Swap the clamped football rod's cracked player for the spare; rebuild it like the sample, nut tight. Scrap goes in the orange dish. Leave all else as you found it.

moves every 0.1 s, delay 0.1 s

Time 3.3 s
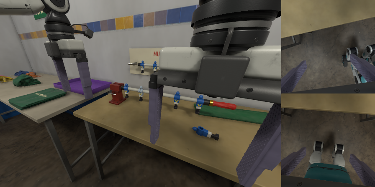C523 R523541282500600500586500450128e581487237 L441534337500600500586500450128e399486279 E530523

hold
R500498500 L500498500
R500494500e500494500 L500494500e500494500
R500489500e500487500 L500488500e500487500
R500483500e500482500 L500483500e499482500
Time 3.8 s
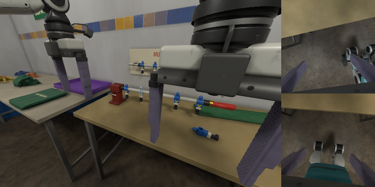C523 R523541282500600500586500450128e581487236 L442534337500600500586500450128e399487279 E530523

R500478500e500480500 L500479500e500480500
R500474500e499479500 L500474500e502478500
R500477500e499479500 L500476500e502479500
R500480500e500480500 L500480500e500480500
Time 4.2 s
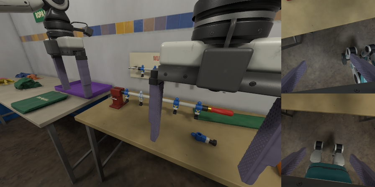C523 R523539282500600500586500450128e580486236 L441533337500600500587500450128e399486279 E530523

R500481500e500480500 L500481500e500480500
R500480500e500480500 L500480500e500480500
R500479500e500480500 L500479500e500480500
R500481500e500480500 L500481500e499480500
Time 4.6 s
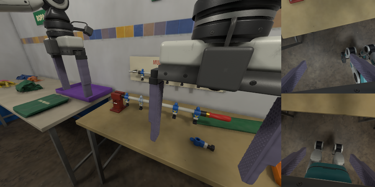C523 R523539282500600500586500450128e580486236 L441533337500600500587500450128e399486279 E530523

R500481500e500480500 L500481500e499480500
R500480500e500480500 L500480500e500480500
R500480500e500480500 L500480500e500480500
R500480500e500480500 L500480500e500480500
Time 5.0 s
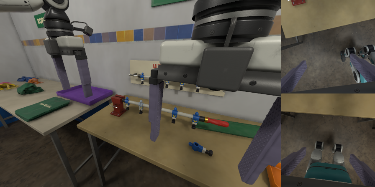C523 R523539282500600500586500450128e580486236 L442533337500600500586500450128e399486279 E530523

R500481500e500480500 L500481500e500480500
R500480500e500480500 L500480500e500480500
R500480500e500480500 L500480500e500480500
R500480500e500480500 L500481500e500480500
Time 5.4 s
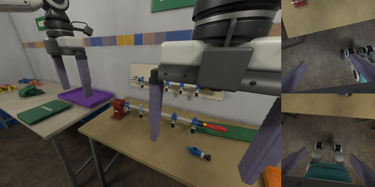C523 R523539282500600500586500450128e580486236 L441533337500600500587500450128e399486279 E530523

R500484500e501481501 L500484500e499481500
R500489500e502484501 L500488500e498484500
R500495500e501491500 Le498492500
L500499500
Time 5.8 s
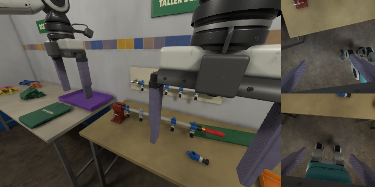C523 R523541282500600500586500450128e581487237 L442535337500600500586500450128e399486279 E530523

hold
hold
L500499500
hold
E488510
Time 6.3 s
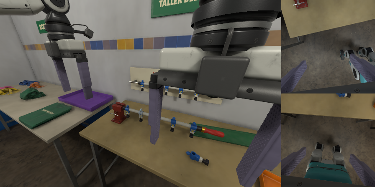C523 R523541282500600500586500450128e581487237 L441535337500600500586500450128e399486279 E530523

E463531
E435555
E420568
E427562
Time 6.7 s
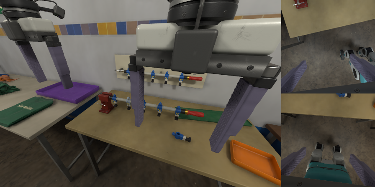C531 R513538286500600500594500466128e578483252 L423531327500600500594500466128e391483261 E520531

E452540
hold
hold
hold
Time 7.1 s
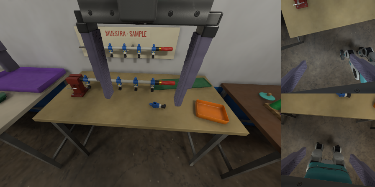C541 R500534290500600500599500486128e572480269 L404528310500600500599500486128e387480239 E508541

hold
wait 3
B501500495
B504500487
B507500479
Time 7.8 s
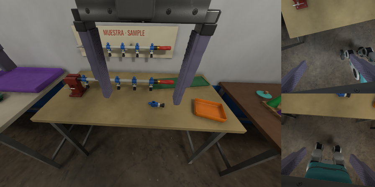C541 R500534290500600500599500487128e571480270 L404528310500600500599500487128e387480238 E508541

B509500471
L501500501 B511500462
B513499455
L501500501 B515499449
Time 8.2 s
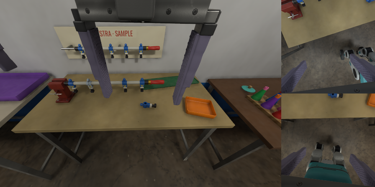C541 R500534290500600500599500487128e572480270 L404528310500600500599500487128e387479239 E508541

B517499442
R501500500 B519499436
B521499432
B522499428
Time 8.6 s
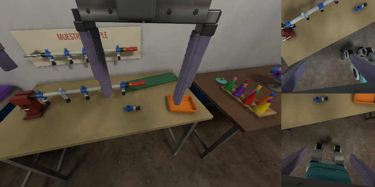C541 R500534290500600500599500487128e570480270 L404528310500600500599500487128e387479235 E508541

L501500501 B522498424
B523498421
B524498420
B524498419
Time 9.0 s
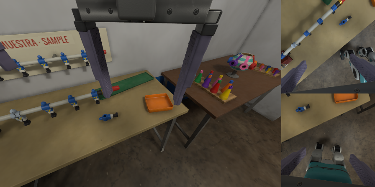C541 R500534290500600500599500487128e572480270 L405528310500600500599500487128e387479239 E508541

B524498419
B524498421
B523499423
B522499425
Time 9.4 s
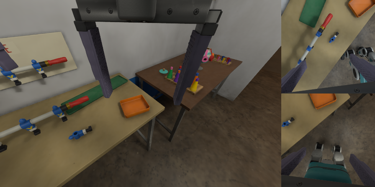C541 R500534289500600500599500487128e570480270 L405528310500600500599500487128e386479235 E508541

B521499428
B520498433
B518498438
L500499499 B517499444
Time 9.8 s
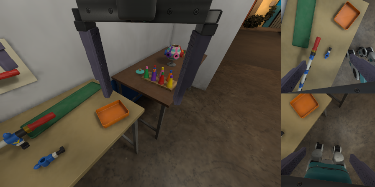C541 R500534289500600500599500487128e572480269 L405528310500600500599500487128e387479239 E508541

B515500450
B513500457
B510500465
L500500499 B508500473
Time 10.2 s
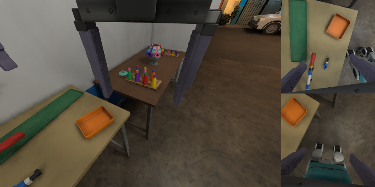C541 R500534289500600500599500487128e572480269 L404528310500600500599500487128e387479239 E508541

L499500499 B505500481
R499500500 B503500489
L499500499 B502500498
B502500506
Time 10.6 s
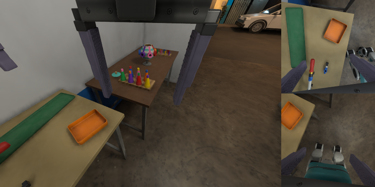C541 R500534290500600500599500487128e572480270 L404528310500600500599500487128e387479239 E508541

R499500500 B503500515
B506500524
L499500500 B509500533
L499500500 B511500540
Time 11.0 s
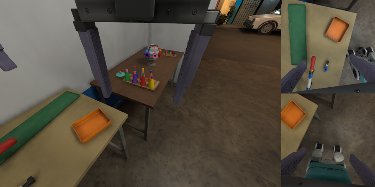C541 R500534290500600500599500487128e571480270 L404528310500600500599500487128e387480239 E508541

B513500548
B514501555
R499500500 B516501561
L499501500 B517501566
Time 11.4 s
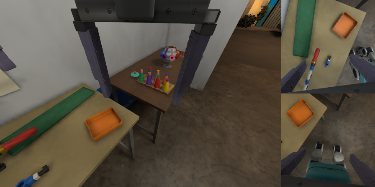C541 R500534290500600500599500487128e571480270 L404527309500600500599500487128e387480239 E508541

B518501571
L500500499 B519501575
L499500499 B520502577
B521502579
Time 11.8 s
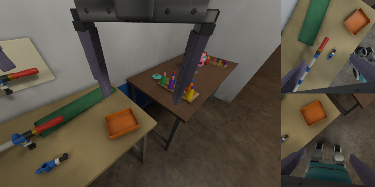C541 R500534290500600500599500487128e571480270 L404528309500600500599500487128e386480239 E508541

B521502580
B521501580
B520501579
B520501577
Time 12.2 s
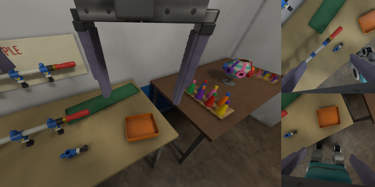C541 R500534290500600500599500487128e571480270 L404528309500600500599500487128e386480238 E508541

B519502574
B518501570
B517501565
B515501559
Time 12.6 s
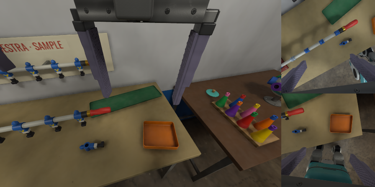C541 R500534290500600500599500487128e571480270 L404528309500600500599500487128e387480238 E508541

B514501552
L500500500 B512500546
B510500539
B508500530
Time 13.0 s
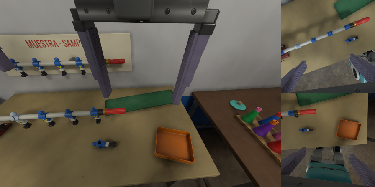C541 R500534290500600500599500487128e571480270 L404528309500600500599500487128e387480238 E508541

L501499500 B505500521
R501500500 B503500513
L501500500
hold
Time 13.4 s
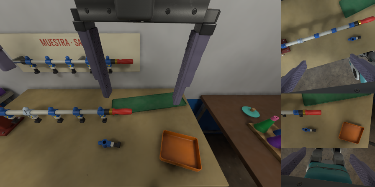C541 R500534290500600500599500487128e571480270 L404528309500600500599500487128e387480239 E508541

hold
hold
R500501500499501500460
R502505502497507500460
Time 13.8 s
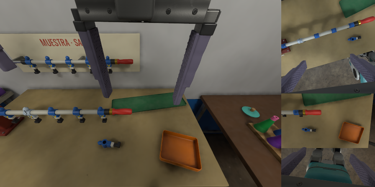C541 R500534290500600500599500486128e572480270 L404528309500600500599500487128e387480239 E508541

R504510505494514501460
R506516508489524501460
R507522511485532501460
R507525512483535502460e511515511
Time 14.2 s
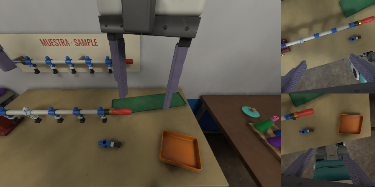C541 R502541293496599484588496454088e574485274 L404528309500600500599500487128e387480239 E508541

R508525512482536502460
R508524513482537501460
R507524514481536501479
R506524514481535501500e517520509
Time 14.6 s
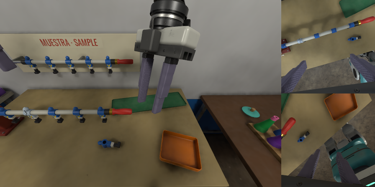C541 R506552299479591464551478417046e581493279 L404528309500600500599500487128e387480239 E508541

R506524514480535501500e518520506
R506524514479534501500e519523506
R506524515479533501500e520525505
R505523517478532502500e521525503
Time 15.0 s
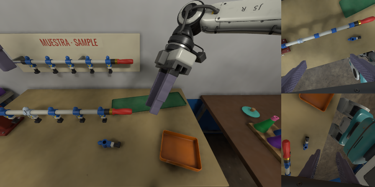C541 R508561304459578454511454412046e587500281 L404528309500600500599500487128e387480239 E508541

R505522517477531503500
R505522517477530503500
R506523518477529504500
R506522519476528505500
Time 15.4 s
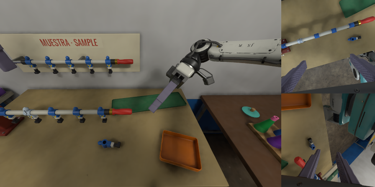C541 R511573313431557456474423442046e598516282 L404528309500600500599500487128e387480239 E508541

R506522519476527506500
R506522519476525508500e516530495
R507522520475524509500
R508522521475523510500
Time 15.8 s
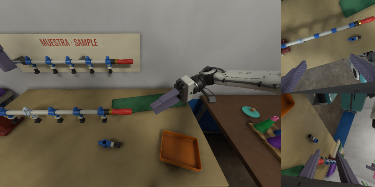C541 R513581320412536467469407482046e603526281 L404528309500600500599500487128e387480239 E508541

R508521521476521511500
R508520520477519512500
R508519519479518513500
R506515516484514511500
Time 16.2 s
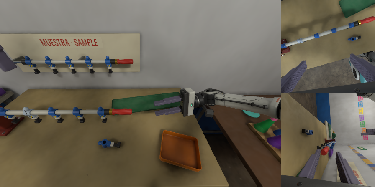C541 R517592330401508491490405530046e608547277 L404528309500600500599500487128e387480239 E508541

R505511511489508508500
R502505505495504504500
hold
R500500500500500500500
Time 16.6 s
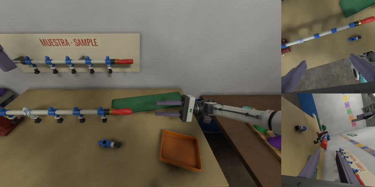C541 R518595333400500499500408540046e608552276 L404528309500600500599500487128e387480239 E508541

hold
hold
hold
L499501500
L496502499501500499500
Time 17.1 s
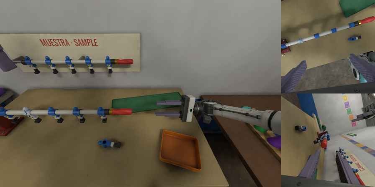C541 R518595333400500498500408540046e608552277 L404528310500600500599500487128e387480239 E508541

L492505498502500498500
L489508498502500497500
L487511498502500496500
L486515498503501495500
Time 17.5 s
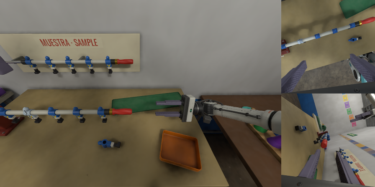C541 R518595333400500498500408540046e608552276 L399531309505600503599496487128e382485236 E508541

L486520499504502495500e477530491
Re500496501 L488523501505503494500e475536494
L493526504505505493500e476539496
L499530507505507494500e478542500
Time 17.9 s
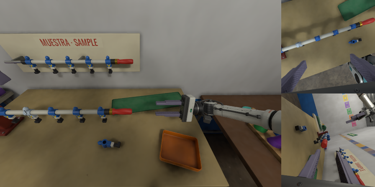C541 R518595333400500498499408540046e608552277 L395541309515598510597487481128e371500233 E508541

L506534508505509494500e481545506
L515538508503511493500e484548512
L526542507500513494500e488548520
L536545504498517495500e493547529
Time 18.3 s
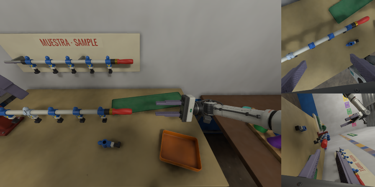C541 R518595333400500498499408540046e608552277 L401558313526596511591479464128e364521238 E508541

L545545500496520496500e498543534
L553540498497523498500e504540539
R500500500e500499500 L556534496498525500500e509534542
Re500499500 L557527495500526501500e514526544
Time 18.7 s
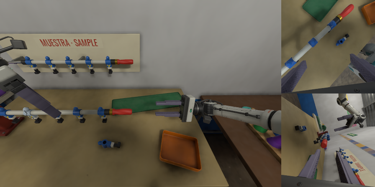C541 R518595333400500498500408540046e607552277 L420575312531595499576474441128e364536250 E508541

L559522493502528503500e520520550
L554517491503527505500e522512546
L546512489505526506500e523505541
L539509489506524506500e523499536
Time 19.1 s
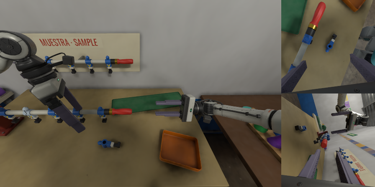C541 R518595333400500498500408540046e607552277 L446584308521597491543482412128e374545275 E508541

L533507490506522507500e523496533
L527505491506520507500e524494530
L521504491505517507500e522491525
L515503493505514506500e519489519
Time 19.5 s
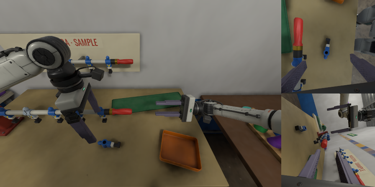C541 R518595333400500498500408540046e607551277 L458586305508599494518493402128e383543286 E508541

L511502495504512505500e514490514
L507502496503509503500
L504501498502505502500
L502500499501502501500
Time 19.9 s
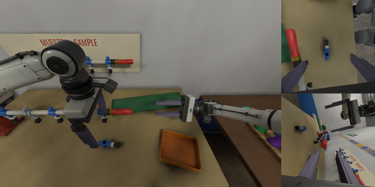C541 R518595333400500498500408540046e607552277 L462587302500600499502499400128e389539293 E508541

L501500500
hold
hold
L505501508500500500460e503493503
L510501518500500500460e509488508
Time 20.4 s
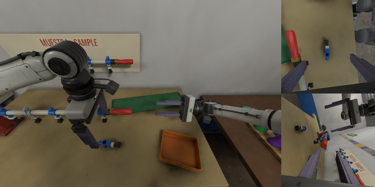C541 R518595333400500498500408540046e607552277 L463587303500600500501500400128e391538294 E508541

L517501531500500500460e517493513
L523502540
L525506544
L524511542501500499460
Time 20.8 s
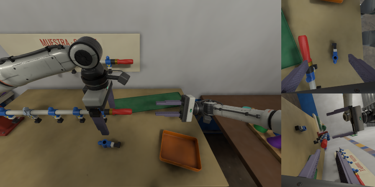C541 R518595333400500498500408540046e607552277 L469587315500600499501499400107e398536299 E508541

L521522536501500499464
L516531528
L509530516
L503523507
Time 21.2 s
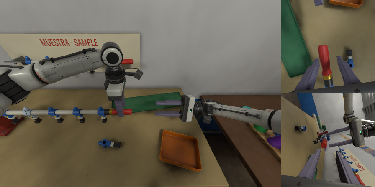C541 R518595333400500498500408540046e607552277 L479598332500600499501499400052e410542305 E508541

L501513502
hold
hold
hold
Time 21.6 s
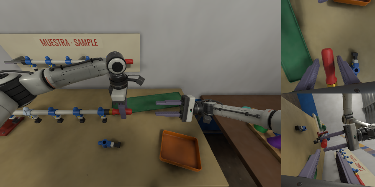C541 R518595333400500498500408540046e607552277 L479603333500600500501500400052e410544305 E508541

L499500500500500500462
hold
hold
hold
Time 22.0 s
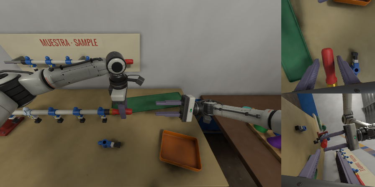C541 R518595333400500498500408540046e607552277 L479603332500600499501499400032e410544305 E508541

hold
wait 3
L505500501
L510500500
L517500500
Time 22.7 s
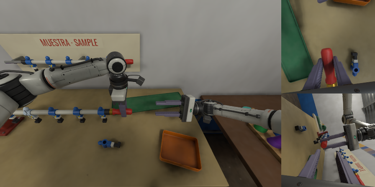C541 R518595333400500498499408540046e608552277 L480603332500600499501499400030e410544305 E508541

L523500500e518497507
L520500500e516495506
L519500500e519499506
L519499500e518500505
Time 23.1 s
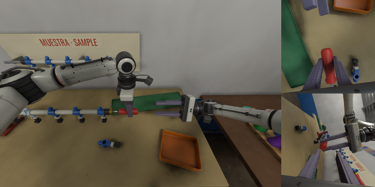C541 R518594333400500498499408540046e608551277 L489603332500600500501500400030e419543308 E508541

L517500500
L509500500
L502500500
hold
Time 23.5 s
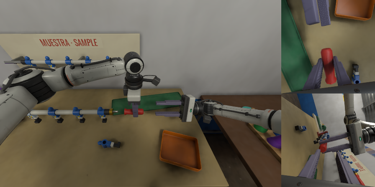C541 R518595333400500498500408540046e607552277 L494603332500600500501500400030e423543309 E508541

hold
L500504491
L500510481
L499516469
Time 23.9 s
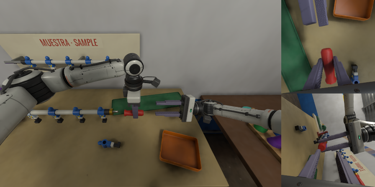C541 R518595333400500498500408540046e607552277 L494604330500600500501500400030e422543309 E508541

L500521459
L500524453
L499525451
L499525451e498513497
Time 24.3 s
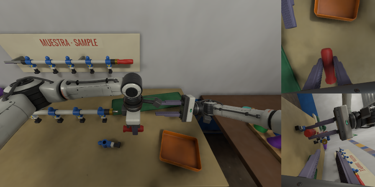C541 R518595333400500498500408540046e607552277 L494615309500600500501500400030e418551307 E508541

L499525452e501515497
L499525454e504517497
L500525457e506518497
L500522472e505517496
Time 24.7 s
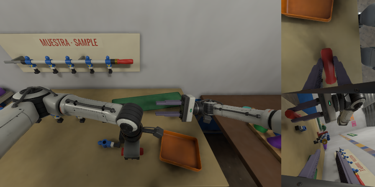C541 R518595333400500498500408540046e607551277 L493626289500600500501500400030e420558306 E508541

L500518487
L500511496
hold
hold
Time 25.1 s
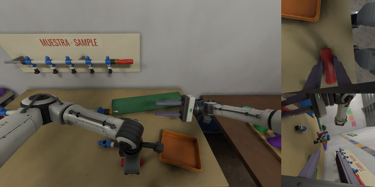C541 R518595333400500498500408540046e607552277 L493631285500600500501500400030e421562305 E508541

L500500501500500500522
hold
hold
hold
R499500500499500500497 L500498500
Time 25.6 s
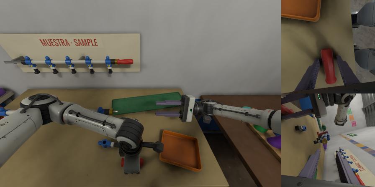C541 R518595333400500498500408540046e607552277 L493631285500600500501500400052e420562305 E508541

R494500500492500500497 L499492501
R488500499482500499500 L497484502
R480500499470500499500 L490476507
R474500500459501500500e488492511 L483470513
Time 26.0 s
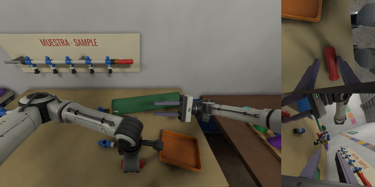C541 R515595333400500498499418557043e605551279 L492626286500600500501500400052e418558305 E508541

R470500499453500500500 L477468518
R468500499451500499500e486497510 L472468521
R468500500450500499500 L470468522
R468501499450500499500e485501509 L471468522
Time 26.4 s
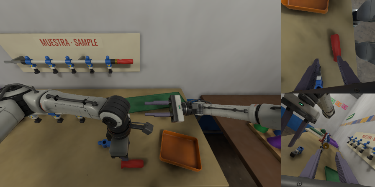C541 R501595333400500499499475597043e598549284 L481612294501600500501500400052e405548302 E508541

R468502499450500499500e484502509 L470470523
R469504499450500500500e481502509 L469472524
R469506500450501499500e480505509 L467476525
R469508500450500499500 L466480526
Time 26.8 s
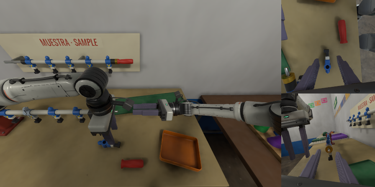C541 R487596332400500498499549587043e590550288 L468599305501600500501500400052e392541295 E508541

R469508500454500500500 L465483527
R468507500461500500500e479509505 L463486528
R468505500474501499500 L464488528
R468503500486501499500 L467489525
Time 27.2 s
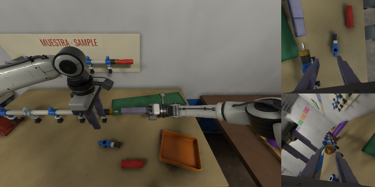C541 R475599332400500498499590544043e582553290 L454592315501600499501499400052e385539289 E508541

R473501500 L475491520
R480500500499500500500 L483494513
R489500500 L491497507
hold
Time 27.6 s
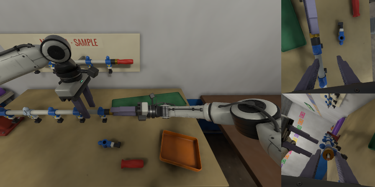C541 R462600332400500499500595532043e574555292 L442588324501600499501499400052e381538284 E508541

hold
hold
hold
R500500500500500500480
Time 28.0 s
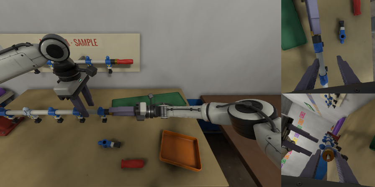C541 R462600332400500499500595533043e574555292 L442588324500600500501500400052e381538284 E508541

hold
hold
hold
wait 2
R500499500503500500500
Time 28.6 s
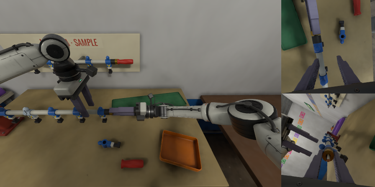C541 R462600332400500499500594533031e574555292 L442588324500600500501500400052e381538284 E508541

R500499500519500500500
R501499500537500501500
R501499500548500501500
R501499500553500501500e504508497
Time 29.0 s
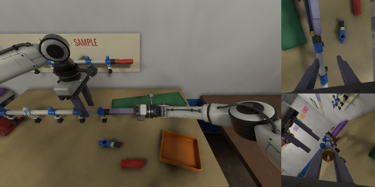C541 R462600332400500499500582558031e575557291 L442588324500600500501500400052e381538284 E508541

R500500500554500501500
R500500500554500501500
R500500500553500501500
R501500500553500500500
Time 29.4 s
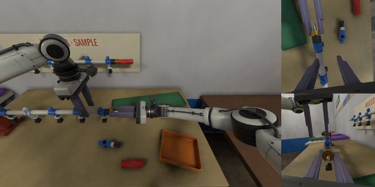C541 R462600332400500499499504600031e577563289 L442588324500600500501500400052e381538284 E508541

R501500500553500500500
R501500500553500501500
R500500500554500501500e501510495
R500499500554500500500
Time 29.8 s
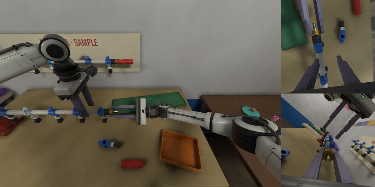C541 R462600332400500499499438579031e579567286 L442588324500600500501500400052e381537284 E508541

R500499500553500500500
R501499500553499501500
R501499500554499500500
R500499500554500500500
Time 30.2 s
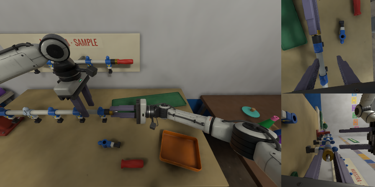C541 R462600332400500499500400509031e579572284 L442588324500600500501500400052e381538284 E508541

R500499500553500501500
R500499500553500501500e499509495
R500499500553500501500
R500499500553500501500
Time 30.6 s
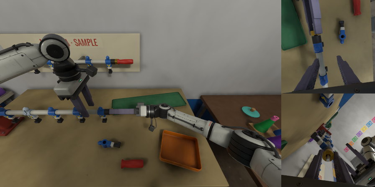C541 R462600332400500499501426433031e579577281 L442588324500600500501500400052e381537284 E508541

R500499500554500500500
R500499500554500500500
R500499500553500501500
R500499500552500501500
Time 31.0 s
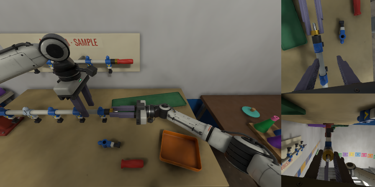C541 R462600332400500499501508400031e577583277 L442588324500600500501500400052e381537284 E508541

R500499500550500501500e496507495
R500499500544500501500
R500499500526500500500
R500499500509500500500
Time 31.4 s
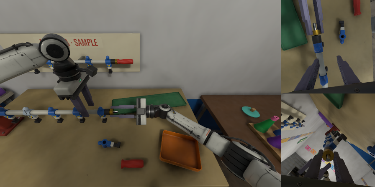C541 R462600332400500499501570428031e576586275 L442588324500600500501500400052e381537284 E508541

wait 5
R500498500
hold
hold
R500498500500500500513
hold
hold
hold
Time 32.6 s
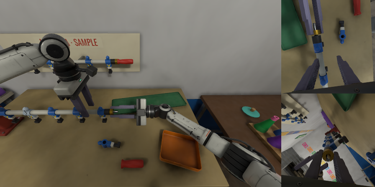C541 R462600332400501499501572431031e576586275 L442588324500600500501500400052e381537284 E508541

hold
hold
R501503500489500500500
R501502500469500500500
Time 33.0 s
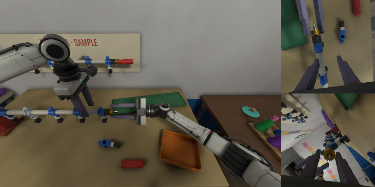C541 R462599332400500499501572431044e576586275 L442588324500600500501500400052e381538284 E508541

R500501500453500500500
R500501500446500499500
R500500500443500499500
R500500499442500500500e505487509
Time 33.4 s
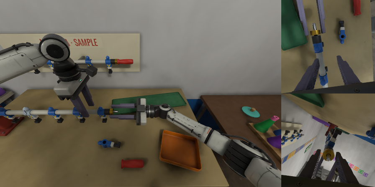C541 R462599332400500499501507400044e578582278 L442588324500600500501500400052e381537284 E508541

R500500500442500500500
R501500501443500499500
R500500500443500499500
R500500499442500500500
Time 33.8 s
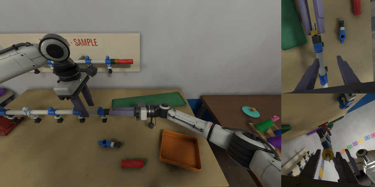C541 R462599332400500499501427431044e579576281 L442588324500600500501500400052e381537284 E508541

R500500500442500500500
R500500501443500499500e500485508
R499500500443500499500
R500500500443500499500
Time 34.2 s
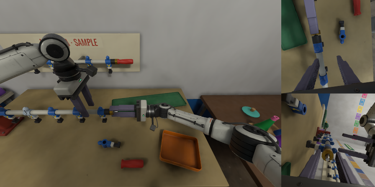C541 R462599332400500499500401512044e579571284 L442588324500600500501500400052e381537284 E508541

R500500499442500500500
R500500500442500500500e498485508
R500500500443500499500
R500500500443500499500
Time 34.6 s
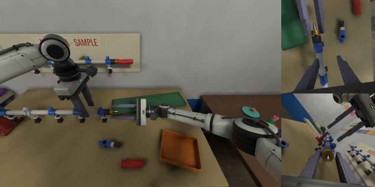C541 R462599332400500499499447585044e579565287 L442588324500600500501500400052e381537284 E508541

R499500499442500500500
R500500499443499500500
R500500500445499499500
R500500501448500499500e494486506
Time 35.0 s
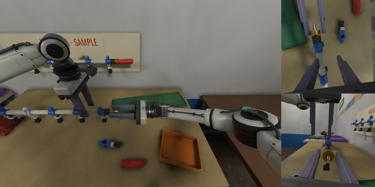C541 R462599332400500499499531595044e577560290 L442588324500600500501500400052e381537284 E508541

R500499500461500500479
R500500500482500500500
hold
hold
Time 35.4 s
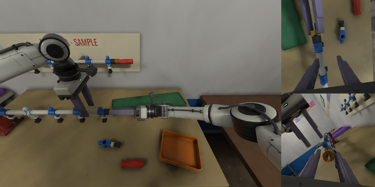C541 R462599332400500499499570572038e576557291 L442588324500600500501500400052e381537284 E508541

hold
hold
R500499499511500500500
R500499499531500500500
R500499499547500500490
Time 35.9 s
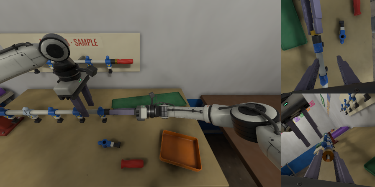C541 R462599332400500499499560580031e577559290 L442588324500600500501500400052e381537284 E508541

R500499499555500500500
R500500500557500500500e503510496
R500500500557500500500
R500500500558500500500
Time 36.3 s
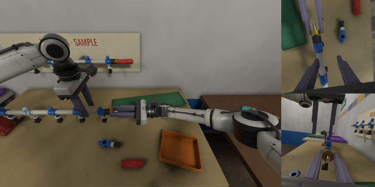C541 R462599332400500499499481598031e578564288 L442588324500600500501500400052e381537284 E508541

R500500500558500500500
R500499500558500500500
R500499501558500500500
R500499501557500500500e500510495
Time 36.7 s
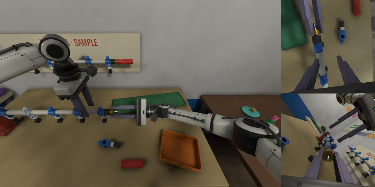C541 R462600332400500499499412548031e580570284 L442588324500600500501500400052e381537284 E508541

R500499501557500501500
R500499501558500500500
R500498501558500500500
R500498501558500501500e498510495
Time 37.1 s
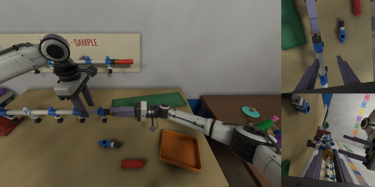C541 R463600332400500499500404473031e580575282 L442588324500600500501500400052e381538284 E508541

R500498501558500501500
R500498501557500501500
R500497501557500501500
R500497500558500501500
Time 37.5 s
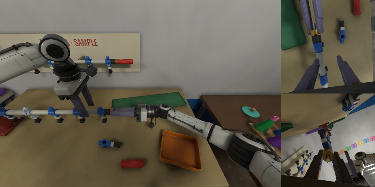C541 R463600332400500499501469405031e578581278 L442588324500600500501500400052e381537284 E508541

R500497500558500501500
R500497500556500501500e496508495
R500497500552500501500
R500497499539500501500
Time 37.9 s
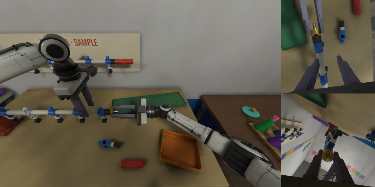C541 R463600332400500499501552415031e576585275 L442588324500600500501500400052e381537284 E508541

R500498499518500500500
hold
hold
R500498499500500500513
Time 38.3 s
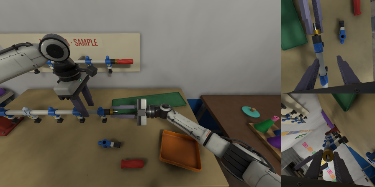C541 R463600332400500499501572431031e576586275 L442588324500600500501500400052e381537284 E508541

hold
hold
hold
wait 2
R501502501489500500500
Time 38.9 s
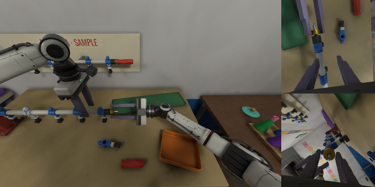C541 R462599332400500499501572431044e576586275 L442588324500600500501500400052e381538284 E508541

R500501500469500500500
R500501500453500499500
R500501500446500499500
R500501501443500499500e505487508
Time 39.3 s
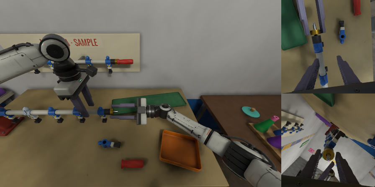C541 R463599332400500499501528404044e577583277 L442588324500600500501500400052e381538284 E508541

R500501500442500500500
R500500500443500500500
R500500500443500499500
R501500500442500499500e504485509
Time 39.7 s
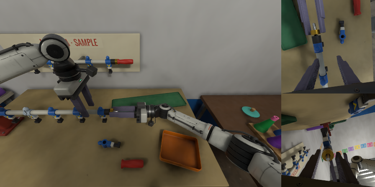C541 R462599332400500498501444417044e579578280 L442588324500600500501500400052e381538284 E508541

R500500500442500499500
R500500500443500499500
R500500500443500499500
R500500500442500499500
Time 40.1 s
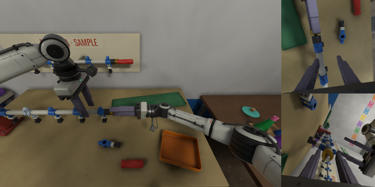C541 R463599332400500498500400490044e580572284 L442588324500600500501500400052e381538284 E508541

R500500500442500500500
R500500500443500500500e499485507
R500500500443500499500
R499499500443500499500
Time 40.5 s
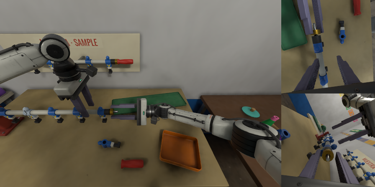C541 R463599332400500499499429571044e579566287 L442588324500600500501500400052e381537284 E508541

R499499499442500499500
R500500499442500499500
R500500500443500500500
R500500500445500500500e493486507
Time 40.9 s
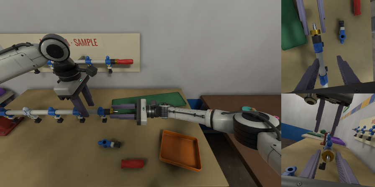C541 R463599332400500499499510600044e578561289 L442588324500600500501500400052e381537284 E508541

R500500500448500499500
R500500500462500499479
R500500500482500500500
hold
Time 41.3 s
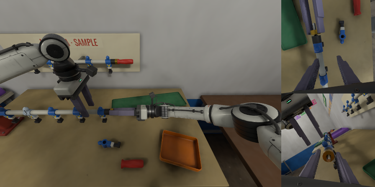C541 R463599332400500499500569573044e576557291 L442588324500600500501500400052e381537284 E508541

hold
hold
hold
R500499499511499500500
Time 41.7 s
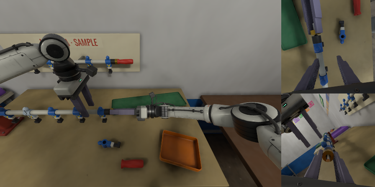C541 R463599332400500499500570572031e576557291 L442588324500600500501500400052e381537284 E508541

R500499499531499501500
R500499499547499501500
R500500499554499501500
R500500499557500501500
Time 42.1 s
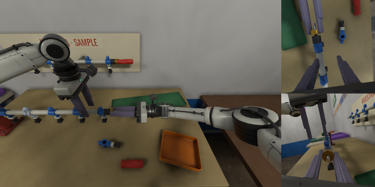C541 R463599332400500499499525597031e577560290 L442588324500600500501500400052e381537284 E508541

R500500500558500501500e503511495
R500500500558499500500
R500500500557500500500
R500500500557500501500
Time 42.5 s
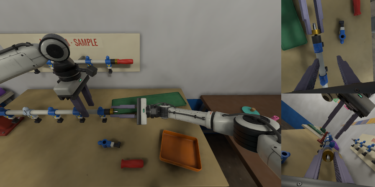C541 R463599332400500499499441581031e579565287 L442588324500600500501500400052e381537284 E508541

R500499501558499501500
R500499501558500500500
R500499501558500501500e500510494
R500499501558500501500
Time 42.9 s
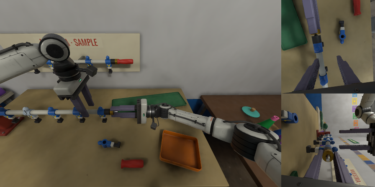C541 R463600332400500499500400495031e580573283 L442588324500600500501500400052e381537284 E508541

R500498501557500501500
R500498501557500501500
R500498501558500501500
R500498501558500501500
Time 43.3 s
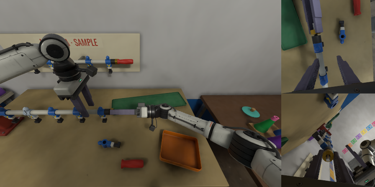C541 R463600332400500499501440420031e579579280 L442588324500600500501500400052e381537284 E508541

R500497501558500501500e497509494
R500497500558500501500
R500497500557500501500
R500497500555500501500
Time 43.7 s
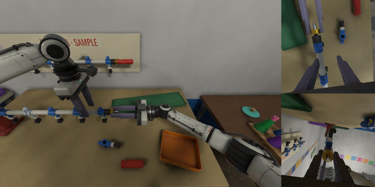C541 R463600332400501499501524403031e578584276 L442588324500600500501500400052e381537284 E508541

R500497500552500501500
R500497499539500501500
R500497499518500501500
hold
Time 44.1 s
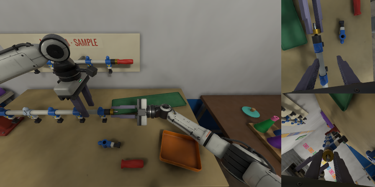C541 R463600332400500499501572430031e576587274 L442588324500600500501500400052e381537284 E508541

hold
R500498499500500500513
hold
hold
hold
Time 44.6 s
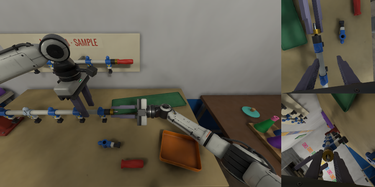C541 R463600332400500499501572431035e576587274 L442588324500600500501500400052e381537284 E508541

R501502500500500500500
hold
R500502500496500500500
R500502500479500499500e504494505
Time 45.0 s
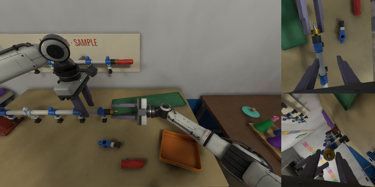C541 R463599332400500499501572430044e576587274 L442588324500600500501500400052e381538284 E508541

R500501500460500499500
R500500500449500500500
R500500500445500500500
R500501500443500499500
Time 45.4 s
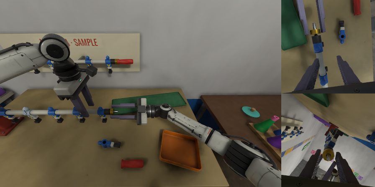C541 R463599332400500499501517402044e578583277 L442588324500600500501500400052e381537284 E508541

R500500500442500499500e505486509
R500500500442500500500
R501500500443500500500
R500500500443500499500
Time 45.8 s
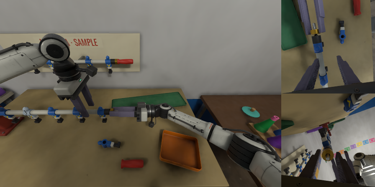C541 R463599332400500499501444417044e579579280 L442588324500600500501500400052e381537284 E508541

R500500500442500499500e502484509
R500500500442500499500
R500500501443500499500
R500500500443500500500
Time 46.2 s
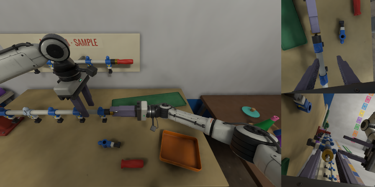C541 R463599332400500499500400491044e580573283 L442588324500600500501500400052e381537284 E508541

R500500500442500500500
R500500500442500499500
R500500500443500499500e498484508
R500500499443500499500
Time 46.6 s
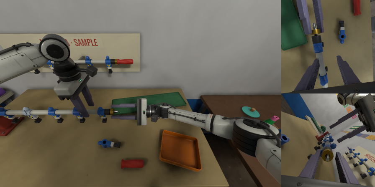C541 R463599332400500499499438578044e579566287 L442588324500600500501500400052e381538284 E508541

R500500500443500499500
R499499500443500500500
R499499500443500500500
R500500500446500500500e494486506
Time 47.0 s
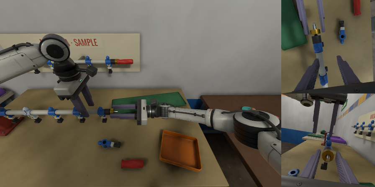C541 R463599332400500499499520598044e578561289 L442588324500600500501500400052e381538284 E508541

R501500500453500500500
R500500500472499500500
R499500500490499500500
hold
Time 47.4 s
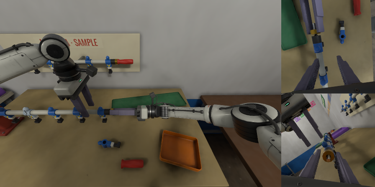C541 R463599332400500499499569572044e576557291 L442588324500600500501500400052e381538284 E508541

hold
R501500500501500500479
hold
hold
hold
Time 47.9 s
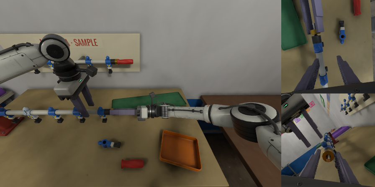C541 R463599332400500499499569572036e576557291 L442588324500600500501500400052e381538284 E508541

hold
hold
R500500499503500500500
R500500499521500500490
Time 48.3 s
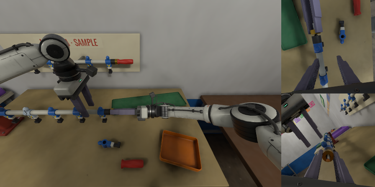C541 R463600332400500499499568573031e576557291 L442588324500600500501500400052e381538284 E508541

R500500499540500500500
R500500499551500500500
R500500499556500500500
R500500500557500500500
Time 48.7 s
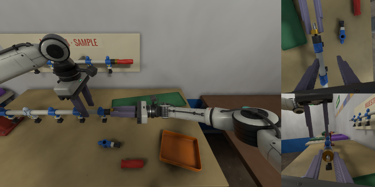C541 R463599332400500499499503600031e578562288 L442588324500600500501500400052e381538284 E508541

R500500500558500500500e503510496
R500500500558500501500
R500500500558500501500
R500500501557500501500
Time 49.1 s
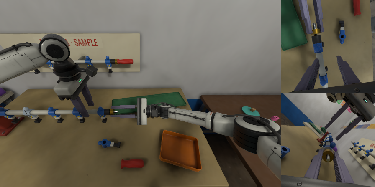C541 R463599332400500498499425566031e580568286 L442588324500600500501500400052e381537284 E508541

R500499501557500501500
R500499501558500501500e501511494
R499499501558500501500
R499499501558500501500
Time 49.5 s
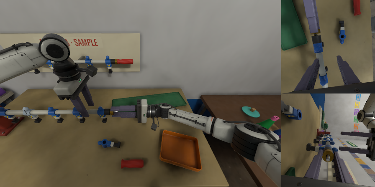C541 R463600332400500498500400495031e580572284 L442588324500600500501500400052e381537284 E508541

R499498501557500501500
R500498501557500501500
R500498501558500501500e497510494
R499497501558500501500
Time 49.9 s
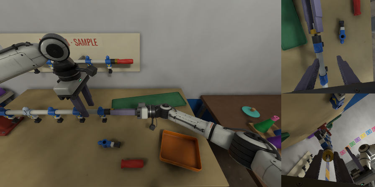C541 R463600332400500499501450414031e580579279 L442588324500600500501500400052e381537284 E508541

R499497501558500501500
R499497500558500501500
R500497500557500501500
R500497500554500501500e496507495
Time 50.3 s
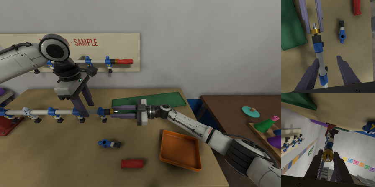C541 R463600332400500499501524403031e578583277 L442588324500600500501500400052e381537284 E508541

R500497499547500501500
R501498499528500501500
R503498499510499501500
hold
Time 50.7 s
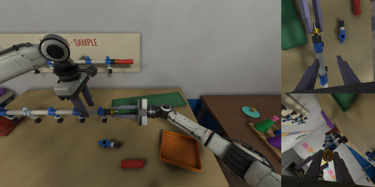C541 R464600332400500499501572430031e577586274 L442588324500600500501500400052e381538284 E508541

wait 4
R501498499
hold
hold
R509498499 L508500503
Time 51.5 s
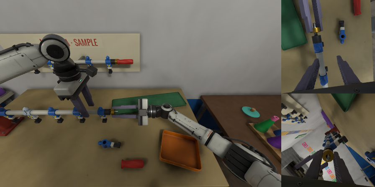C541 R464600332400501499501572431031e577586274 L442588324500600500501500400052e381538284 E508541

R519498499 L517501507
R528498499 L527507511
R532498500 L533514514e524501523
R535496503 L530523513e522505519
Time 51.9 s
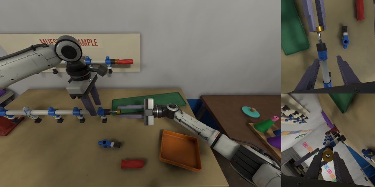C541 R473599332400500499501572431031e582586273 L451591328500600499501499400052e386538289 E508541

R538496507 L523528510501500500500
R541491512 L513527506
R544488515 L505520503
R545486517 L501510501
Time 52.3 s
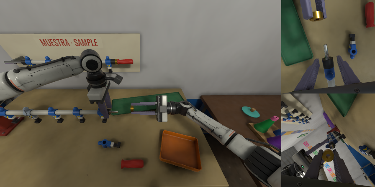C541 R493595337400500499501572431031e592582271 L459603332500600500501500400052e394543296 E508541

R545486517
R545486517
R545487516
R544487516 L500500500
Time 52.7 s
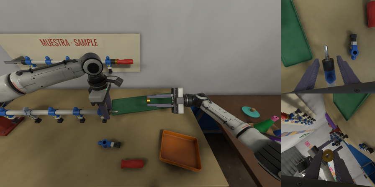C541 R511590344400500498501572431031e596577273 L459603332500600500501500400052e394543296 E508541

R540487515
R531489512
R520493508
R509497504
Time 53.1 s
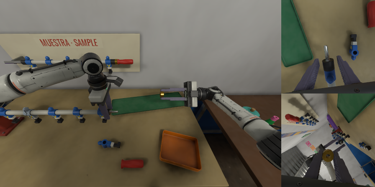C541 R528585350400500498501572431031e596570277 L459603332500600500501500400052e394543296 E508541

hold
R500500500
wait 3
R500501500
R500501501
hold
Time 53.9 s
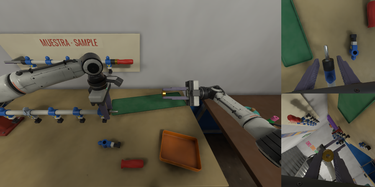C541 R528585350400500499501572431031e595570278 L459603332500600500501500400052e394543296 E508541

hold
hold
R500500500 L500500500500500500472
hold
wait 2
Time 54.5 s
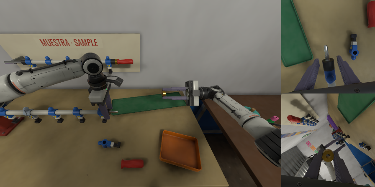C541 R528585350400500498501572431031e595570278 L459603332500600500501500400032e394543296 E508541

hold
hold
L505500500
L514500500500500500490
L524500500
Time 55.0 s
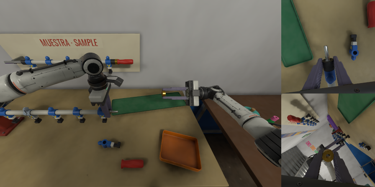C541 R528585350400500498501572431031e595570278 L460603332500600500501500400031e394543296 E508541

L532500500
L535500500
L534500500
L526503495
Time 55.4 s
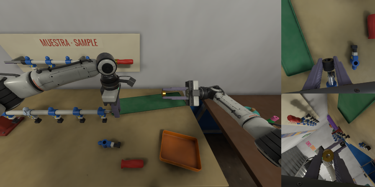C541 R528585350400500498501572431031e595570278 L475603332500600500501500400031e407544304 E508541

L514508485
L502515473e492505496
L492520463
L487523457
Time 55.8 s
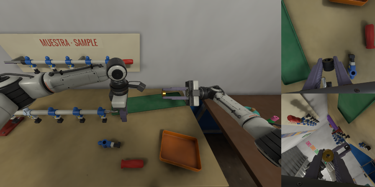C541 R528585350400500498501572431031e595570278 L479608324500600501501501400031e406546303 E508541

L486524456
L487524456
L487524456
L487524458
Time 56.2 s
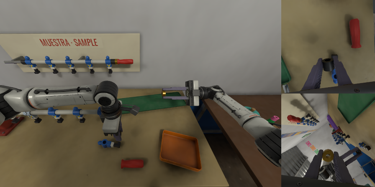C541 R528585350400500498501572431031e595570278 L474619304500600501501501400031e398553297 E508541

L487524461
L491523469
L495520483
L498514494
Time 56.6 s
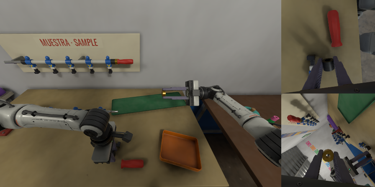C541 R528585351400500498501572431031e595570278 L469628290500600500501500400031e394557293 E508541

hold
hold
hold
L500500500500500500521
hold
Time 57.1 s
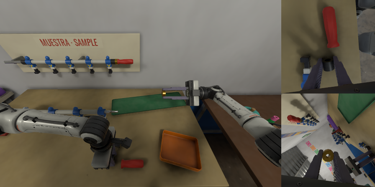C541 R528585350400500498501572431031e595570278 L469631288500600500501500400031e394559292 E508541

hold
hold
hold
hold
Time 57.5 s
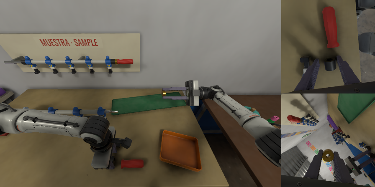C541 R528585350400500498501572431031e595570278 L469631288500600500501500400052e394559292 E508541

L500495500
L500487501
L499476503e499485504
L497464507
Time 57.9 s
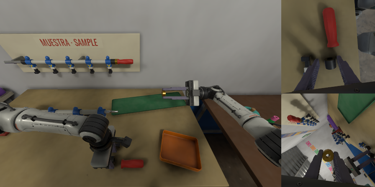C541 R528585350400500498501572431031e595570278 L469629289500600500501500400052e394558292 E508541

L495456511
L495453512
L495453514
L494453516
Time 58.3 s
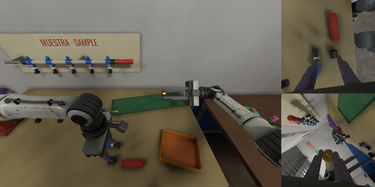C541 R528585350400500498501572431031e595570278 L467608293500600500501500400052e391545294 E508541

L492458519
L490466524
L488476531
L485487538
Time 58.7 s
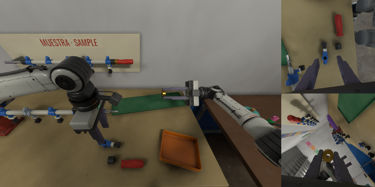C541 R528585350400500498501572431031e595570278 L463592301500600500501500400052e390539293 E508541

L482494543
L481498546e497496498
Re503498499 L482503544
L484509540
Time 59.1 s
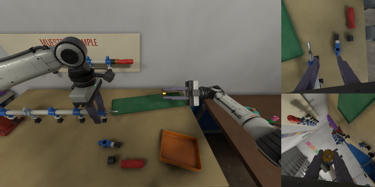C541 R528585350400500498501572431031e595570278 L456588319500600499501499400052e388537292 E508541

L488520529
L494534514
L499537504
L500529500
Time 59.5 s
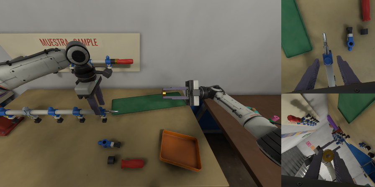C541 R528585350400500498501572431031e596569278 L451599332500600499501499400052e388542292 E508541

L500517499
L501507499
hold
L500500500
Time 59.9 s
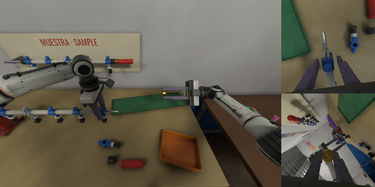C541 R528585350400500498501572431031e596569278 L451605332500600500501500400052e388544291 E508541

hold
L500500500500500500474
L500500500
hold
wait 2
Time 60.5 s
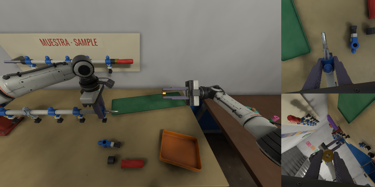C541 R528585350400500498501572431031e596569278 L451605332500600500501500400030e388544291 E508541

hold
L505500500500500500494
L514500500
L526500500
L539500501
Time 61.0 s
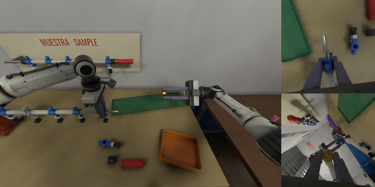C541 R528585350400500498501572431031e596569278 L455605332500600500501500400030e392544295 E508541

L544500501
L541500501
L535500501e528499515
L530499503e524496512
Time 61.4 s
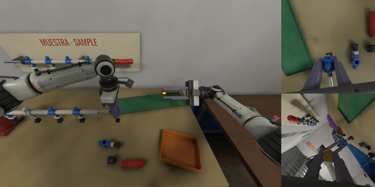C541 R528585350400500498501572431031e596569278 L473605332500600500501500400030e406545303 E508541

L521499513
L507499527
L490499533
L474501528
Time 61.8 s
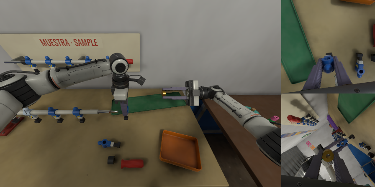C541 R528585350400500498501572431031e596569278 L480605339500600499501499400030e413544306 E508541

L462504519
L454507510
L449508504
L448508502
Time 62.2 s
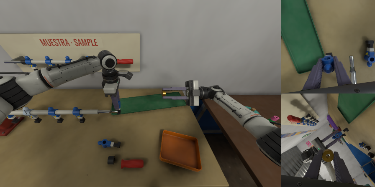C541 R528585350400500498501572431031e596569278 L462607348500600500501500400030e400545300 E508541

L449508503e470498480
L449508503e472498479
L448508503e475497480
L448508503
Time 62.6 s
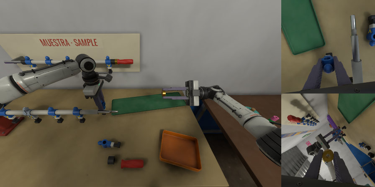C541 R528585350400500498501572431031e596569278 L439611349500600500501500400030e388545291 E508541

L450507503
L453509503
L464511502
L480513501
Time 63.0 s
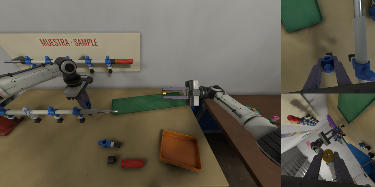C541 R528585350400500498501572431031e596569278 L417615350500600500501500400030e381545284 E508541

L493511501
L498506500
hold
hold
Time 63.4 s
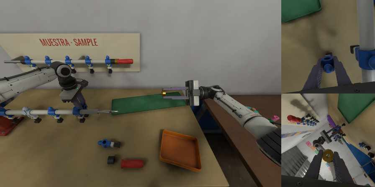C541 R528585350400500498501572431031e596569278 L414619350500600500501500400030e380546283 E508541

hold
L500500500500500500522
hold
hold
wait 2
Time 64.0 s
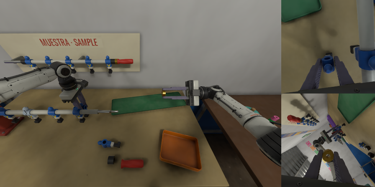C541 R528585350400500498501572431031e596569278 L414619350500600500501500400052e380546283 E508541

hold
L501494500
L501485500
L500472500
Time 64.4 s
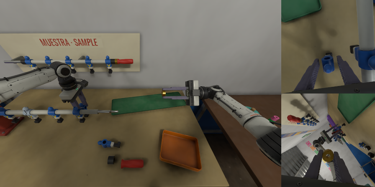C541 R528585350400500498501572431031e596569278 L414618350500600500501500400052e380545283 E508541

L500459500
L501452499
L503451497
L510460491e500486501
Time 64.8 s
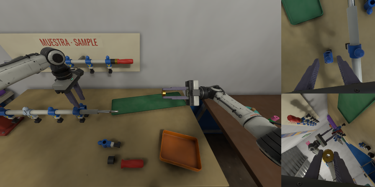C541 R528585350400500498501572431031e596569278 L415598350500600500501500400052e380539283 E508541

L521474482e499488500
L529487474
L535498469
L534511471
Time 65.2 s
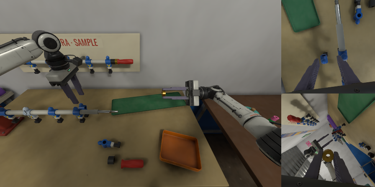C541 R528585350400500498501572431031e596569278 L425589341500600501501501400052e379537283 E508541

L528526476
L519532484
L509527492
L503517497
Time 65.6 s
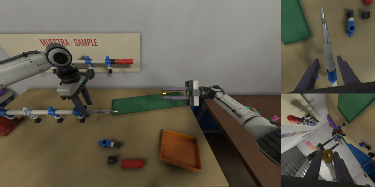C541 R528585350400500498501572431031e596569278 L435598332499600500501500400052e379540283 E508541

L501508499
L500502500
hold
hold
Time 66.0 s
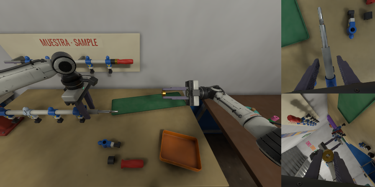C541 R528585350400500498501572431031e596569278 L436602332500600500501500400052e379542282 E508541

L500500500500500500465
hold
L500500500
hold
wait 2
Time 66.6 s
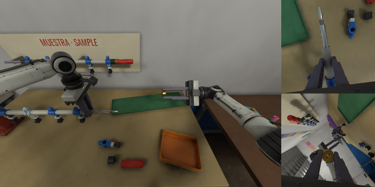C541 R528585350400500498501572431031e596569278 L436602332500600500501500400022e379542282 E508541

L504500500
L513500500500500500493
L525500501500500500504
L537500501
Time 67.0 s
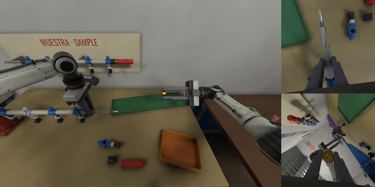C541 R528585351400500498501572431031e596569278 L440602332500600500501500400022e383542286 E508541

L545500501e527501526
L548500500e530499526
L550500500
L550500501
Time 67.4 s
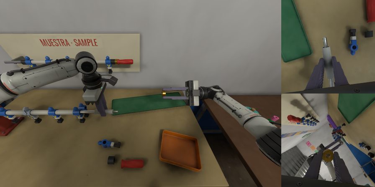C541 R528585351400500498501572431031e596569278 L459603332500600500501500400022e396543298 E508541

L546500501
L541500501
L536500500
L532501499
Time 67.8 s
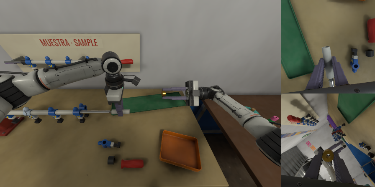C541 R528585350400500498501572431031e595569278 L477603332499600500501500400022e408544304 E508541

L525506493
L516514483
L509521473e500509499
L505527465e496512497
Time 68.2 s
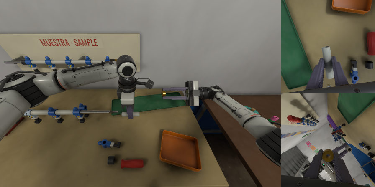C541 R528585350400500498501572431031e596569278 L489607327500600500501500400022e416547307 E508541

L503531462
L503532461
L503531462
L503530465
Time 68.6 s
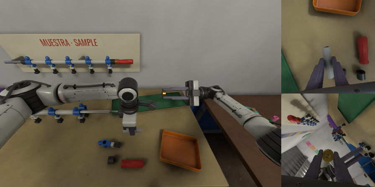C541 R528585350400500498501572431031e596569278 L490619313500600500501500400022e415553306 E508541

L502526474
L501521486
L500514495
L500507498
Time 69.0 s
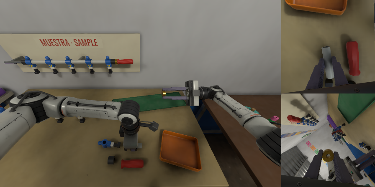C541 R528585350400500498501572431031e596569278 L491631301500600500501500400022e416560304 E508541

L500501500
hold
hold
L500500501500500500519
hold
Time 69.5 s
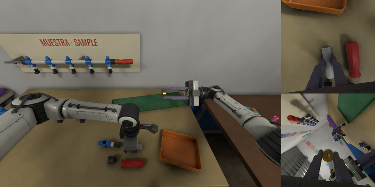C541 R528585350400500498501572431031e596569278 L491632301500600500501500400022e416561304 E508541

hold
hold
hold
hold
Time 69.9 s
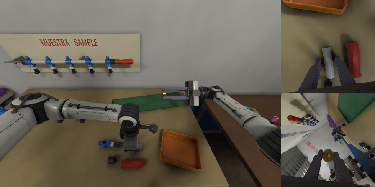C541 R528585350400500498501572431031e596569278 L491632301500600500501500400041e416561304 E508541

L500495500
L499486500
L494475502500500500511
L487465505
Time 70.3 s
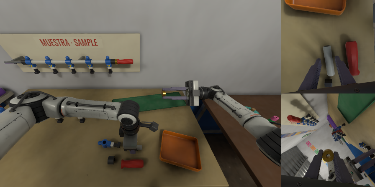C541 R528585350400500498501572431031e596569278 L490626302500600500501500400041e415558304 E508541

L481457508e482474500
L478455510e479471498
L475456511
L473459511
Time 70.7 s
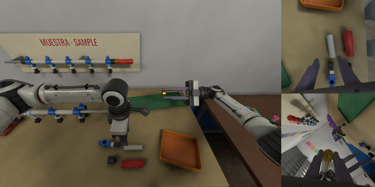C541 R528585350400500498501572431031e596569278 L481606306500600500501500400052e405546303 E508541

L470465513
L466473515
L461483517
L456492519
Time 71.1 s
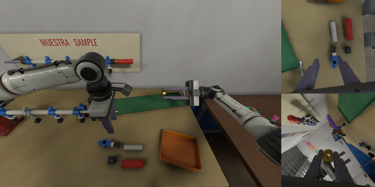C541 R528585350400500498501572431031e596569278 L468595311501600500501500400052e397541298 E508541

L453497520
L452500521
L452500522
L452500521
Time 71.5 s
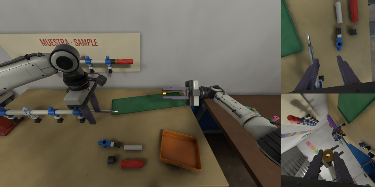C541 R528585350400500498501572431031e596569278 L444593321501600500501500400052e381540284 E508541

L451500521
L451500521e486494481
L460508518
L474521512
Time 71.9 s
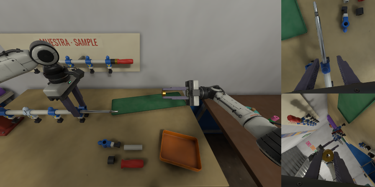C541 R528585350400500498501572431031e596569278 L424594330501600500501499400052e374538275 E508541

L487528506
L495526502
L499517500
L500507500
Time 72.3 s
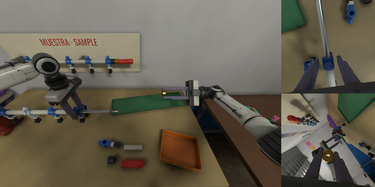C541 R528585350400500498501572431031e596569278 L421604332500600500501500400052e373541274 E508541

hold
L501500500
hold
hold
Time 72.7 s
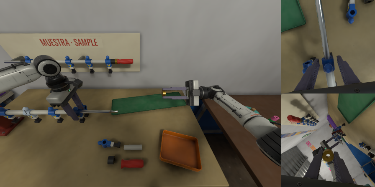C541 R528585350400500498501572431031e596569278 L421605332500600500501500400052e373541273 E508541

L500500500500500500474
hold
hold
hold
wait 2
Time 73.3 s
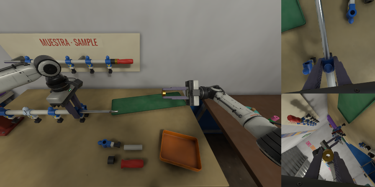C541 R528585350400500498501572431031e596569278 L421605332500600500501500400030e373541273 E508541

L501500500
L510500500500500500494
L521500500
L534500500
L546500501
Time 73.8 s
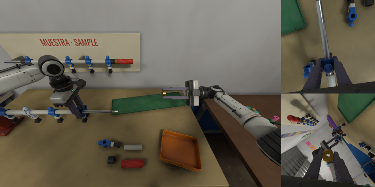C541 R528585350400500498501572431031e596569278 L427605332500600500501500400030e377542279 E508541

L552500501
L554500501
L554500501e533501531
L553500501
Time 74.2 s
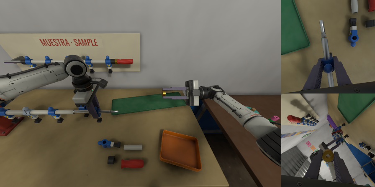C541 R528585351400500498501572431031e596569278 L447605332500600500501500400030e386544289 E508541

L551500500
L547500500
L541500501
L534500503
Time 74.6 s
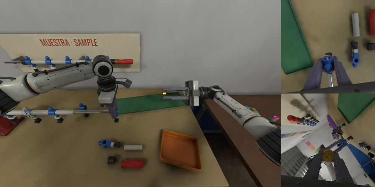C541 R528585350400500498501572431031e596569278 L472605332500600500501500400030e405546303 E508541

L522499512
L510499523
L494500530
L479502532
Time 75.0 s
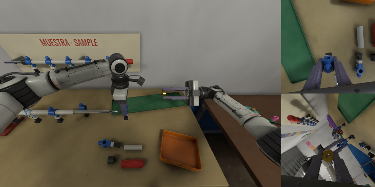C541 R528585350400500498501572431031e596569278 L480605338500600499501499400030e412546306 E508541

L463505523e481497493
L452508511e468498486
L448509505
L447510504
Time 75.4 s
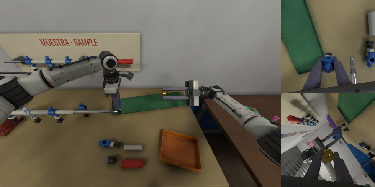C541 R528585350400500498501572431031e596569278 L465607348500600500501500400030e405545303 E508541

L447510504
L447510504
L449511504
L455512504
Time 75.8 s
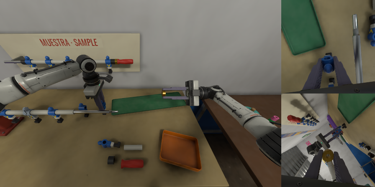C541 R528585350400500498501572431031e596569278 L439612350500600500501500400030e389546291 E508541

L471514502
L486514502
L495509501
L499503500
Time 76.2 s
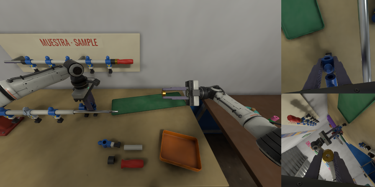C541 R528585350400500498501572431031e596569278 L428618350500600500501500400030e386548288 E508541

hold
hold
L501500500500500500522
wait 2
L500500500
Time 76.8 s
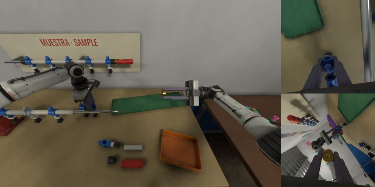C541 R528585350400500498501572431031e596569278 L428619350500600500501500400030e386548288 E508541

hold
hold
L500498500
L500492500
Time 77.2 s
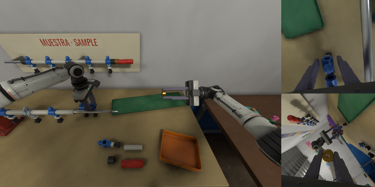C541 R528585350400500498501572431031e596569278 L428619350500600500501500400052e386548288 E508541

L500484500e499491501
L497473498
L493464494
L488461489
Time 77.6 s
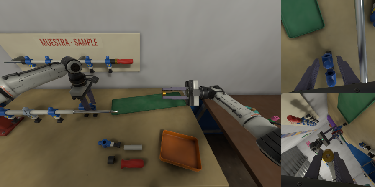C541 R528585350400500498501572431031e596569278 L427609350500600500501500400052e384543287 E508541

L482462484
L478467482
L477473480
L474488477
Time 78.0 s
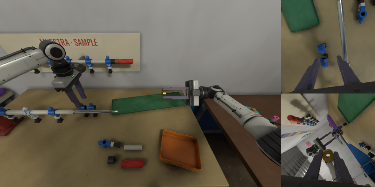C541 R528585350400500498501572431031e596569278 L419594343500600501501501400052e377538279 E508541

L472502476
L475515479
L480522484
L488523490
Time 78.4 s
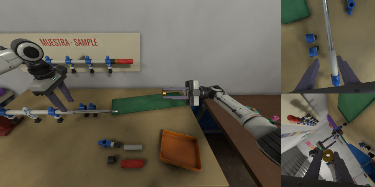C541 R528585351400500498501572431031e596569278 L409594334500600501501501400052e371538270 E508541

L495518496
L499509499
hold
L500500500
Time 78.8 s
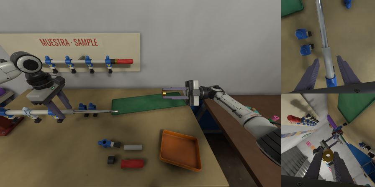C541 R528585350400500498501572431031e596569278 L406602331500600500501500400052e369539266 E508541

hold
L500500500500500500465
hold
hold
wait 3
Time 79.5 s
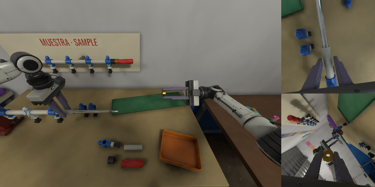C541 R528585350400500498501572431031e596569278 L406602331500600500501500400022e369539266 E508541

L502500500
L509500500500500500493
L520500501500500500504
L534500501e509499518
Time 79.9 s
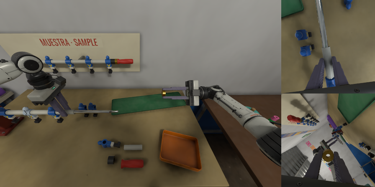C541 R528585350400500498501572431031e596569278 L408602331500600500501500400022e370540268 E508541

L545500500
L551500500
L553501501
L553500501
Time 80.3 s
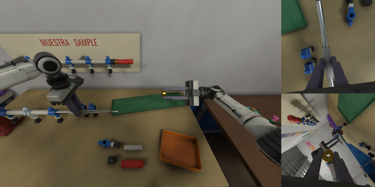C541 R528585350400500498501572431031e596569278 L428602332499600500501500400022e378541280 E508541

L554500501
L553500501
L553500501e532501529
L553500501e535499528
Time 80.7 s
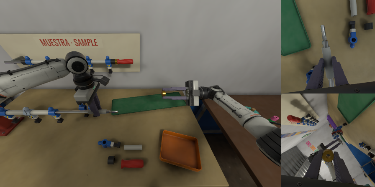C541 R528585350400500498501572431031e596569278 L452602332499600500501500400022e391543294 E508541

L552500501e538501526
L550500501e537502522
L546500501e537501519
L540501500e534501515
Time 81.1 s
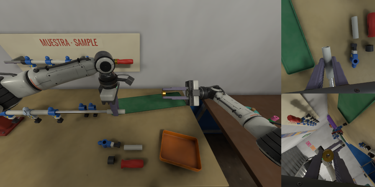C541 R528585350400500498501572431031e596569278 L472602332499600500501500400022e404543302 E508541

L533502499e526501510
L524510494
L517521487
L510533480
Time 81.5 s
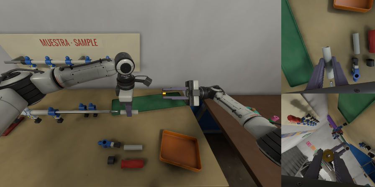C541 R528585351400500498501572431031e596569278 L488606331500600500501500400022e417546308 E508541

L506540475
L503543473
L503541476
L502533484
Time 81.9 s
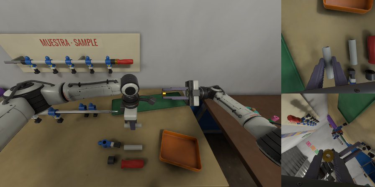C541 R528585350400500498501572431031e596569278 L490623320500600500501500400022e417556305 E508541

L501523493
L500512497
hold
hold
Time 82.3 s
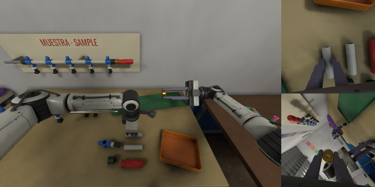C541 R528585350400500498501572431031e596569278 L491632317500600500501500400022e417559304 E508541

hold
L500499501500500500519
hold
L500500500
hold
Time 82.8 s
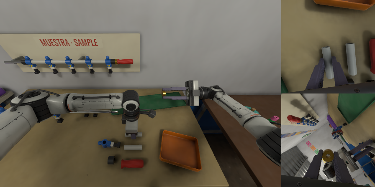C541 R528585350400500498501572431031e596569278 L491632317500600500501500400032e417559304 E508541

hold
hold
L500495500
L499487501
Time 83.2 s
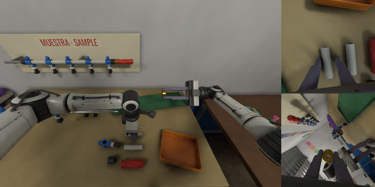C541 R528585350400500498501572431031e596569278 L491631317500600500501500400041e417559305 E508541

L496476506500500500511e497486503
L492466513e495478504
L488460519
L485458523
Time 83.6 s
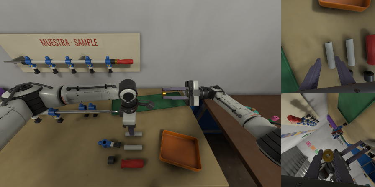C541 R528585350400500498501572431031e596569278 L488617322500600500501500400051e414551306 E508541

L481460523
L477465521
L471473516
L463483510
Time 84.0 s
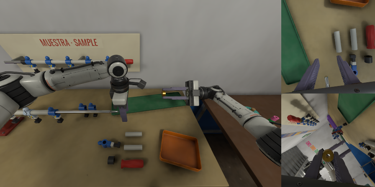C541 R528585350400500498501572431031e596569278 L477602331500600500501500400052e407543304 E508541

L456491505
L451497502
L448499500
L448500499
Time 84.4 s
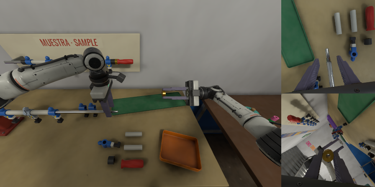C541 R528585350400500498501572431031e596569278 L459599332500600500501500400052e396542298 E508541

L448500499e469494472
L448500499
L448500500
L448501500
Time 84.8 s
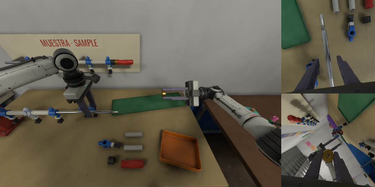C541 R528586350400500498501572431031e595569278 L433600332500600500501500400052e378541281 E508541

L448500499
L448500499
L448500499
L448500500
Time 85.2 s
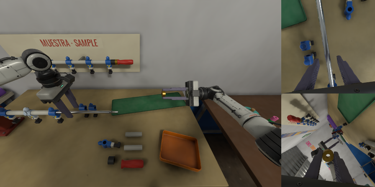C541 R528586350400500498501572431031e595569278 L410600331500600500501500400052e370540268 E508541

L452502500
L458507499
L470512499
L484515500
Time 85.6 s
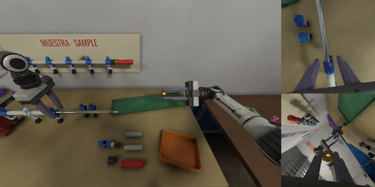C541 R528586350400500498501572431031e595569278 L393602331501600500501500400052e367539261 E508541

L495513500
hold
hold
hold
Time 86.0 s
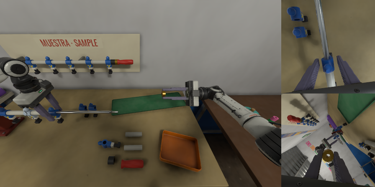C541 R528586350400500498501572431031e595569278 L391606331500600500501500400052e367539260 E508541

hold
L500500501500500500474
hold
L500500500
hold
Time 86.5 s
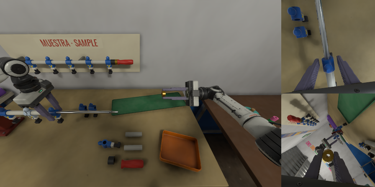C541 R528586350400500498501572431031e595569278 L391606331500600500501500400042e367539260 E508541

hold
hold
L501500500
L509500500500499500494
L519500500
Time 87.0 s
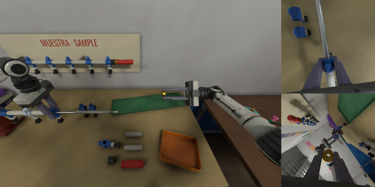C541 R528586350400500498501572431031e595569278 L392606331500600500502500400030e367539260 E508541

L533500500
L544500501
L549500501e510502523
L551500501
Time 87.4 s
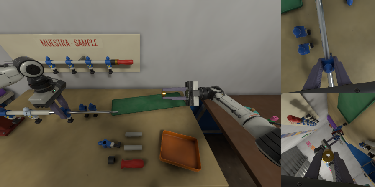C541 R528586350400500498501572431031e595569278 L407606332500600500502500400030e369541265 E508541

L553500501
L553500501
L552500501
L551501501
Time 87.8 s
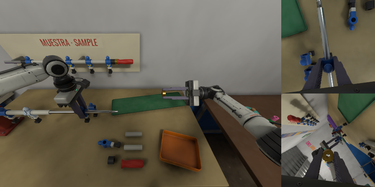C541 R528585351400500498501572431031e596569278 L433605332500600500502500400030e378543281 E508541

L551501501e528502531
L552501501
L552501501
L551501501
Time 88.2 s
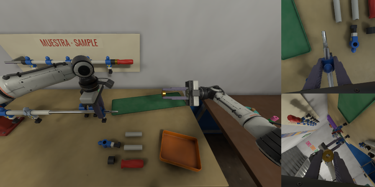C541 R528585351400500498501572431031e595569278 L456606332500600500502500400030e391544294 E508541

R500500500 L547501501
L542501501
L536500501
L530499504e526496513
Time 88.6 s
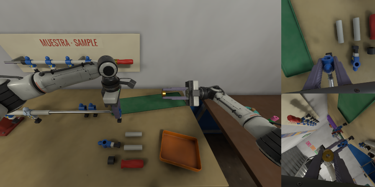C541 R528585350400500498501572431031e596569278 L475606333500600500502500400030e406546303 E508541

L519499514e521494510
L507498526e514498506
L492500531e505500502
L478503530e494498498
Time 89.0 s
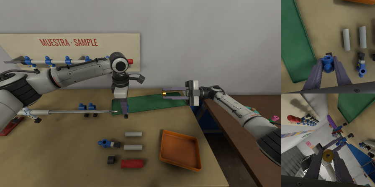C541 R528585350400500499501572431031e596569278 L478605342500600499502499400030e413544306 E508541

L464508522e481502492
L454511512e470504486
L450513506
L451513505
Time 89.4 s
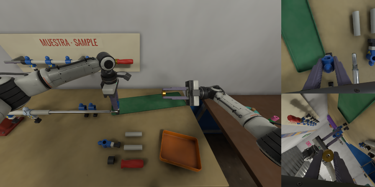C541 R528585350400500498501572431031e596569278 L460610349500600500502500400030e402545301 E508541

L453514505
L458514505
L473515503
L488515502
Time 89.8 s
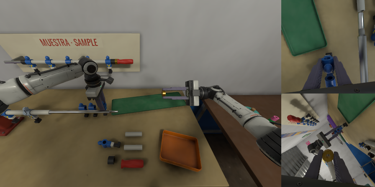C541 R528585350400500498501572431031e596569278 L443616351501600500502500400030e393547294 E508541

L496510500
hold
hold
L501500500500500500522
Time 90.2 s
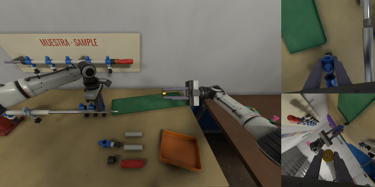C541 R528585350400500498501572431031e596569278 L441619351500600500502500400030e392548294 E508541

hold
hold
hold
hold
L500500500
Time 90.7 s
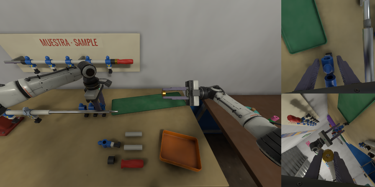C541 R528585350400500498501572431031e596569278 L442619351500600500502500400052e392548294 E508541

L500495500
L500486500
L495475499
L487466496e491485495
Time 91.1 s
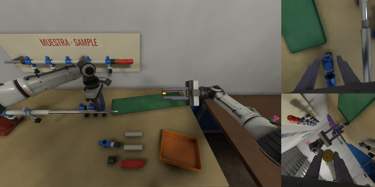C541 R528585350400500498501572431031e596569278 L442616351500600500502500400052e392547294 E508541

L476465492e483482488
L464469489
L456473487
L455474487
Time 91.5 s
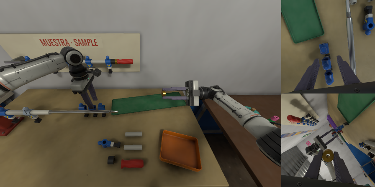C541 R528585350400500498501572431031e596569278 L431601348500600500502500400052e385541289 E508541

L454477487
L454482486
L453490486
L451498486
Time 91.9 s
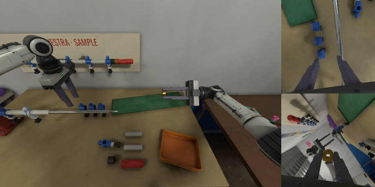C541 R528585350400500498501572431031e596569278 L409591341500600500502500400052e373537274 E508541

L450505485
L450510485
L452513486
L457516488
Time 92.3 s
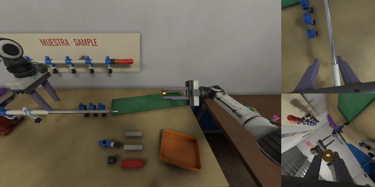C541 R528585350400500498501572431031e596569278 L389593335500600500502500400052e368537264 E508541

L469518491
L484519495
L495515499
hold
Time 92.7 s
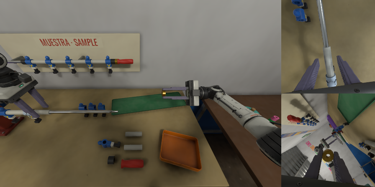C541 R528585350400500498501572431031e596569278 L376600331500600500502500400052e366537257 E508541

hold
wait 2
L500500500500500500465
hold
hold
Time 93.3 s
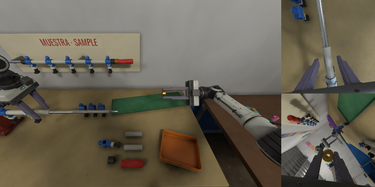C541 R528585350400500498501572431031e596569278 L375602331500600500502500400052e366538257 E508541

hold
hold
hold
L502500500
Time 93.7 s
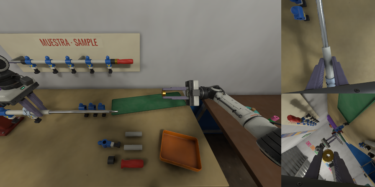C541 R528585350400500498501572431031e596569278 L375602331500600500502500400022e366538257 E508541

L510500500500501500493
L521500500500501500504
L535500500
L546500500
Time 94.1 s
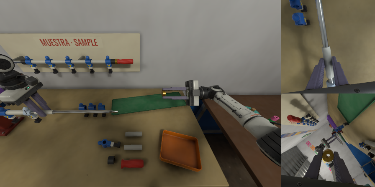C541 R528585350400500498501572431031e596569278 L384602331500600500501500400022e366538258 E508541

L551500501e505500517
L553500501e508500520
L554500501e510502523
L554501500e513504526
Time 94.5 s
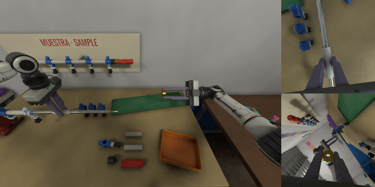C541 R528585350400500498501572431031e596569278 L407602332499600500501500400022e370539267 E508541

L554500500e516503529
L554500501
L554500501
L554500500
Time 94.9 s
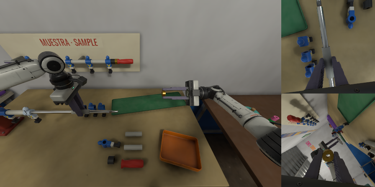C541 R528585350400500498501572431031e596569278 L432602332500600500501500400022e378540280 E508541

L554500500
L554500501
L553501501e535500531
L553500501
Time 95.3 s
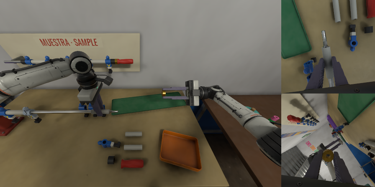C541 R528585350400500498501572431031e596569278 L455602332499600500501500400022e391542294 E508541

L553500501
L552501501
L545501500
L537501500
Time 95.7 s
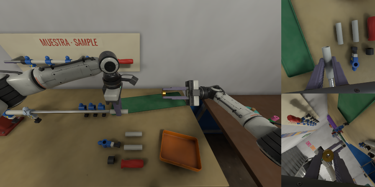C541 R528585350400500498501572431031e596569278 L475602332500600500501500400022e405542303 E508541

L531504501
L526510501
L517526500e513509503
L509542499
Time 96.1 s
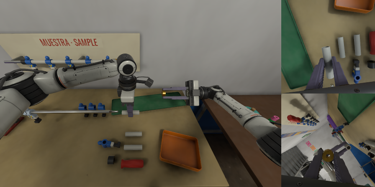C541 R528585350400500498501572431031e596569278 L489608333500600500501500400022e418545308 E508541

L504550500
L503549500
L502538501
L501525500
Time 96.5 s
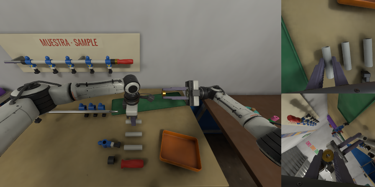C541 R528585350400500498501572431031e596569278 L490627332500600499501500400022e420553307 E508541

L501512500
hold
L500500500
hold
L500500500500500500519
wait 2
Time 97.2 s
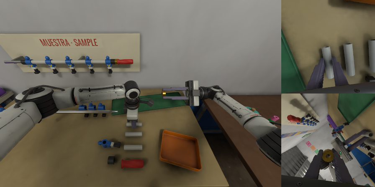C541 R528585350400500498501572431031e596569278 L491632333500600500501500400022e420557306 E508541

hold
hold
hold
L499498500
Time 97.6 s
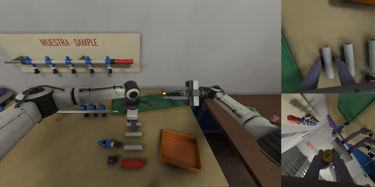C541 R528585350400500498501572431031e596569278 L491632333500600500501500400041e421557306 E508541

L498492500
L494484500500500501511
L480481500500500503500
L465482500500500505500e479485497
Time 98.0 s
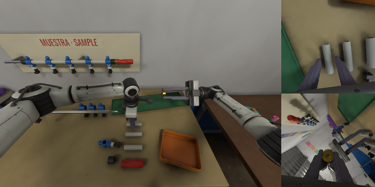C541 R528585350400500498501572431031e596569278 L486626332498600500501500400049e417554306 E508541

L454484500500500507500e476484495
L448487499499500509500e474488492
L446489499499500509500e471488489
L446489499500500509500
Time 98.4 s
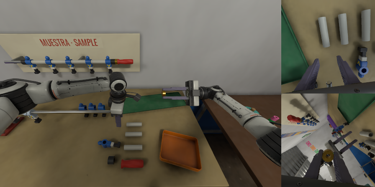C541 R528585350400500498501572431031e596569278 L465620332486599500501500400052e405548302 E508541

L446488499500500509500
L445488500499500509500
L445488500499500509500
L446488499500499510500
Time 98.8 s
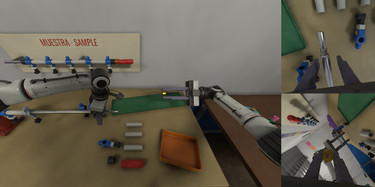C541 R528585350400500498501572431031e596569278 L443615332475597500501500400052e396544297 E508541

L446488499500499510500
L446488500500500509500
L446488500500500509500e481490482
L446487499500500509500
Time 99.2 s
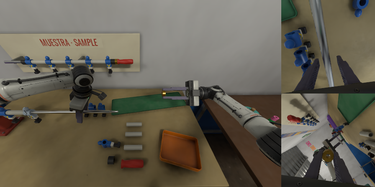C541 R528585350400500498501572431031e596569278 L416609332461592500502500400052e383540287 E508541

L446487499500500509500
L446488499499500509500
L446488500499500509500
L447487500500500509500
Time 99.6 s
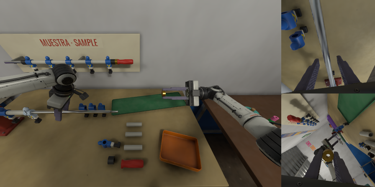C541 R528585350400500498501572431031e596569278 L392604331449586499501500400052e376538277 E508541

L446487499501500509500
L447488499500500509500
L450492500500500508500
L455497500500500507500
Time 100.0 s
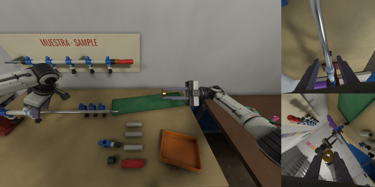C541 R528585350400500498501572431031e596569278 L369599331439579499502500400052e370537268 E508541

L468504500500500505500
L481509500
L491507500
hold
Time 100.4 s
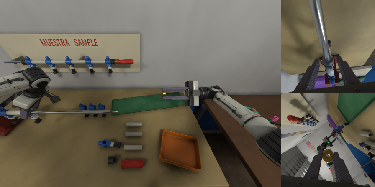C541 R528585350400500498501572431031e596569278 L359601331436577499502500400052e369538266 E508541

hold
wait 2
L500500500500500500474
hold
hold
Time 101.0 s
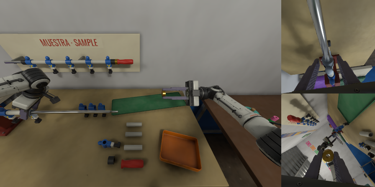C541 R528585350400500498501572431031e596569278 L359602331436576499502500400041e369538265 E508541

hold
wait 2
L502500500500500500494
L510500500
L520500500e504498510
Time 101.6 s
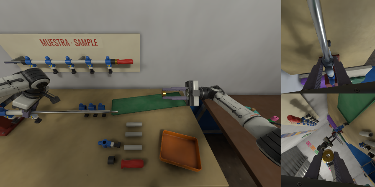C541 R528585350400500498501572431031e596569278 L360602331436576499502500400030e369538266 E508541

L534500501e507497516
L545500501
L551500500
L553501500500500500500
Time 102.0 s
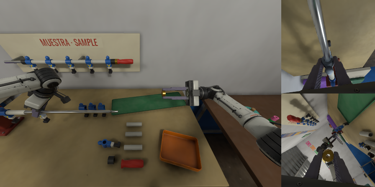C541 R528585350400500498501572431031e596569278 L373601331435576499501500400030e372537272 E508541

L554501500e523498532
Re500499500 L554501501e527489533
L554501501e532482533
L554501501e535481532
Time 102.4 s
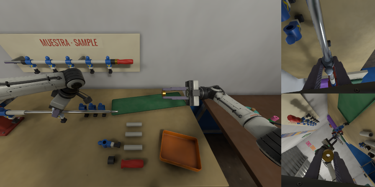C541 R528585350400500498501572431031e596569278 L400601331435576499501500400030e386534290 E508541

L553501501e541479531
L553501501e545476528
L554501501e548477524
L553501501e550480520
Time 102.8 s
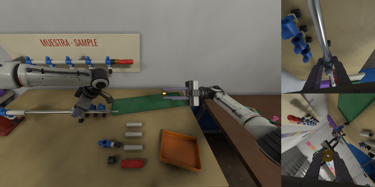C541 R528585350400500498501572431031e596569278 L424601332435576499501500400030e406524303 E508541

L553501501e551484516
L554501501e550493513
L554501501e547501510
L553501501e549502507
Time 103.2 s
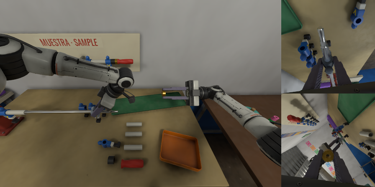C541 R528585350400500498501572431031e596569278 L447601332435576499502500400030e429521309 E508541

L551501501e549498502
L548501501e546500499
L542501501
L536500500500501499500
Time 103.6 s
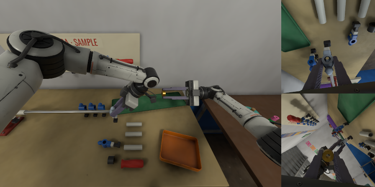C541 R528585350400500498501572431031e596569278 L469601332435576499502500400030e450522309 E508541

L533501497500501495500
L534502493501502490500
L537503487500503482500
L542504481499504474500e477490502
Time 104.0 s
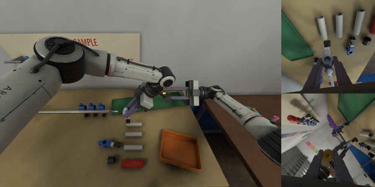C541 R528585350400500498501572431031e596569278 L485602330444583501499500400030e453523309 E508541

L545504478498505470500e469494503
L546503477498505470500e466506504
L545505477497505470500
L544507478497505470500
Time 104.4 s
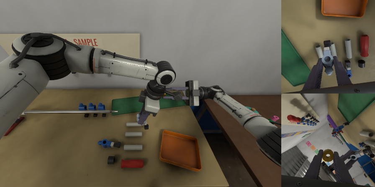C541 R528585350400500498501572431031e596569278 L502604322479598502493500400030e444522310 E508541

L544511478496505470500
L543515478495505470500
L542517478495505471500
L541517478495505471500e478539496
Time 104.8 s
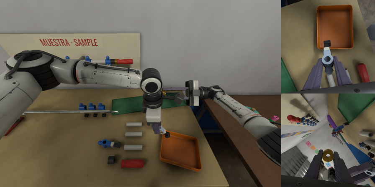C541 R528585350400500498501572431031e596569278 L524609311528596495484500401030e429537311 E508541

L539517478494505471500e480542493
L536516480494505473500
L528512485496503479500
L518508490497502485500
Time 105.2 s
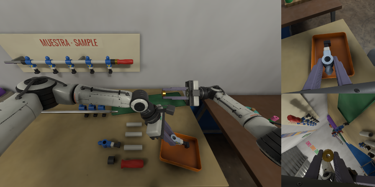C541 R528585350400500498501572431031e596569278 L541616302563576484477499403030e424555307 E508541

L508505495
L502502498
L501500499500500500500
hold
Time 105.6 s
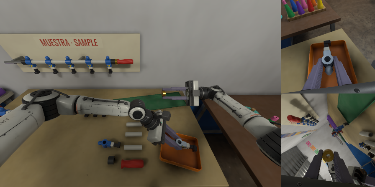C541 R528585350400500498501572431031e596569278 L544618300570569482475500403030e423559306 E508541

L500502500
L500508499
L501514498
L502520499500500499500
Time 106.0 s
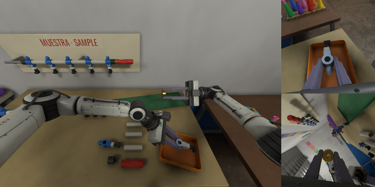C541 R528585350400500498501572431031e596569278 L544620299570569482475500403030e424561306 E508541

L501523500
L499518500
L499511501
L500505500
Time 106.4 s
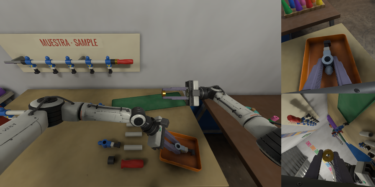C541 R528585350400500498501572431031e596569278 L545628299570569482475500403030e424565304 E508541

hold
hold
L499502500500500501516
hold
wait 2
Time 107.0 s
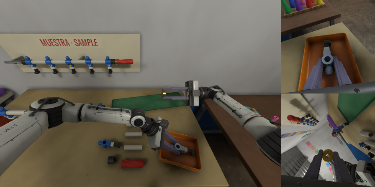C541 R528585350400500498501572431031e596569278 L545629299571568482476500403030e424566304 E508541

L500501500
hold
L498495501
L493488502
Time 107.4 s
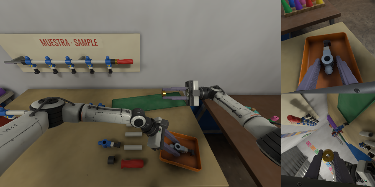C541 R528585350400500498501572431031e596569278 L545629299570569482475500403046e424565304 E508541

L488481503500496502506e489482504
L484478505501489505500
L482483505501482509500e490486502
L482491505500475513500e498500500
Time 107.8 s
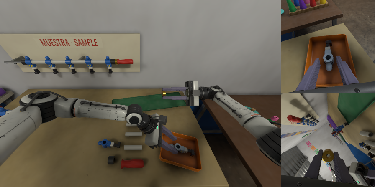C541 R528585350400500498501572431031e596569278 L540622301569572488483500401052e420559305 E508541

L481495507499470515500e510502502
L481495507497467516500
L479495506495466516500
L478496504493466516500
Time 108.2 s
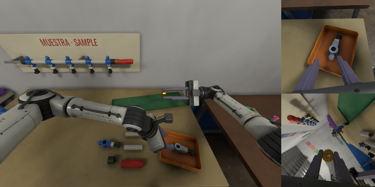C541 R528585350400500498501572431031e596569278 L530618304548586516532499405052e425558307 E508541

L478496502491466515500
L478496500490466513500
L478496499488466512500e521489504
L479495498486466511500e514487504
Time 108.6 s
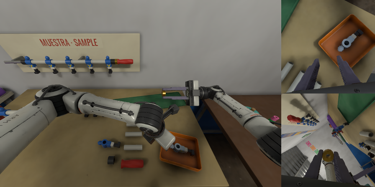C541 R528585350400500498501572431031e596569278 L520616304519596520575499434052e436554309 E508541

L480494497485466509500
L481494497485467506500
L482494496484467504500
L483493496483466502500
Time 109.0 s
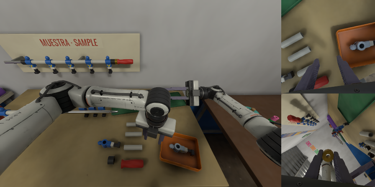C541 R528585350400500498501572431031e596569278 L512613303501600502598499480052e436555309 E508541

L485493496483466500500
L486493496483467498500
L487493497484467496500
L488492497485467494500e461508489
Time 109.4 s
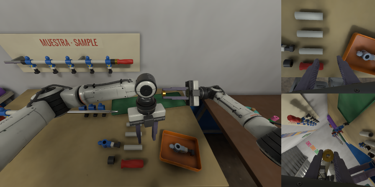C541 R528585350400500498501572431031e596569278 L506610302506598480597499525052e428558308 E508541

L489492498486467492500
L490492500487467490500e454516477
L490491501488467488500e452518470
L490491502490466487500e449512465
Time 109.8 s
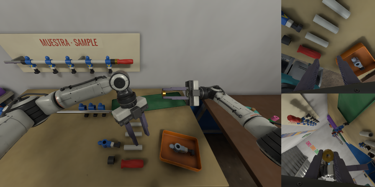C541 R528585350400500498501572431031e596569278 L500606301536588468567500574052e404565297 E508541

L489492503492468486500
L486494504494471486500
L479498505496475488500
L471505505497483491500
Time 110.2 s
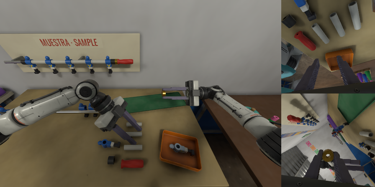C541 R528585350400500498501572431031e596569278 L494603303565575484525500597052e382565277 E508541

L464512504499490495500
L458518503500495498500
L453522502
L451523503
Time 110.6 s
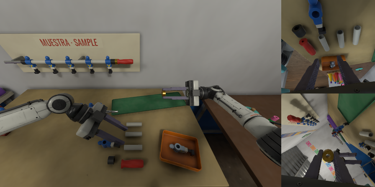C541 R528585350400500498501572431031e596569278 L477609304571570492511500599052e370556261 E508541

L452522503
L454521502
L459519501
L469515501
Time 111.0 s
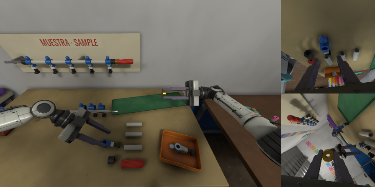C541 R528585350400500498501572431031e596569278 L457619305571570492511500599052e365547253 E508541

L480510501
L491505501
L498501500
hold
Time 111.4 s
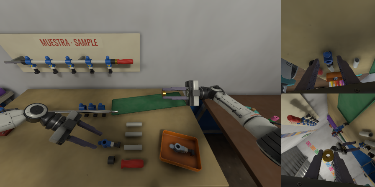C541 R528585350400500498501572431031e596569278 L449622306571570492511500599052e365546252 E508541

hold
L504504499
L508508499
L513512498
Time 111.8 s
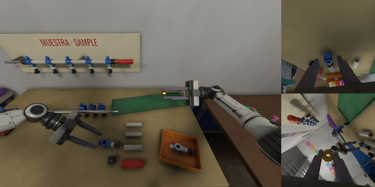C541 R528585350400500498501572431031e596569278 L450623305571570492512500599052e365548252 E508541

L516515498
L514514498
L510510499500501500500
L505505500
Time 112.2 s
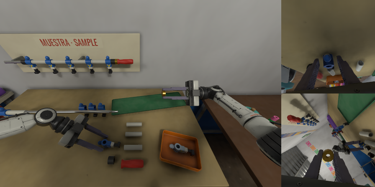C541 R528585350400500498501572431031e596569278 L456629305571570492512500599052e367554255 E508541

L501501500500500500500
hold
hold
L500500500500500500474
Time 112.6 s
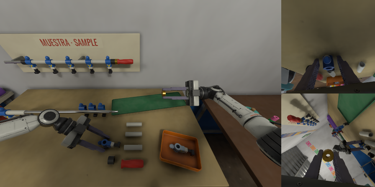C541 R528585350400500498501572431031e596569278 L457630304571570491512500599052e367554255 E508541

hold
hold
hold
hold
hold
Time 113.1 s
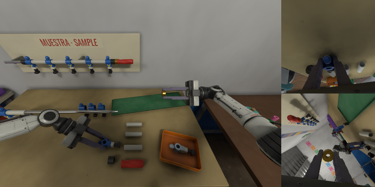C541 R528585350400500498501572431031e596569278 L457630304571570491512500599030e367554255 E508541

L501499500500500500494
L502492501
L506483502
L518475505
L531471508
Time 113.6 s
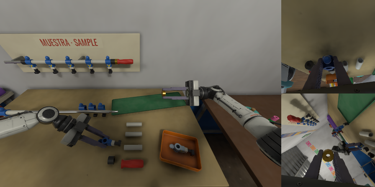C541 R528585350400500498501572431031e596569278 L461623306571570491512500599030e368554256 E508541

L538469510
L540468511e515514526
L538469511500502500500e518512531
L534473510500505501500e523514534
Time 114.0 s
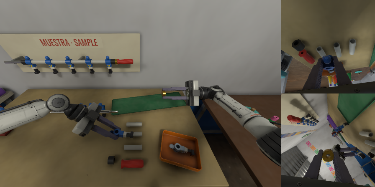C541 R528585350400500498501572431031e596569278 L476611310571570491513500599030e372559264 E508541

L526480508501511505500
L516486506503517508500
L505494505505524511500
L497500505507530514500
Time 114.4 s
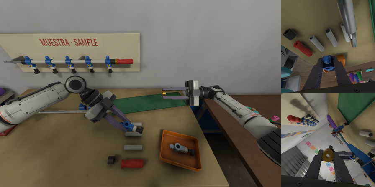C541 R528585350400500498501572431031e596569278 L485603313557578477538499592030e388564284 E508541

L494501505509533515500
L493502506511533514500
L493502507512533512500
L493501508514533510500e526484520
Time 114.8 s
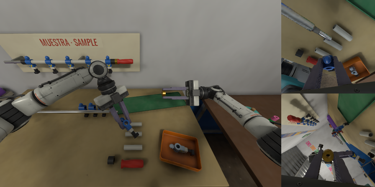C541 R528585350400500498501572431031e596569278 L482604316525592469579500562030e404560299 E508541

L494501509515533508500e517475516
L494501510516533506500
L495500511517533504500
L497500512517533502500
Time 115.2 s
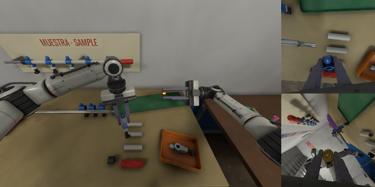C541 R528585350400500498501572431031e596569278 L480604321503599486599499515030e409552303 E508541

L499500512516533500500
L500500512516533498500
L501499511516534496500
L501499511516534494500e474498487
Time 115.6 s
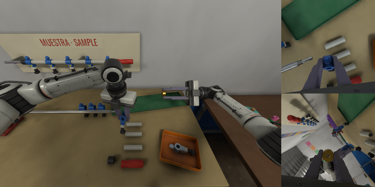C541 R528585350400500498501572431031e596569278 L480604326504599510593500464030e405551302 E508541

L502499510514533491500e471504482
L504498509513533489500
L505498508512534488500
L505497507511534487500
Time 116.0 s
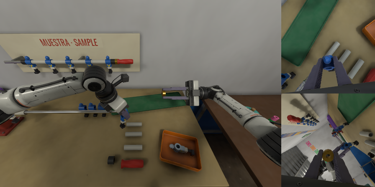C541 R528585350400500498501572431031e596569278 L481603330528593522563499422030e392553292 E508541

L505497506509533485500
L504497505506533484500
L501497504504531485500
L498497502504527486500
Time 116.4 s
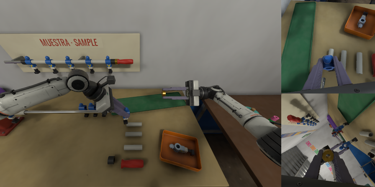C541 R528585350400500498501572431031e596569278 L483602332557581510519498402030e383555283 E508541

L492498501503518491500
L487499500501508496500
L491499499500503499500
L497500499
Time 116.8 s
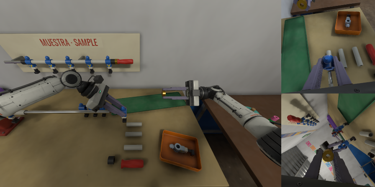C541 R528585350400500498501572431031e596569278 L479602332566575501502500400030e381556280 E508541

hold
hold
L496499500
L491499499500500499500
L484499499
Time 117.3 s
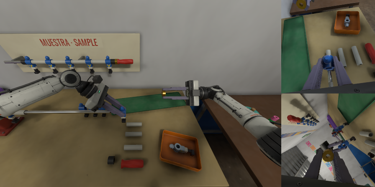C541 R528585350400500498501572431031e596569278 L478601332565576501501500400030e379555279 E508541

L480499500
L479500500
L481501500
L485500500
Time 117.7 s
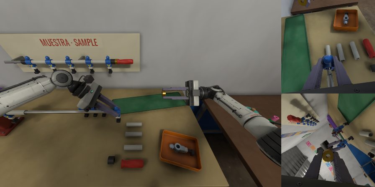C541 R528585350400500498501572431031e596569278 L469601332566575501501500400030e376553274 E508541

L489499500
L494500500
hold
hold
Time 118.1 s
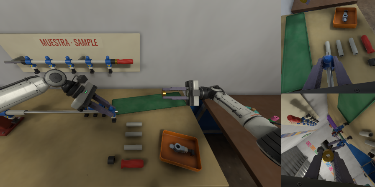C541 R528585350400500498501572431031e596569278 L465601332566575501501500400030e374553272 E508541

L492500500
L483500500
L480500500
L482500500
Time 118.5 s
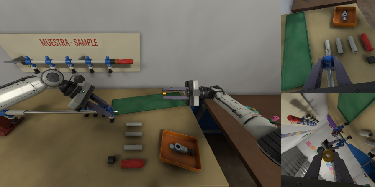C541 R528585350400500498501572431031e596569278 L461601332566575501501499400030e373551270 E508541

L489500500
hold
hold
hold
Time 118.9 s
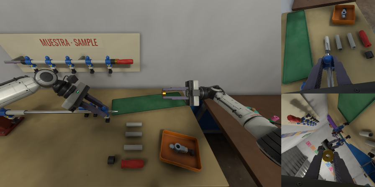C541 R528585350400500498501572431031e596569278 L457601332566575501501500400030e372551268 E508541

L500500500500500500522
hold
hold
hold
hold
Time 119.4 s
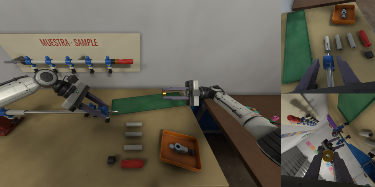C541 R528585350400500498501572431031e596569278 L457601332566575501501500400052e372551268 E508541

hold
L504503500500500502500
L511508500500501507500
L522514499500501513500e515504524
L533520500500500519500e527507538
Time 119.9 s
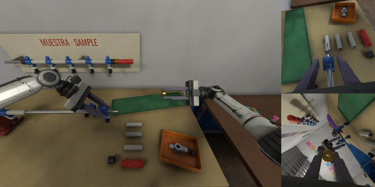C541 R528585350400500498501572431031e596569278 L459603332562578500501500400052e373552271 E508541

L539524501500500523500e540509548
L541525501500500525500
L540523501501499525489
L539522501501499525500
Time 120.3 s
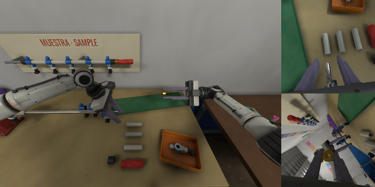C541 R528585350400500498501572431031e596569278 L475613332534594499500499400052e390555290 E508541

L534519500500500521500
L525514500500500515500
L514508500501500509500
L506503499
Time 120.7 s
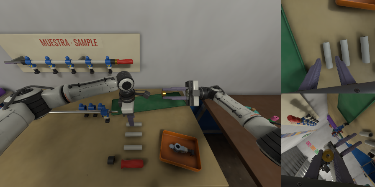C541 R528585350400500498501572431031e596569278 L490622333501600500501500400041e420556306 E508541

hold
hold
hold
hold
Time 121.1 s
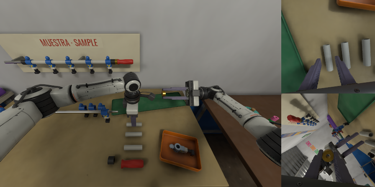C541 R528585350400500498501572431031e596569278 L491622333500600500501500400041e420556306 E508541

L500510500
L500519500
L500523500
L500521500
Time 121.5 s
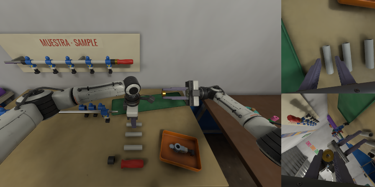C541 R528585350400500498501572431031e596569278 L491629333500600500501500400041e421560305 E508541

L500513500
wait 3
L500500500500500500476
hold
hold
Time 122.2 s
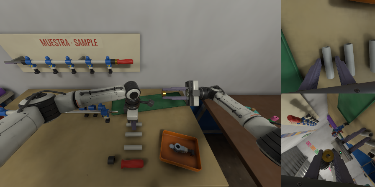C541 R528585350400500498501572431031e596569278 L491632333500600500501500400041e421561305 E508541

hold
hold
hold
L500496500
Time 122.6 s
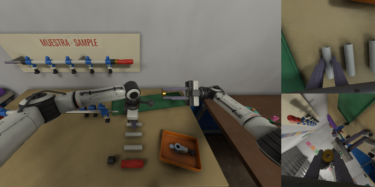C541 R528585350400500498501572431031e596569278 L491632333500600500501500400022e421561305 E508541

L500489500500500500494
L500479500
L499469500e498483505
L498461500
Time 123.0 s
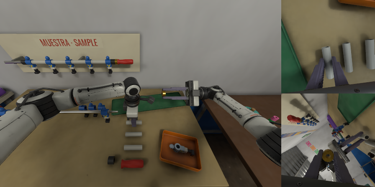C541 R528585350400500498501572431031e596569278 L491623333500600501501501400022e420557306 E508541

L497457500
L495459499
L492465499
L489476500
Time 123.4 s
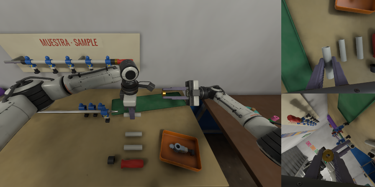C541 R528585350400500498501572431031e596569278 L488606332500600501501501400022e418549307 E508541

L487488500
L490496500
L495499500
hold
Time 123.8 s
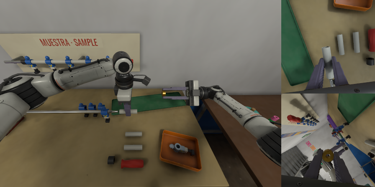C541 R528585350400500498501572431031e596569278 L484602332500600500501500400022e415547307 E508541

hold
L495501500
L488501500
L480500500
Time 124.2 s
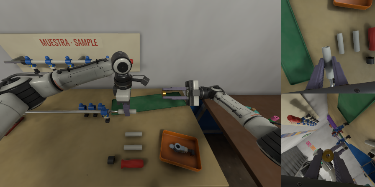C541 R528585350400500498501572431031e596569278 L482603332500600500501500400022e413547306 E508541

L474500500
L477500499
L482500499
L483500500
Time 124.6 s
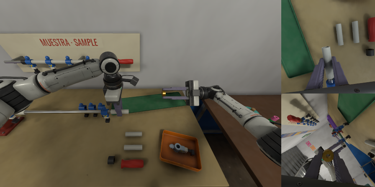C541 R528585350400500498501572431031e596569278 L472603332500600500501500400022e404547302 E508541

L479500500499500501500
L474500500e480495489
L469500500
L467500500
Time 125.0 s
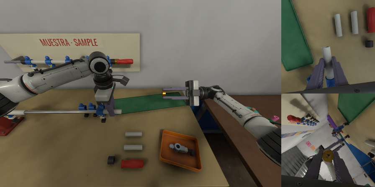C541 R528585350400500498501572431031e596569278 L461603332499600500501500400022e396546297 E508541

L468500500
L473500500
L479501500
L488501500
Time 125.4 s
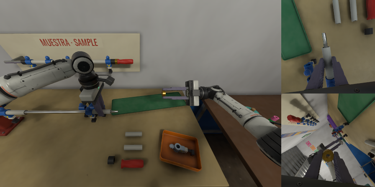C541 R528585350400500498501572431031e596569278 L450602332500600500501500400022e389546292 E508541

hold
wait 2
L500500500500500500530
hold
hold
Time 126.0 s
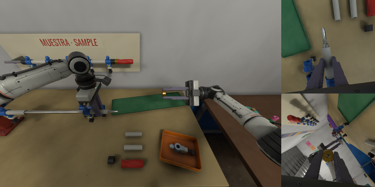C541 R528585350400500498501572431031e596569278 L448602332500600499501499400022e387545290 E508541

hold
hold
hold
L501497500
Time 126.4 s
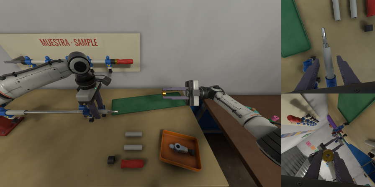C541 R528585350400500498501572431031e596569278 L448603332500600500501500400052e387546290 E508541

L500490501
L499483505
L496479511
L493484520
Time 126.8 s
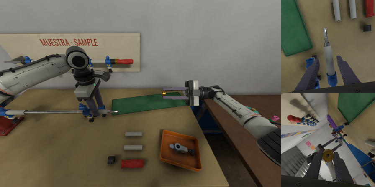C541 R528585350400500498501572431031e596569278 L447596335500600500501500400052e388543291 E508541

L489494530
L489506533
L490517528
L493522521501500500500
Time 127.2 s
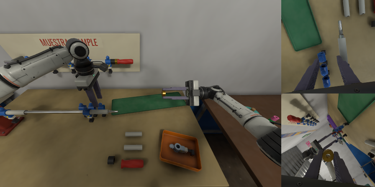C541 R528585350400500498501572431031e596569278 L443596346500600499501499400052e391543294 E508541

L495520513
L497513507
hold
hold
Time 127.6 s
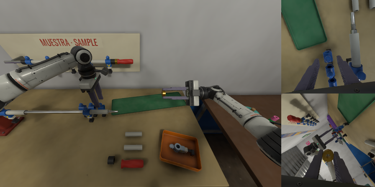C541 R528585350400500498501572431031e596569278 L441604351500600499501499400052e393546295 E508541

hold
L500500500
L500504500
L501512500e499501499
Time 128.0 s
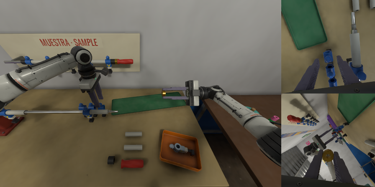C541 R528585350400500498501572431031e596569278 L441604351500600500501500400052e393546295 E508541

L501521500
L500528500500499500500
L500529500
L501524500
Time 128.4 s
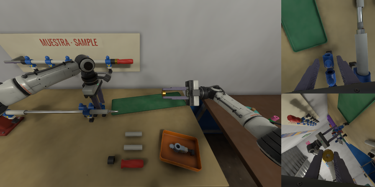C541 R528585350400500498501572431031e596569278 L442615351500600500502500400052e393549294 E508541

L501515500
L500506500500499500500
hold
hold
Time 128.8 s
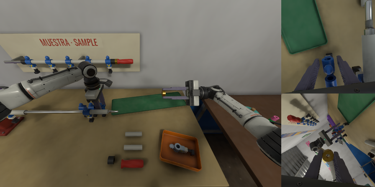C541 R528585350400500498501572431031e596569278 L442619351500600500503500400052e393551294 E508541

hold
L500499500501500500474
hold
L500500500500500500500
hold
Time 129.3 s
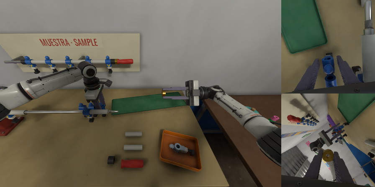C541 R528585350400500498501572431031e596569278 L442619351500600500503500400052e393551294 E508541

hold
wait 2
L500500500500500500494
L501496500
L503490499
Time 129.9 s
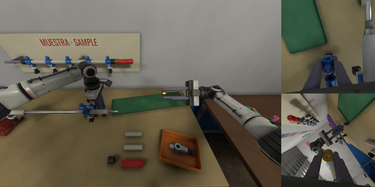C541 R528585350400500498501572431031e596569278 L442618351500600500503500400030e393551294 E508541

L513485498
L529485496
L541486494
L547486494500501500500e526495517
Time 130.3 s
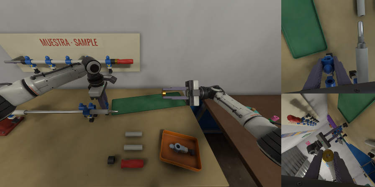C541 R528585350400500498501572431031e596569278 L451613350500600500503500400030e396550296 E508541

L548487493
L548488493
L545489490
L539491483
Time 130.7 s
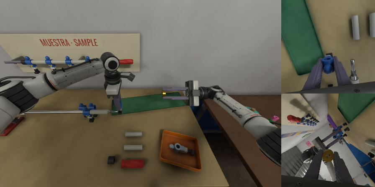C541 R528585350400500498501572431031e596569278 L474607346500600500502500400030e412548305 E508541

L526494475500501499500
L510499467
L497502471
L489501483
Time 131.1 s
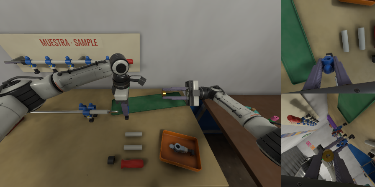C541 R528585350400500498501572431031e596569278 L481606335500600501501501400030e413549306 E508541

L489500494e489497496
hold
L499500500
hold
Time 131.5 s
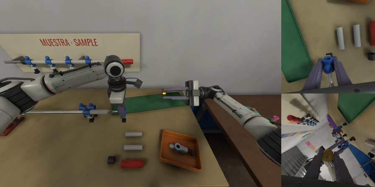C541 R528585350400500498501572431031e596569278 L477606332500600500501500400030e408549304 E508541

hold
L494500500500500501500
L487500500
L479500500
L475500499
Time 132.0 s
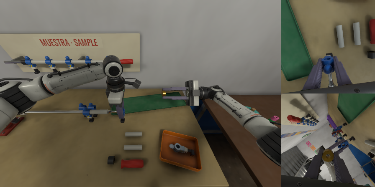C541 R528585350400500498501572431031e596569278 L473606332500600500501500400030e404549302 E508541

L477500499
L482500500
L482500500
L478500500
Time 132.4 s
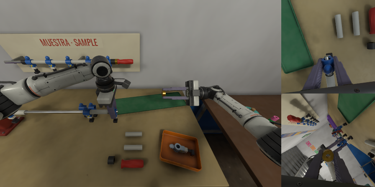C541 R528585350400500498501572431031e596569278 L464606332500600500501500400030e397549298 E508541

L478500500
L481500500
L489500500
hold
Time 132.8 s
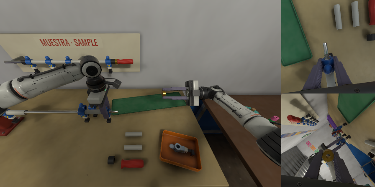C541 R528585350400500498501572431031e596569278 L455606332500600500501500400030e392548294 E508541

hold
L500500500500500500522
hold
hold
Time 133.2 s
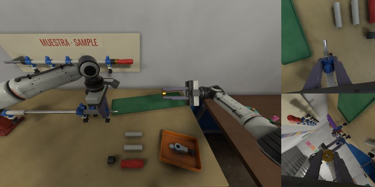C541 R528585350400500498501572431031e596569278 L455606332500600500501500400030e392548294 E508541

hold
hold
hold
L501501500
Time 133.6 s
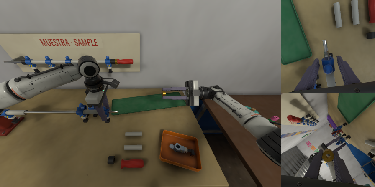C541 R528585350400500498501572431031e596569278 L455606332500600500501500400052e392548294 E508541

L507505500
L514509500
L524515500
L533521500
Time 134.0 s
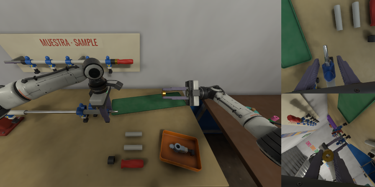C541 R528585350400500498501572431031e596569278 L461610332500600500501500400052e396550296 E508541

L538524499e528510515
L539523496
L537518490
L534514482500500500489
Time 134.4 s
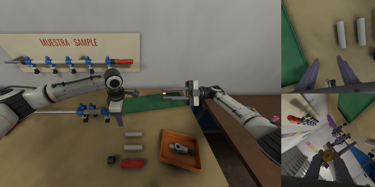C541 R528585350400500498501572431031e596569278 L478620330499600500501500400052e409555302 E508541

L530509476
L526504472
L518501475
L511500482500500499500
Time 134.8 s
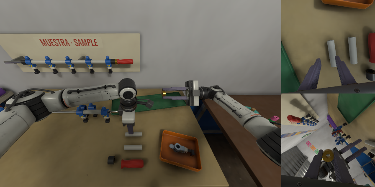C541 R528585350400500498501572431031e596569278 L489622319499600500501500400041e416559304 E508541

L506500491
hold
hold
hold
L500510501
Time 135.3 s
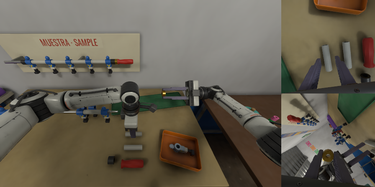C541 R528585350400500498501572431031e596569278 L491622317500600500501500400041e417559304 E508541

L500520502
L499523502
L500521502500499500500
L500512501
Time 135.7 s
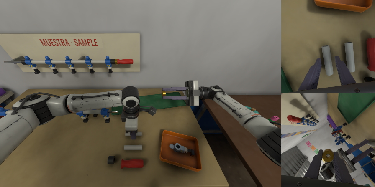C541 R528585350400500498501572431031e596569278 L491629317500600500501500400041e417562303 E508541

hold
hold
L500500500
L500500500500500500476
hold
L500500500
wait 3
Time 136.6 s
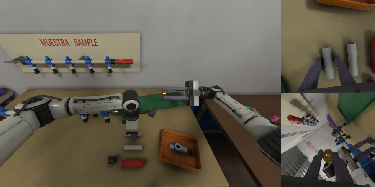C541 R528585350400500498501572431031e596569278 L491632318500600500502500400041e417564303 E508541

hold
hold
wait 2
L500499500500500500493
L500492501500500500504
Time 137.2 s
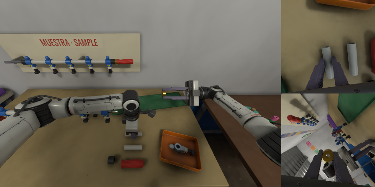C541 R528585350400500498501572431031e596569278 L491632318500600500502500400022e417564303 E508541

L500483503
L499473510
L498465517e501480507
L497461522e503476508
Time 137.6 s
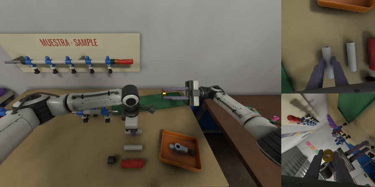C541 R528585350400500498501572431031e596569278 L491625320500600500502500400022e417561304 E508541

L497459523500501500500
L495462521
L492469518
L488481511
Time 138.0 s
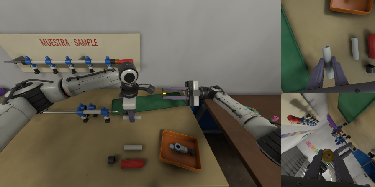C541 R528585350400500498501572431031e596569278 L488606330500600500501500400022e418549307 E508541

L486492505
L491498501
hold
L500500500500500501500
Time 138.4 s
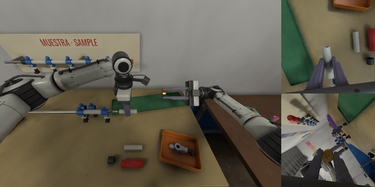C541 R528585350400500498501572431031e596569278 L484602332500600500501500400022e415548306 E508541

hold
hold
L495500500
L488500500
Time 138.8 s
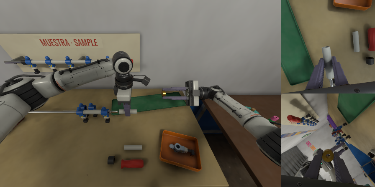C541 R528585350400500498501572431031e596569278 L484602332499600500501500400022e414548306 E508541

L480500500
L475500500
L477500500
L482500500
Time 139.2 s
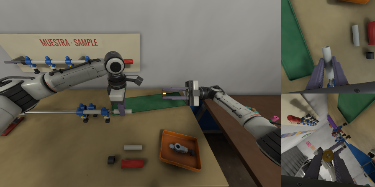C541 R528585350400500498501572431031e596569278 L475602333500600500501500400022e406548303 E508541

L483500499
L480500500
L474500500
L469500500
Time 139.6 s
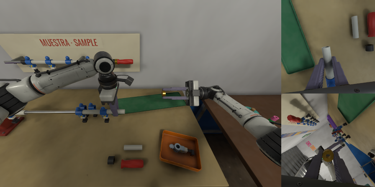C541 R528585350400500498501572431031e596569278 L466602332500600500501500400022e399548299 E508541

L467500500
L468500500e476494483
L473500500
L479499500
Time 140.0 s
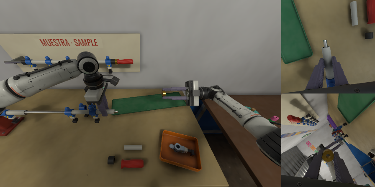C541 R528585350400500498501572431031e596569278 L452603332500600500501500400022e389547292 E508541

L488500500
hold
hold
hold
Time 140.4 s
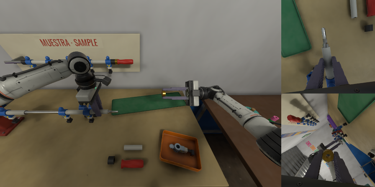C541 R528585350400500498501572431031e596569278 L448603332499600500501500400022e387546290 E508541

L500500500500500500530
hold
hold
hold
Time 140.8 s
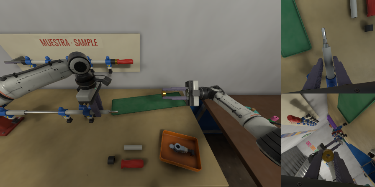C541 R528585350400500498501572431031e596569278 L448603332499600500501500400051e387546290 E508541

hold
hold
L499496502
L495490505
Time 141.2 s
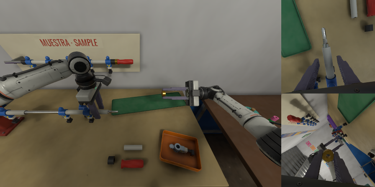C541 R528585350400500498501572431031e596569278 L448602332499600500501500400052e387546290 E508541

L491481509
L485471513
L482470516
L481477518
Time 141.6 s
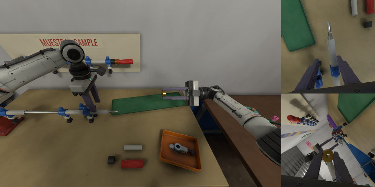C541 R528585350400500498501572431031e596569278 L443593337500600500501500400052e387543290 E508541

L480491519
L480507518
L480521517
L481531517
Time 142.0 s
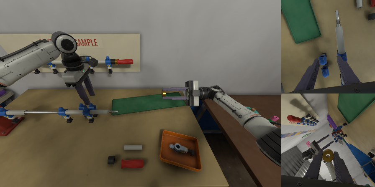C541 R528585350400500498501572431031e596569278 L433593346500600499501499400052e386542290 E508541

L484531514
L489524510
L494514506
hold
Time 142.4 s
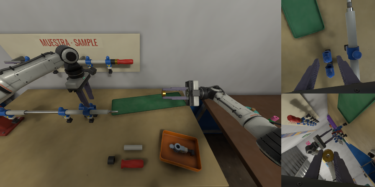C541 R528585350400500498501572431031e596569278 L428603350500600499501499400052e386546289 E508541

hold
L500500500
hold
L500504500
L500511500
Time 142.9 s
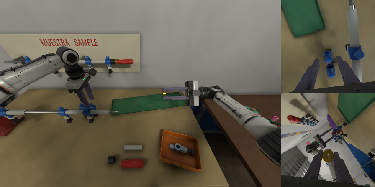C541 R528585350400500498501572431031e596569278 L428604351499600500501500400052e386546289 E508541

L500520500
L501529501500500499500e499506498
L501529501
L500523501
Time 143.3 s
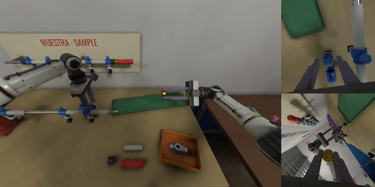C541 R528585350400500498501572431031e596569278 L428614351500600500501500400052e386549289 E508541

L500515500
L500506500
hold
hold
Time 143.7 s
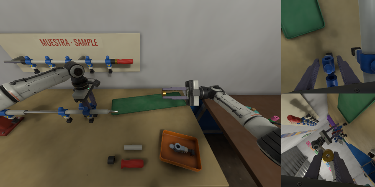C541 R528585350400500498501572431031e596569278 L428619351500600500501500400052e386550288 E508541

hold
L500500500500500500474
hold
hold
hold
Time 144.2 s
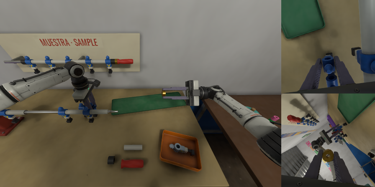C541 R528585350400500498501572431031e596569278 L428619351500600500501500400030e386550288 E508541

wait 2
L501499500500500500494
L503493500
L508487499
L522485498
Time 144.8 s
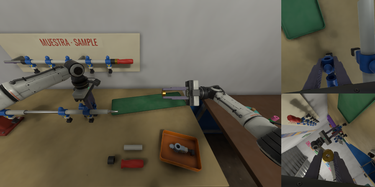C541 R528585350400500498501572431031e596569278 L429617351500600500501500400030e387550289 E508541

L537487496
L546489495
L549490495
L551490495
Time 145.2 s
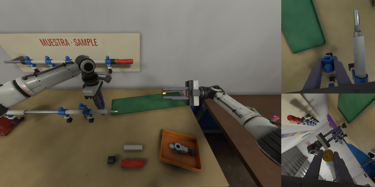C541 R528585350400500498501572431031e596569278 L448611349500600500501500400030e395550296 E508541

L551490495
L550490495e530496517
L549490494
L545492488
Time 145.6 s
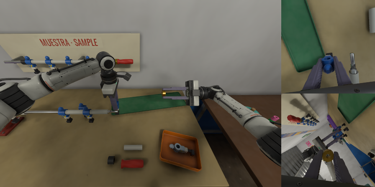C541 R528585350400500498501572431031e596569278 L471607347500600500501500400030e410549304 E508541

L536495481
L520497472
L505500466
L493501475
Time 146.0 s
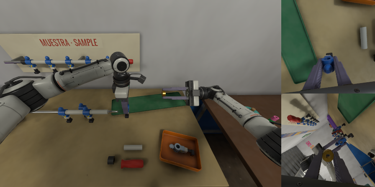C541 R528585350400500498501572431031e596569278 L481605335500600501501501400030e413550305 E508541

L487501489
L491501497
hold
hold
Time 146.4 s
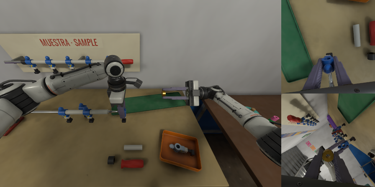C541 R528585350400500498501572431031e596569278 L477606332500600500501500400030e409551304 E508541

L494499500
L487499500
L479500500
L474500500
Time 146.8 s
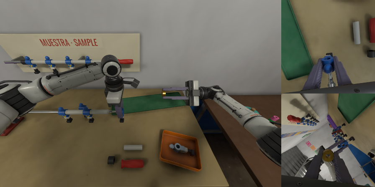C541 R528585350400500498501572431031e596569278 L473605332500600500501500400030e407551303 E508541

L477500500
L482500500e485495492
L482500500
L480499500
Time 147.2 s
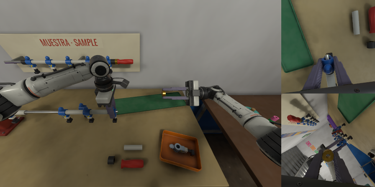C541 R528585350400500498501572431031e596569278 L464606332500600500501500400030e399550298 E508541

L479500500
L481500500
L488500500
hold
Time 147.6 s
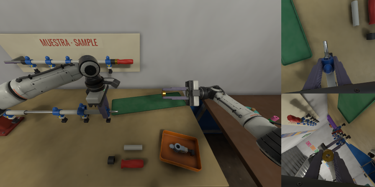C541 R528585350400500498501572431031e596569278 L455606332500600500501500400030e392549293 E508541

hold
hold
L500499500500500500522
hold
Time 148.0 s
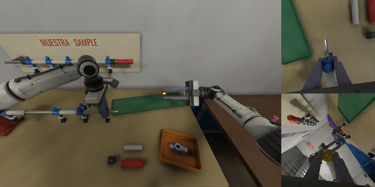C541 R528585350400500498501572431031e596569278 L455606332500600500501500400030e392549293 E508541

L500500500
hold
hold
hold
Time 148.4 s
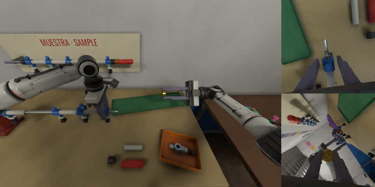C541 R528585350400500498501572431031e596569278 L455605332500600500501500400052e391549293 E508541

L505500500
L513500500
L524500500
L537500500
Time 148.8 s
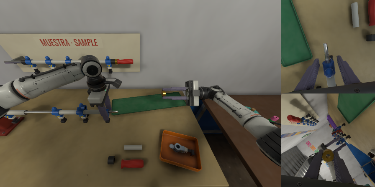C541 R528585350400500498501572431031e596569278 L461606332500600500501500400052e396549296 E508541

L543501497
L542504492
L537508485
L530513476
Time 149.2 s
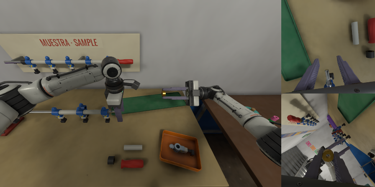C541 R528585350400500498501572431031e596569278 L479607329500600500501500400052e409552303 E508541

L522517468e510509502
L517520461
L514522459500500500489
L513521459
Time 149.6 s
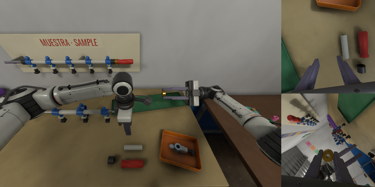C541 R528585350400500498501572431031e596569278 L487615315500600500501500400052e412555304 E508541

L511518465
L508513475
L505507486
L502503494
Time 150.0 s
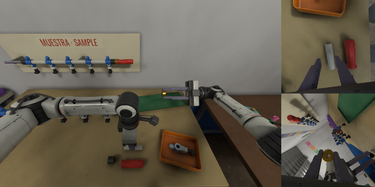C541 R528585350400500498501572431031e596569278 L491622301500600500501500400041e416562303 E508541

hold
hold
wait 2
L500510500
L500519500
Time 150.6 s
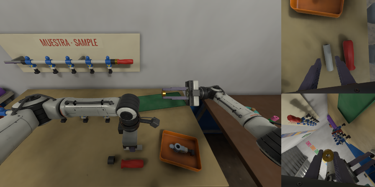C541 R528585350400500498501572431031e596569278 L491622301500600500501500400041e416563303 E508541

L500523500
L500521500
L500513499
hold
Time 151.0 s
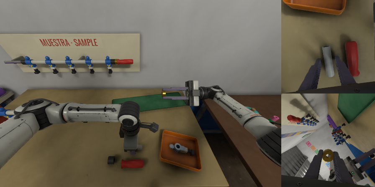C541 R528585350400500498501572431031e596569278 L491632301499600500501500400041e416567301 E508541

hold
hold
L500500500500500500476
hold
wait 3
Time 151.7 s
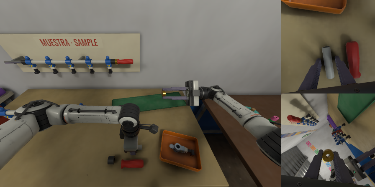C541 R528585350400500498501572431031e596569278 L491632301500600500501500400031e416567301 E508541

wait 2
L500500500500500500494
L500496501
L500489503
L500481510
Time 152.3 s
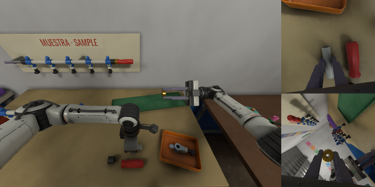C541 R528585350400500498501572431031e596569278 L491631301500600500501500400022e416566302 E508541

L499474522
L498471531
L498470536
L498469537
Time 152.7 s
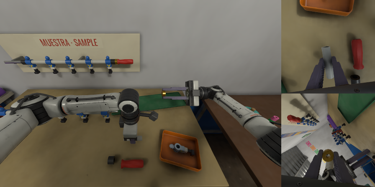C541 R528585350400500498501572431031e596569278 L491621310500600500501500400022e416561304 E508541

L498469538
L496471536
L493475532e502480505
L490482523
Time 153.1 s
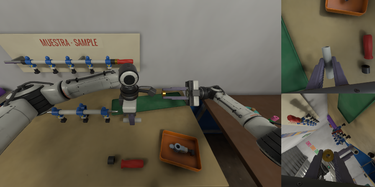C541 R528585350400500498501572431031e596569278 L489608326500600499501499400022e418553307 E508541

L487490512501500500500
L488496504
L494499501
hold
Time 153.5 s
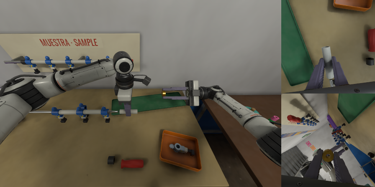C541 R528585350400500498501572431031e596569278 L484602333500600500501500400022e415548306 E508541

hold
hold
L494500500
L488500500
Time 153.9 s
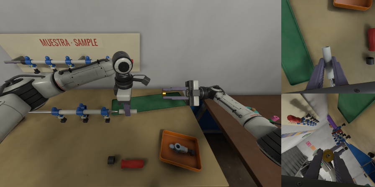C541 R528585350400500498501572431031e596569278 L484602332500600500501500400022e415548306 E508541

L480500499
L475500499
L477500500
L482500500
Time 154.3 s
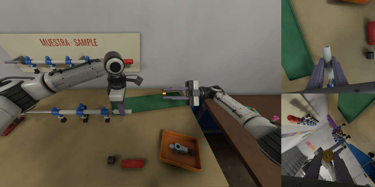C541 R528585350400500498501572431031e596569278 L476602332500600500501500400022e408549304 E508541

L483500500
L480500500
L474500499
L469500499
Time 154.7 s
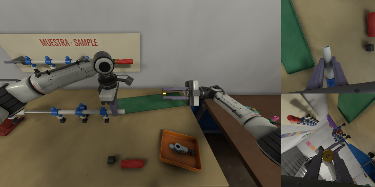C541 R528585350400500498501572431031e596569278 L466602332500600500501500400022e399548299 E508541

L467500500
L468500500
L473500500
L479500499
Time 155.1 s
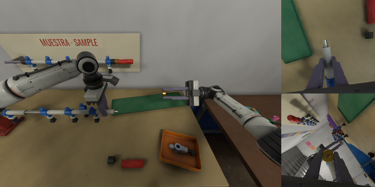C541 R528585350400500498501572431031e596569278 L452602332500600500501500400022e389548291 E508541

L488500500500500501500
hold
hold
hold
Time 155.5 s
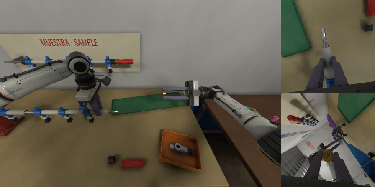C541 R528585350400500498501572431031e596569278 L448602332499600500501500400022e387547290 E508541

L500500500500500500530
hold
hold
hold
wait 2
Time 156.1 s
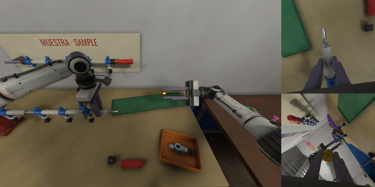C541 R528585350400500498501572431031e596569278 L448602332499600500501500400049e387547290 E508541

L500499500
L500492500
L499484500
L495476503
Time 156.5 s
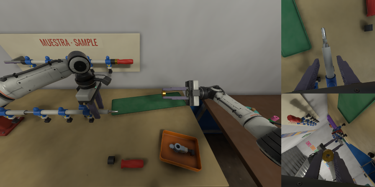C541 R528585350400500498501572431031e596569278 L448601332499600500501500400052e387547290 E508541

L489472506
L480477511e494487496
L471484515
L464493519
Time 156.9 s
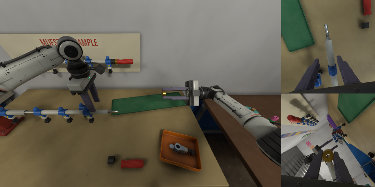C541 R528585350400500498501572431031e596569278 L441590336499600500501500400052e385542289 E508541

L460501521
L461509521
L465516519
L470524516501500500500
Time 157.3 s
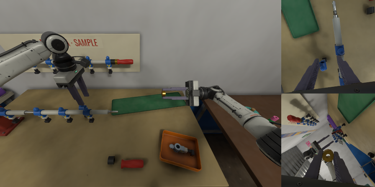C541 R528585350400500498501572431031e596569278 L424591345500600500501500400052e382542285 E508541

L475528514
L482524510
L489518506
L495509503
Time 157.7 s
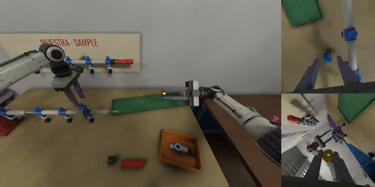C541 R528585350400500498501572431031e596569278 L415602350500600500501500400052e381545283 E508541

L499503501500500500500
L500500500
hold
L500501500
L501507500
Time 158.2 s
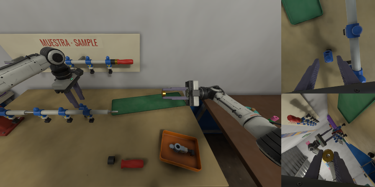C541 R528585350400500498501572431031e596569278 L414604350500600500501500400052e381545283 E508541

L501515500
L500525500
L500531500
L501527500500499500500
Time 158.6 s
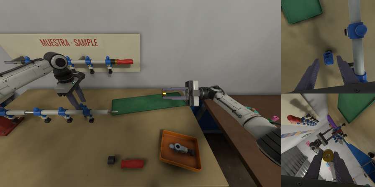C541 R528585350400500498501572431031e596569278 L414610350500600500501500400052e381548283 E508541

L500519500
L500510500e500499501
hold
hold
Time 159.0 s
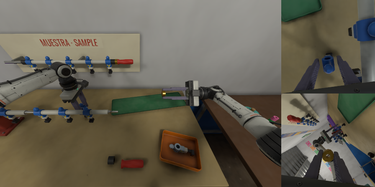C541 R528585350400500498501572431031e596569278 L414619350500600500502500400052e381549283 E508541

hold
L500500500500500500474
L500500500
hold
hold
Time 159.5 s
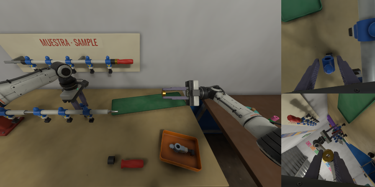C541 R528585350400500498501572431031e596569278 L414619350500600500502500400051e381549283 E508541

hold
hold
L500499500
L503493500500500500494
L508487499
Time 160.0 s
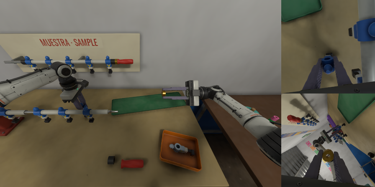C541 R528585350400500498501572431031e596569278 L414619350500600500502500400030e381549283 E508541

L523486498
L539488497
L549490497
L551492496
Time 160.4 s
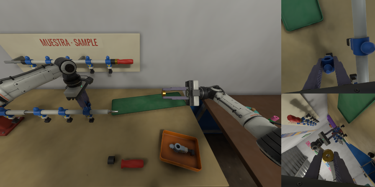C541 R528585350400500498501572431031e596569278 L424613350500600500502500400030e384549286 E508541

L552492496
L552492496
L552492496e529500521
L552492496e530497520
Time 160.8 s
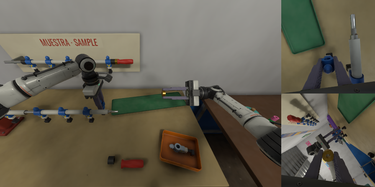C541 R528585350400500498501572431031e596569278 L450609348500600500502500400030e398550298 E508541

L552492496
L551493495
L547494491
L539495484
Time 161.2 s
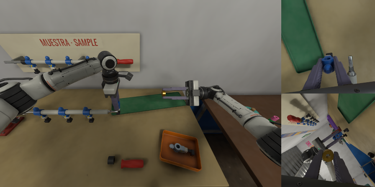C541 R528585350400500498501572431031e596569278 L472606346500600500502500400030e412549305 E508541

L523498473
L506500466500501499500
L493501475
L488500488
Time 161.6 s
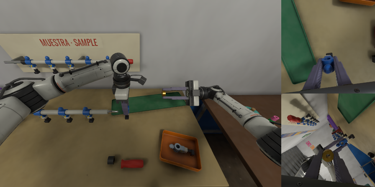C541 R528585350400500498501572431031e596569278 L480605334500600501501501400030e411551305 E508541

L491500496
hold
L500500500500500501500
L500500501
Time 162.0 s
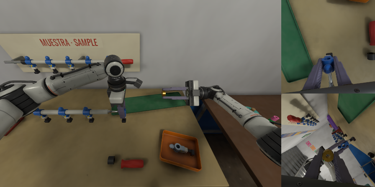C541 R528585350400500498501572431031e596569278 L477605332500600500501500400030e409551304 E508541

L499500501
L494500500
L488500500
L480500500
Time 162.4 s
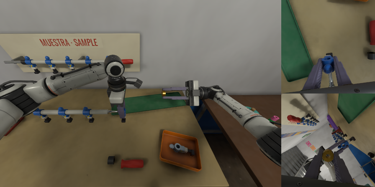C541 R528585350400500498501572431031e596569278 L476605332500600500501500400030e407551303 E508541

L474500500
L476500500e480495490
L482500500
L482500500
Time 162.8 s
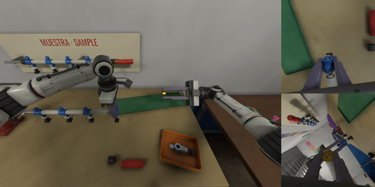C541 R528585350400500498501572431031e596569278 L466605332500600500501500400030e399550299 E508541

L478500500
L478500500
L481500500
L489500500
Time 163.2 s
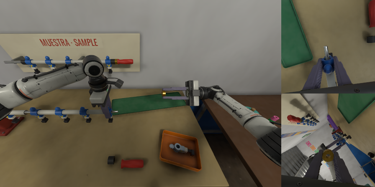C541 R528585350400500498501572431031e596569278 L457605332500600500501500400030e393549294 E508541

hold
hold
L500500500500500500522
hold
hold
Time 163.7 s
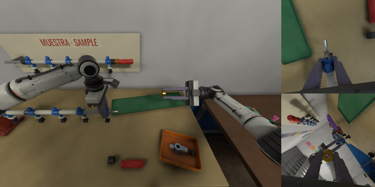C541 R528585350400500498501572431031e596569278 L455605332500600500501500400030e392549293 E508541

hold
hold
hold
L502500500
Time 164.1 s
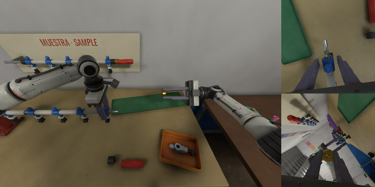C541 R528585350400500498501572431031e596569278 L455605332500600500501500400052e392549293 E508541

L509500500
L518500500
L531500500
L540500499
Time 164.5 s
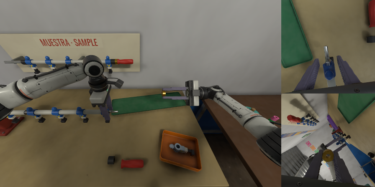C541 R528585350400500498501572431031e596569278 L463605332500600500501500400052e398550298 E508541

L540502495
L533505488
L520508478
L508511469
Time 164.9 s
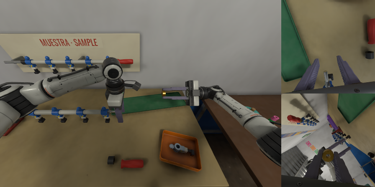C541 R528585350400500498501572431031e596569278 L477607328499600500501500400052e407552302 E508541

L497515462e488507492
L490516457
L487517454
L487517454
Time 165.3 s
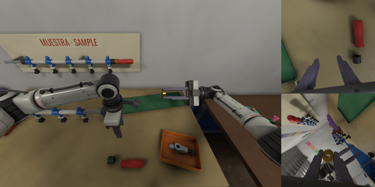C541 R528585350400500498501572431031e596569278 L474614309500600501501501400052e401557298 E508541

L487517456
L488515459
L491511468
L495508479
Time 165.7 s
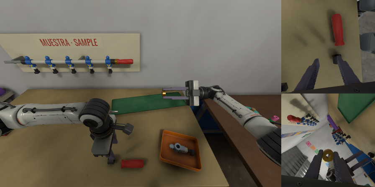C541 R528585350400500498501572431031e596569278 L469621291500600501501501400052e395561292 E508541

L498504490
L499501496
hold
hold
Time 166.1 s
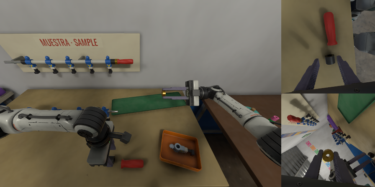C541 R528585350400500498501572431031e596569278 L469622288500600500501500400052e394562291 E508541

L500510500
L501520498
L500523497
L500520497
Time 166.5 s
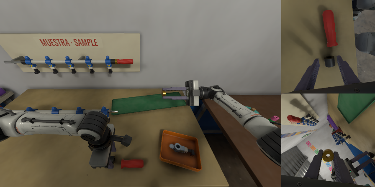C541 R528585350400500498501572431031e596569278 L469629288500600500501500400052e394565290 E508541

L500512498
L500504499
hold
L500500500
L500500500500500500471
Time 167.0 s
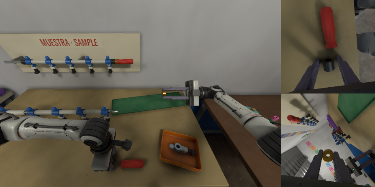C541 R528585350400500498501572431031e596569278 L469632287500600500501500400052e394566289 E508541

hold
hold
hold
hold
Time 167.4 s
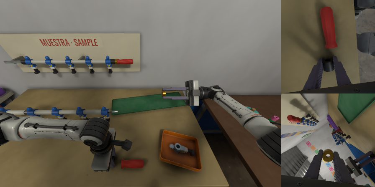C541 R528585350400500498501572431031e596569278 L469632287500600500501500400029e394566289 E508541

hold
L501499501500500500493
L501492502
L502485506500500500504
L505481518
L509478531
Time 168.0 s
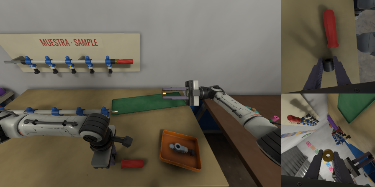C541 R528585350400500498501572431031e596569278 L470626291500600500501500400029e395564291 E508541

L512477538e513484516
L513477541
L513477543
L513477543
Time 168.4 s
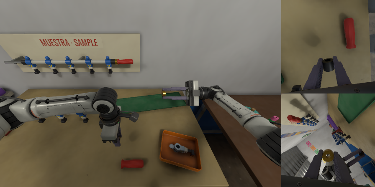C541 R528585350400500498501572431031e596569278 L475618306500600499501499400029e400559297 E508541

L513477543
L512477541
L508479538
L503483532
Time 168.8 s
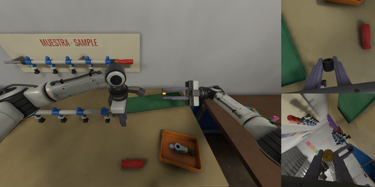C541 R528585350400500498501572431031e596569278 L480606327500600499501499400029e410552304 E508541

L495489521
L490495509
L492499502
L497500500
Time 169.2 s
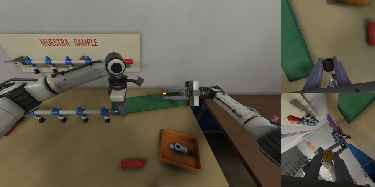C541 R528585350400500498501572431031e596569278 L478603333500600500501500400029e410550304 E508541

hold
hold
L495500499
L490500499
L483500499
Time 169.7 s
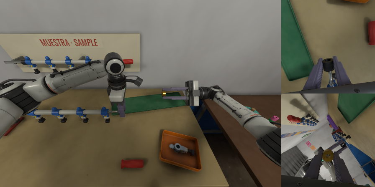C541 R528585350400500498501572431031e596569278 L476603332500600500501500400029e408550303 E508541

L478500499
L478500500
L481500500
L484500500
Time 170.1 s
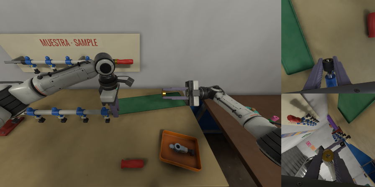C541 R528585350400500498501572431031e596569278 L468603332500600500501500400029e402550300 E508541

L486500500
L486500500500500501500
L486500499
L491499500
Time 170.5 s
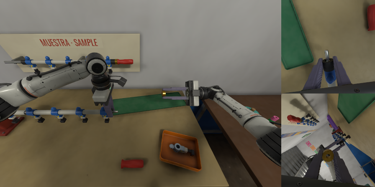C541 R528585350400500498501572431031e596569278 L461603332499600500501500400029e396550296 E508541

L497499500
hold
hold
L500500500500500500523
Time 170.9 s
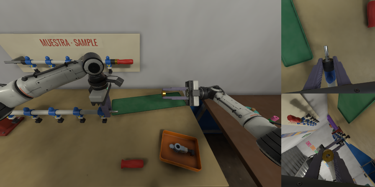C541 R528585350400500498501572431031e596569278 L459603332499600500501500400029e395550296 E508541

hold
hold
hold
hold
hold
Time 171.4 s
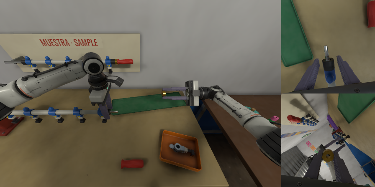C541 R528585350400500498501572431031e596569278 L459603332499600500501500400052e395550296 E508541

R495501498 L500496500
R487504495 L500487500
R477508491 L498477498e498488501
R465511487 L496469493e495477500
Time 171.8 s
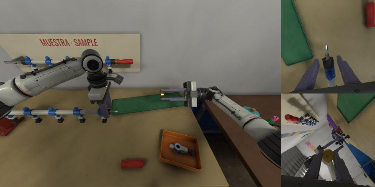C541 R523587348400500498501572431031e597572276 L459598332499600500501500400052e395547296 E508541

R457514483 L490471484e488477494
R454515481 L483481473e479486485
R453515482 L477492466
R452515482 L475500462
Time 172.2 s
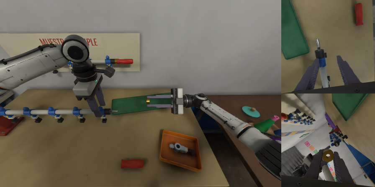C541 R503593341400500498501572431031e595579272 L452588321499600501501501400052e387539290 E508541

R452515482 L478504466
R454514484 L484506475
R458511488 L491505485
R463507493
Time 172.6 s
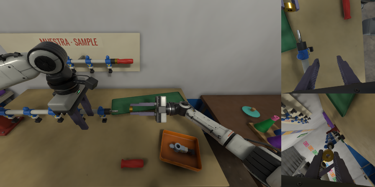C541 R482599334400500498501572431031e588585271 L445590310499600501501501400052e378540281 E508541

R471503496 L499501499
R481501499
R488500500
R490499500
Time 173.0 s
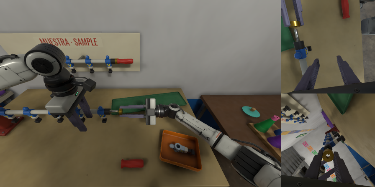C541 R473599332400500498501572431031e583586272 L445590309499600500501500400052e378540281 E508541

R492500500
hold
hold
hold
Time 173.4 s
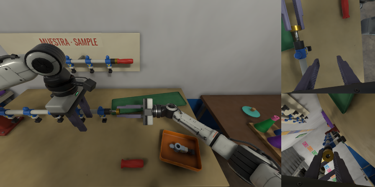C541 R470600332400500498501572431031e581586273 L445590309499600500501500400052e378540281 E508541

hold
R494500500
R488500500
R485500500e491497504
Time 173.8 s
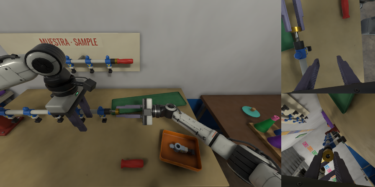C541 R468600332400500498501572431031e579587274 L445590310499600500501500400052e378540281 E508541

R485500500e491496504
R489500500e493498502
R493500499e496501500
R497501500
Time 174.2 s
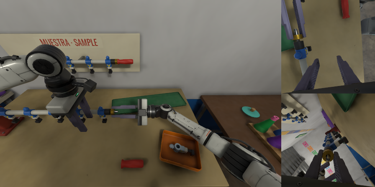C541 R463600332400500498501572431031e576586275 L445591310499600500501500400052e378540281 E508541

hold
hold
R498501500479501499500
R498501500457501499500
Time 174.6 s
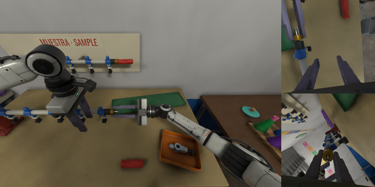C541 R463600332400500499501563422031e576586275 L445591310499600500501500400052e378540281 E508541

R497501500447500499500 L500500500
R497501500444500499500
R497501501442500499500
R497501501441500499500e503485510
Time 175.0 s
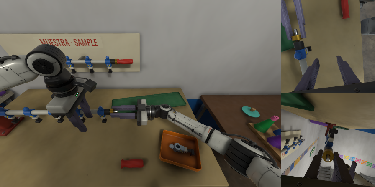C541 R463600332400500499501497400031e577583277 L445591310499600500501500400052e378540281 E508541

R497501501441500499500
R497501501442500499500
R497501502442500499500
R497501502441500499500
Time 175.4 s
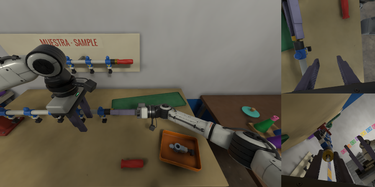C541 R463600332400500499501415448031e579576281 L445591310499600500501500400052e378540281 E508541

R497501502441500499500
R497502502441500499500e497485509
R497502502441500499500
R497502502441500499500
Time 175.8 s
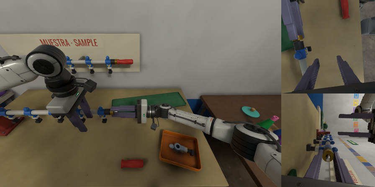C541 R463600332400500499500406533031e580571285 L445591310499600500501500400052e378540281 E508541

R497502502441500499500
R497503502441500499500e494487508
R497503502441500499500
R497503502442500499500
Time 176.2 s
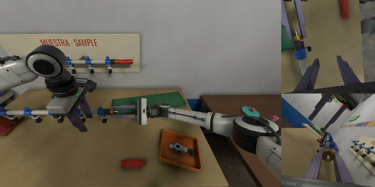C541 R463600332400500499499466594031e579565288 L445591310499600500501500400052e378540281 E508541

R497503501442500499500
R497503501442500499500e492487507
R497503501444500499500
R497503501451500499500
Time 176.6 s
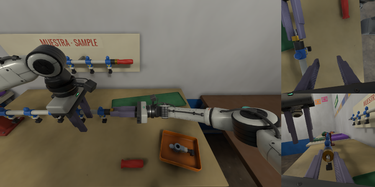C541 R463600333400500499499548588031e577560290 L445591310499600500501500400052e378540281 E508541

R497503500471500499500
R498503500489500499500
hold
hold
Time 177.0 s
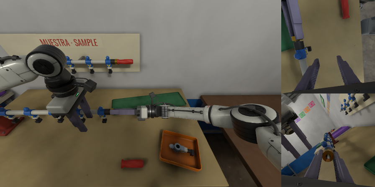C541 R463600333400500499499569572031e576558291 L445591310499600500501500400052e378540281 E508541

R500500500500500500500
hold
hold
hold
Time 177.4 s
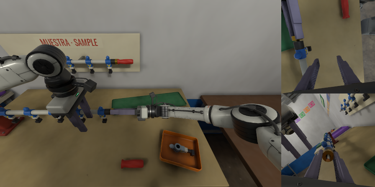C541 R463600332400500499499569572031e576558290 L445591309499600500501500400052e378540281 E508541

R499500500500500500513
hold
hold
hold
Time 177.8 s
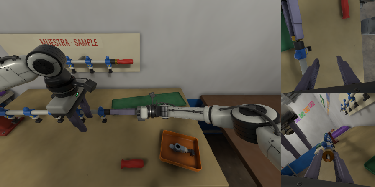C541 R463600332400500499499569572032e576558290 L445591309499600500501500400052e378540281 E508541

hold
hold
R501501500501500500500
R500502500517500500500
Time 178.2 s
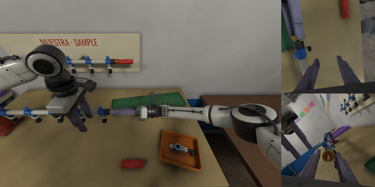C541 R463600332400500499499569572044e576558290 L445591309499600500501500400052e378540281 E508541

R499502500537500500500
R499502500549500500500
R499501500555500500500
R500500500557500501500e503511495
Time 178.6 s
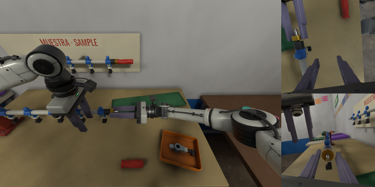C541 R462600332400500499499518598044e577562289 L445591309499600500501500400052e378540281 E508541

R500500500558500501500
R500500500558500500500
R500500500557500500500
R500500500557500501500
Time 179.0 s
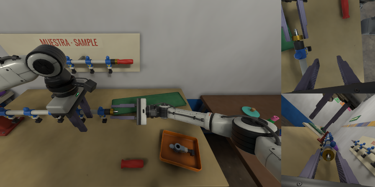C541 R462600332400501499499428569044e579568286 L445591309499600500501500400052e378540281 E508541

R500501500558500501500
R500500500558500501500e501511494
R500500500557500501500
R500500500557500501500
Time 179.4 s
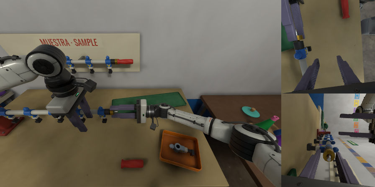C541 R462600332400500499500401488044e579574283 L445591309499600500501500400052e378540281 E508541

R500500500557500501500
R500500500558500501500
R500500500558500500500
R500500500557500500500e498509494
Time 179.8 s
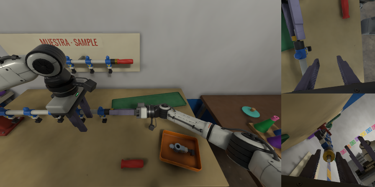C541 R462600332400500499501446416044e578580279 L445591309499600500501500400052e378540281 E508541

R500500500557500501500
R500500500557500501500
R500500500557500501500
R499499499555500500500e495508495
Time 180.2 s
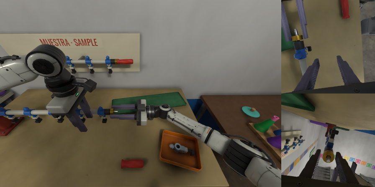C541 R463600332400500499501530405044e576585276 L445591309499600500501500400052e378540281 E508541

R499500500550500500479
R500500500533500500500
hold
R500500500502500500500
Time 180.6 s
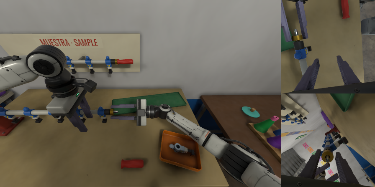C541 R462601332400500499501572431044e575587274 L445591309499600500501500400052e378540281 E508541

hold
hold
R500501499498499500500
R500501499483499500500
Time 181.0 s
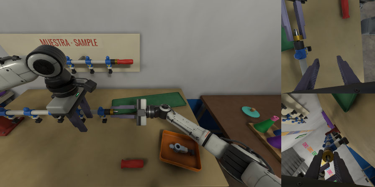C541 R462600333400500499501572431031e575587274 L445591309499600500501500400052e378540281 E508541

R500501499463500500500
R500500499450500500500
R500500500444500500500e506488509
R500500500442500500500
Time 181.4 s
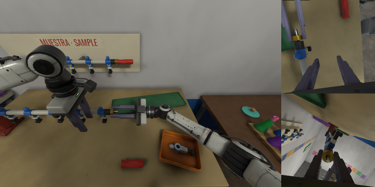C541 R462600332400500499501511401031e577583277 L445591309499600500501500400052e378540281 E508541

R500500501442500500500
R500500501443500500500
R500500502443500500500
R500500502442500500500
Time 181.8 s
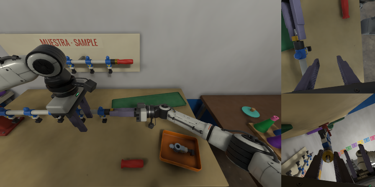C541 R462600332400500499501431428031e579579280 L445591310499600500501500400052e378540281 E508541

R500500502442500500500e501486509
R500501503442500499500
R500501503442500499500
R500502503442501499500
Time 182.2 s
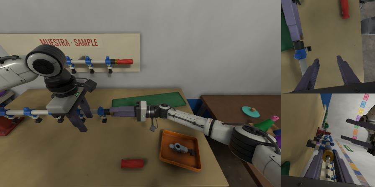C541 R462600332400500498500400497031e579574283 L445591310499600500501500400052e378540281 E508541

R500502503442501499500
R500503503442500499500
R500503503443500499500e495486508
R500504503443501499500
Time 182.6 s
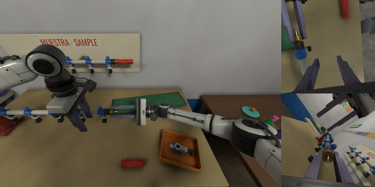C541 R462599332400499498499434575031e579569286 L445591310499600500501500400052e378540281 E508541

R500504502442500498500
R500504502442500498500
R500505501442500498500
R500505501445500499500e494487506
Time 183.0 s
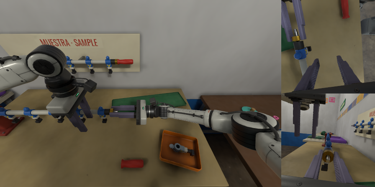C541 R462599333400499499499527596031e577562289 L445591310499600500501500400052e378540281 E508541

R500504500450500499500
R500504500467499499500
R500504500487499499500
hold
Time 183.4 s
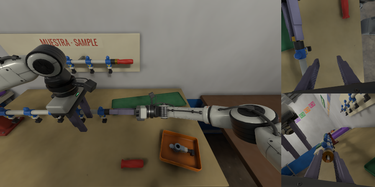C541 R462599333400499499499570572031e575559291 L445591310499600500501500400052e378540281 E508541

hold
R500500501500500500500
hold
hold
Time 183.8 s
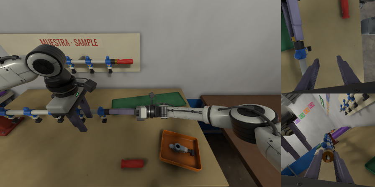C541 R462599333400499499499570571031e576559290 L445591309499600500501500400052e378540281 E508541

hold
R500500500500500500500
hold
hold
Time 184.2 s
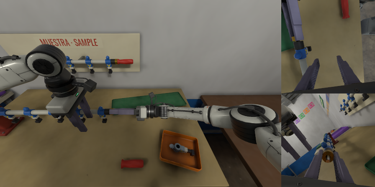C541 R462599333400499499499570571031e576559290 L445591309499600500501500400052e378540281 E508541

hold
R500500500500500500513
hold
hold
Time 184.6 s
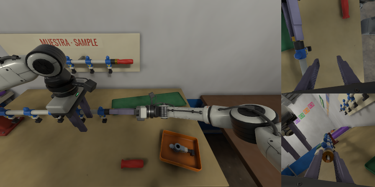C541 R462599333400499499499570571037e576559290 L445591309499600500501500400052e378540281 E508541

hold
hold
R500501500514499499500
R500503499535499499500
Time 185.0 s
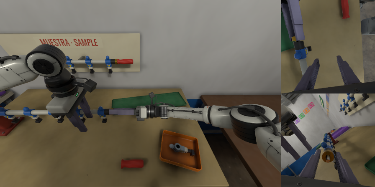C541 R462599333400500499499564577044e576559290 L445591309499600500501500400052e378540281 E508541

R500503499549500500500
R500502500554500501500
R500500500557500501500
R500500500558500500500e504510495
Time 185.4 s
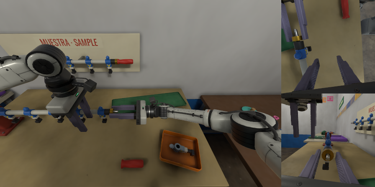C541 R462600332400500498498501600044e577563289 L445591309499600500501500400052e378540281 E508541

R500500500557500500500
R500500500557500501500
R500501500558500501500
R500500500558500501500e502511494
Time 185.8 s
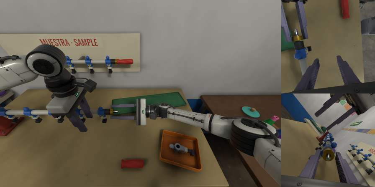C541 R462600332400500499499417555044e579570285 L445591309499600500501500400052e378540281 E508541

R500500500557500501500
R500500500557500501500
R500500500558500500500
R500500500558500500500
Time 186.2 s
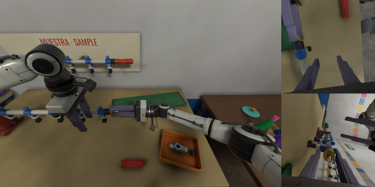C541 R462600332400501499500404471044e579575282 L445590309499600500501500400052e378540281 E508541

R500500500557500501500
R500500499557500501500e497511493
R500500499557500501500
R500500500557500501500
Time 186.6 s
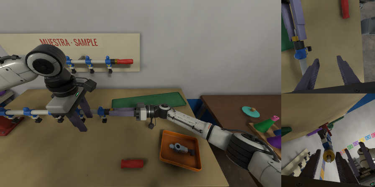C541 R462600332400500499501452412044e578580280 L445591309499600500501500400052e378540281 E508541

R500500500558500501500
R500499500558500500500
R499500500555500500500e496508496
R499500500551500500479
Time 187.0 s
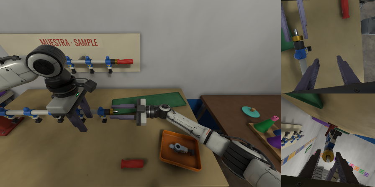C541 R462600332400500499501545411044e576585276 L445591309499600500501500400052e378540281 E508541

R500500500537500500500
R500500500516499500500
R500500500
hold
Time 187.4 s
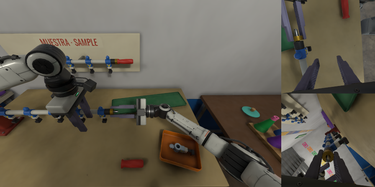C541 R462600333400500499501572431031e575587275 L445591309499600500501500400052e378540281 E508541

R500501499487500500500
R500501499467500500500
R500501500452500500500
R500500500445500500500
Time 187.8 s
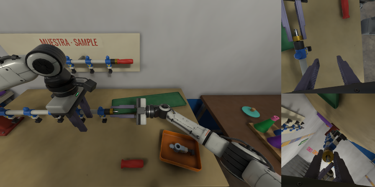C541 R462600332400500499501536407031e576585276 L445591309499600500501500400052e378540281 E508541

R500500500443500499500e506487508
R500500501442500500500
R500500501442500500500
R500500501442500499500
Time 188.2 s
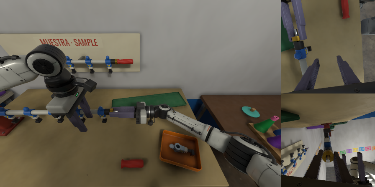C541 R462600332400500499501461408031e577582278 L445591310499600500501500400052e378540281 E508541

R500500502442500499500e503485509
R500501502442500499500
R500501502443500499500
R500501503443500499500
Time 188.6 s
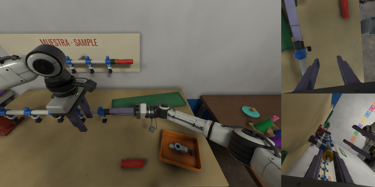C541 R462600332400500499501404471031e579576282 L445591310499600500501500400052e378540281 E508541

R500502503442500499500
R500502503442500499500e498485509
R500503503442500499500
R500503503442500499500
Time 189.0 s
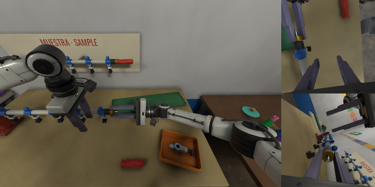C541 R462599332400499499499423564031e579569286 L445591310499600500501500400052e378540281 E508541

R500504502442500499500
R500504502442500499500
R500504502442500499500e495485507
R500504501442500498500
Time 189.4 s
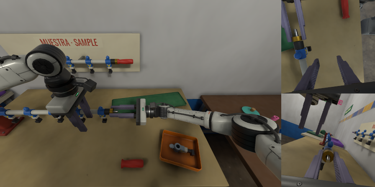C541 R462599332400499499499501600031e577563289 L445590310499600500501500400052e378540281 E508541

R500504501445500498500
R500504500449500499500
R500504500463499499500
R500504500484499499500
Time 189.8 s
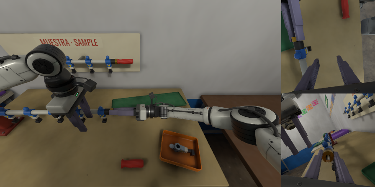C541 R462599333400499499499564577031e576560290 L445590310499600500501500400052e378540281 E508541

hold
hold
R500500500500500500500
hold
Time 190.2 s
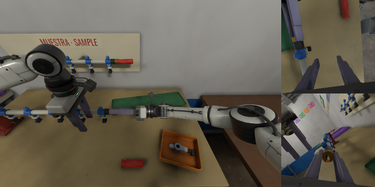C541 R462599333400499499499570572031e576559290 L445590309499600500501500400052e378540281 E508541

hold
hold
R500500501500500500513
hold
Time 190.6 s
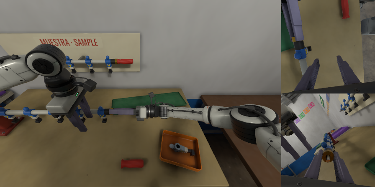C541 R462599333400499499499570572031e576559290 L445590309499600500501500400052e378540281 E508541

hold
hold
R500500500
hold
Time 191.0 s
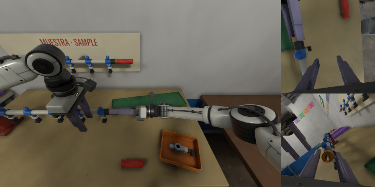C541 R462599333400499500499570572044e576559290 L445590309499600500501500400052e378540281 E508541

R500500499501500500500
R500502499514499499500
R500503499533499499500
R500502500547500500500
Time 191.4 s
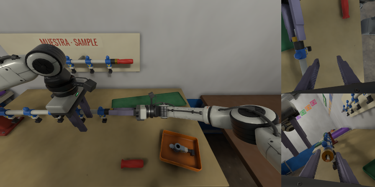C541 R462600332400500499499550586044e576560290 L445591309499600500501500400052e378540281 E508541

R500501500554500501500
R500500499557500501500e503511495
R500500500558500501500
R500500500558500500500
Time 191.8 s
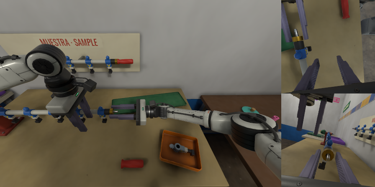C541 R462600332400500498499468595044e578566287 L445591309499600500501500400052e378540281 E508541

R500501500557500500500
R500500500557500501500
R500500500558500501500
R500500500558500501500
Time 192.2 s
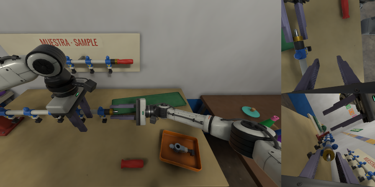C541 R462600332400500499499411546044e578570285 L445591309499600500501500400052e378540281 E508541

R500500500557500501500e500511494
R500500500557500501500
R500500500558500501500
R500500500558500501500
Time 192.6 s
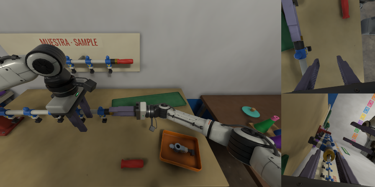C541 R462600332400500499501413451044e578577281 L445591309499600500501500400052e378540281 E508541

R500500500557500500500
R500500500557500500500
R500500500557500501500e497510494
R499500500557500501500
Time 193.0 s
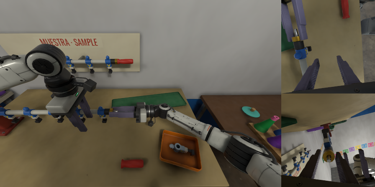C541 R462600332400500499501482402044e577582278 L445590309499600500501500400052e378540281 E508541

R499499500558500501500
R500499499556500501500
R500500500551500500500
R500500500536500500500
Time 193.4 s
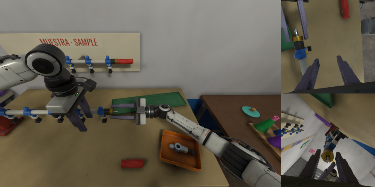C541 R462600333400500499501561421044e575587275 L445590309499600500501500400052e378540281 E508541

R500500500516500500500
hold
hold
R500500500500500500474
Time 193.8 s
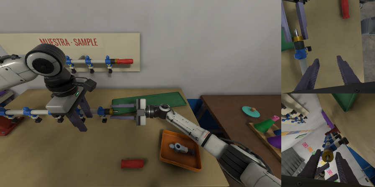C541 R462600332400500499501572431044e574588274 L445590309499600500501500400052e378540281 E508541

hold
hold
hold
hold
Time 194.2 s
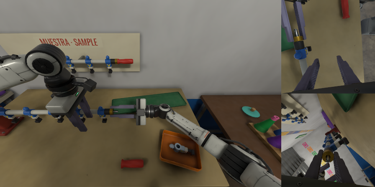C541 R462600333400500499501572431031e574588274 L445590309499600500501500400052e378540281 E508541

hold
R500501499498500500500
R500501499483500500500
R500501499465499500500e504491506
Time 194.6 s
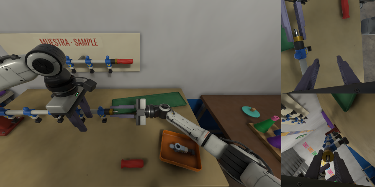C541 R462600333400500499501569428031e574588274 L445590309499600500501500400052e378540281 E508541

R500500499453500500500
R500500500447500500500
R500500500445500500500
R500500501445500500500
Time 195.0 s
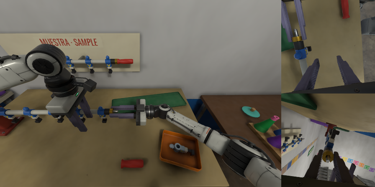C541 R462600332400500499501493400031e577583277 L445590309499600500501500400052e378540281 E508541

R500500501445500500500
R500500501445500500500e503487509
R500500502445500500500
R500500502445500499500
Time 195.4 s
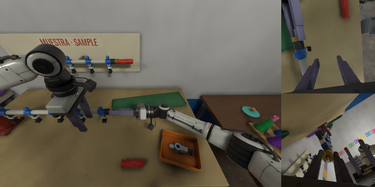C541 R462600332400500499501421438031e578578281 L445590310499600500501500400052e378540281 E508541

R500501503445500499500
R500501503444500499500
R500502503444500499500
R500502503445500499500
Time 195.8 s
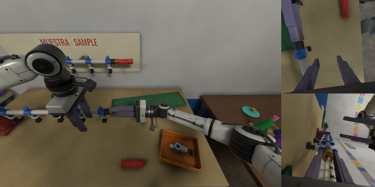C541 R462599332400500498500402518031e579573284 L445590310499600500501500400052e378540281 E508541

R500503503445500499500e497486508
R500503503445500499500
R500504503445500499500
R500504503445500499500
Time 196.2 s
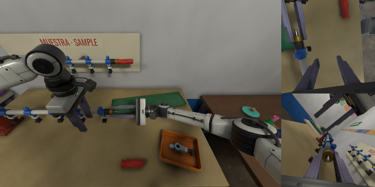C541 R462599332400499498499448585031e578567287 L445590310499600500501500400052e378540281 E508541

R500504502445500499500
R500504502445500498500e495486507
R500505501447500498500e494486507
R500505501451500499500e495489505
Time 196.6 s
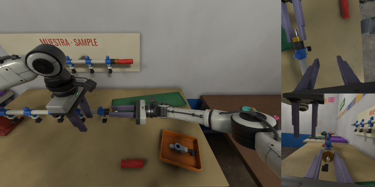C541 R462599332400499499499527596031e577562289 L445591310499600500501500400052e378540281 E508541

R500505500459500499500
R500504500467500498500
R500504500473499499500
R500504499478499499500
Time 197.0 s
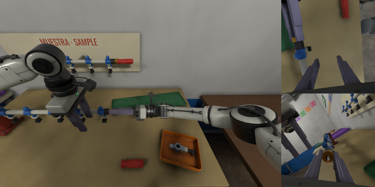C541 R461599333400499499499571570031e575559291 L445590310499600500501500400052e378540281 E508541

R500504499486500499500
R500503500
hold
hold
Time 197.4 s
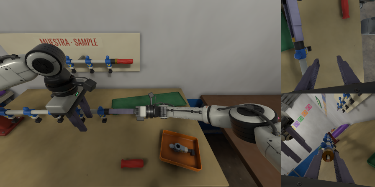C541 R461599332400499499499578563032e575558291 L445590310499600500501500400052e378540281 E508541

hold
hold
hold
hold
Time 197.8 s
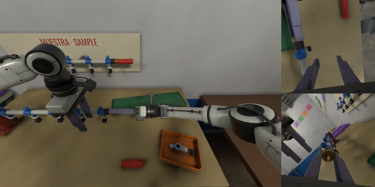C541 R461599332400499499499578563032e575558291 L445590310499600500501500400052e378540281 E508541

hold
hold
R500500500500500500500
hold
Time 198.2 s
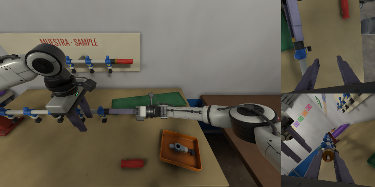C541 R462599332400499499499578563032e575558291 L445590309499600500501500400052e378540281 E508541

hold
hold
R500500501500500500514
hold
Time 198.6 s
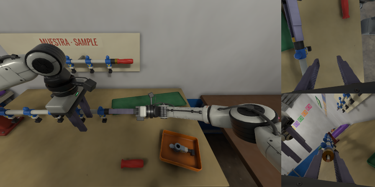C541 R462599332400499499499578563032e575558291 L445590309499600500501500400052e378540281 E508541

hold
R500500500
R500500499
R508501499498500499500 L505504497500500499500
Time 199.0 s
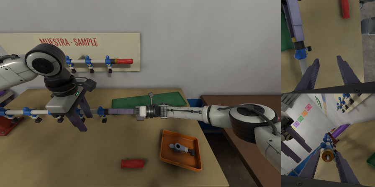C541 R462599332400499499499578563046e575558291 L445590309499600500501500400052e378540281 E508541

R518502500 L513508494
R530501501499500500500 L523514489
R540501500 L532520485
R547499500 L536523482
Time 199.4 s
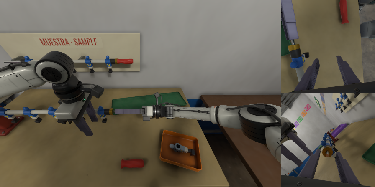C541 R474600333400500500500579561046e584556289 L454596305500600500501500400052e383543286 E508541

R549495500500499500500 L538524480
R551493500e527486491 L539525480
R552493499 L539525480
R552492500 L539524480
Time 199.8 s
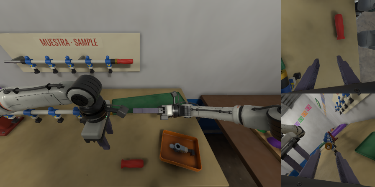C541 R494598333400500499500579561046e594553285 L469606297499600500501500400052e393549295 E508541

R550493500 L539524480
R541494500 L538524481
R529496500e513501491 L536523482
R515497500e508503494 L529518486e532511508
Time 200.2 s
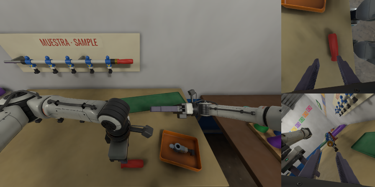C541 R515595333400500499500579561046e606549279 L488618288499600500501500400052e415559304 E508541

L520512490
L510506495
R499501500 L503502498
hold
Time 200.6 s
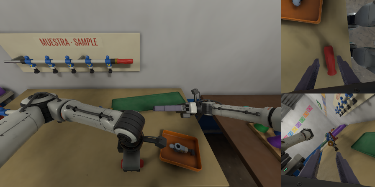C541 R516594333400500499499579561046e607549278 L494621285500600500501500400052e422561305 E508541

L500500500
L500500500
hold
L500508499
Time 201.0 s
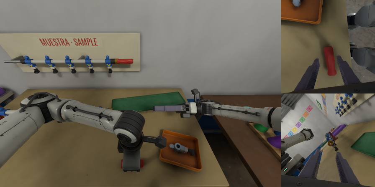C541 R516594333400500499499579561046e607549278 L494621285500600500501500400052e422561305 E508541

L500517498
L500522498500499500500
L500522497
L500515498
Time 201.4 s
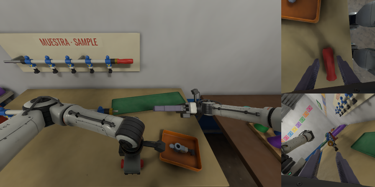C541 R516594333400500499499579561046e607549278 L494630284500600500502500400052e421565303 E508541

hold
hold
hold
L500500500500500500462
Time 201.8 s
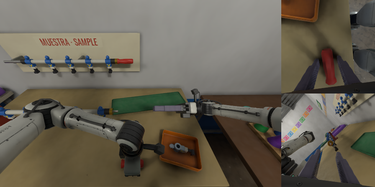C541 R516594333400500499499579561046e607549278 L494631284500600500502500400052e421566303 E508541

hold
hold
hold
hold
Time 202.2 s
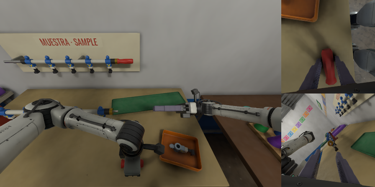C541 R516594333400500499499579561046e607549278 L494631284500600500502500400028e421566303 E508541

hold
hold
L500495501
L500488503
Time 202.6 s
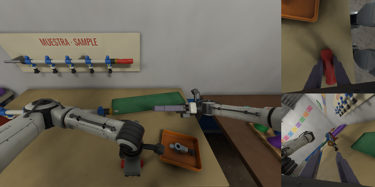C541 R516594333400500499499579561046e607549278 L494631284500600500502500400028e421566303 E508541

L500482514
L499478528
L499477539
L499477544
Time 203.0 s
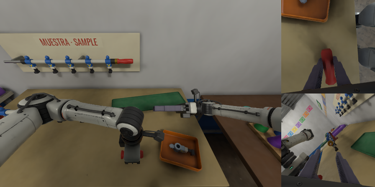C541 R516594333400500499499579561046e607549278 L493623293500600500502500400028e420562305 E508541

L499477545
L499477545
L499477546
L499477546
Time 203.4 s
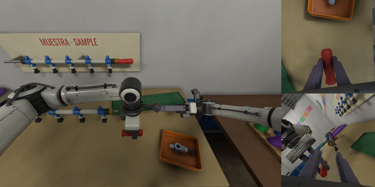C541 R516594333400500499499579561046e607549278 L493611315500600499502499400028e419552307 E508541

L498478543
L495480538
L491486527
L487493514
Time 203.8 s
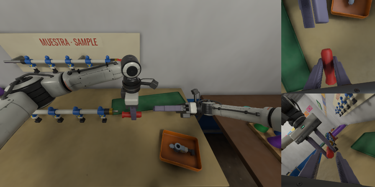C541 R516594333400500499499579561046e606549278 L490603331500600499502499400028e420547308 E508541

L488497505
hold
L499500500500501501500
hold
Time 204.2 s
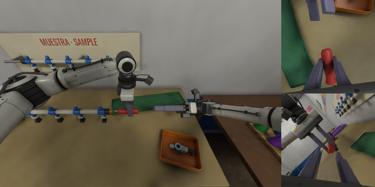C541 R516594333400500499499579561046e607549278 L487602333500600500501500400028e418547308 E508541

L500500500500500500500
hold
L498500500
L495500500
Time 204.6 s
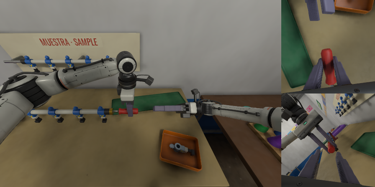C541 R516594333400500499499579561046e607549278 L487602333500600500501500400028e417547308 E508541

L492500499e492497498
L492500499
L495500500
hold
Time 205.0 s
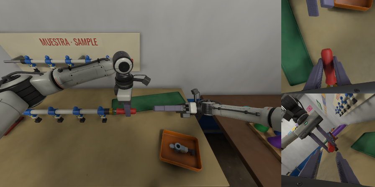C541 R516594333400500499499579561046e607549278 L484602332500600500501500400028e415546307 E508541

hold
hold
L496500500
L492500500
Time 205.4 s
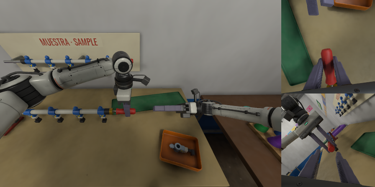C541 R516594333400500499499579561046e607549278 L483602332500600500501500400028e414546306 E508541

L490500500
L490500500
L490499500
L492500500
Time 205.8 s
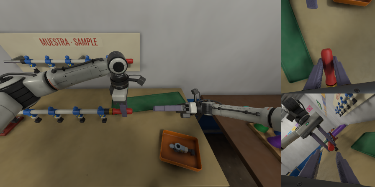C541 R516594333400500499499579561046e607549278 L480602332500600500501500400028e411546305 E508541

L490500500
L487500500
L484501500
L482501501
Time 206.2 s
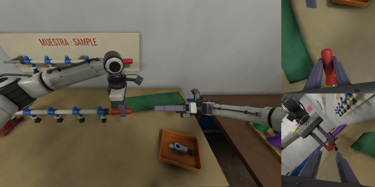C541 R516594333400500499499579561046e606549278 L479602332502600500500500400028e408546304 E508541

hold
R497500500 L481501501
hold
hold
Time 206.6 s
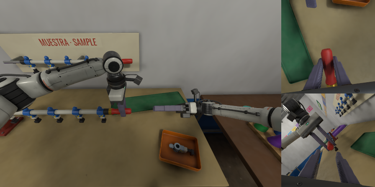C541 R515594333400500499499579561046e605549278 L478602332503600500500500400028e407546304 E508541

L486501501
R498499499 L492501501
L497501501
L501500500
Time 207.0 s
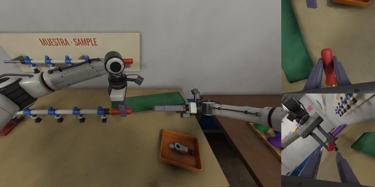C541 R516594333400500499499579561046e606549278 L480602332502600500501500400028e409546305 E508541

L501500500
R501500500 L502500500
hold
hold
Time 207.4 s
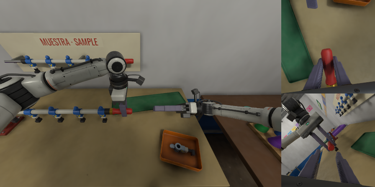C541 R516594333400500499500579561046e607549278 L480602332501600500501500400028e410546305 E508541

L501500500500500500500
L501500500
hold
hold
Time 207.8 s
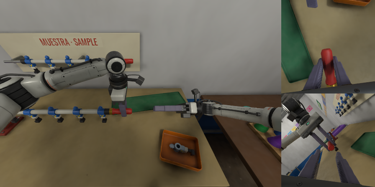C541 R516594333400500499499579561046e607549278 L480602332501600500501500400028e410546305 E508541

hold
L500500500
hold
hold
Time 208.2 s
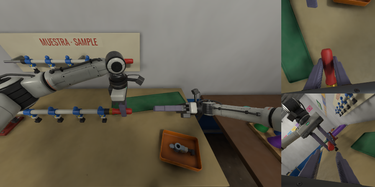C541 R516594333400500499499579561046e607549278 L479602332501600500501500400028e410546305 E508541

hold
L500500500500500500524
hold
hold
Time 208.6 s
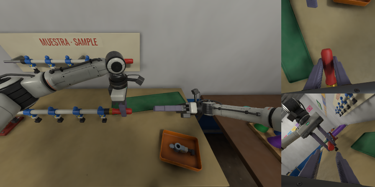C541 R516594333400500499499579561046e607549278 L479602332501600500501500400028e410546305 E508541

hold
hold
hold
L501497500
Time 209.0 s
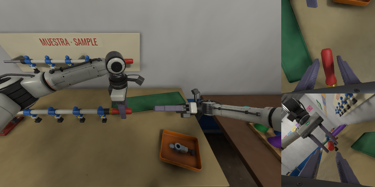C541 R516594333400500499499579561046e607549278 L479602332501600500501500400052e410546305 E508541

L502488500500500501500
L502476501
L501464500e505475504
L500461500e502467503
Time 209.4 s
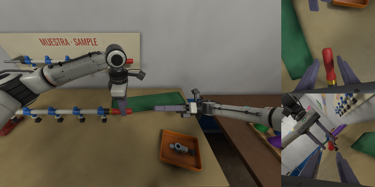C541 R516594333400500499499579561046e607549278 L480592332500600500501500400052e411541306 E508541

L500468500e500470500
L500479500e502477500
L500490500
hold
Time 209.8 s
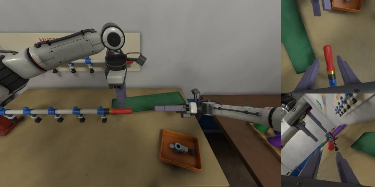C541 R516594333400500499499579561046e607549278 L480582333500600500501500400052e411531306 E508541

hold
hold
hold
hold
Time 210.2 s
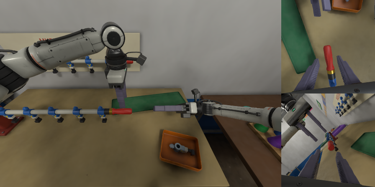C541 R516594333400500499499579561046e607549278 L480582332500600500501500400052e412531306 E508541

hold
hold
hold
hold
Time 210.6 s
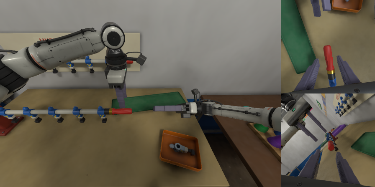C541 R516594333400500499499579561046e607549278 L480582332500600500501500400052e412531306 E508541

hold
hold
hold
hold
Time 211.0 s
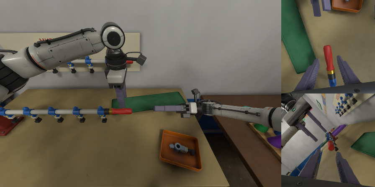C541 R516594333400500499499579561046e607549278 L480582332500600500501500400052e412531306 E508541

hold
hold
hold
hold
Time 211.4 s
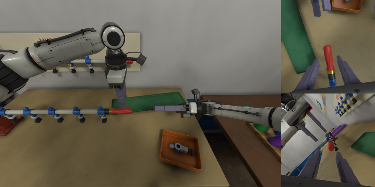C541 R516594333400500499499579561046e607549278 L480582332500600500501500400052e412531306 E508541

done
